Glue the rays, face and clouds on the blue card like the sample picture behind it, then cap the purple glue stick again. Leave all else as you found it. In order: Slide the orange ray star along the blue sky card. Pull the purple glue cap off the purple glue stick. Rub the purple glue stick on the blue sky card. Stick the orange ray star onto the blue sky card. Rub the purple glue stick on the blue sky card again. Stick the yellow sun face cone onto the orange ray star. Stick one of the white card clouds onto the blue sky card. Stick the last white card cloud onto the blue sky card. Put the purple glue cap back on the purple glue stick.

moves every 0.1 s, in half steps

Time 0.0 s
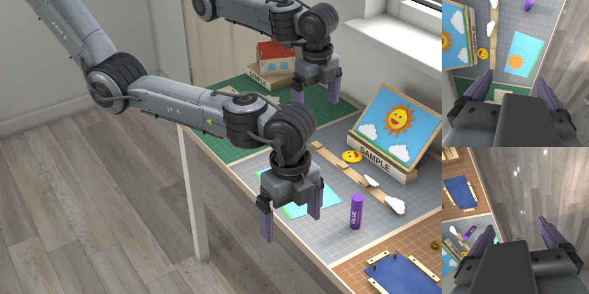C536 R520685436500600500414500450094e443631483 L544685535500600500414500450094e485639603

hold
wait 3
Re501494488
hold
Re506490485
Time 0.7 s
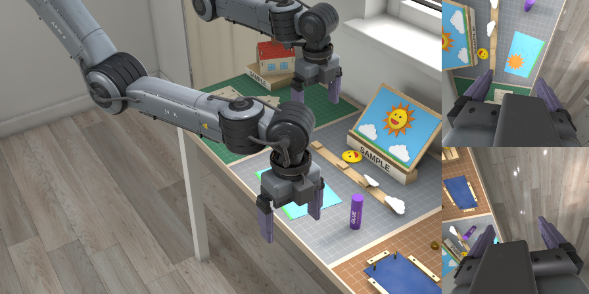C536 R520685436500600500414500450094e443630482 L544685535500600500414500450094e485639603

Re509486482
Re509486482
Re510484480
Re511482478
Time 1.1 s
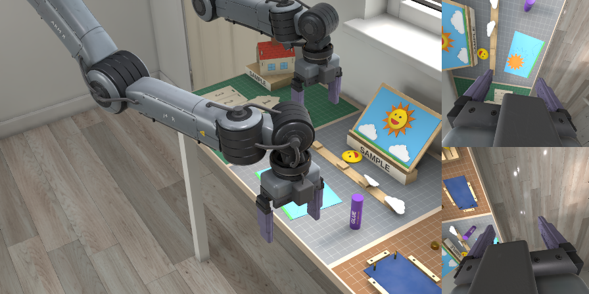C536 R520685436500600500414500450094e445627478 L544685535500600500414500450094e485639603

Re511480475
Re511476471
Re511472468
Re509470467
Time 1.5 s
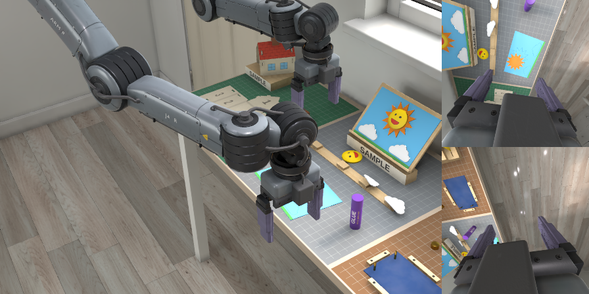C536 R520685436500600500414500450094e447622472 L544685535500600500414500450094e485639603

R498502503e506476472
R490506510
R479514525500504500500
R461530546502508501500
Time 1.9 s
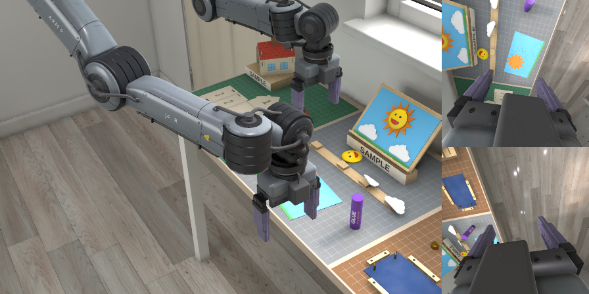C536 R518686439500600499413500451094e446622470 L544685535500600500414500450094e485639603

R445542561502508501500
R439546569500508500500
R438546571500510500500
R436544570500510500500
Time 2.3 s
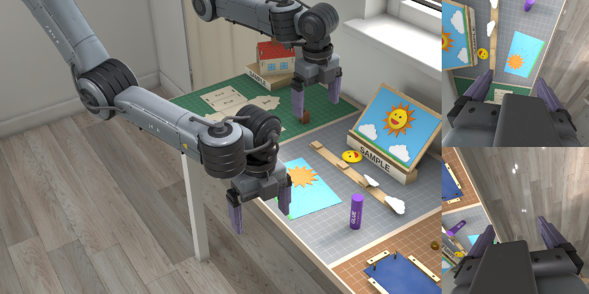C536 R505696454500600500410500457094e436635486 L544685535500600500414500450094e485639603

R436544570500510500500e428550574
R438546571500510500500e413544568
R438546571502510501500e407534553
R440544568500510500500e410524535
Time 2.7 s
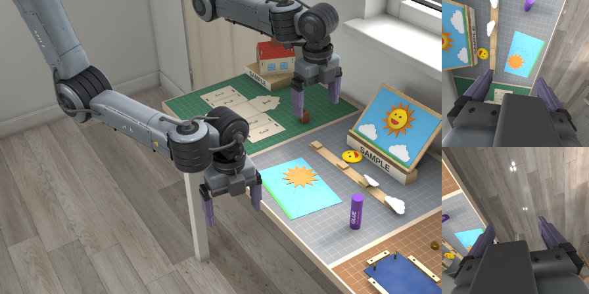C536 R491706469500600500407500464094e418645500 L544685535500600500414500450094e485639603

R446540560500508500500e420516518
R462528542e445508507
R479514525500502500500e470502500
R493506510500502500500
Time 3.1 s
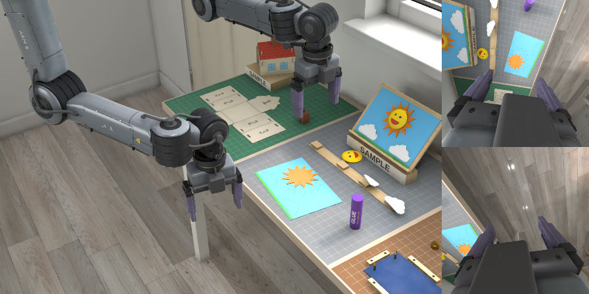C536 R482712479500600500405500468094e405647502 L544685535500600500414500450094e485639603

R499502502
hold
hold
hold
hold
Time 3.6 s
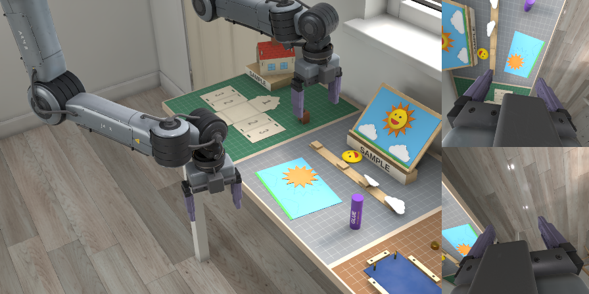C536 R482712479500600500405500468094e404647502 L544685535500600500414500450094e485639603

B500500502
B501499507
B503498514
B505497521
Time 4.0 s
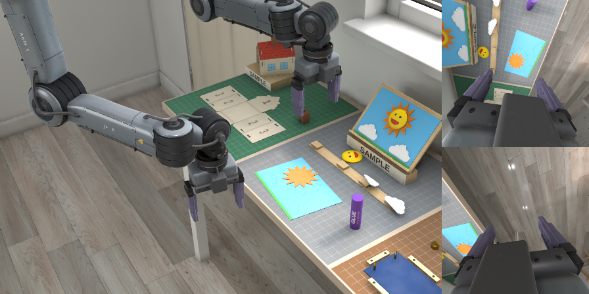C536 R484712479500600500406500465094e405647500 L545685537500600500415500447094e484639603

B506496527
B507495533
B508495539
B509494545
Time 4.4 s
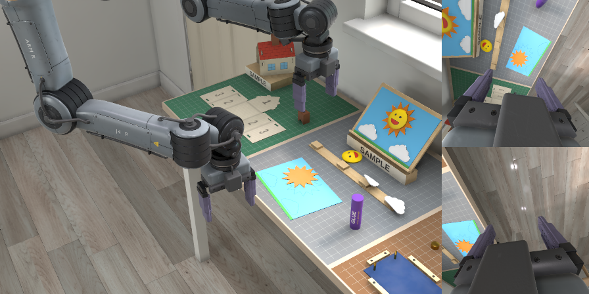C536 R492712480500600500410500455094e410647493 L545685544500600500421500438094e478639603

B510493550
B512492555
B513492560
B514492565
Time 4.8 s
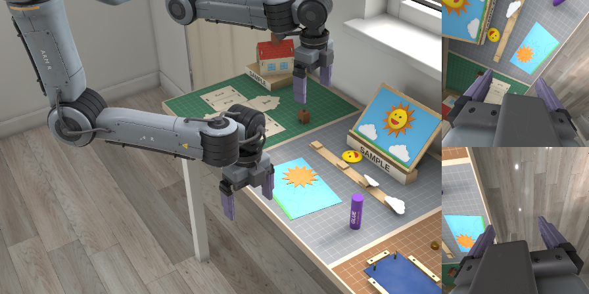C536 R503712482500600500420500440094e420647481 L545685555500600500434500425094e469639601

B514491569
B515490572
B516490575
B517490577
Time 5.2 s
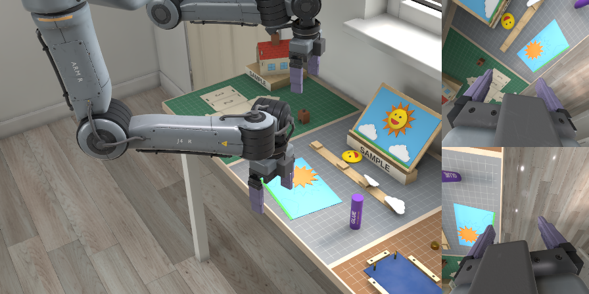C536 R517712488500600500435500424094e436647469 L541685568500600500452500412094e457639596

B517490579
B517489581
B517489583
B518489583
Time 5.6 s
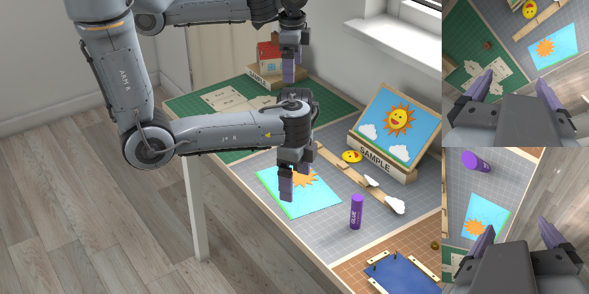C536 R528712497500600500454500411094e457647460 L534685580500600500473500404094e445639588

B518489583
B518490582
B517490581
B517490580
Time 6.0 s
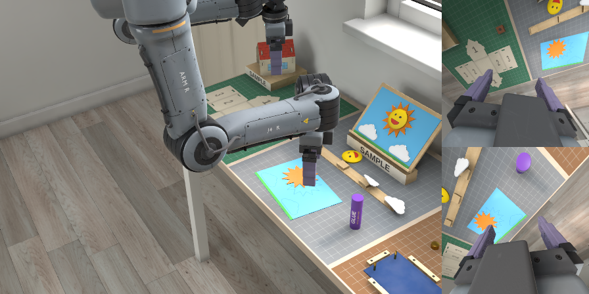C536 R540712512500600500480500402094e479647456 L523685594500600500501500400094e436639578

B516490578
B516490576
B515490573
B515491569
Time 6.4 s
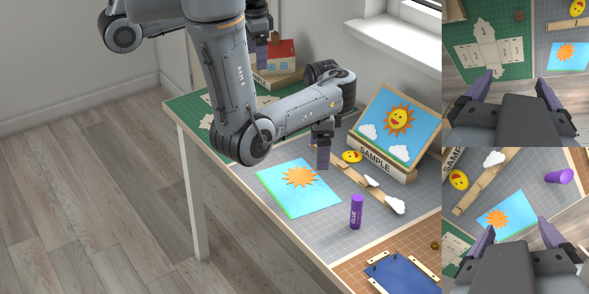C536 R546712525500600500501500400094e500647458 L512685601500600500521500402094e430639566

B514491565
B513492560
B511492555
B510493551
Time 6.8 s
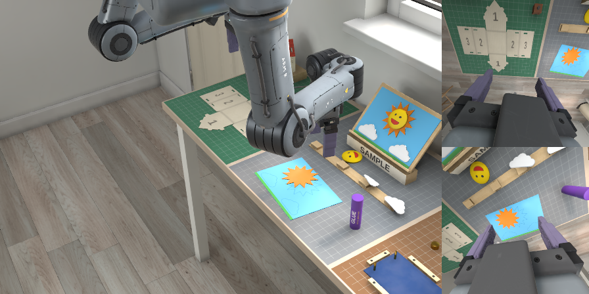C536 R549712538500600500522500402094e517647463 L500685606500600500541500409094e427639555

B510494546
B509495540
B507495534
B505496528
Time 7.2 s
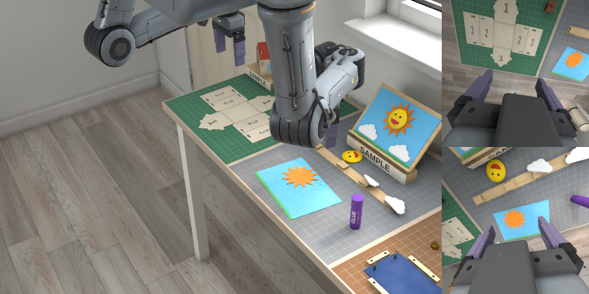C536 R550712546500600500533500406094e527647468 L493685607500600500552500414094e426639548

B504497521
B503498515
B502499508
hold
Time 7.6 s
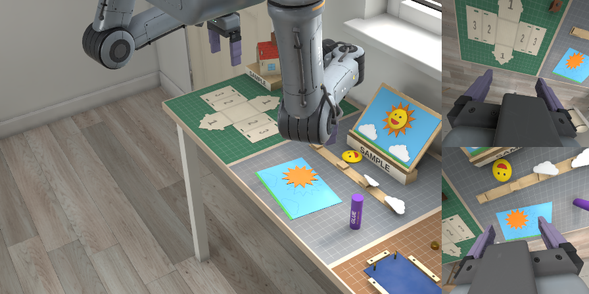C536 R549712549500600500537500407094e531647470 L490685608500600500555500417094e426639545

hold
R494506498500500500460
R484516495500500500460
R467536488500500500460
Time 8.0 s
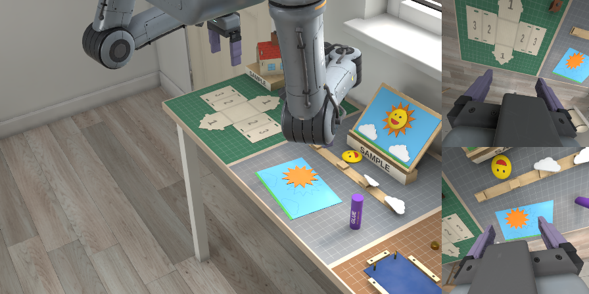C536 R547715548500600500537500407090e532647469 L490685608500600500555500416094e426639545

R449554482500498500500
R437566478500498500460
R433570476502498501468
R438566477
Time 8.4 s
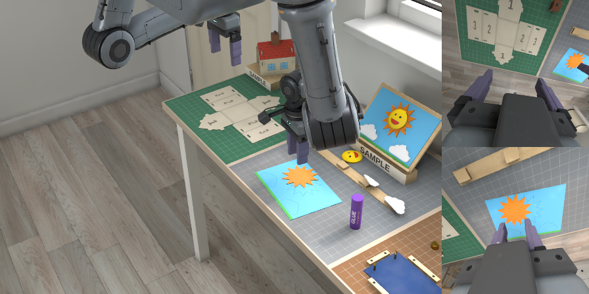C536 R533730543500600500538500408036e541646463 L490685608500600500555500416094e426639545

R444558479
R461540489
R479520495500498500500
R494506498
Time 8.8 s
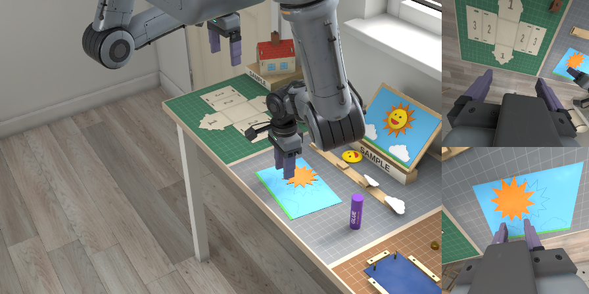C536 R526737541500600500539500408036e542645463 L490685608500600500555500416094e426639545

R498502499
R500500500
hold
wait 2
R498508499
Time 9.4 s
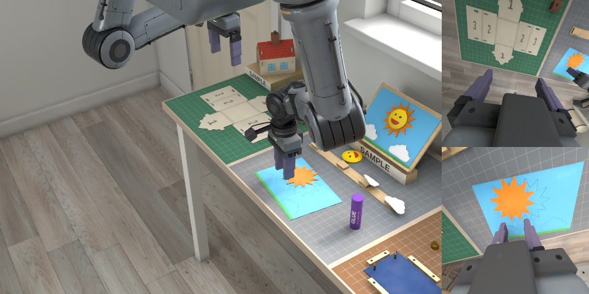C536 R526737541500600500539500408036e542645463 L490685608500600500555500416094e426639545

R497518498500502500500
R495524496
R495524496
R498520499e507498510
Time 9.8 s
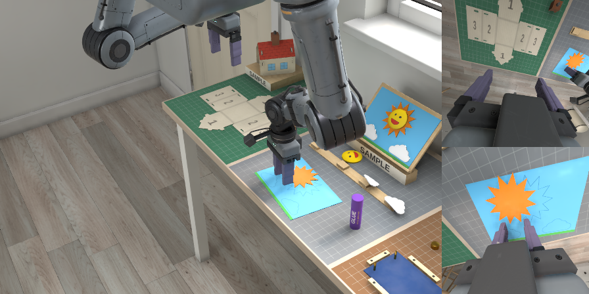C536 R525742540500600500538500408036e543645464 L490685608500600500555500416094e426639545

R500518500e507498510
R500512500
hold
hold
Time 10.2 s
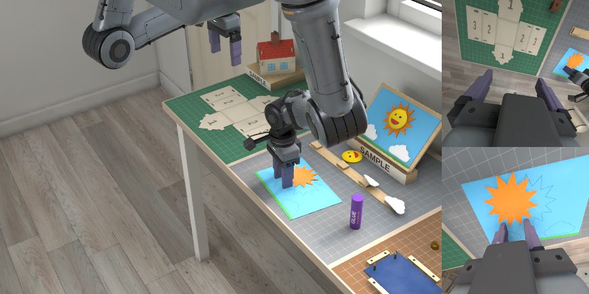C536 R525744540500600500538500408036e544645466 L490685608500600500555500416094e426639545

R500502500500500500490
hold
hold
hold
hold
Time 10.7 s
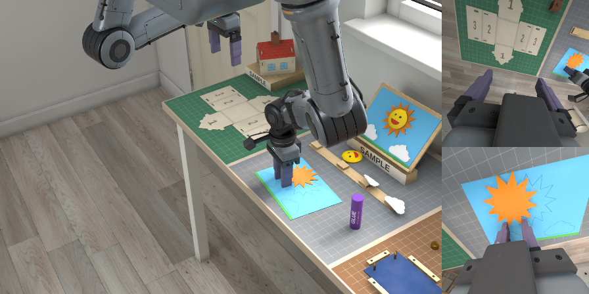C536 R525744540500600500538500408028e543645466 L490685608500600500555500416094e426639545

hold
R500488500500500500497
R500476500
R496472509
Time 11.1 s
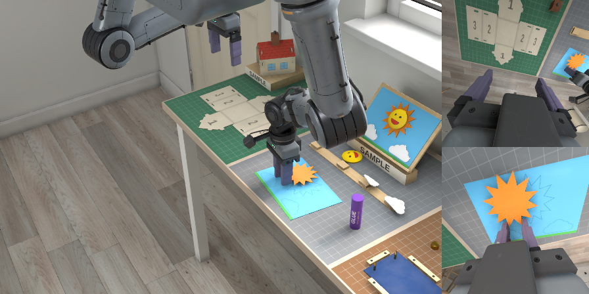C536 R525742540500600500538500408028e543645464 L490685608500600500555500416094e426639545

R488474523
R476484547
R468498561
R472502551
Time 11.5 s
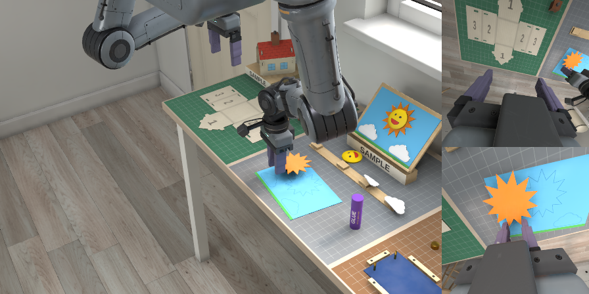C536 R520739549500600500538500408028e539646472 L490685608500600500555500416094e426639545

R483500530
R496500509
R500500503
hold
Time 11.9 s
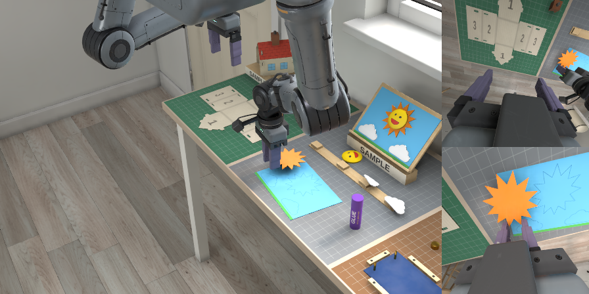C536 R518739553500600500538500408028e538646476 L490685608500600500555500416094e426639545

hold
hold
R500512500500498500500
R500522500500496500500
R500524500e508496516
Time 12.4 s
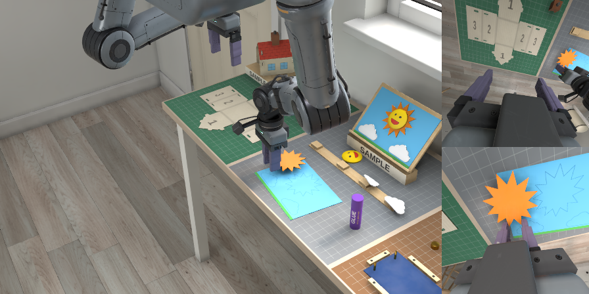C536 R518741553500600500539500408028e538645477 L490685608500600500555500416094e426639545

R500522500500498500500
R503516500
R498510499
R498502499
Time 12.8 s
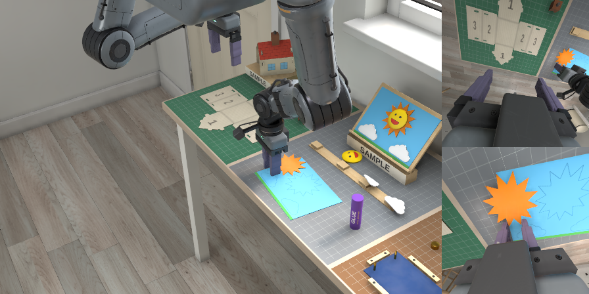C536 R518744553500600500540500408028e539645479 L490685608500600500555500416094e426639545

R498500499500500500509
hold
hold
hold
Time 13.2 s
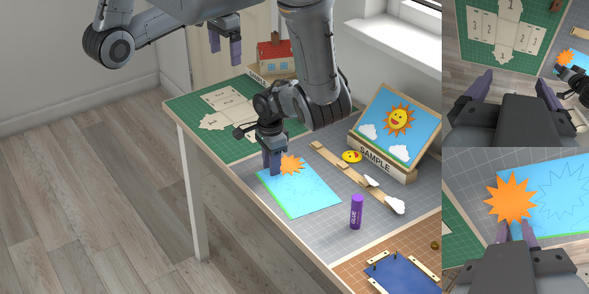C536 R518744553500600500540500409036e539645479 L490685608500600500555500416094e426639545

hold
hold
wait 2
R500490500
R500474500
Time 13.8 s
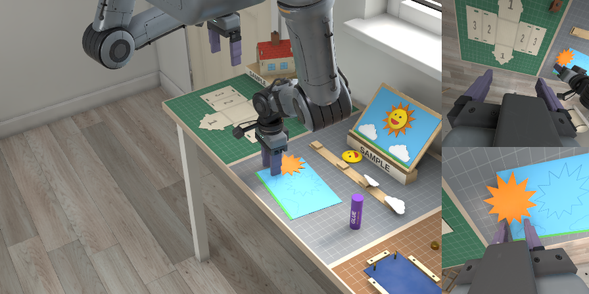C536 R518743553500600500540500408037e539645479 L490685608500600500555500416094e426639545

R500450500
R504432495500500500513
R515436483500498500500
R530452465
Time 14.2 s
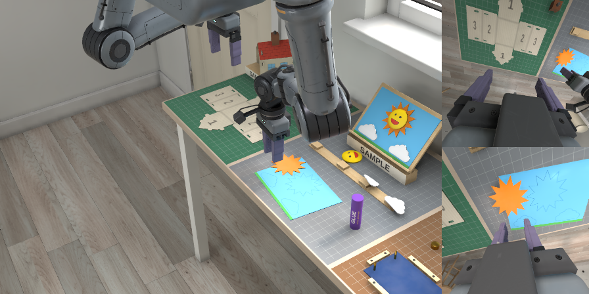C536 R520730550500600500541500409037e538646471 L490685608500600500555500416094e426639545

R546468444500496500500e508500439
R558480428500494500500
R564484423500492500500
R564486423499492502500
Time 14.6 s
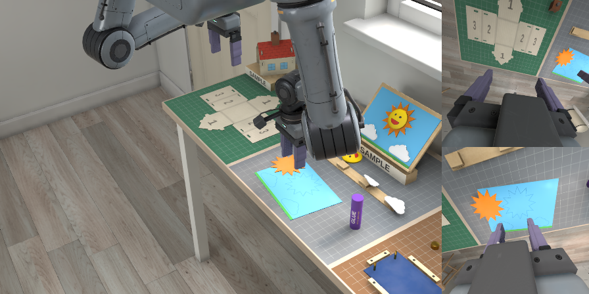C536 R533725535500600501545501411050e540645455 L490685608500600500555500416094e426639545

R564486423500494500500e509488434
R564484423498494499500e513484438
R565484421498494499500e512482439
R564486423500494500500e515480442
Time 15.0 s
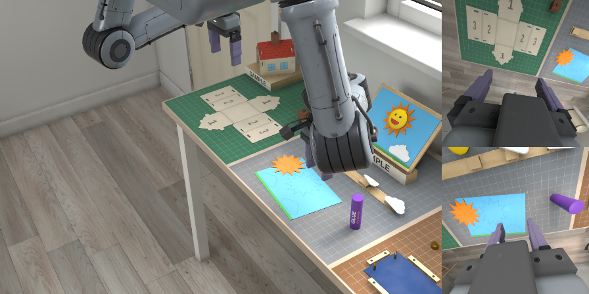C536 R547721518500600500550500413050e542642441 L490685608500600500555500416094e426639545

R564486423500492500500e520476443
R564484423500492500500e523470445
R560484428500494500500e526466447
R553488435500496500500e526466452
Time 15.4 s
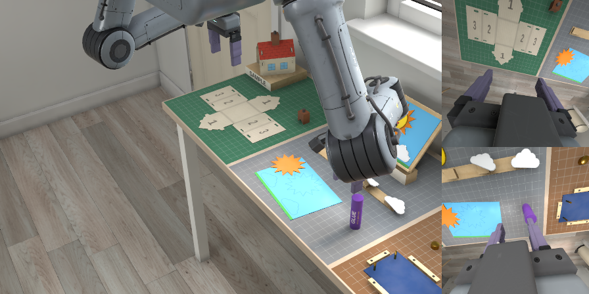C536 R561717501500600501554500416050e547636428 L490685608500600500555500416094e426639545

R536492454500496500500
R521496475
R508498493
hold
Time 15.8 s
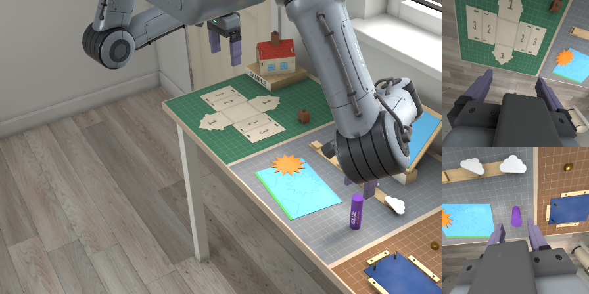C536 R565717496500600501555501417050e550632422 L490685608500600500555500416094e426639545

hold
R500500500
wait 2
R500514497
R498528496
R496536495497500500500
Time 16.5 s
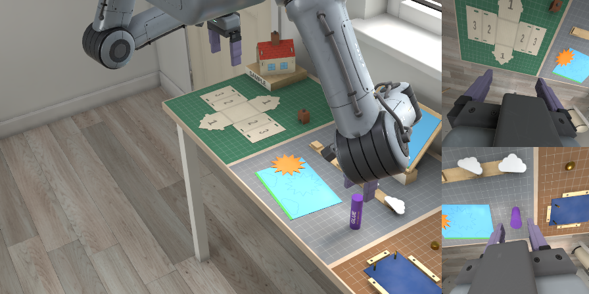C536 R565720496500600501555500417050e549632422 L490685608500600500555500416094e426639545

R496538495
R498532499
R500522497
R500512500
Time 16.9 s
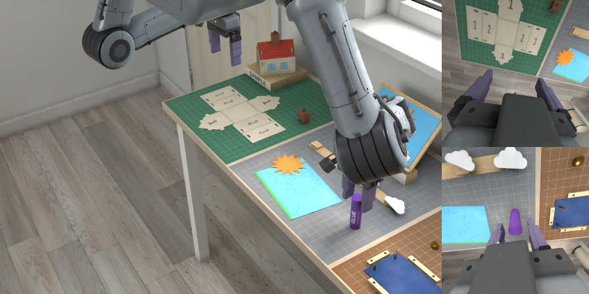C536 R564726495500600499555499417050e549632423 L490685608500600500555500416094e426639545

R500504500
hold
R500498500500500500460
R500500500500500500460
R500500500500500500460
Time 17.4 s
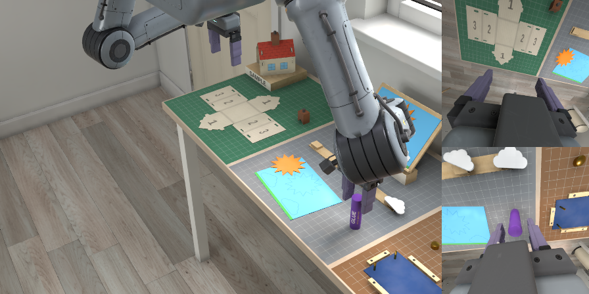C536 R564727495500600499555500417050e549632423 L490685608500600500555500416094e426639545

hold
R500500500500500500461
hold
R500500500
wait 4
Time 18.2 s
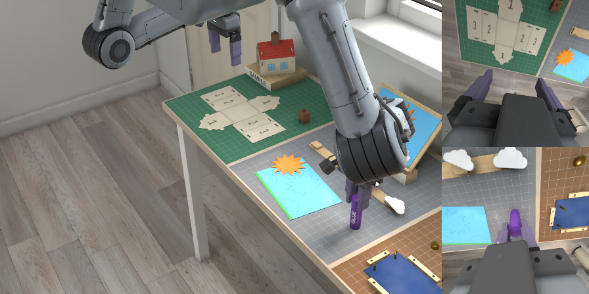C536 R564727495500600499555499417026e549632423 L490685608500600500555500416094e426639545

R500488500
R499474502502500501500
R499470504503500502500 L506500499504502498500
R500472510504500505500 L511502498509502492460
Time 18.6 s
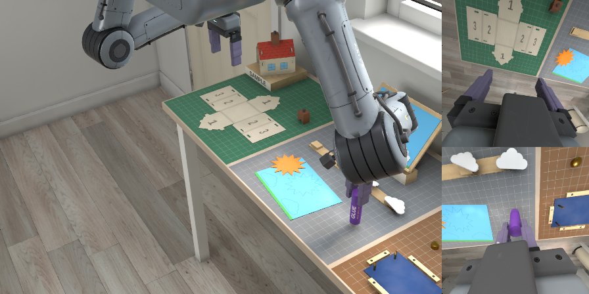C536 R564723496499600501555501417026e549632422 L491685608501600501554501416094e425639545

R499476524511500513500 L518504499515506486460
R500480540517500520500 L527506497521508481460
R498482550521498525500 L532504496523510475461
R498482550521498525500 L530502497521508475500
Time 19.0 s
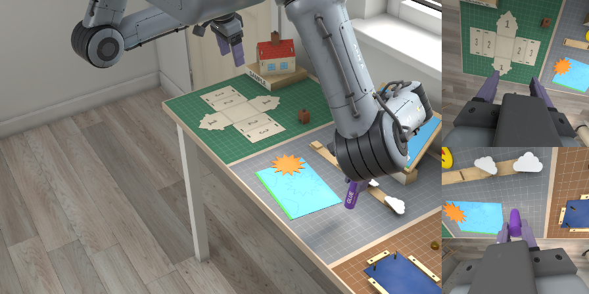C536 R564718504485598512554518418026e550634426 L496686607515598515550505414060e422635538

R500488530514500515500 L520500497512504484500
hold
R499500502502500501500 Le494498501
hold
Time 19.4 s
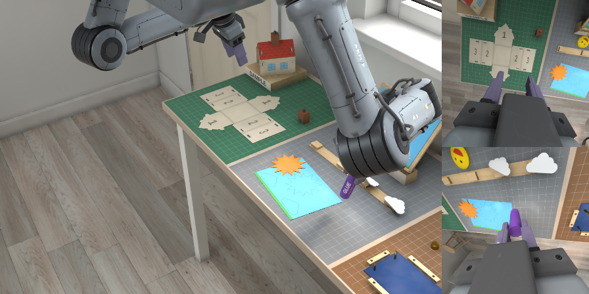C536 R564716508479596518553527420026e551634428 L499686607522595520549506413050e424632531

Le496502509
hold
Le503506510
hold
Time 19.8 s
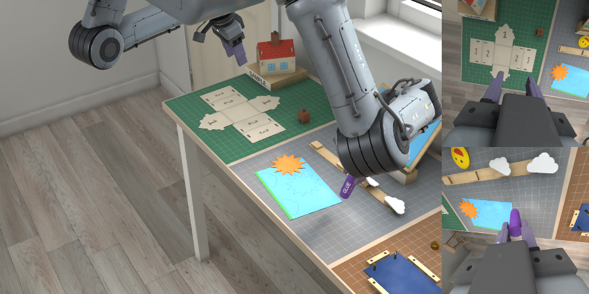C536 R564716508478596518553527420026e551634428 L499686607522595520549507413050e422633534

R500498500 L502500501e502508514
R500492517508500509500 L514502498505504489500e459496539
R499484542520500520500e521498513 L527504497511510475500e407474566
R497478555527500525500e531494515 L533504492511514468500
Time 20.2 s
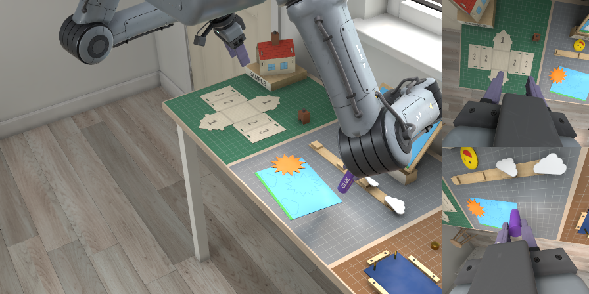C536 R563715512472592525550537422026e553634429 L502686607531592523546506412050e412631543

R501476556528500526500e531492515 L537502490509514467500
R501476553529502524500e530494517 L537502487508514466500e473480503
R501476556528502523500e520498520 L535500489503516465500
R500476554529502521500 L534500488499516467500
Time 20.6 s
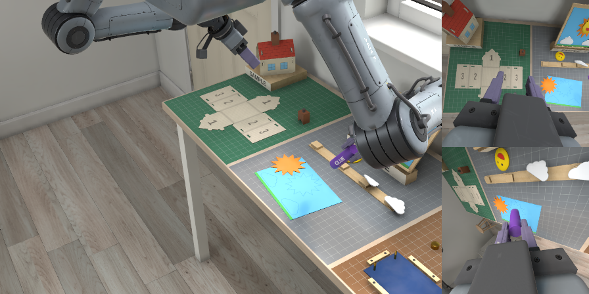C536 R564709524456578544541561432026e559633433 L510686604556580522537500407050e405627545

R501474556531502522500 L535502489496518468500
R501474553531502522500 L535502486491520468500
R501474556530504520500 L532500486490520470500e487504558
R503474554531504518500e516502529 L531500485486520472500
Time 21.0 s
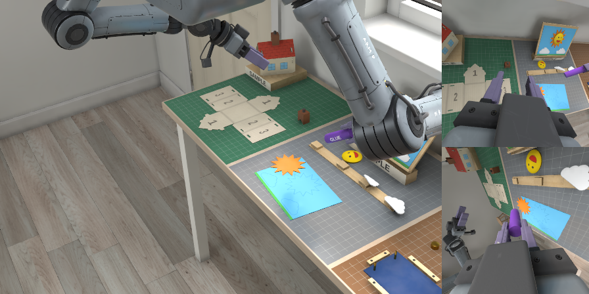C536 R564704536446558561528581448026e560636441 L517687601575565509522488403050e403627553

R504474552531504518500e521500533 L529502484483520475500
R508472550531504518500 L533500485481522479500
R504472552531506518500 L529500484477524481500
R503472554533506516500e515500543 L526502485475522484500
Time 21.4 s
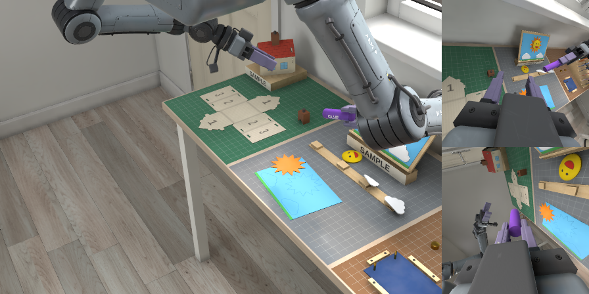C536 R565698548442533574514594469026e563636449 L524687598585551487502471404050e406631567

R504474552534506515500e519496549 L527502483475522487500
R507474548532508514500 L530502482473522490500
R504474548531508512500 L526502485472522494500
R504480535523504509500 L525502483471522496500
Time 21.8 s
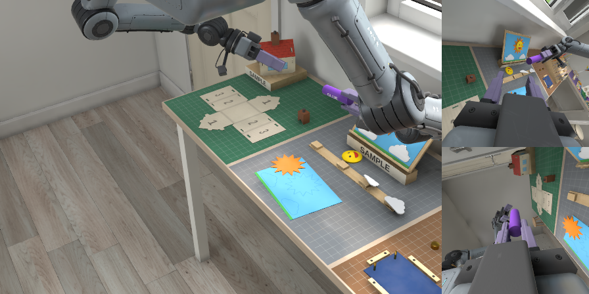C536 R566692559444508582503600493026e566636461 L530687594584539463484452414050e414635580

R505488521514502505500e516490529 L526502485468522499500
R503494510508502503500e508494509 L526504485470520503500
L523504485471518506500
L522504484468518509500
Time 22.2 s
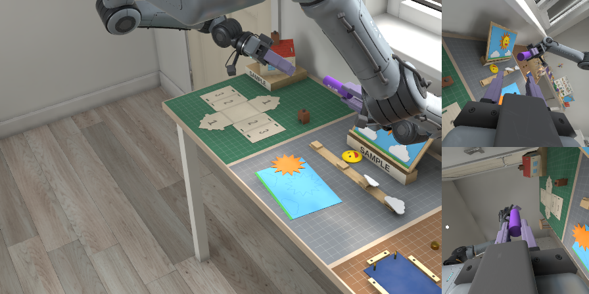C536 R566690562445500583500600500026e569635465 L536688590577529443473433430050e427638592

L525502486468518509500e560498557
L525502486469516512500e557490564
L522502487469514515500e557486561
L524504488469512515500e560486554
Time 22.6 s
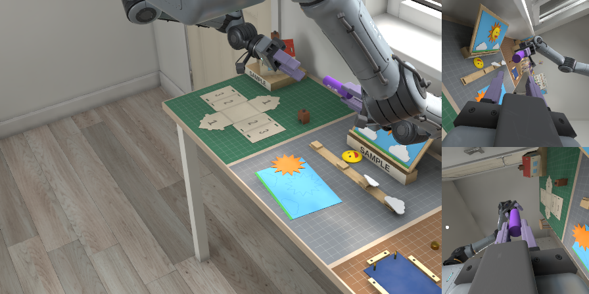C536 R566690562445500583500600500026e569635465 L541689587567519428473416452050e440637605

L525504489470510518500e563486546
L525504489471510519500e565484540
L525502489471510519500e568484533
L525502489470508520500e568484525
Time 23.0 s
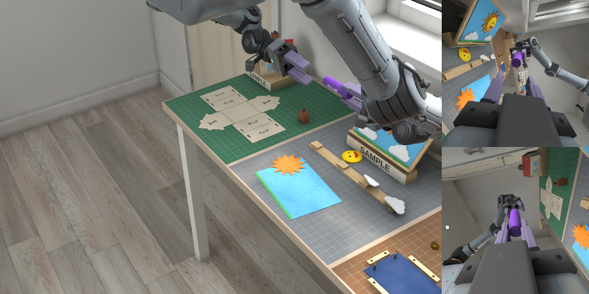C536 R566690562445500583500600500026e568635465 L547689585559510420482405475050e454634614

L525504489472506521500e567484520
L525504489473504520500e563484512
L523504492476502519500e556488504
L515502493484500515500e537494500
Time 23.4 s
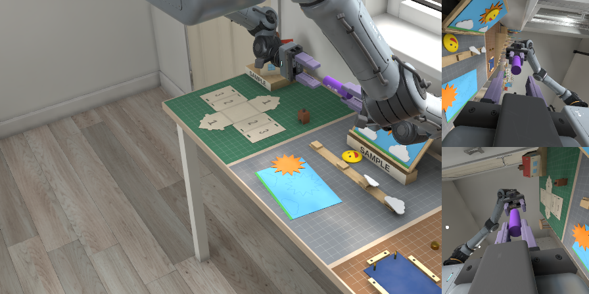C536 R566690562445500583500600500026e568635465 L552690583555502417497400496050e469630617

L508502496491500508500e517494500
Le506496502
hold
L500500500
R500500500
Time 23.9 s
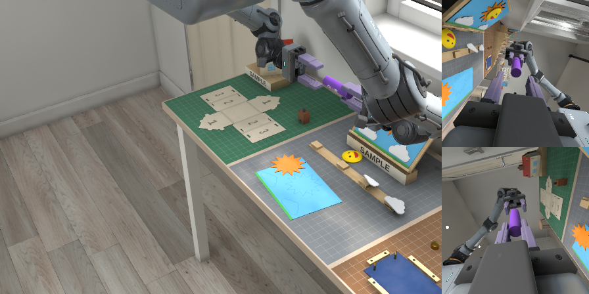C536 R566690562445500583500600500026e569634465 L553690582555500417501400500050e471630617

hold
hold
L506498492
L511498481
L517498473498500499500
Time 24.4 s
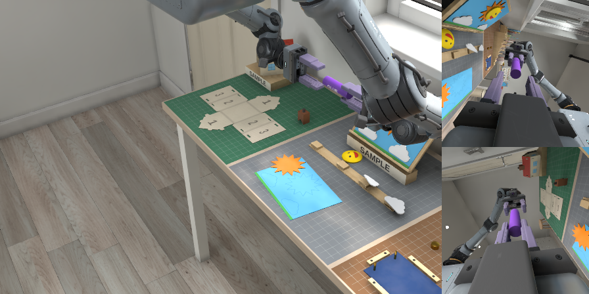C536 R566690562445500583500600500026e569634466 L554690580555500417501400500050e470630616

L522498467
L526498462
L525500459
L524500463
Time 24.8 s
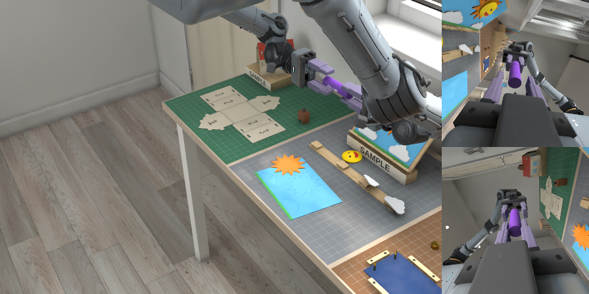C536 R566690562445500583500600500026e569634466 L559690572555500417500400501050e472633611

L521500471
L512500484
L503500492
hold
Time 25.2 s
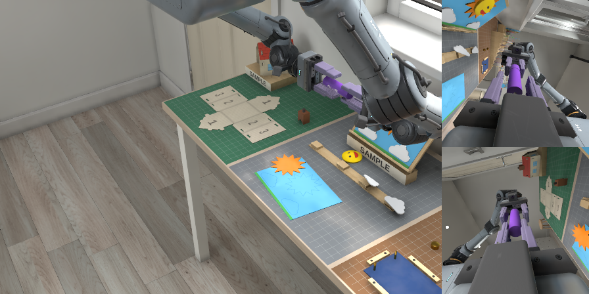C536 R566690562445500583500600500026e569634466 L562690568555500417500400501050e473634609

L500500500
L500500500500500500460
L500500500500500500460
L500500500500500500460
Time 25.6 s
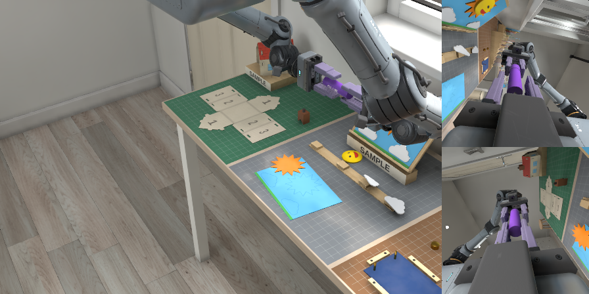C536 R566690562445500583500600500026e569634466 L562690568555500417500400501046e473634609

L500500500500500500460
L500500500500500500469
hold
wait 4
R502500497 L498498503
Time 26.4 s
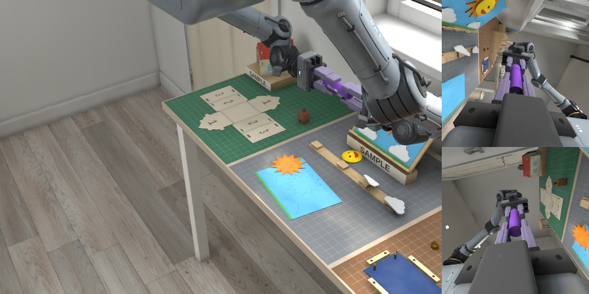C536 R566690562445500583500600500026e569634466 L562690568555500417501400500025e473634609

R505500494 L497498508
R508502489 L493500512
R514502481 L489500519
R515500476 L485500524
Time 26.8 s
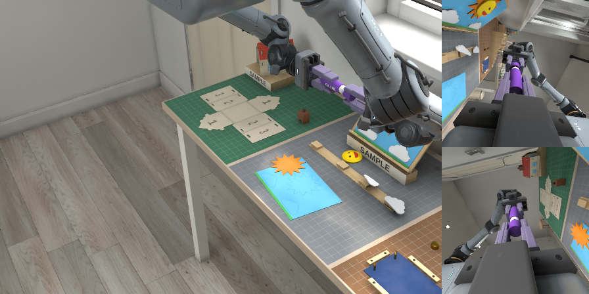C536 R568690560445500584500600500026e570634465 L561690570555500417500400500025e472634610

R510498483 L488500516
R508500489 L492500511
R505500494 L494500508
R502500497
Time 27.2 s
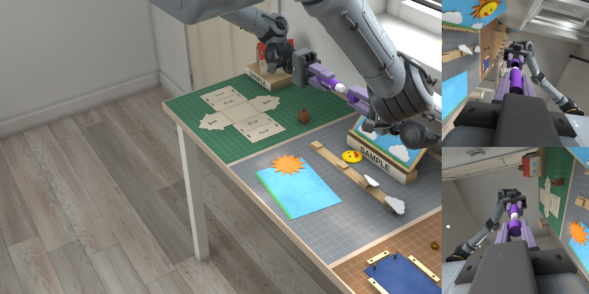C536 R570690557445500583500600500026e571633464 L559690573555500417500400501025e471633612

L499500502
hold
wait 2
R498506496497500498500 L500502497502502501500
R493514490495498494500 L496508492506504502500
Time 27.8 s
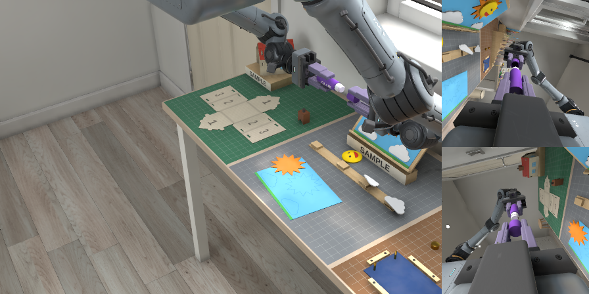C536 R569691557445501583501600499026e571633463 L559690573555500416501400500025e472633612

R486534475489496487500 L490516483514508508500
R480554463481496481500 L485524477522510514500
R472566454478494476500 L482532474528510516500
R471572449476492475500 L479534472531510515500
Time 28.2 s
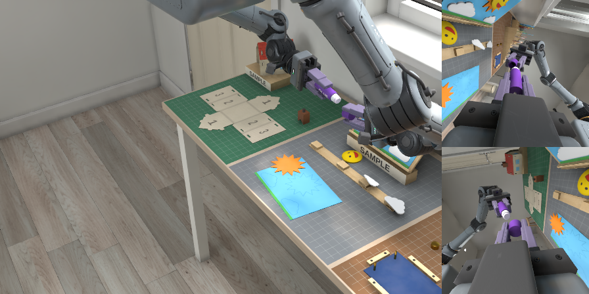C536 R565701549443519580514598487026e568635455 L556695568548518414509402484025e467634612

R472574447473492475500 L480534470531510515500
R472574447473490475500 L480534473533510516500
R470572446473490475500 L480534473533508516500
R472572447472490477500 L480534473533506516500
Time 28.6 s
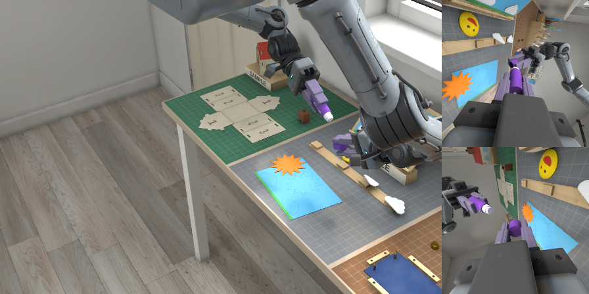C536 R559718538444544570534589470026e564635447 L552703562539544419518410460025e461635612

R471572444471488479500 L480534473533506516500
R473570445470488480500 L481532476534504515500
R476562452472488484500 L481532476534502515500
R480550460478490489500 L478534476534500518500
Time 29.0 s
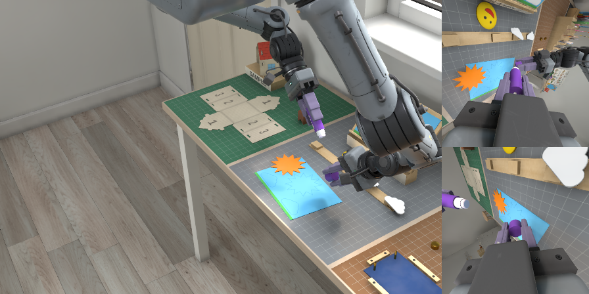C536 R552733526446566553549575456026e562635444 L547710556529567432527426438025e459636610

R489530477488494493500 L482532477535498516500
R495512489494496495500 L482530477534498515500
R498504496 L481530476533496516500
L481530479533494516500
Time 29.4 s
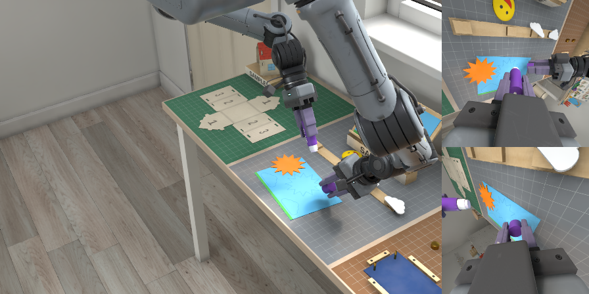C536 R551737522447571546553570453026e562636444 L543717551521586453537448423025e460638606

L481530479533494516500
L479530477533492516500
L479528477533490516500
L479528477533490516500e530514462
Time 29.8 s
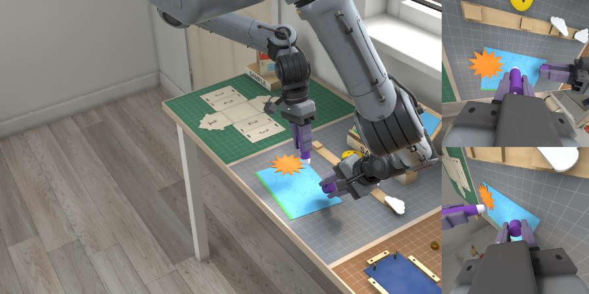C536 R551737522447571546553570453026e562636444 L538724546511597476547474416025e464641599

L481526481530490517500
L485520484525490513500
L488514486517492510500
L493508492509496504500
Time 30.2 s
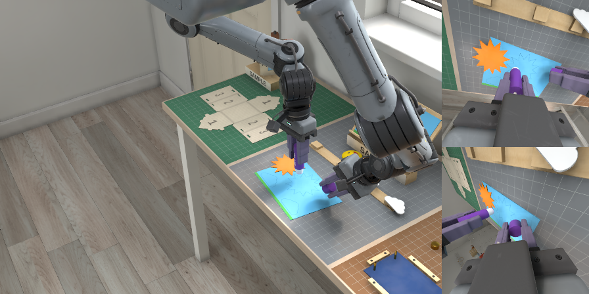C536 R551737522447571546553571453026e562636444 L535728542502600495554495416025e470643590

L498502499503498502500
hold
hold
hold
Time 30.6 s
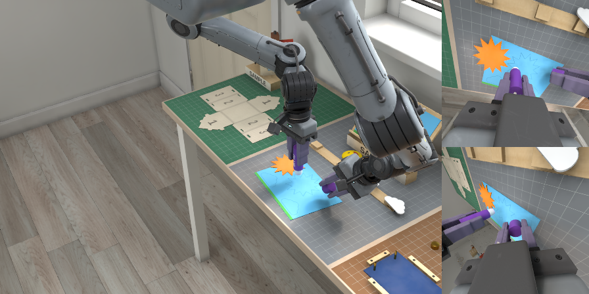C536 R551737522447571547553571453026e562636444 L535729542501600497555497417025e470643589

hold
R500504497 L500510497
R499508494 L498518496
R499512494 L500522497
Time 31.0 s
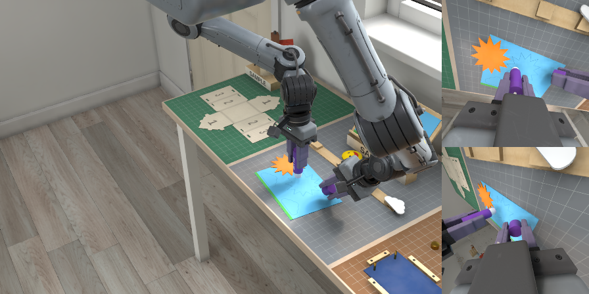C536 R551738522447571547553571453026e561636444 L534731541501600497555497417025e471643589

R500516497 L501522498
R500516500 L500518500
R500512500 L503510500
R500508500500502500500 L516508502
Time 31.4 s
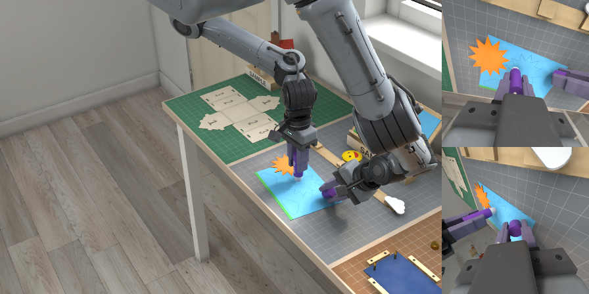C536 R551741522447571547553571453026e561637447 L535734541500600497555498417025e472643589

L533508502
L539508494
R498506499 L533508482
L519508467
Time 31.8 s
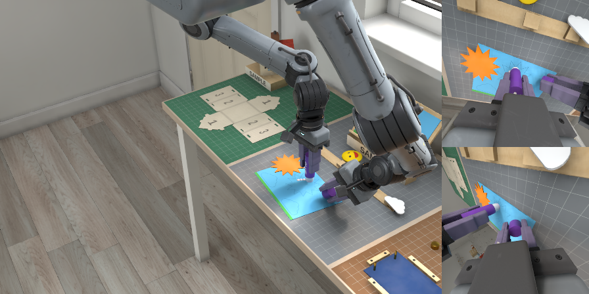C536 R551741522447570547553571453026e561637447 L543734539501600497555497417025e478643585

L502508460
L482508464
L469508472500502500500e490502500
L459508485
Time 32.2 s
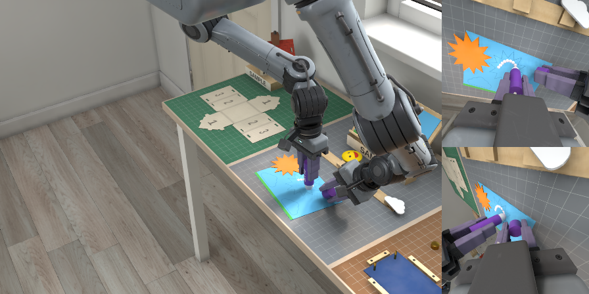C536 R551741522447570547553571453026e561637447 L540734532502600498555497416025e478643582

L456508500499500502500
L457508515
L466508532
L482508541
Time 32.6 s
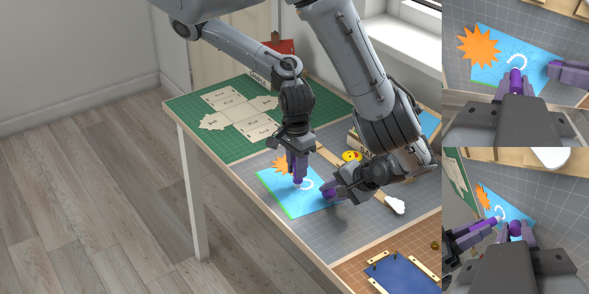C536 R551741522447570547553571453026e561637447 L533734535502600496555496416025e472644587

L496508542
L501508528
hold
hold
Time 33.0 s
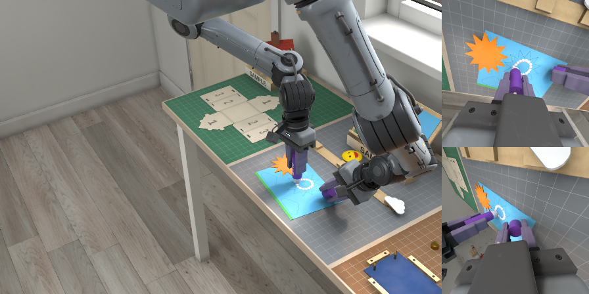C536 R551741522447570547553571453026e561637447 L534734539502600496555496416025e471643589

R498504499 L495496506
R498500499 L495484506
R498482499 L492472507
R500468497498500499500 L485468514500500497500e476498519
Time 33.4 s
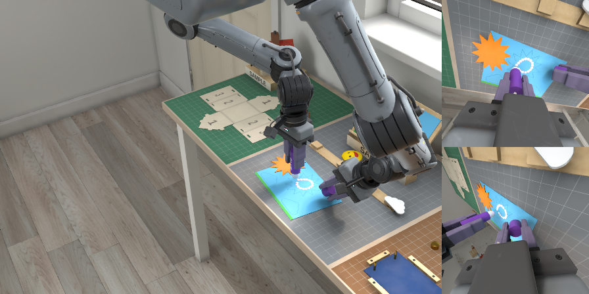C536 R551738522447571547553570453026e561636445 L532729541502600497555496416025e468644589

R499476492494502495500 L465476531499500494500e456490547
R498492489488506489500 L443486550499498492500e435480569
R494504481482508484500 L429490560498498489500e423468585
R496510472477510481500 L427488563499500487500e424456590
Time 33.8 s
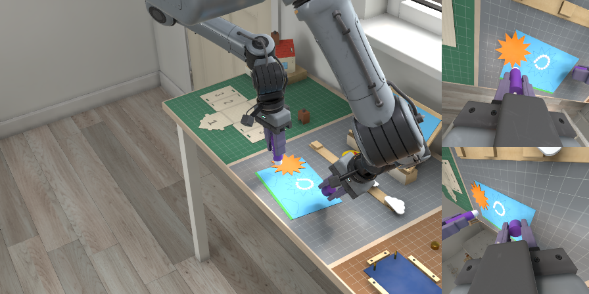C536 R550736519455579542556562445026e559635437 L522726550508600496555493417025e456640603

R501510471474510478500 L428486564499500487500e425446589
R501508471475510477500 L428486564498498489500e428438581
R499508472475510477500 L427488566497498488500
R498508469474510478500 L427488566497500488500
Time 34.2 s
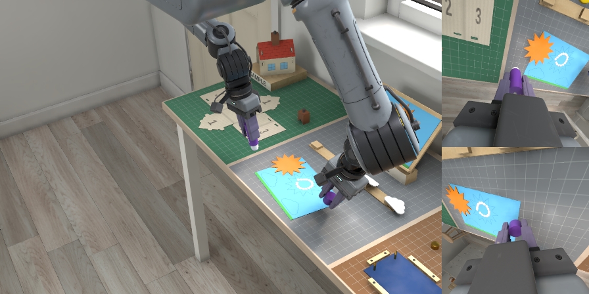C536 R550738511474593526560536429026e556634430 L503723566518598495555485418025e439626621

R497508470474510478500 L425488564499500487500
R498508469474510478500 L429486562499498487500
R498506469475512477500 L437488555498498489500
R499504472477510478500 L450490548500500490500
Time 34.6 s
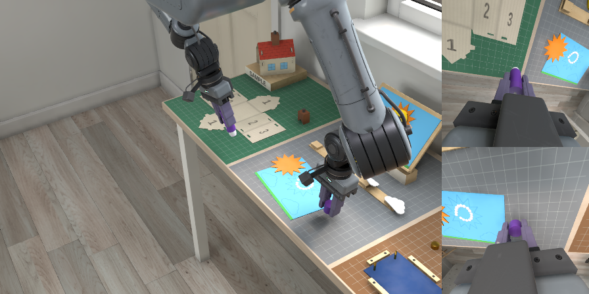C536 R550740505492599509557512419026e552634429 L489720579527596494554480418025e425610630

R501504476480508483500e496504505 L469496529
R500506483485506489500 L487500511
R503510492492504494500 L499500502
R500518497
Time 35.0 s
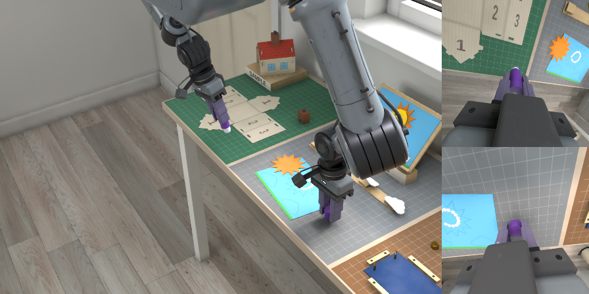C536 R550741501500600500555500416026e552635430 L486719582528596495553480418025e421606631

R500518500
R500514500501500498516
R500508500
hold
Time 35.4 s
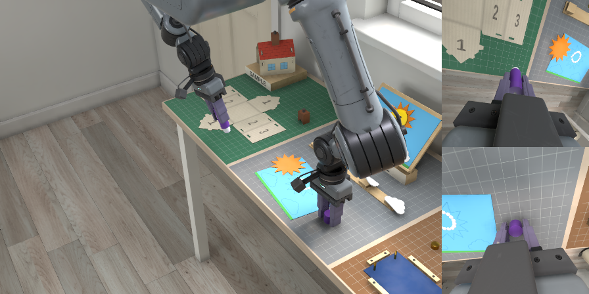C536 R550744501500600500555500416031e551636431 L486719582528596495553480418025e421606632

hold
R500500500
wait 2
R501488498
R500476500
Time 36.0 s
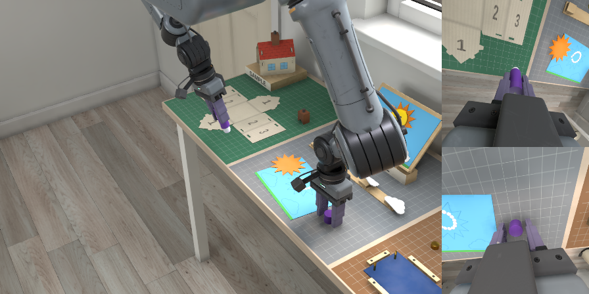C536 R550743502500600500555500416042e551635430 L486719582528596495553480418025e421606631

R498466503500498500500
R491462513499496502494
R480474537500492500500
R466492560500488500500
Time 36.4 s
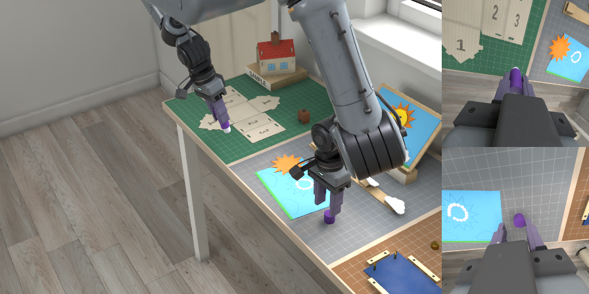C536 R548736505500600500558500418042e550636431 L486719582528596495553480418025e421606631

R457500575500486500500e491528563
R450502582500482500500e491528573
R450502585500482500500e488526578
R449502587500482500500
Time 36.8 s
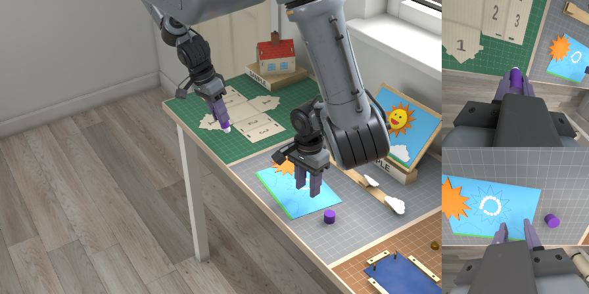C536 R537736523500600500567500426036e548642446 L486719582528596495553480418025e421606631

R450502585500482500500
R450502585500482500500
R455502578500484500500
R459500569502486501500
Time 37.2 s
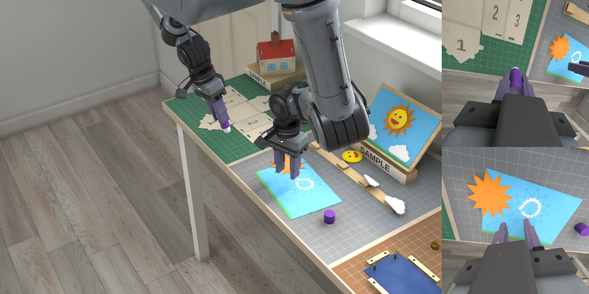C536 R526737541500600500577500436036e544645464 L486719582528596495553480418025e421606631

R472500544500490500500
R486500522500494500500
hold
R500500500
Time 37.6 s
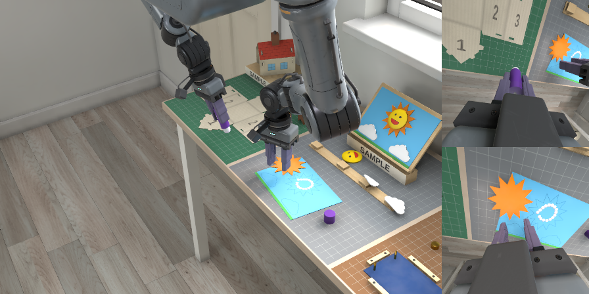C536 R523737548500600500580500440036e542645471 L486719582528596495553480418025e421606631

hold
hold
hold
R500510500
R497520500
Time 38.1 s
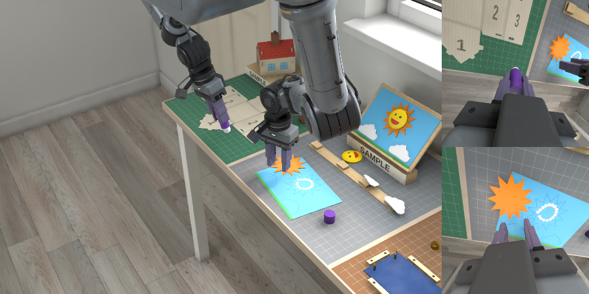C536 R523738548500600500580500440036e542645471 L486719582528596495553480418025e421606631

R496524502500502500500
R497526500e505496516
R499524502
R502518501
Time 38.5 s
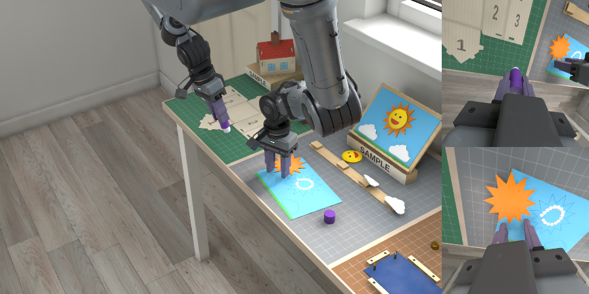C536 R522743548500600500579500439036e543645474 L486719582528596495553480418025e421606631

R500510500
R501504498
R500502500500500500490
hold
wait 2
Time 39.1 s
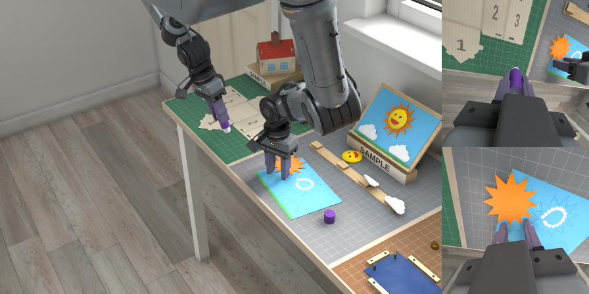C536 R522744548500600500579500439036e542645475 L486719582528596495553480418025e422606631

hold
hold
hold
hold
R500492500
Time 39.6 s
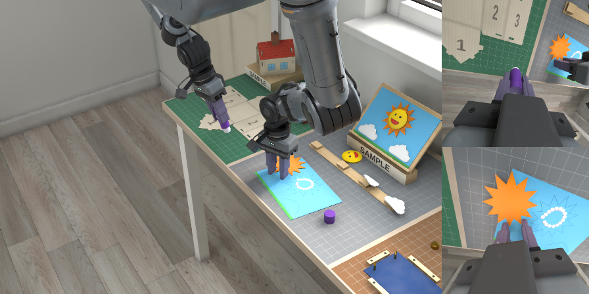C536 R522744548500600500579500439028e542645475 L486719582528596495553480418025e422606631

R501480498
R503472492500502500500
R506472482500506500500
R512482459500516500500
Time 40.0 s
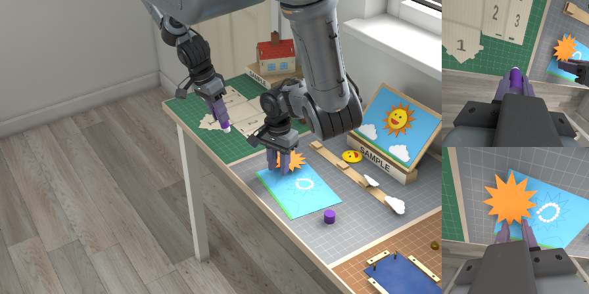C536 R523739546500600500578500438028e543645470 L486719582528596495553480418025e421606631

R520496435500524500500
R523504425500528500500
R521504431500526500500
R513502455500518500500
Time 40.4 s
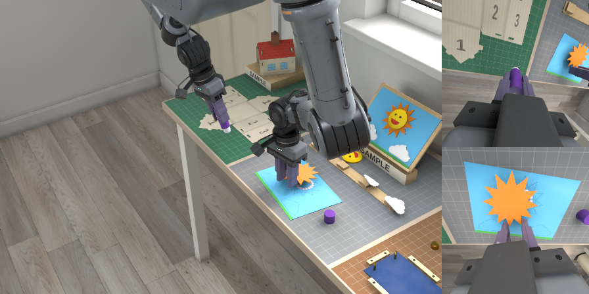C536 R527739531500600500565500424028e543645454 L486719582528596495553480418025e422606631

R507500478500508500500e507496480
R504500495500504500500
R503500500
hold
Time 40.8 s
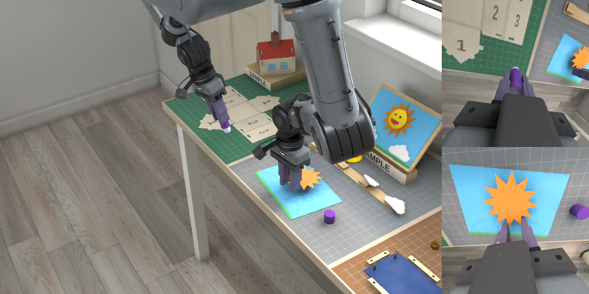C536 R528739528500600500561500421028e544644451 L486719582528596495553480418025e421606631

hold
hold
R499510502500498500500
R499520502
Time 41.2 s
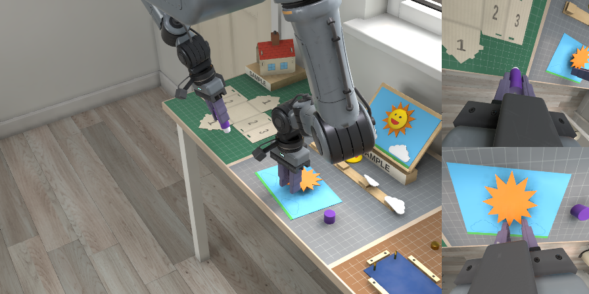C536 R528740528500600500562500421028e544644452 L486719582528596495553480418025e421606631

R499522502
R499520502
R500516500
R500510500
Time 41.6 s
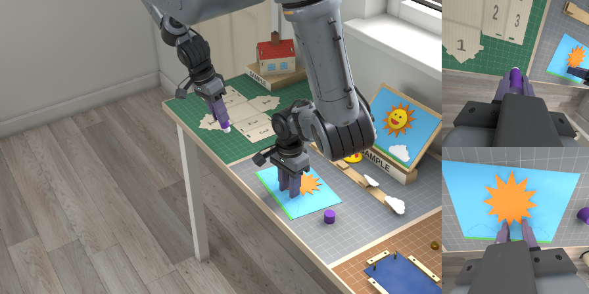C536 R528744529500600500562500421028e544644454 L486719582528596495553480418025e421606631

hold
R500500500500500500509
hold
hold
hold
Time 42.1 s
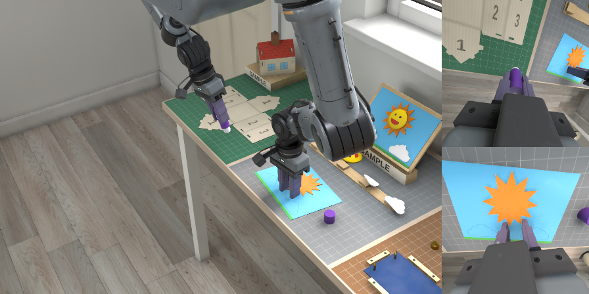C536 R528744529500600500562500421036e544644454 L486719582528596495553480418025e421606631

hold
hold
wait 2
R500492500
R502486501
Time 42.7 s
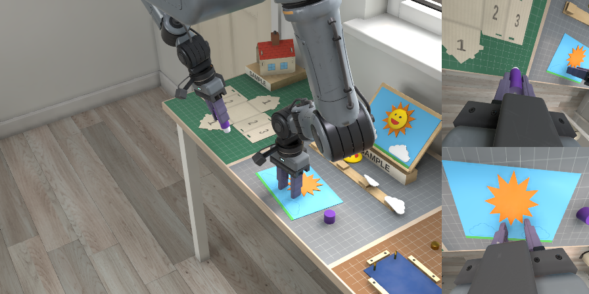C536 R528743529500600500562500421037e544644454 L486719582528596495553480418025e421606631

R515490511
R529496524
R542498534
R546500536
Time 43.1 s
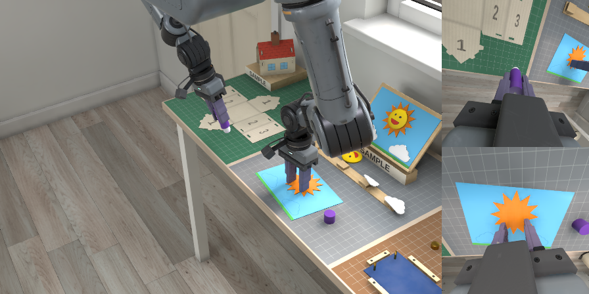C536 R535742534500600500562500421037e545645457 L486719582528596495553480418025e421606631

R529502524
R510506510
R503510500
R501512498
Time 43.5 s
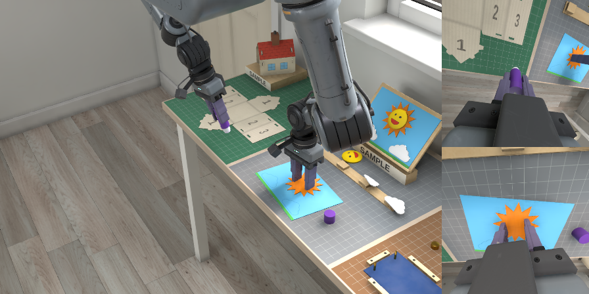C536 R538744536500600500562500421037e545645460 L486719582528596495553480418025e421606631

R500510500
hold
hold
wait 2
R499498502e506498502 L506500495
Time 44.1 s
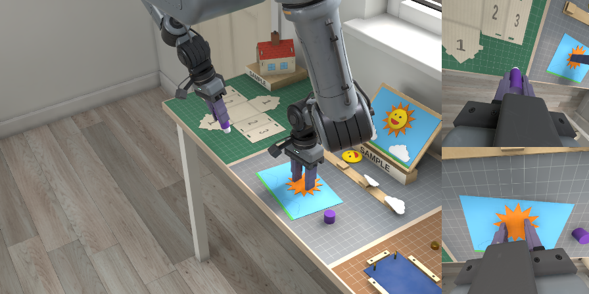C536 R538744536500600500562500421037e545645461 L486720582528596495553480418025e422606631

R500486500e506498495 L517502487499500502500
R502478497503498502500 L537506470501500506500
R506482492505498506487 L556510454501500508500e550554482
R512490487512496511500 L570512442502500511500
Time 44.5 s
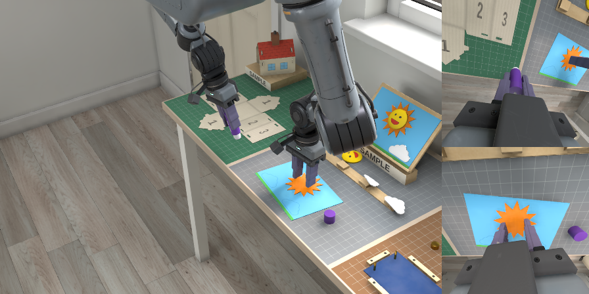C536 R538740535496600503563505422037e546644458 L495721574524597495554482418025e428613629

R516494485520494517500 L573512442501500513500
R518498479523494522500 L573512437501502513500
R518498479525492523500 L573512437502502511500
R520496480525492523500 L572512439502500511500e576564434
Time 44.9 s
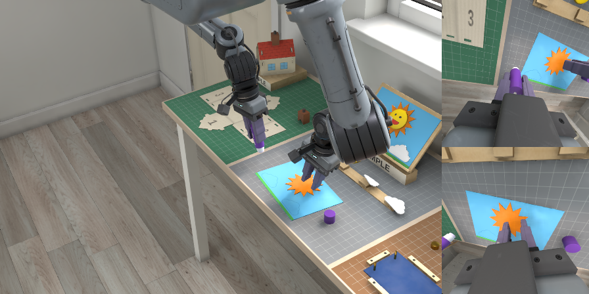C536 R543739531480596520564528429024e550642448 L511724560515599496555488417025e443629618

R520496480524494525500 L572514439501500513500e579558426
R518496479524494525500 L574512440501502513500e580552418
R519496477525492523500 L571512440502502511500e579542416
R519496477525492523500 L566512444502500511500e576530420
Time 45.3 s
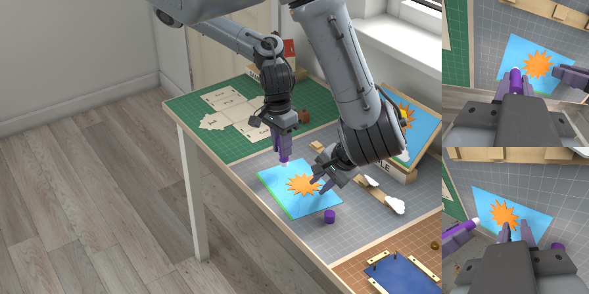C536 R547739526462585535560552440024e554639442 L527727547506600497555494417025e460640601

R520494480525494523500 L558510451501500508500
R517494483522494521500 L541504468501502506500
R515496483519494519500 L518502486
R509496492513496512500 L504502495
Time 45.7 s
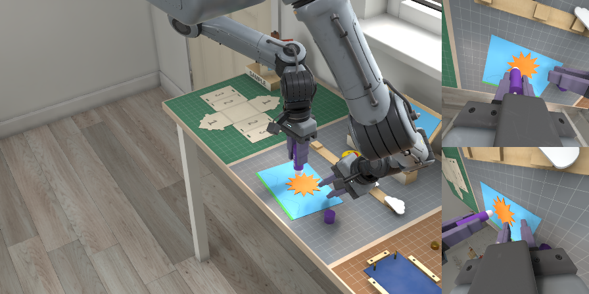C536 R551737522448572546554569452024e559637443 L535728541502600497555496416025e471643590

R502498497 L500500500500500500500
R500500497502500501500
hold
hold
hold
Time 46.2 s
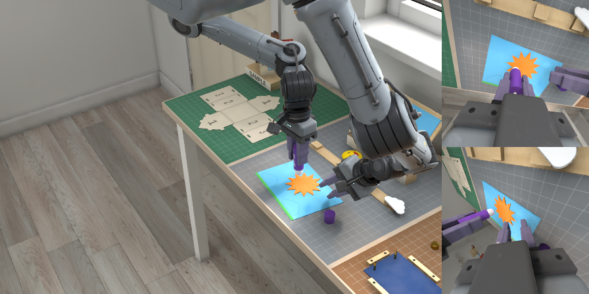C536 R551737522447571547553571453024e559637444 L535728541502600497555496416025e471643590

R501504498 L500510497
R502510497 L502520494
R502514497 L504522495
R501516498 L503522500
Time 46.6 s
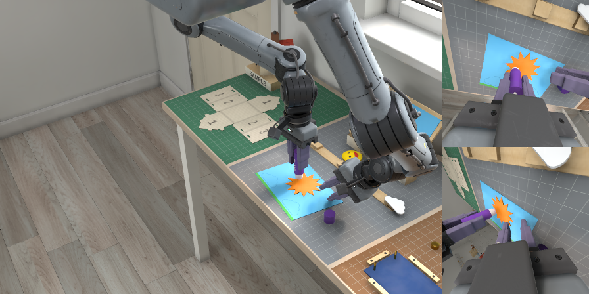C536 R551739521447571547553571453024e560637445 L535731540502600497555496416025e472643590

R500516500 L500518500
R499512502 L502510501
R500508500 L516508502
L530508502500500500500
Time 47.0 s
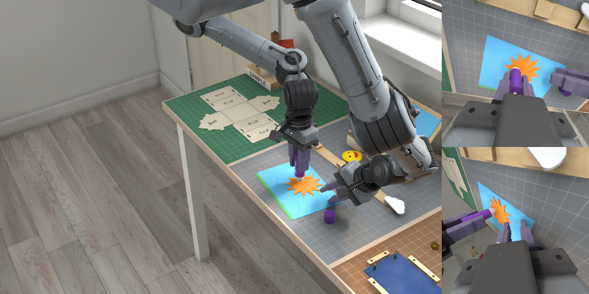C536 R551741521447570547552571453023e560637447 L537733540501600497555497416025e474642589

L534508495
L523508485
L511508471
L500506466
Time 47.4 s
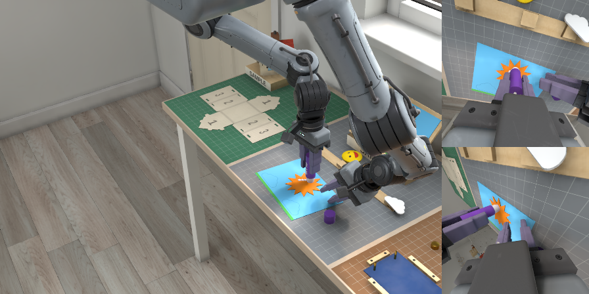C536 R551741521447570547552571453023e560638447 L543733537502600498555497416025e480642585

L485506467e503502490
L472506474
L464506488
L458506499
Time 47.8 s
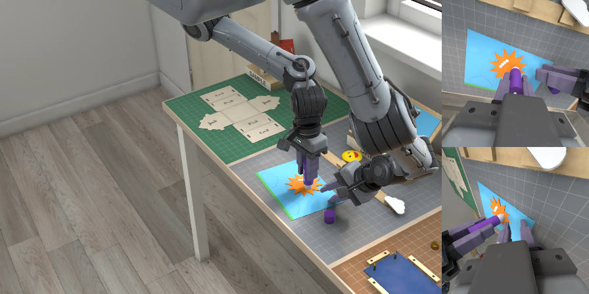C536 R551741521447570547552571453023e560638447 L539733531502600498555497416025e478643584

L461506516
L470506528
L486506537
L498506536
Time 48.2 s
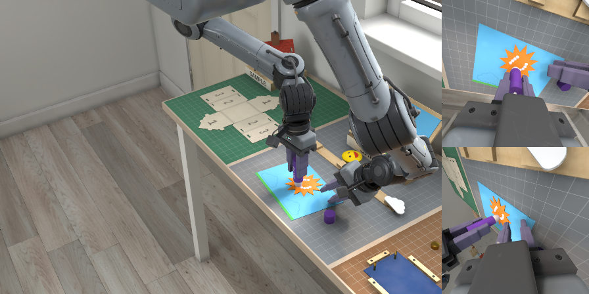C536 R551741521447570547552571453023e560638447 L534733536502600496555496416025e473643588

L501496526
L497486508
L486484475
L475492449e496506482
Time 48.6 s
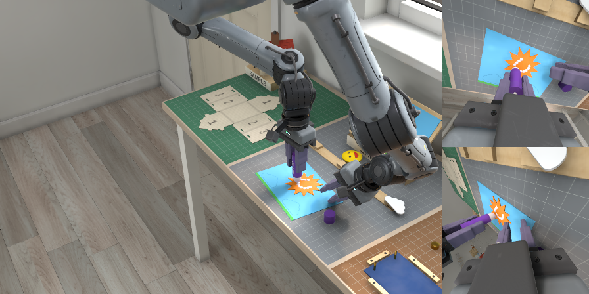C536 R551741521447570547552571453023e560638447 L533731537501600497555497416025e471644588

L462498427e496506475
L458502422e495506469
L469508440
L484510468
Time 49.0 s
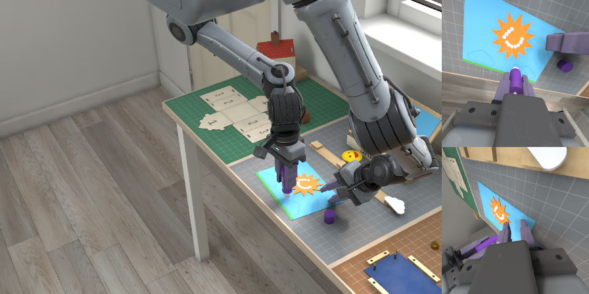C536 R551741521447570547553571453023e560637447 L525732521501600497555497416025e471645583

L494514488
L498516493
L506510482
L512506467
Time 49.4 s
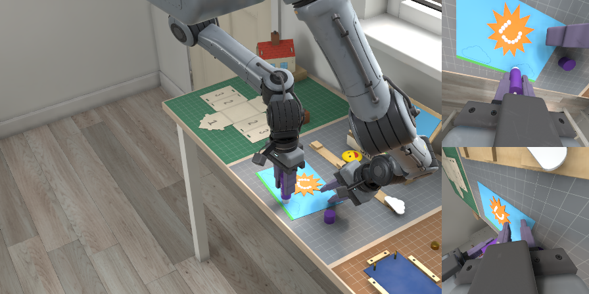C536 R551741521447570547553571453023e560637447 L525734518501600498555497417025e472645580

L514506458
L514506463
L514506478
L514506498
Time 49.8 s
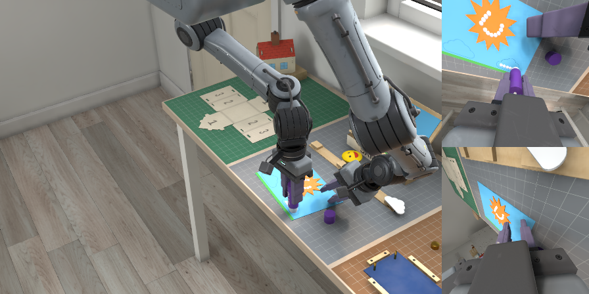C536 R551741521447570547553571453023e560637447 L529734511501600497555497416025e476645574

L509506519
L502506534
L492506541e492500531
L484504538e489500532
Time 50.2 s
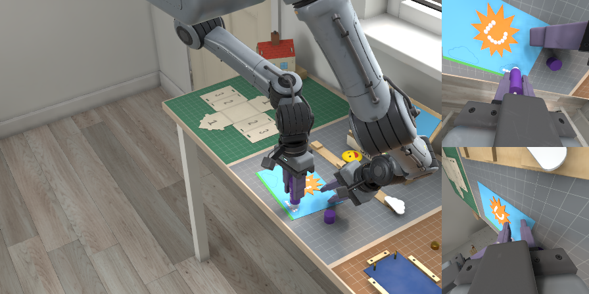C536 R551741521447570547553571453023e560638447 L530734515502600496555496416025e475645577

L487496528
L491486516
L485482527
L474490553
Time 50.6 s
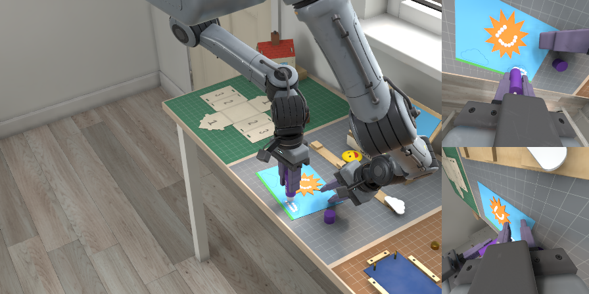C536 R551741521447570547552571453023e560638447 L527731521502600497555497416025e471645582

L460498575
L454500586e451486571
L451502591e453480574
L456502584e454478566
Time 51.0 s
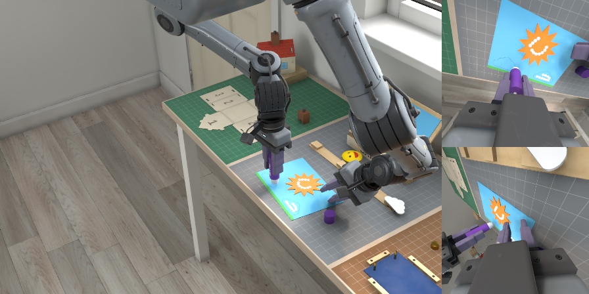C536 R551741521447570547553571453023e560638447 L517731539502600497555497416025e461642596

L467506558e468484544
L484510533e486490522
L495514511e498496509
L500518500e507500500
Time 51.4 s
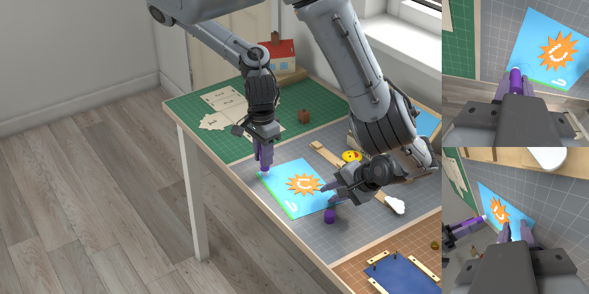C536 R551741521447570547553571453023e560638447 L513733548501600497555497416025e456640603

L504512481e512506487
L512506464e515510476
L515506456e520512473
L514506461e520510473
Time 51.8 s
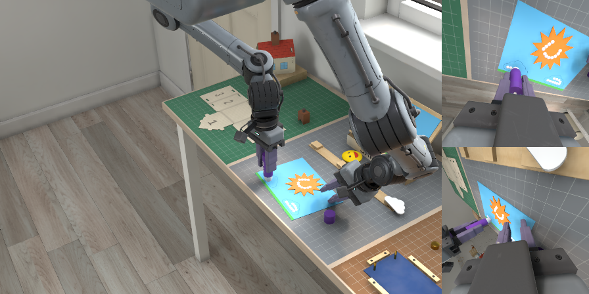C536 R551741521447570547553571453023e560638447 L515734541502600498555497416025e459641598

L515506476
L515506493
L508506516
L502506531
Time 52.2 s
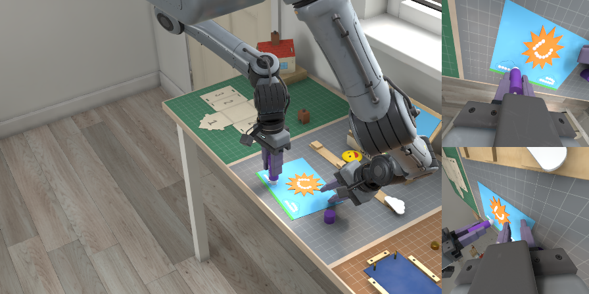C536 R551741521447570547553571453023e560638447 L518734539501600497555497416025e462642596

L490506540
L484506538
L487506525
L493506510
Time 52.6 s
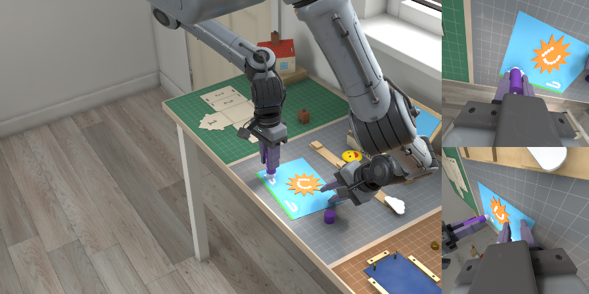C536 R551741521447570547553571453023e560638447 L517734546502600497555496416025e459641600

L495506504
hold
L495504504
R498506499 L495494504
R498498499 L495480504
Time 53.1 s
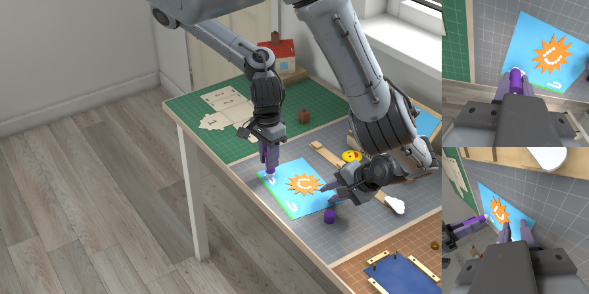C536 R551741521447570547553571453023e560638447 L516733546502600497555497416025e458641601

R498476499502496497500 L492470507e487496511
R500454500506490492539 L485468517500498497500
R505454511506486485500 L469474539499498492500
R509468524503484480500 L449482559498498486500
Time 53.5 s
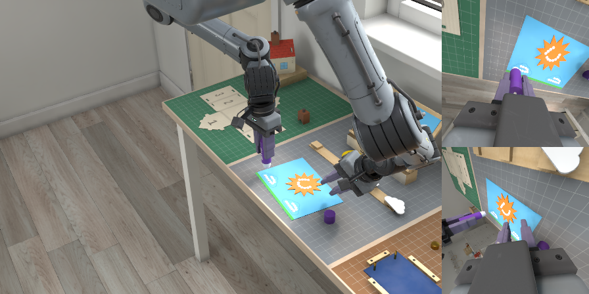C536 R552734521448572546558570458024e560636441 L514727549504600497555495417025e452638606

R516488546493486475500 L437484573497500483500
R526504559487488471500 L437482575497500483500
R530510564482490470500 L437482575497498483500e433418575
R530510564478494469500 L437482573497498483500e434416563
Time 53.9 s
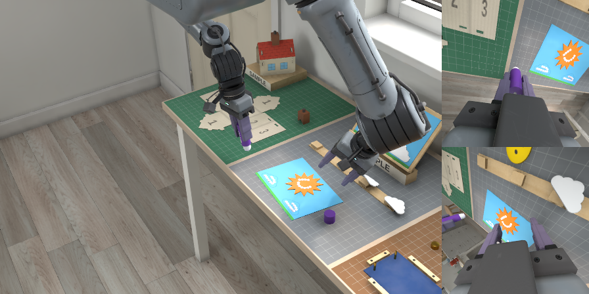C536 R557733533461585535577551461063e563636449 L498723567517598495555487418025e437622625

R530508564478494469500 L438482571500498483500e434422546
R529508561477492471500 L445484564499498484500
R529508561477492471500 L462488544498498489500
R530506564477492471500 L481494526499500494500
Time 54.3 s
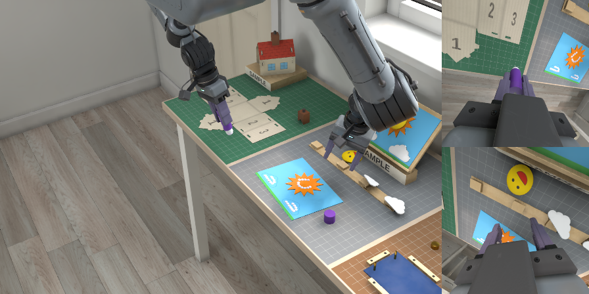C536 R563734548481597517588525459063e565637467 L487719580527596494554480418025e425607632

R531506560479490472500 L491500508500500497500
R528504553480486473500
R520502537486480482500 L500500500
R512502521493474490500
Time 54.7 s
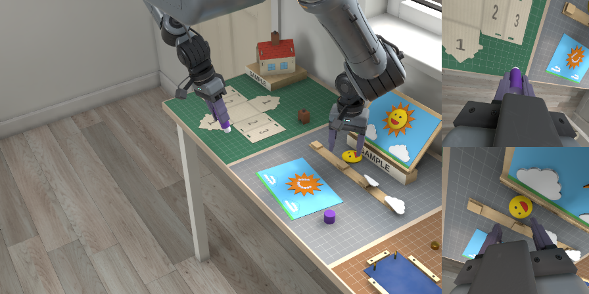C536 R569735559498600502594503467063e564633488 L486719582529596494554479418025e423606633

R505502506496460495500
R499500502498452499500
R499500502500460500500
R500500500500472500500
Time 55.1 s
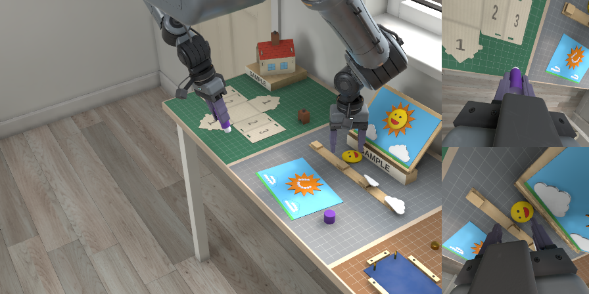C536 R570735560500600500600500494063e566631492 L486719582529596494554479418025e423606633

R498500499500484500500
hold
R500500500
hold
hold
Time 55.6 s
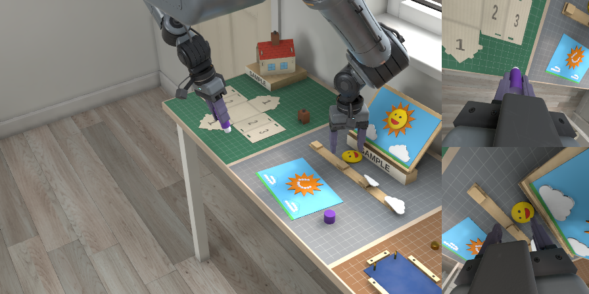C536 R570735560500600500600500504063e567630492 L486719582529596494554479418025e423606633

R500500500500518500505e501500498
R500500500500538500500
R500500500500556500500
R498500499500570500500
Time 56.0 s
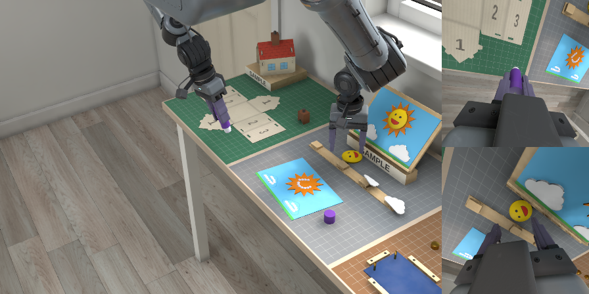C536 R570735560500600500596500471068e565632491 L486719581529596494554479418025e423606633

R498500499500572500500
R502502501500566500500
R506504505500554500500
R512504507500542500500
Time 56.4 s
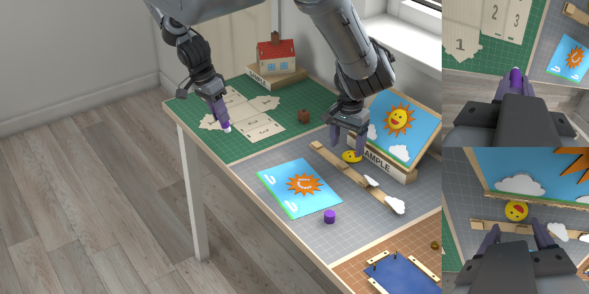C536 R570736561500600500572500431068e561635489 L486719582529596494554479418025e423606633

R516506509500536500500
R518506513500534500500
R516504512500528500500
R514502508500520500500
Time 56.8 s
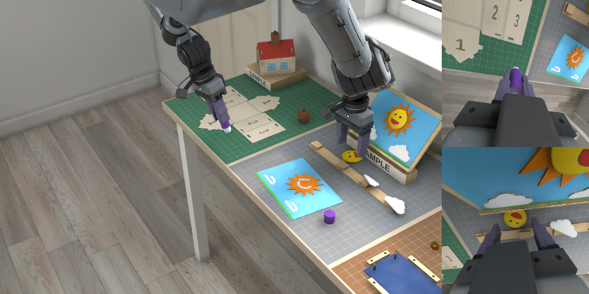C536 R574737563500600500556500417068e559635492 L486719582529596494554479418025e423606633

R508502503500510500500
hold
hold
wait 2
R500510500
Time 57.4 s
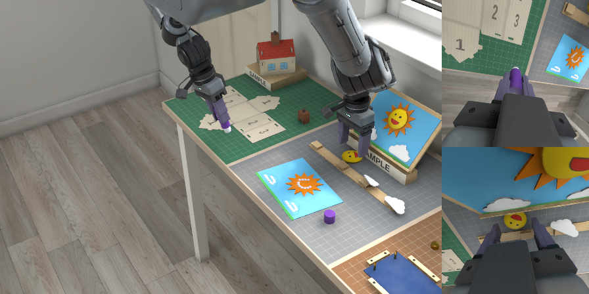C536 R575737563500600500552500415068e559635493 L486719581529596494554479418025e423606633

R500520500
R499524502
R499524502
R499520502
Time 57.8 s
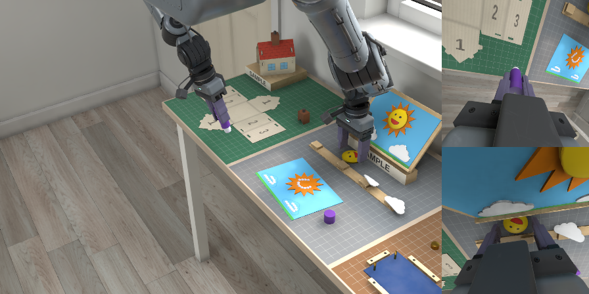C536 R575742563500600500552500415068e557634497 L486719582529596494554479418025e423606633

R503516500
R502510501e499492514
R500506500e501494508
Re499498502
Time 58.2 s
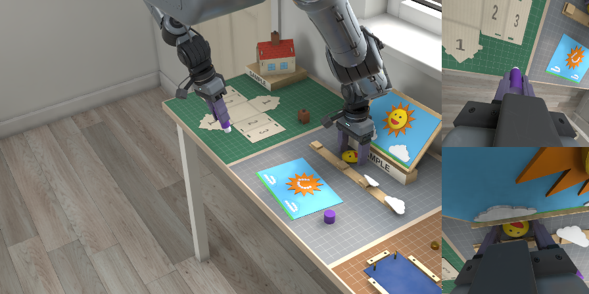C536 R575745563500600500552500415068e557632500 L486719582529596494554479418025e423606633

hold
hold
R500500500500502500483
hold
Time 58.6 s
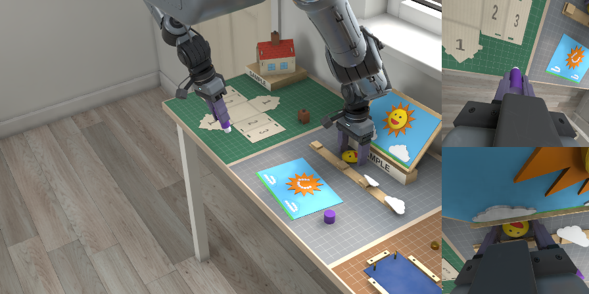C536 R575745563500600500551500414068e557632499 L486719582529596494554479418025e423606633

R500500500
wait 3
R500500500500500500496
hold
hold
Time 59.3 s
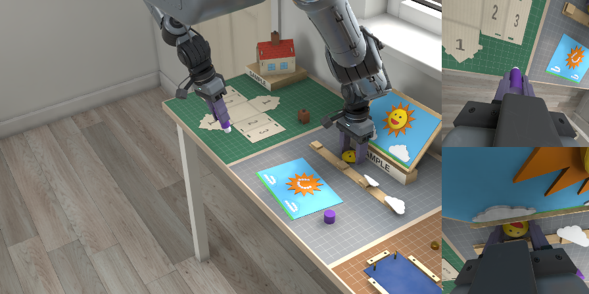C536 R575745563500600500551500414053e557632499 L486719581529596494554479418025e423606633

R500488500
R498476499500498500500
R495472494500490500500
R484472488500482500500
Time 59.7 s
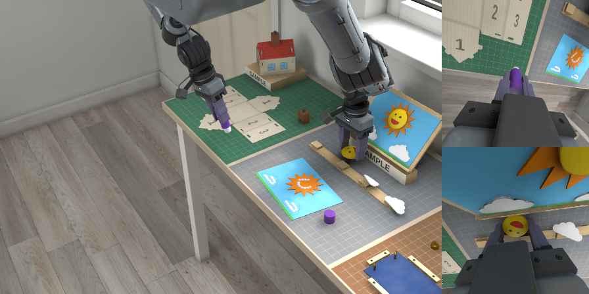C536 R574740563500600500556500417053e558634495 L486719582529596494554479418025e423606633

R461482472500474500500
R440496453500466500500
R425502443500462500500e500518433
R422500440500462500500
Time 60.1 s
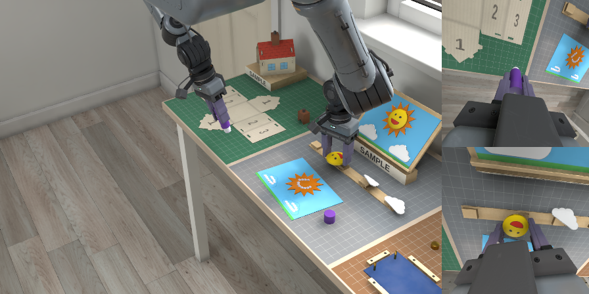C536 R560738552501600500575500434053e558638481 L486719581529596494554479418025e423606633

R421500442499464502500
R419502441499464502500
R424500444500462500500
R433500449500462500500
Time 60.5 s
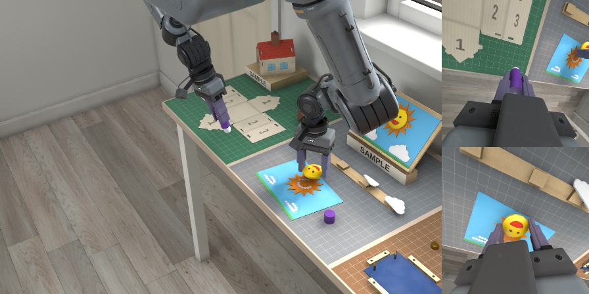C536 R543738540501600500591500458053e557640468 L486719581529596494554479418025e423606633

R454502464499462502500 L500500500
R476500482499460502500e519492501
R491498496500446500500e530486517
R498500499500428500500e535482526
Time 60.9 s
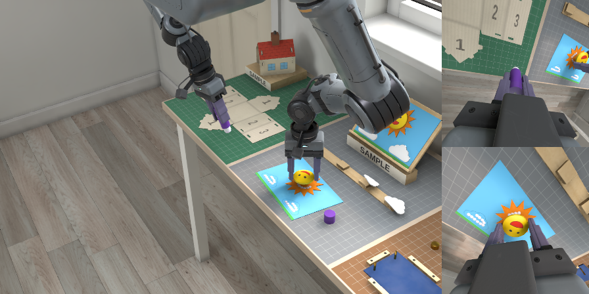C536 R538738536500600500600500495053e561639467 L486719582529596494554479418025e423606633

R500500500500412500500
R502500501500400500500
R502500501500396500500
R500500500500396500500
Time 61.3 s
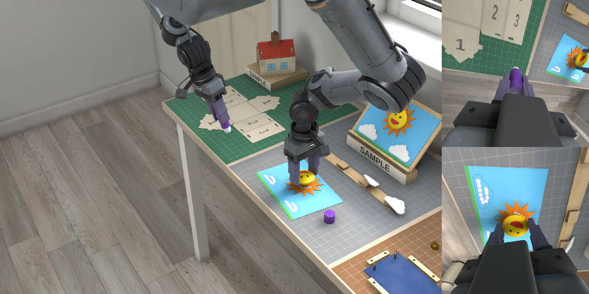C536 R538738536500600500575499566053e570633474 L486719582529596494554479418025e423606633

R500500500500396500500e533468549
R500500500500396500500
R502500501500396500500
R500500500499396502500
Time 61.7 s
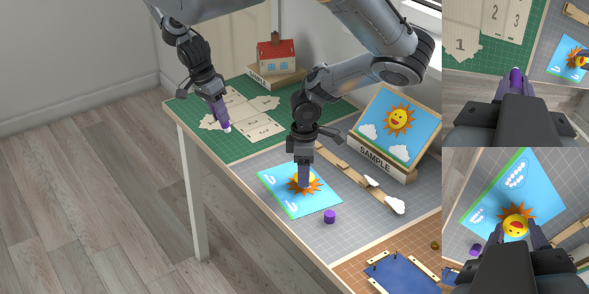C536 R538738536500600500505500600053e576626484 L486719581529596494554479418025e423606633

R500498500498396499500
R499498502500398500500e513464554
R497500500500408500500
R500500500500424500500e504480528
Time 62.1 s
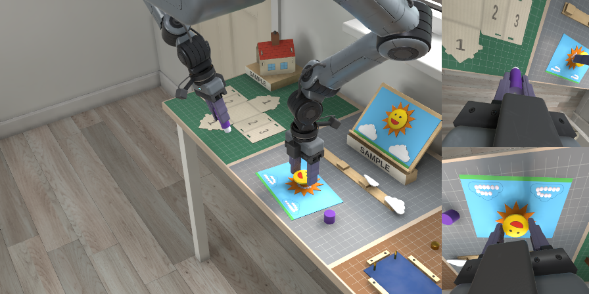C536 R538738536500600500437500577053e579619495 L486719582529596494554479418025e423606633

R500500500500446500500e502496507
R500500500500464500500
R500500500500482500500
hold
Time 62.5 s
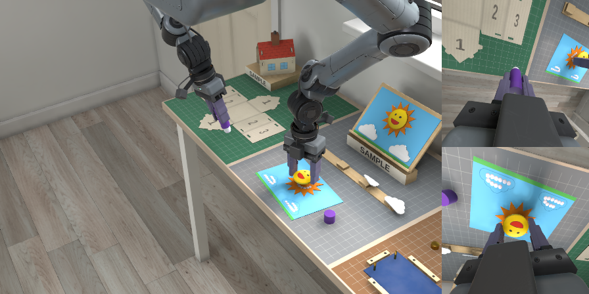C536 R538738536500600500420500561053e579618497 L486719582529596494554479418025e423606633

hold
R498500499500500500500
hold
R500500500
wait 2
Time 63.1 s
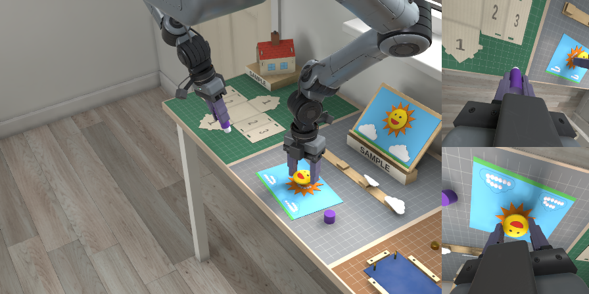C536 R538738536500600500420500561053e579618497 L486719582529596494554479418025e423606633

R502510501
R503522502500498500500
R502524501
R500520500e487516491
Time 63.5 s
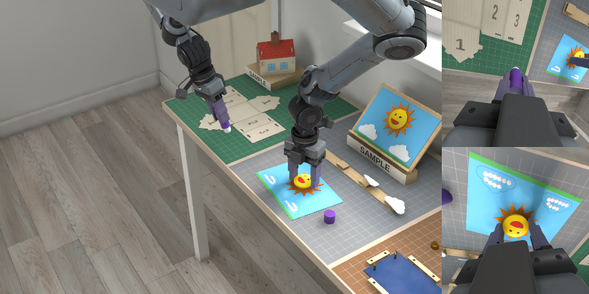C536 R538742536500600500420500560053e577620498 L486719582529596494554479418025e423606633

R500516500e487518483
R500514500e489514487
hold
hold
hold
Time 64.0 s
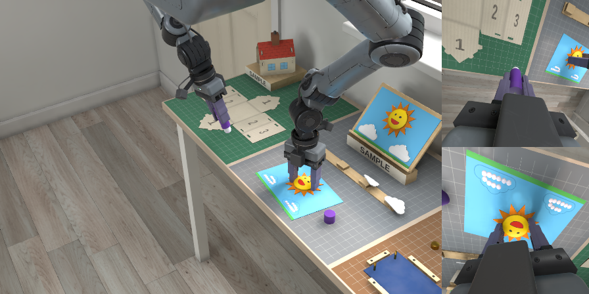C536 R538744536500600500420500560054e575622495 L486719581529596494554479418025e424606633

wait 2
R500502500
R500498500500500500510
hold
R502498501
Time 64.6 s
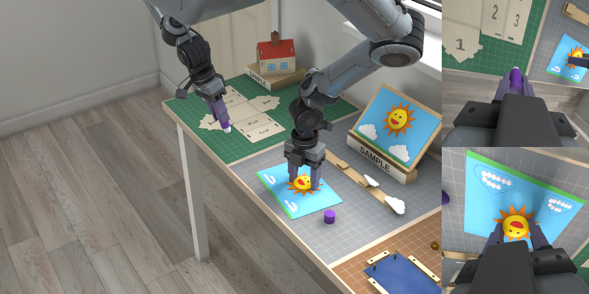C536 R538744536500600500420500560060e576622495 L486719582529596494554479418025e423606633

hold
hold
hold
R500486500
R501474498500502500500
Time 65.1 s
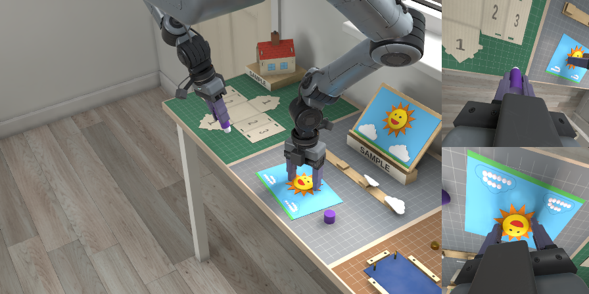C536 R538742536500600500420500560064e576621495 L486719581529596494554479418025e423606633

R511472495500508500500
R523476489500514500484
R549484477500522500500
R573492464500530500500
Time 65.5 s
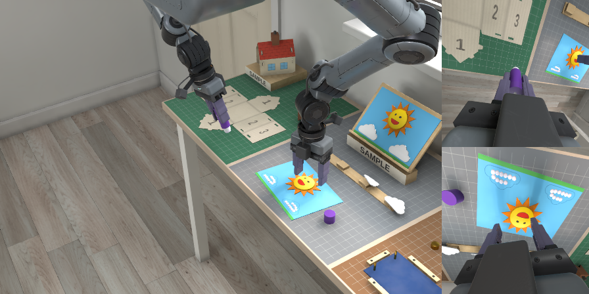C536 R544737533500600500427500568060e582618490 L486719582529596494554479418025e423605633

R588494458500534500500
R592496456500534500500
R592496456500532500500
R590496455500532500500
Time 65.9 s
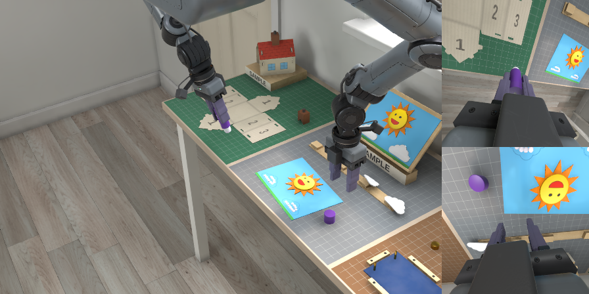C536 R564736524500600500446500584048e590614476 L486719582529596494554479418025e423605633

R592494456500532500500
R592494456500532500500
R590496459500534500500e517478460
R580498462500534500500
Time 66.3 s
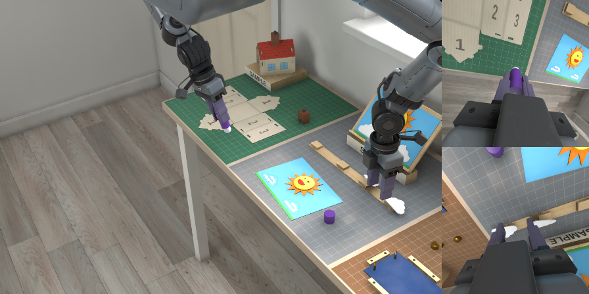C536 R584735514500600500470500595048e595609465 L486719581529596494554479418025e423606633

R555498473500532500500
R529498484500534500500
R511500495500548500500
R503500500500564500500
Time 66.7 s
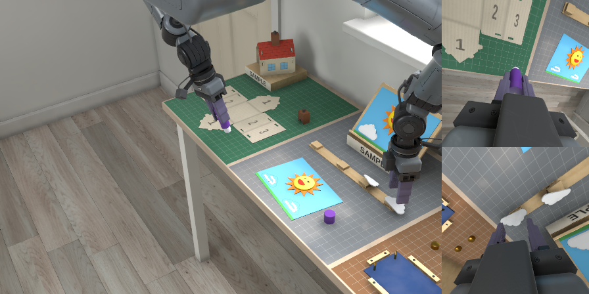C536 R593734510500600500499500600048e595609460 L486719581529596494554479418025e423606633

R500500500500576500500
R500500500498586499500
R500500500500590500500e486518485
R500500500500590500500
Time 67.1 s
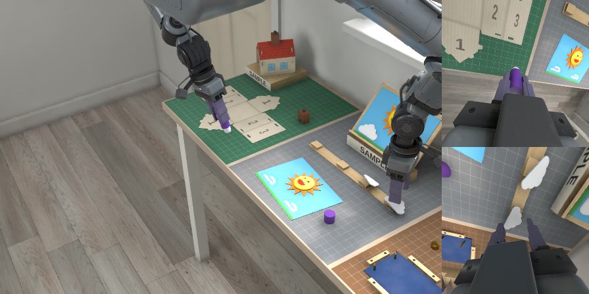C536 R593734510500600500559500581048e591613455 L486719582529596494554479418025e423606633

R500500500500580500500
R498500499500566500500
R500500500500548500500
R500500500500532500500
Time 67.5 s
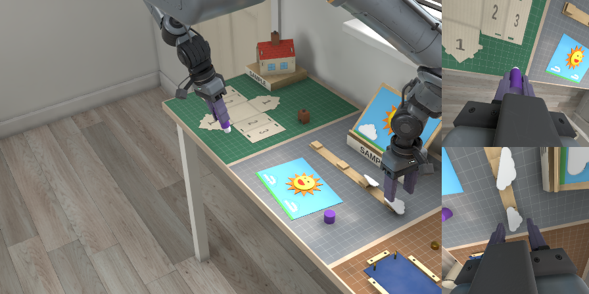C536 R593734510500600500591500541048e588616452 L486719581529596494554479418025e423606633

R499500502500516500500
hold
hold
hold
hold
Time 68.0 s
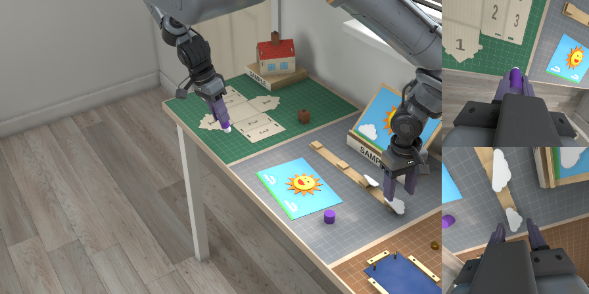C536 R593734510500600500594500535048e588617452 L486719581529596494554479418025e423606633

R500510500
R500520500500498500500
R500524500
R501524498
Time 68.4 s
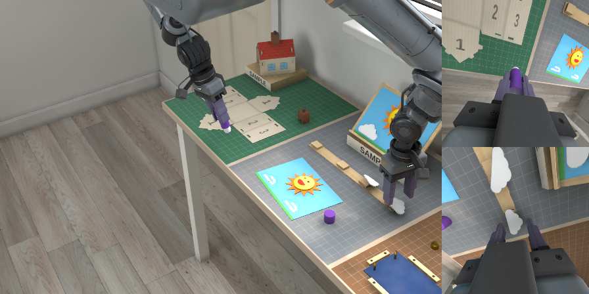C536 R593738510500600500593500535048e587618454 L486719582529596494554479418025e423606633

R500522497
R498520499
R500512500
hold
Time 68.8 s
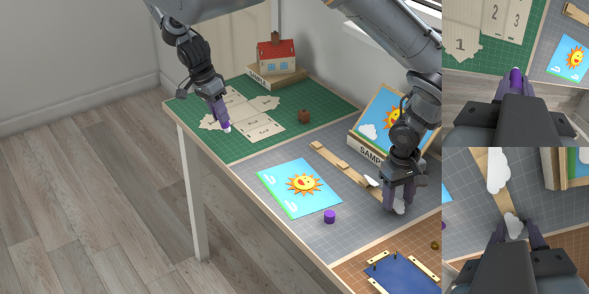C536 R593742510500600500593500535048e585620456 L486719582529596494554479418025e423606633

R500500500
R499500502500498500485
hold
R500500500500500500500
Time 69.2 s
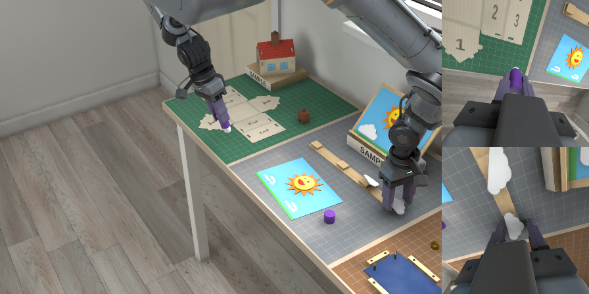C536 R592742510500600500593500536045e585620456 L486719582529596494554479418025e423606633

hold
hold
hold
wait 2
R500486500
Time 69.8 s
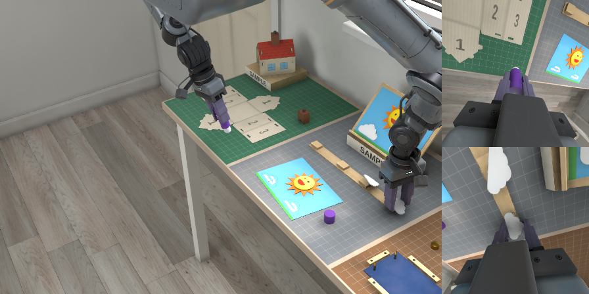C536 R592742510500600500593500536035e585620456 L486719582529596494554479418025e423606633

R499474502
R495464504
R482464507
R456480520e503498502
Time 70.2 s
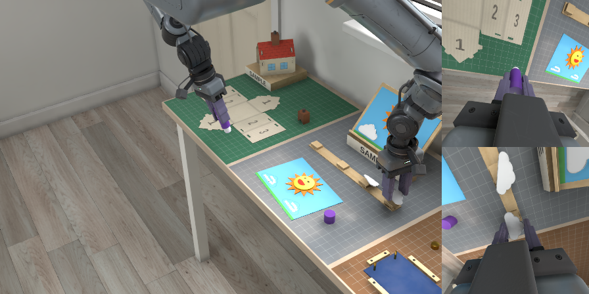C536 R590734511500600500593500536035e587618452 L486719581529596494554479418025e423606633

R430498531
R413506540500498500500
R405506542
R405506542
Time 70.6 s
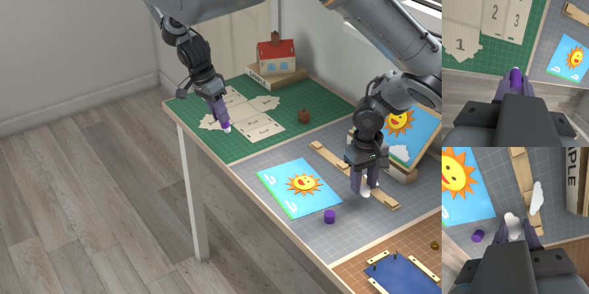C536 R570735520500600500593500537035e584622457 L486719581529596494554479418025e423606633

R406506543500498500500
R406508543
R405508542e465528544
R406506540500498500500
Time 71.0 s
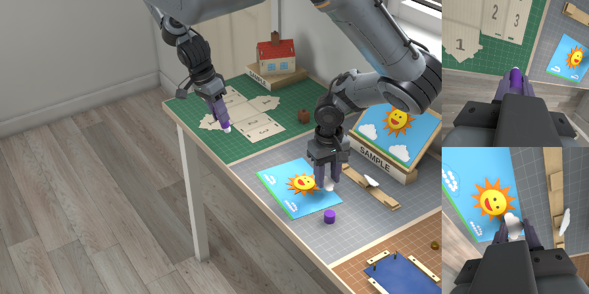C536 R549737529500600500593500538035e576629466 L486719582529596494554479418025e423606633

R406506540
R405506542
R405506542
R410506541500498500500
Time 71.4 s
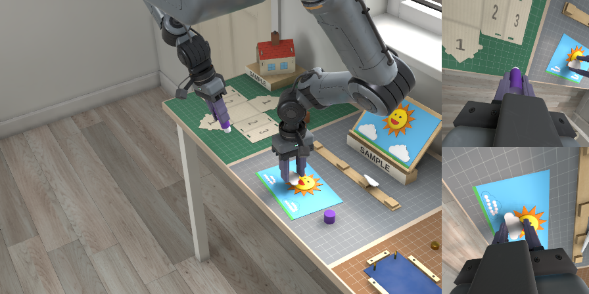C536 R528738538500600500592500539035e565636476 L486719582529596494554479418025e423606633

R418506537
R442504525
R468502514e485502521
hold
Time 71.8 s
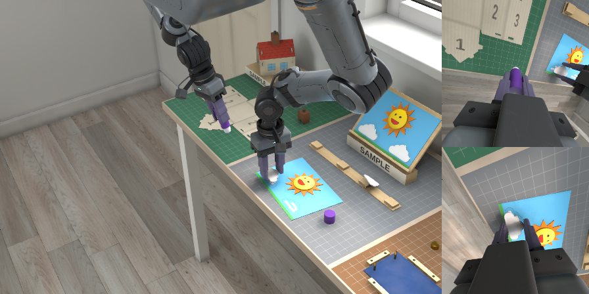C536 R517739543500600500592500539035e557638483 L486719581529596494554479418025e423606633

hold
R500500500
hold
hold
hold
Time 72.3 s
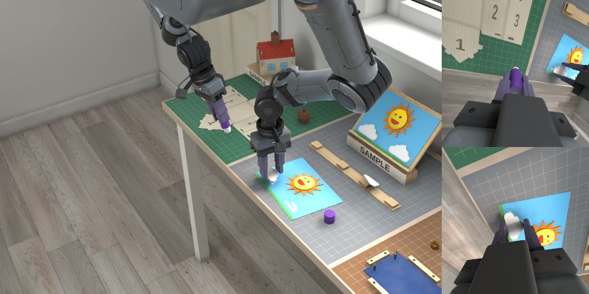C536 R517739543500600500592500539035e557638484 L486719581529596494554479418025e423606633

R500510500
R499518502
R498520503502498501500
R499520502
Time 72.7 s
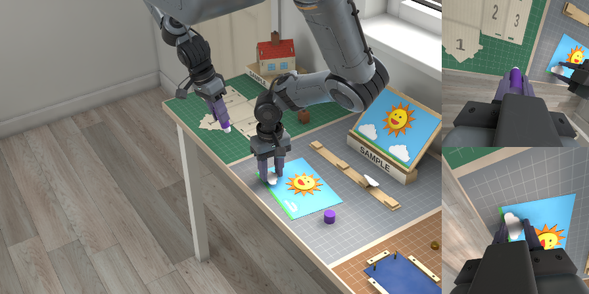C536 R517743544500600500592500540035e556638485 L486719582529596494554479418025e423606633

R500516500
R497510500
R497502500
R499500502500500500508
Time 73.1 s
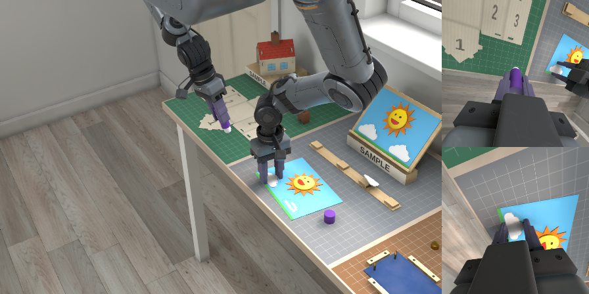C536 R517744544500600500592500540035e555638485 L486719581529596494554479418025e423606633

R500498500
hold
hold
hold
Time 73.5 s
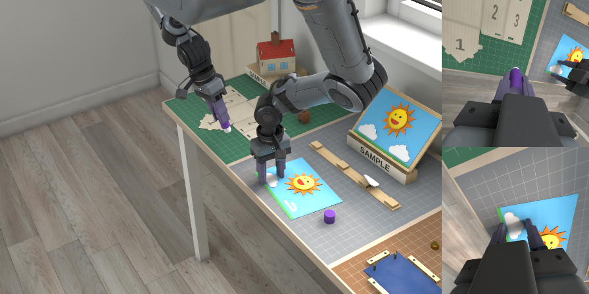C536 R517744544500600500592500540043e555638485 L486719581529596494554479418025e423606633

hold
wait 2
R500494500
R500488500500500500468
R498490499
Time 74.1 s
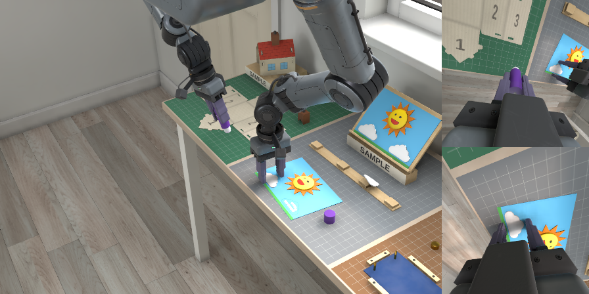C536 R517743544500600500592500540043e556638485 L486719581529596494554479418025e423606633

R498494499
R496498499
hold
R498504499
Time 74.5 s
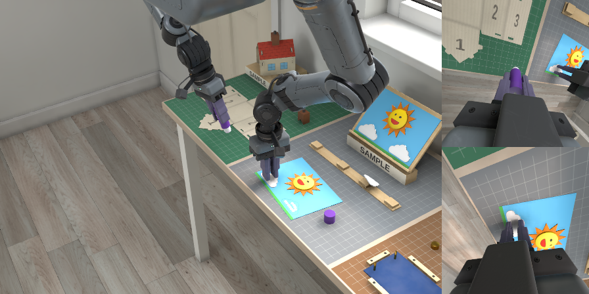C536 R516742544500600500592500540011e556639484 L486719582529596494554479418025e423606633

R498506499
R500510500
R500514500
R500510500
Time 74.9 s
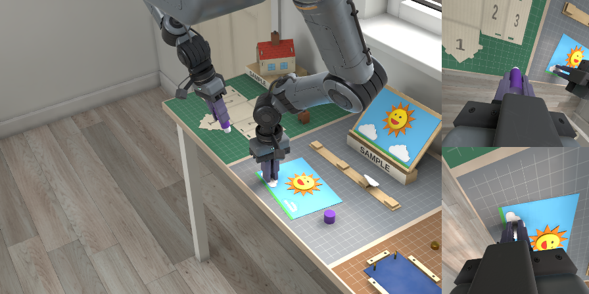C536 R517744543500600500592500540012e555639485 L486719581529596494554479418025e423606633

hold
hold
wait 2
R498496499
R498482499500502500500
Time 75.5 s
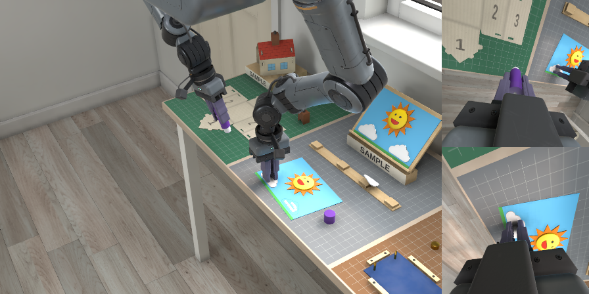C536 R516743543500600500592500540011e555639485 L486719582529596494554479418025e423606633

R506466499499508502500
R518460499497514500540
R545472493494522498540
R567488490491530498540
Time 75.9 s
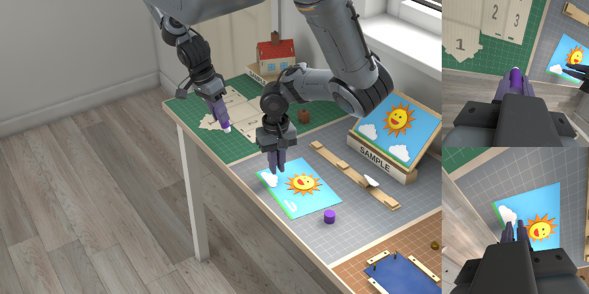C536 R521736543500600498595501530011e557639481 L486719581529596494554479418025e423606633

R587498487490532497540e520492490
R595498485490532497540e524490495
R599496486488532496540e522490497
R599496486488532496500e520490503
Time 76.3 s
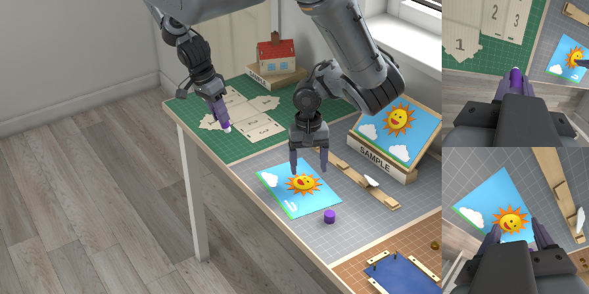C536 R544736539501599489600500502074e562637479 L486719581529596494554479418025e423606633

R597498487489532495500e521486508
R598498485489530495500
R598496485488530493500
R598496485489532492500
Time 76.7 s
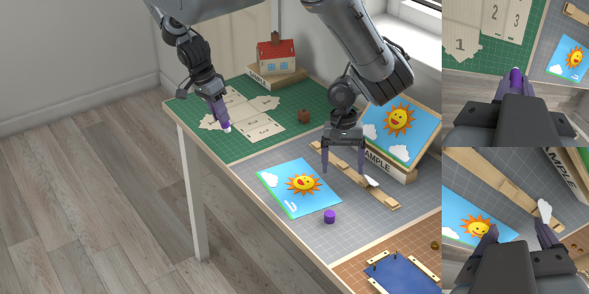C536 R566735536501598480597494478078e567634482 L486719581529596494554479418025e423606633

R594496487489532492500
R584496487492530491500
R556498494494530491500
R532500494495534489500
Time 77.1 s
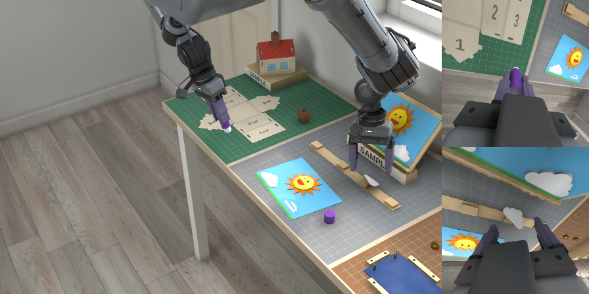C536 R582734534502596474589487456078e570630486 L486719581529596494554479418025e423606633

R511500498499546487500
R503500500500562483500
R498500499501576478500
R499500502502582477500
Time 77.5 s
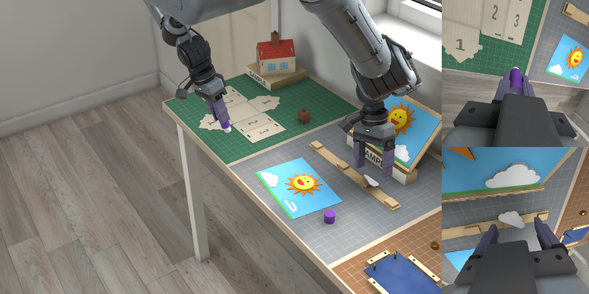C536 R582734533502596473553477419078e567633485 L486719582529596494554479418025e423606633

R500500500501576478500
R500500500501564481500
R500500500502546487500
R501502498500530493500e495504496
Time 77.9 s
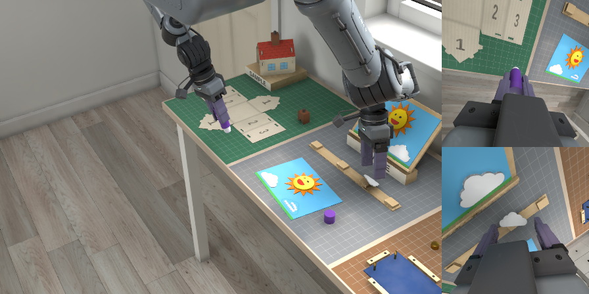C536 R582734533502596474511474404078e563636482 L486719581529596494554479418025e423606633

R500500500501516496500
hold
hold
hold
hold
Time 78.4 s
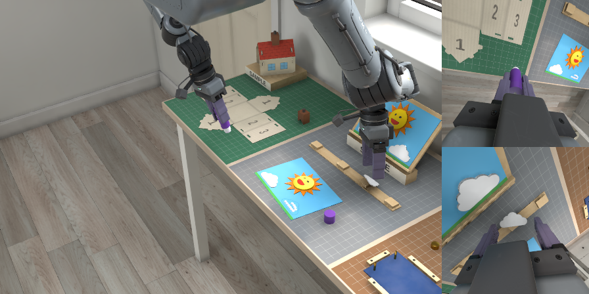C536 R582734533502596474506474404078e562636482 L486719582529596494554479418025e423606633

hold
R501510498
R501520498497500500500
R501524498497502500500
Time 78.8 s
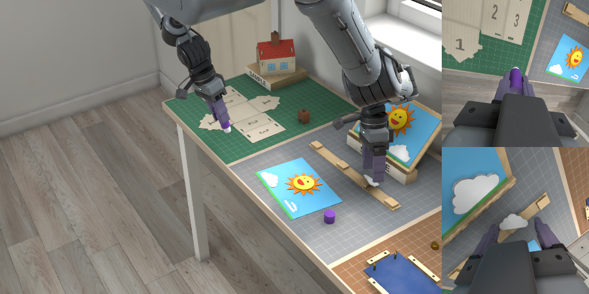C536 R582737533501596473506473404078e563636483 L486719581529596494554479418025e423606633

R500524500
R498524499
R500520500
R502512501
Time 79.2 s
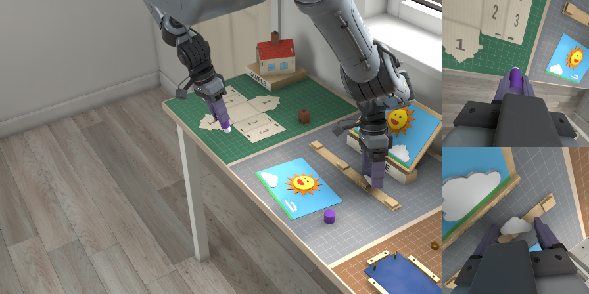C536 R582741533501596473506473404077e562635486 L486719581529596494554479418025e423606633

hold
R501504498498500499489
hold
hold
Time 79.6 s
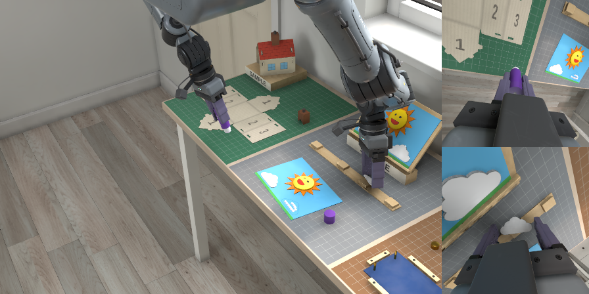C536 R582741533501596473506473404078e562635486 L486719581529596494554479418025e423606633

R501504498500502500500
R501504498
hold
hold
hold
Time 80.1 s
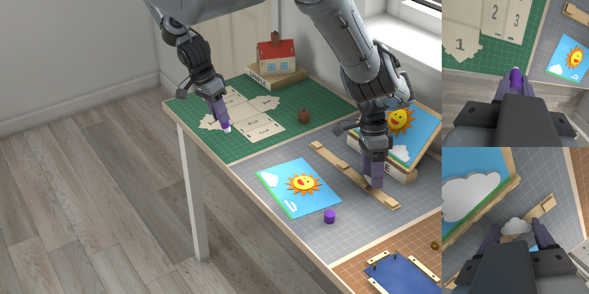C536 R582742533501596473506473404069e562635486 L486719581529596494554479418025e423606633

R501490498
R500476500
R492468497501498498500
R479470495502496497500
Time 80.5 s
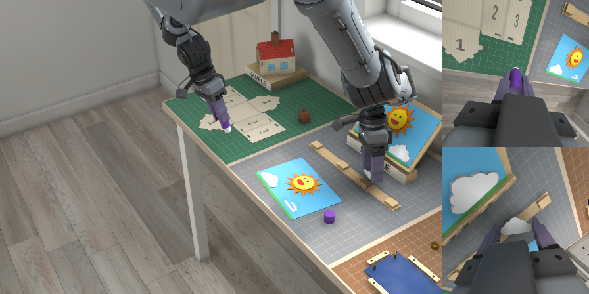C536 R581737533502596474506474404069e562636482 L486719582529596494554479418025e423606633

R455486484508490493500e488516439
R431498476514484488500e486518415
R414504469515482486500
R408506470517480487500
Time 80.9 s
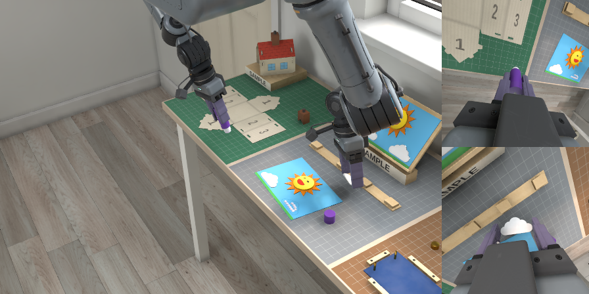C536 R566736527514598484516482403069e559640465 L486719581529596494554479418025e423606633

R407504474518480486500
R406504473518480486500
R407504471518480489500e542476476
R411504472518480489500e546474504
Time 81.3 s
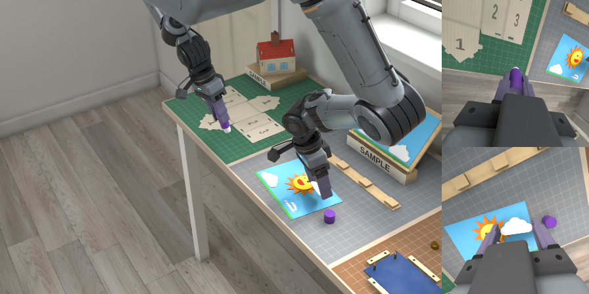C536 R545737521525597501529493405069e564636454 L486719581529596494554479418025e423606633

R414502472517482487500e539480531
R414502472514484488500
R440504481512488491500
R469504488506492495500
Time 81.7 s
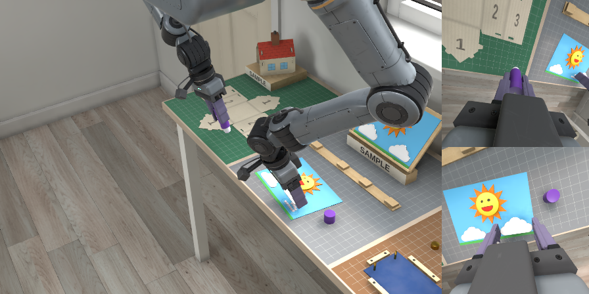C536 R530737517532594513539500408069e570633463 L486719582529596494554479418025e423606633

R488500493
hold
hold
hold
hold
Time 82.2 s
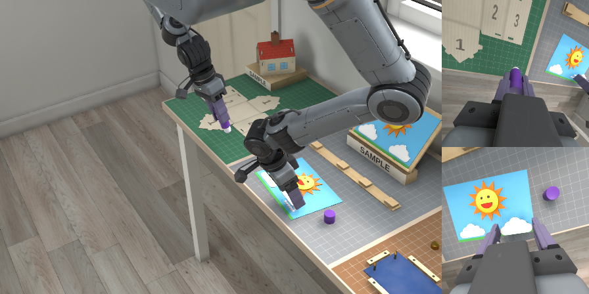C536 R529737516532594514540500408069e571633464 L486719581529596494554479418025e423606633

R498512499501500498500
R497522500
R496524502501500498500
R497522500
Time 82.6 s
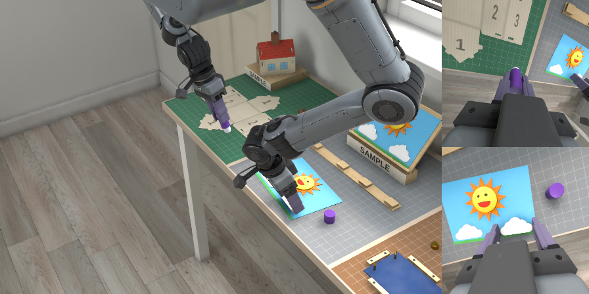C536 R528741516534593514540500408069e569635466 L486719582529596494554479418025e423606633

R498516499
R500510500
hold
R500500500500500500509
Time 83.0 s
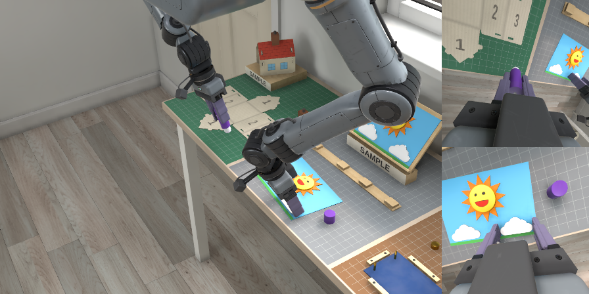C536 R528743516533593514540500408069e567635467 L486719581529596494554479418025e423606633

hold
hold
hold
hold
hold
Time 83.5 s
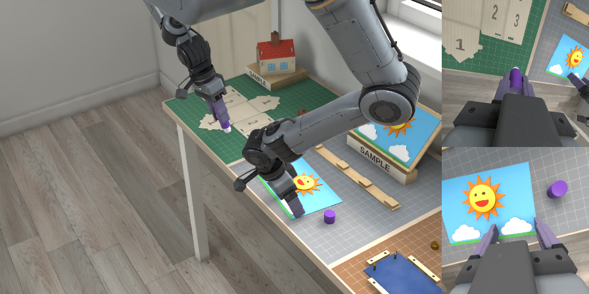C536 R528743516534593514540500408078e567635467 L486719581529596494554479418025e423606633

R500494500
R500488500499500502460
R500490500496500509460
R498496499493500517460
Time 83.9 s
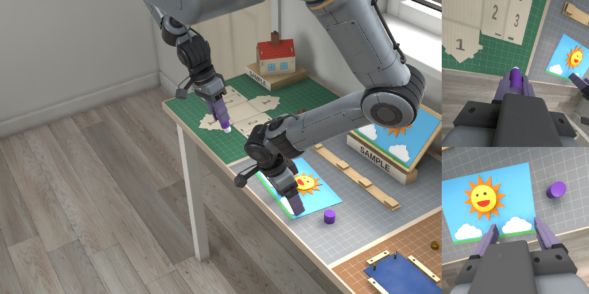C536 R528741516529595512540500408077e568635464 L486719582529596494554479418025e423606633

R498502499488500526500e494502451
R497504500486500532460
R500504500486500532469
R500504497488500531500
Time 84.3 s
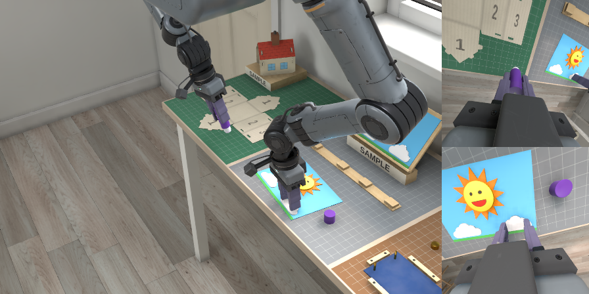C536 R528742516506600503540500408028e565636455 L486719581529596494554479418025e423606633

R500504497493500520500
R500506500497500508500
R499512502
R499514502
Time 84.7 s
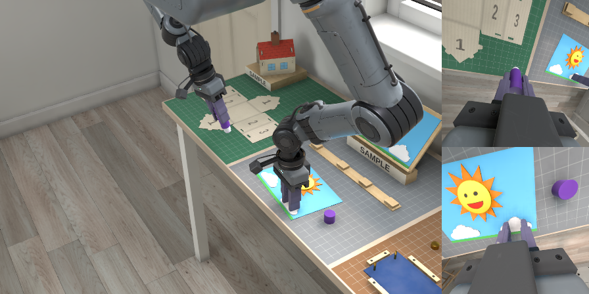C536 R528744516500600500540500408024e563637454 L486719582529596494554479418025e423606633

R500510500
hold
hold
R501508498500500500500
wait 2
R501494498
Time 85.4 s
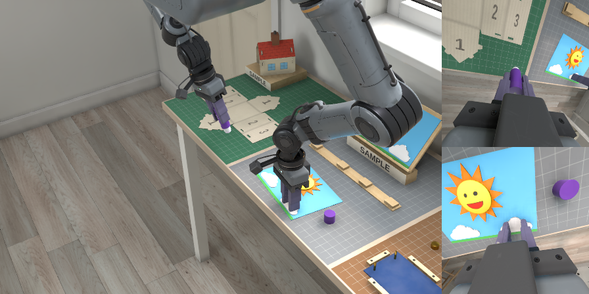C536 R528744516500600500540500408024e563637454 L486719581529596494554479418025e423606633

R501480498500500500526
R508468496500498500500e514490488
R521466488500496500500
R546474472500490500500
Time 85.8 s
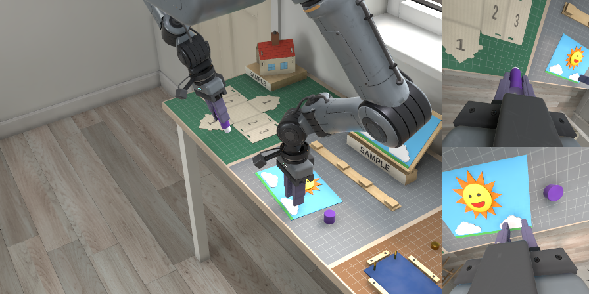C536 R530738515500600500541500409027e565635451 L486719582529596494554479418025e423606633

R569482454500484500500
R581484448500482500500e549456457
R577484452500484500500e546454462
R555490466500488500500
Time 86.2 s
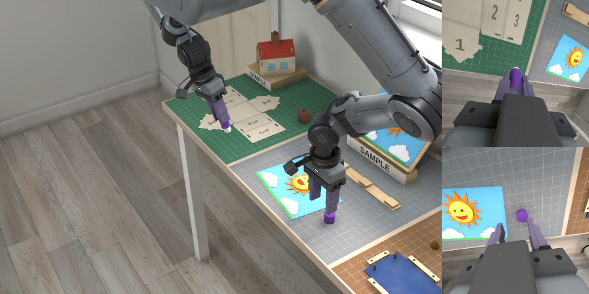C536 R546734504500600500552500415050e575626442 L486719581529596494554479418025e423606633

R530494480500494500500
R510498493
hold
hold
hold
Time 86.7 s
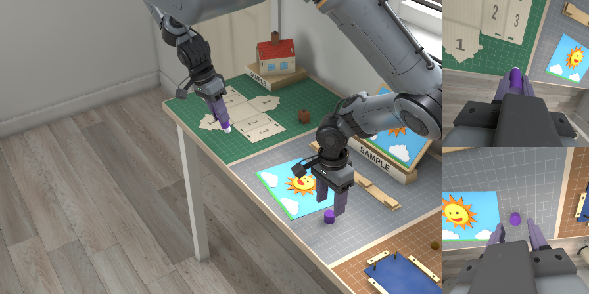C536 R550733501500600500555500416050e577624439 L486719581529596494554479418025e423606633

hold
R500514500500498500500
R500528500
R499536502
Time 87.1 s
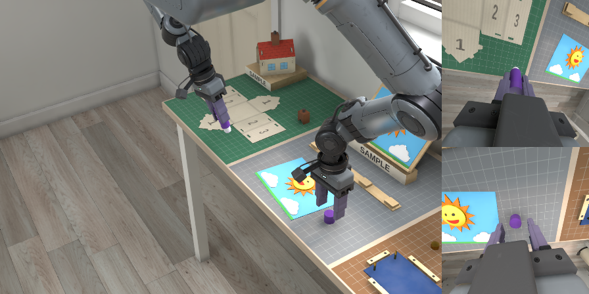C536 R550738502500600500555500417050e576625440 L486719581529596494554479418025e423606633

R500538500
R500532500
R500522500
R500512500
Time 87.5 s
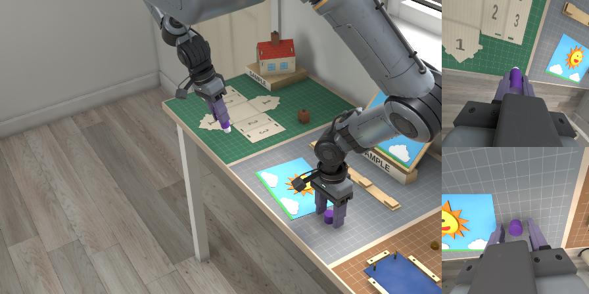C536 R550744502500600500555500417050e574627443 L486719581529596494554479418025e423606633

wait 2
R500498500500500500460
R500500500500500500460
R500500500500500500460
hold
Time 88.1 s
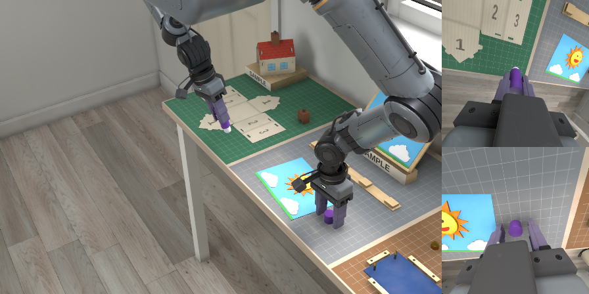C536 R550744501500600500555500417044e574628443 L486719581529596494554479418025e423606633

R500500500500500500460
R500500500500500500471
hold
hold
R500488500
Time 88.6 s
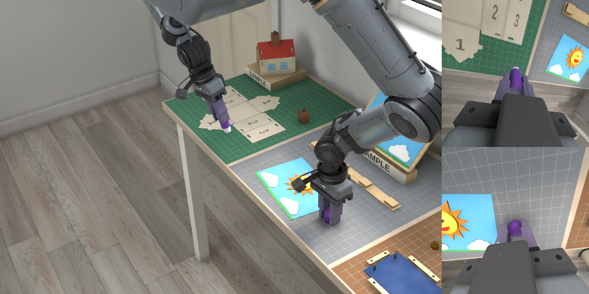C536 R550744501500600500555500417026e574628443 L486719581529596494554479418025e423606633

R500476500e511490495 L501500498
R502470504500500503500 L508498499497502498500
R501468508502498507500 L518494499494506495500
R506470519508498513500 L535488496490512490500
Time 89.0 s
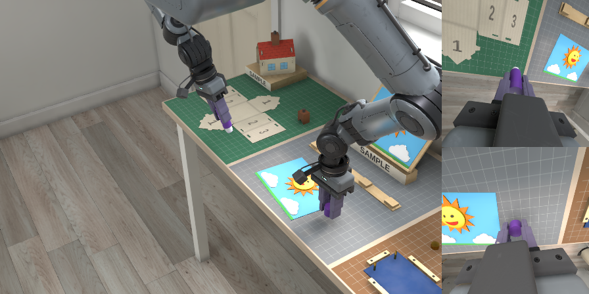C536 R550738502498600501556502417026e576625441 L488719581530595491552476418025e424605633

R509474529512496521500 L553484492483518485500
R510472537515496526500 L562480491477520483500
R510470540519496529500 L565478493475520484500
R511468543521496528500 L562476491473518485500
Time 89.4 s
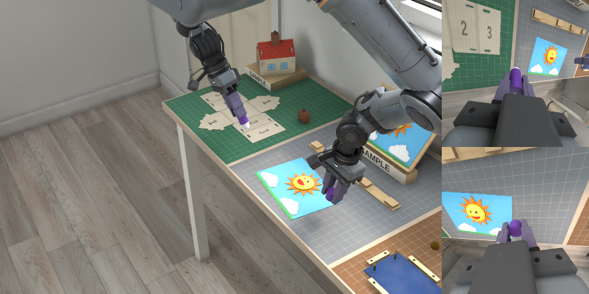C536 R552731510479597512556522420026e580622440 L500715579538588472536458417025e427604635

R511466543521496528500 L563476489471516486500
R511466543524496528500 L563476489469514488500
R512466544525498526500 L564476490469512488500
R514466542525500526500e512490504 L562476491467510488500
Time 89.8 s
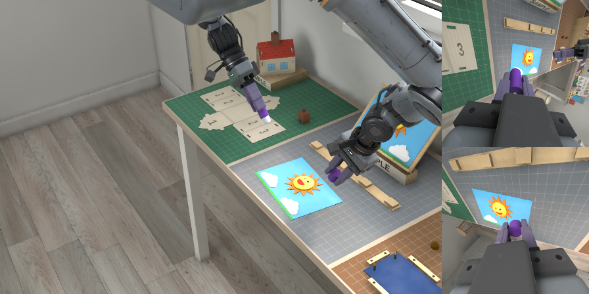C536 R554724519460587528551547428026e582619440 L514709577542575449522437425025e434606637

R512464544527500525500 L562474491465506490500
R515464543528502523500 L563474492465504490500e543518499
R514464542528502523500 L563474492465504490500
R514464542529504521500 L562474493467502491500
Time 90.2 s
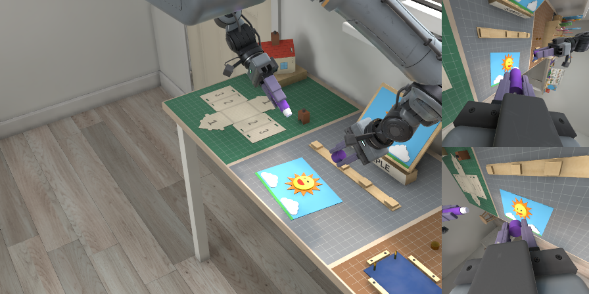C536 R558716529445571545540569440026e583618441 L528704575545555430513418444025e443611636

R515462543529504521500 L562472493467500491500
R514462542529504521500 L562472493465498490500
R517462545530506520500 L562474493464498491500
R516464542530508517500 L562474496464496491500
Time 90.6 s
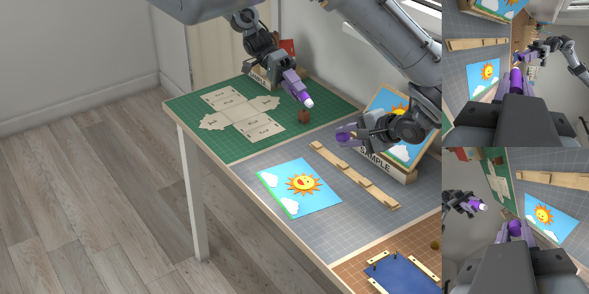C536 R561707539438549561525586456026e583620444 L542698574549532419507406468025e453618632

R518462540531510515500 L562472496467494491500
R518462540531510515500 L560472497467494491500
R518462543531510515500 L557476497469494492500
R519462541531510515500 L544482498476496495500
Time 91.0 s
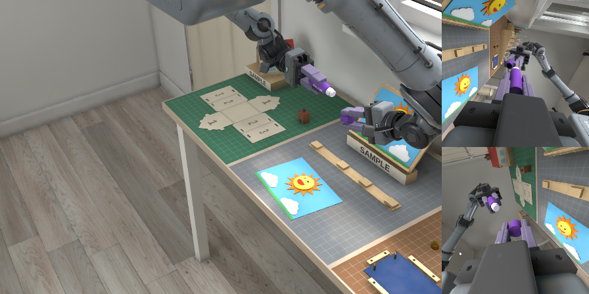C536 R565699548438526574512596477026e580624448 L555692573554507416502400493025e463625625

R519462539529512514500 L528488499485498497500
R517466537528512513500 L514494501492498497500
R515470531525510511500
R510482520515508506500
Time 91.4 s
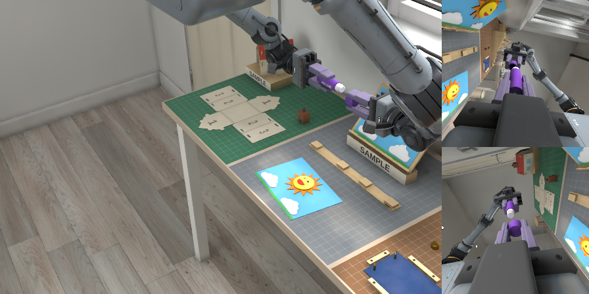C536 R569691556443503582502600497026e577627453 L559690573555500416500400500025e467627622

R506492509508504503500
R500496503502502501500 L500500500
hold
hold
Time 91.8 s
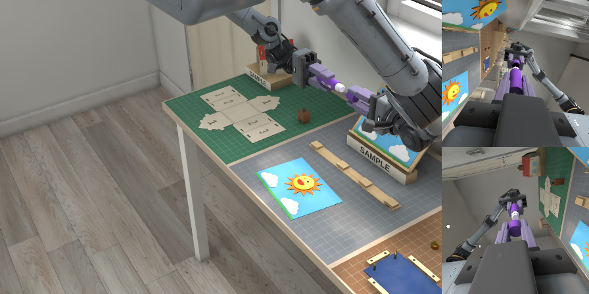C536 R569690557445500583500600500026e576628453 L559690573555500416500400500025e467626622

hold
hold
R499500504 L502500497
R497500508 L504498491
R493500512 L507498488
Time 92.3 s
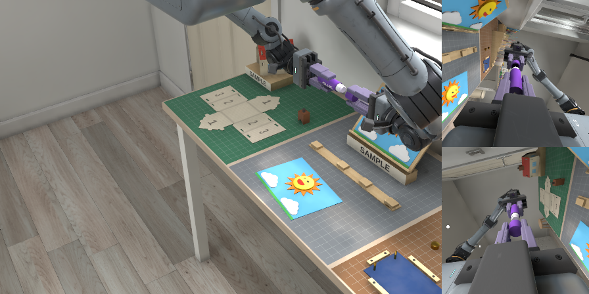C536 R569690558445500583500600500026e576628454 L560690572555500416500400500025e467627622

R491502516 L509500484
R491502516 L509500484
R493500512 L507500488
R493500510 L505500489
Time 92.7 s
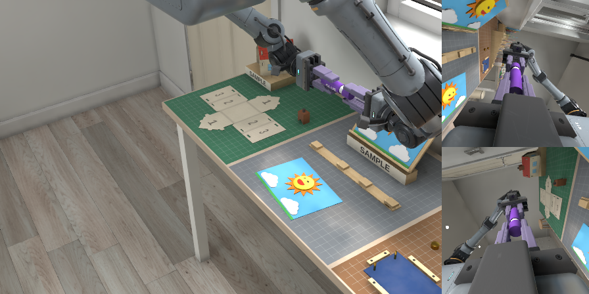C536 R567690561445500583500600500026e576629456 L562690569555500416500400500025e468628621

R493500510 L508500489
R492500511 L508500489
R492500511 L508500489
R488498516 L510498483
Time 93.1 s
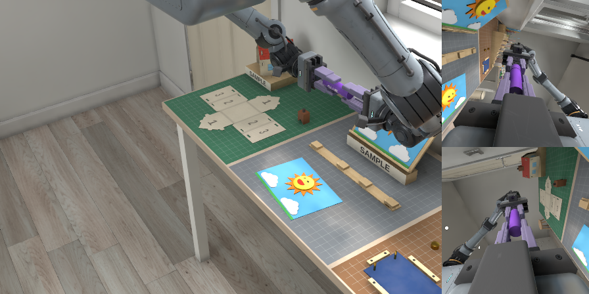C536 R567691562445501584500600499026e575630456 L563690568555500416500400500025e469628620

R483496520 L511496478500500500500
R482496521 L512496477
R481496523 L513496475
hold
L513494472
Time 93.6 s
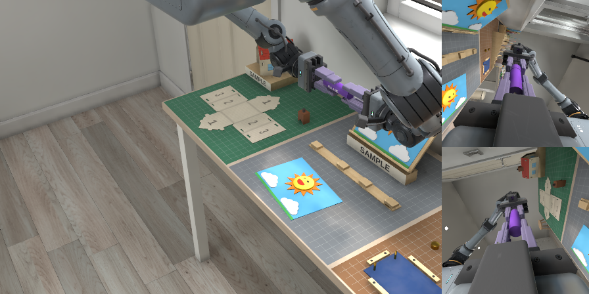C536 R567691563445501584500600499026e575630457 L563691568555501417500400499025e469628620

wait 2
R480494520 L511494475
R481494519 L509494477
R485496514 L506494482
R490496507 L504496488
R493498502 L502496494
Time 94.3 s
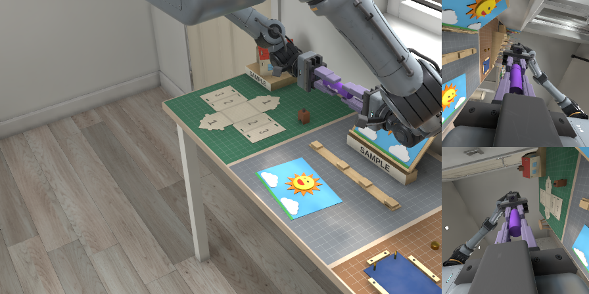C536 R567690562445500584500600500026e575630456 L563690568555500417500400499025e468628620

R498498499 L498498499
R500498497 L496498502
R501500496
L498500503
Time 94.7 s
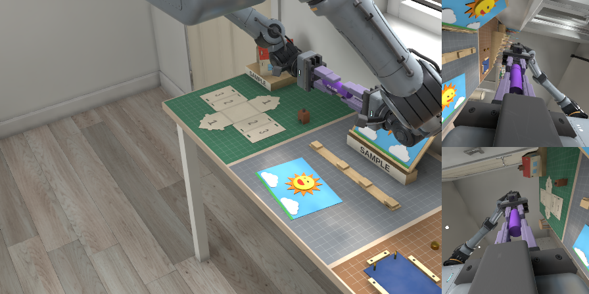C536 R566690562445500584500600500026e575630456 L562690568555500417500400500025e468628620

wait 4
R501502498 L499500502
L499500502499500502525
L499500502
hold
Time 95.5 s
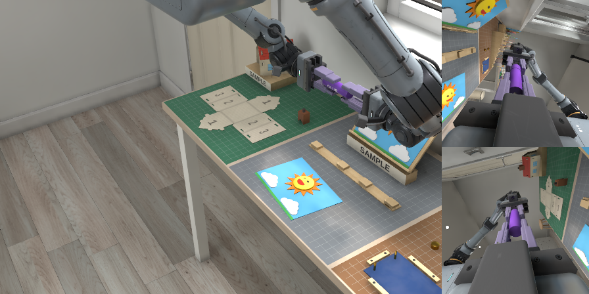C536 R567690562445500583500600500026e575630456 L562690568555500417501400500025e468628620

hold
hold
hold
hold
hold
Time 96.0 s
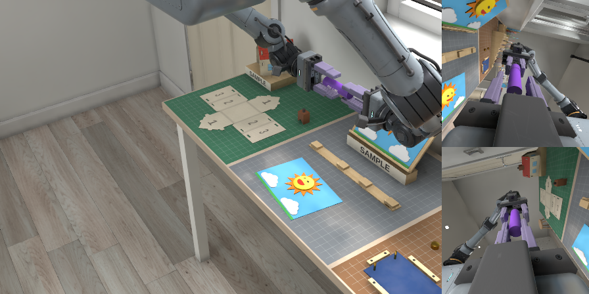C536 R567690562445500583500600500026e575630456 L562690568555500417501400500050e468628620

R501498498 L495500506
R504498495 L487500521
R507500490 L472500544
R508500486 L457500565
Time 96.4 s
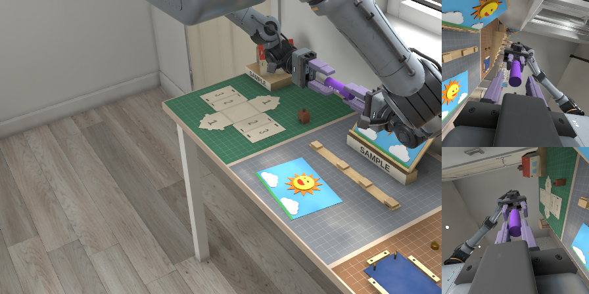C536 R568690560445500583500600500026e576629456 L558690575555500417501400500050e466627622

R507500488 L451500573
R505500494 L456500567
R502500497 L470500545
R501502496498500499500 L485500524
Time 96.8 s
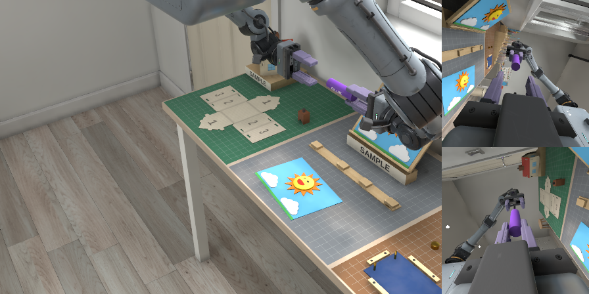C536 R569690559445501583500600500026e576629455 L549690587555500417501400500050e462623627

R499508484491502496500 L495498506
R497514473483504490500e501488451 L499500502
R496522462476504485500
R496524458472506484500
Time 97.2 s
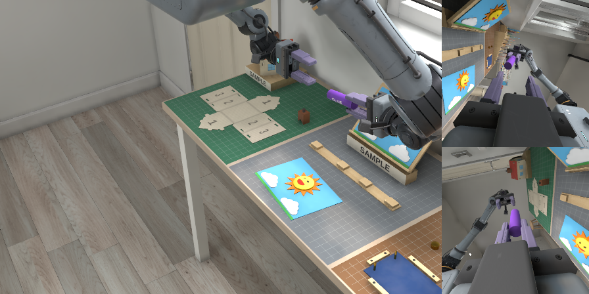C536 R568694553448518584509598485026e576627446 L549690588555500417500400500050e462622627

R494526454470504483500
R496526452470502480500
R497524450471502479500
R497524450470502480500
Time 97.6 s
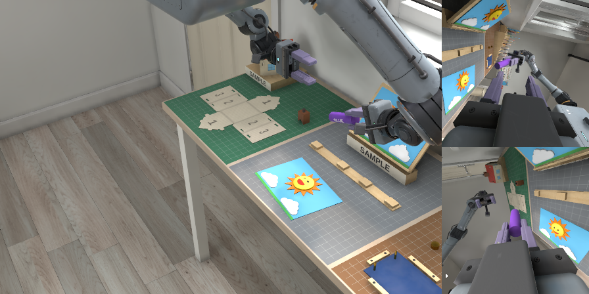C536 R567700542455544578522590462026e576622433 L549690588555500417500400500050e462622627

R496526452470500480500
R496526452471500479500
R495524449471500479500
R496524448470500480500
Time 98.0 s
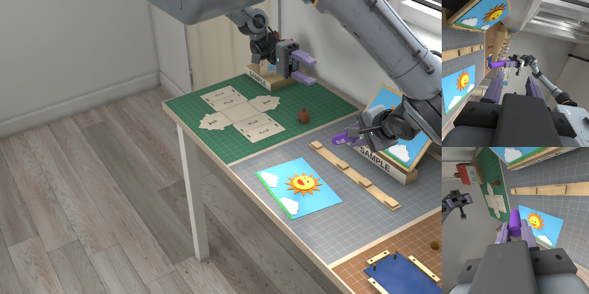C536 R566705531464567565535574443026e576617425 L549690588555500417501400500050e462622627

R497524450470498480500
R497524450470498480500
R498522449470498480500e509484492
R497522446470498480500e509488494
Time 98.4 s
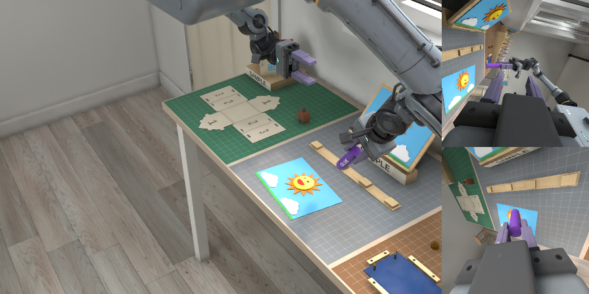C536 R565710519475585547546553429026e577613422 L549690588555500417501400500050e462622627

R498522449469500482500e506494499
R496522448469500482500
R496520448469498482500
R497520446469498482500
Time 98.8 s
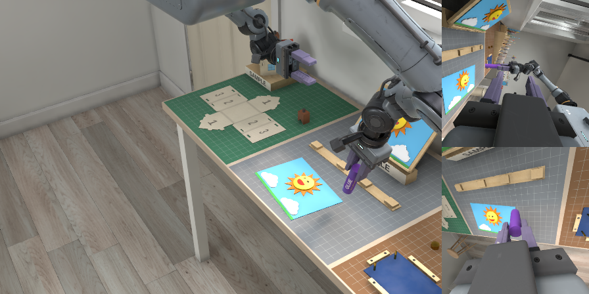C536 R565715507487596525552528419026e578613423 L549690588555500417501400500050e462622627

R497518446467498484500
R498518449469498485500
R498516459475498487500
R499516467480500490500
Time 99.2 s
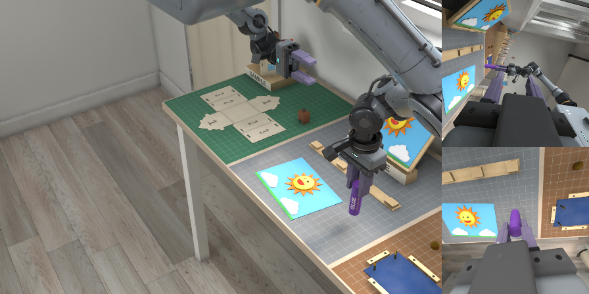C536 R564719497498600504555505417026e578615426 L549690588555500417501400500050e462622627

R499524482486500495500
R500532493
R498530499
R500524500
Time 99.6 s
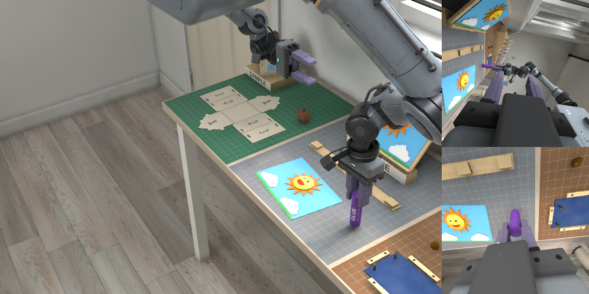C536 R564725495499600500555500417026e577618428 L549690588555500417501400500050e462622627

R500516500
R500510500
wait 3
R500502500
R500504500
hold
hold
R500506500
hold
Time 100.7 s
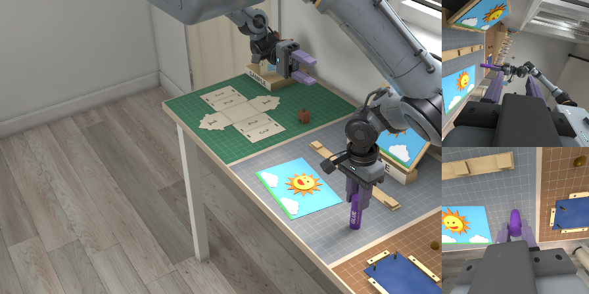C536 R564727495499600500555500417026e576619429 L549690588555500417501400500050e462622627

hold
R500504500
R500502500501500498529
hold
R500502500500500500500
hold
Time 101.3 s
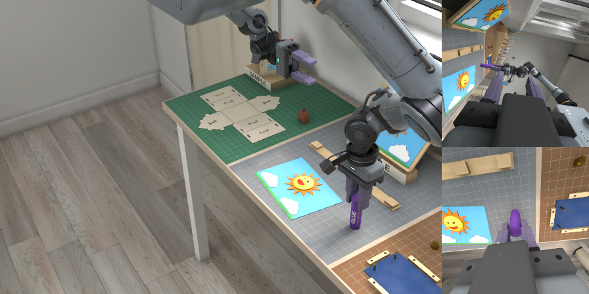C536 R564727495500600500555500417026e576619429 L549690588555500417501400500050e462622627

hold
hold
hold
hold
R500498500
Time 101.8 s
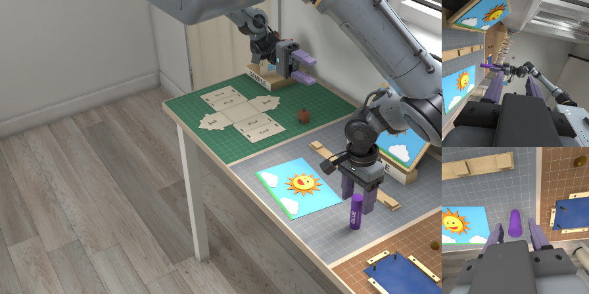C536 R564727495500600500555500417055e576619429 L549690588555500417501400500050e462622627

R500490500
R500478500
R500464500
R502452501502500497500e514480488
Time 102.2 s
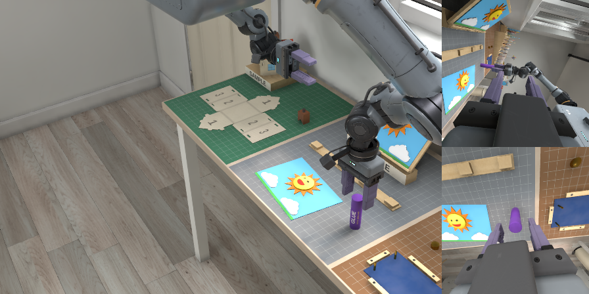C536 R564722495500600500555500417055e577618428 L549690588555500417501400500050e462622627

R503454502507500488500
R505462504511500481500
R503464502515500479500
R506466502515500479500
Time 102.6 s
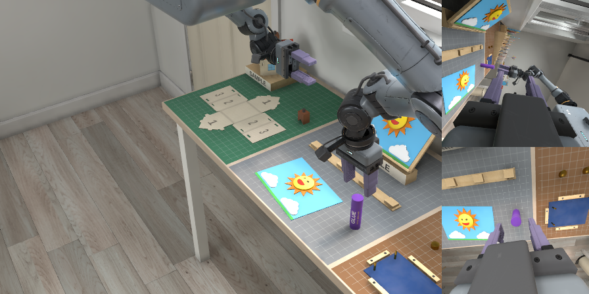C536 R565713496512599508555500417055e577612420 L549690588555500417501400500050e462622627

R504476501509500484500
R503486502504500491500
hold
hold
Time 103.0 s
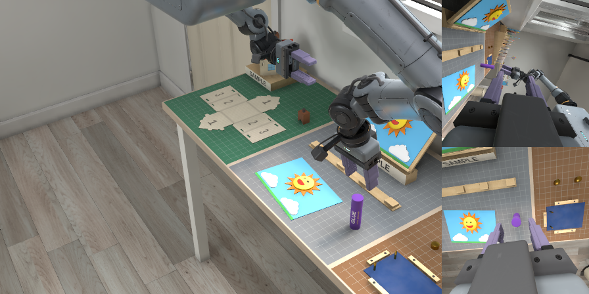C536 R566709496520597513555500417055e577609417 L549690588555500417501400500050e462622627

hold
hold
hold
hold
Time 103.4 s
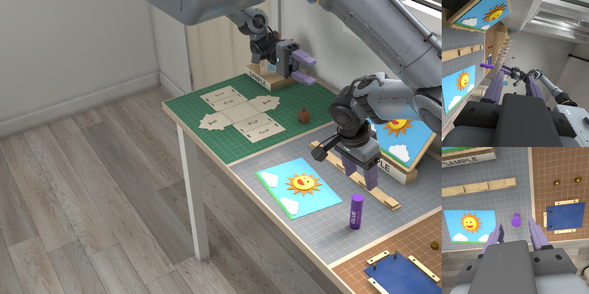C536 R566709496520597513555500417055e577609417 L549690588555500417501400500050e462622627

hold
hold
hold
hold
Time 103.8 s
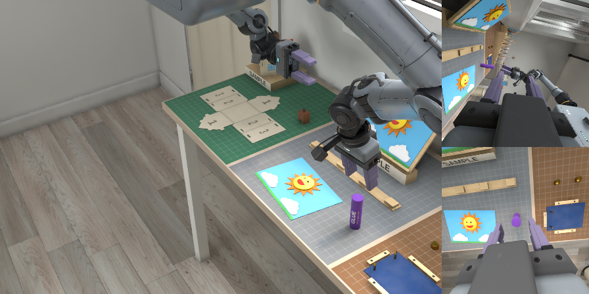C536 R566709496520597513555500417055e577609417 L549690588555500417501400500050e462622627

done
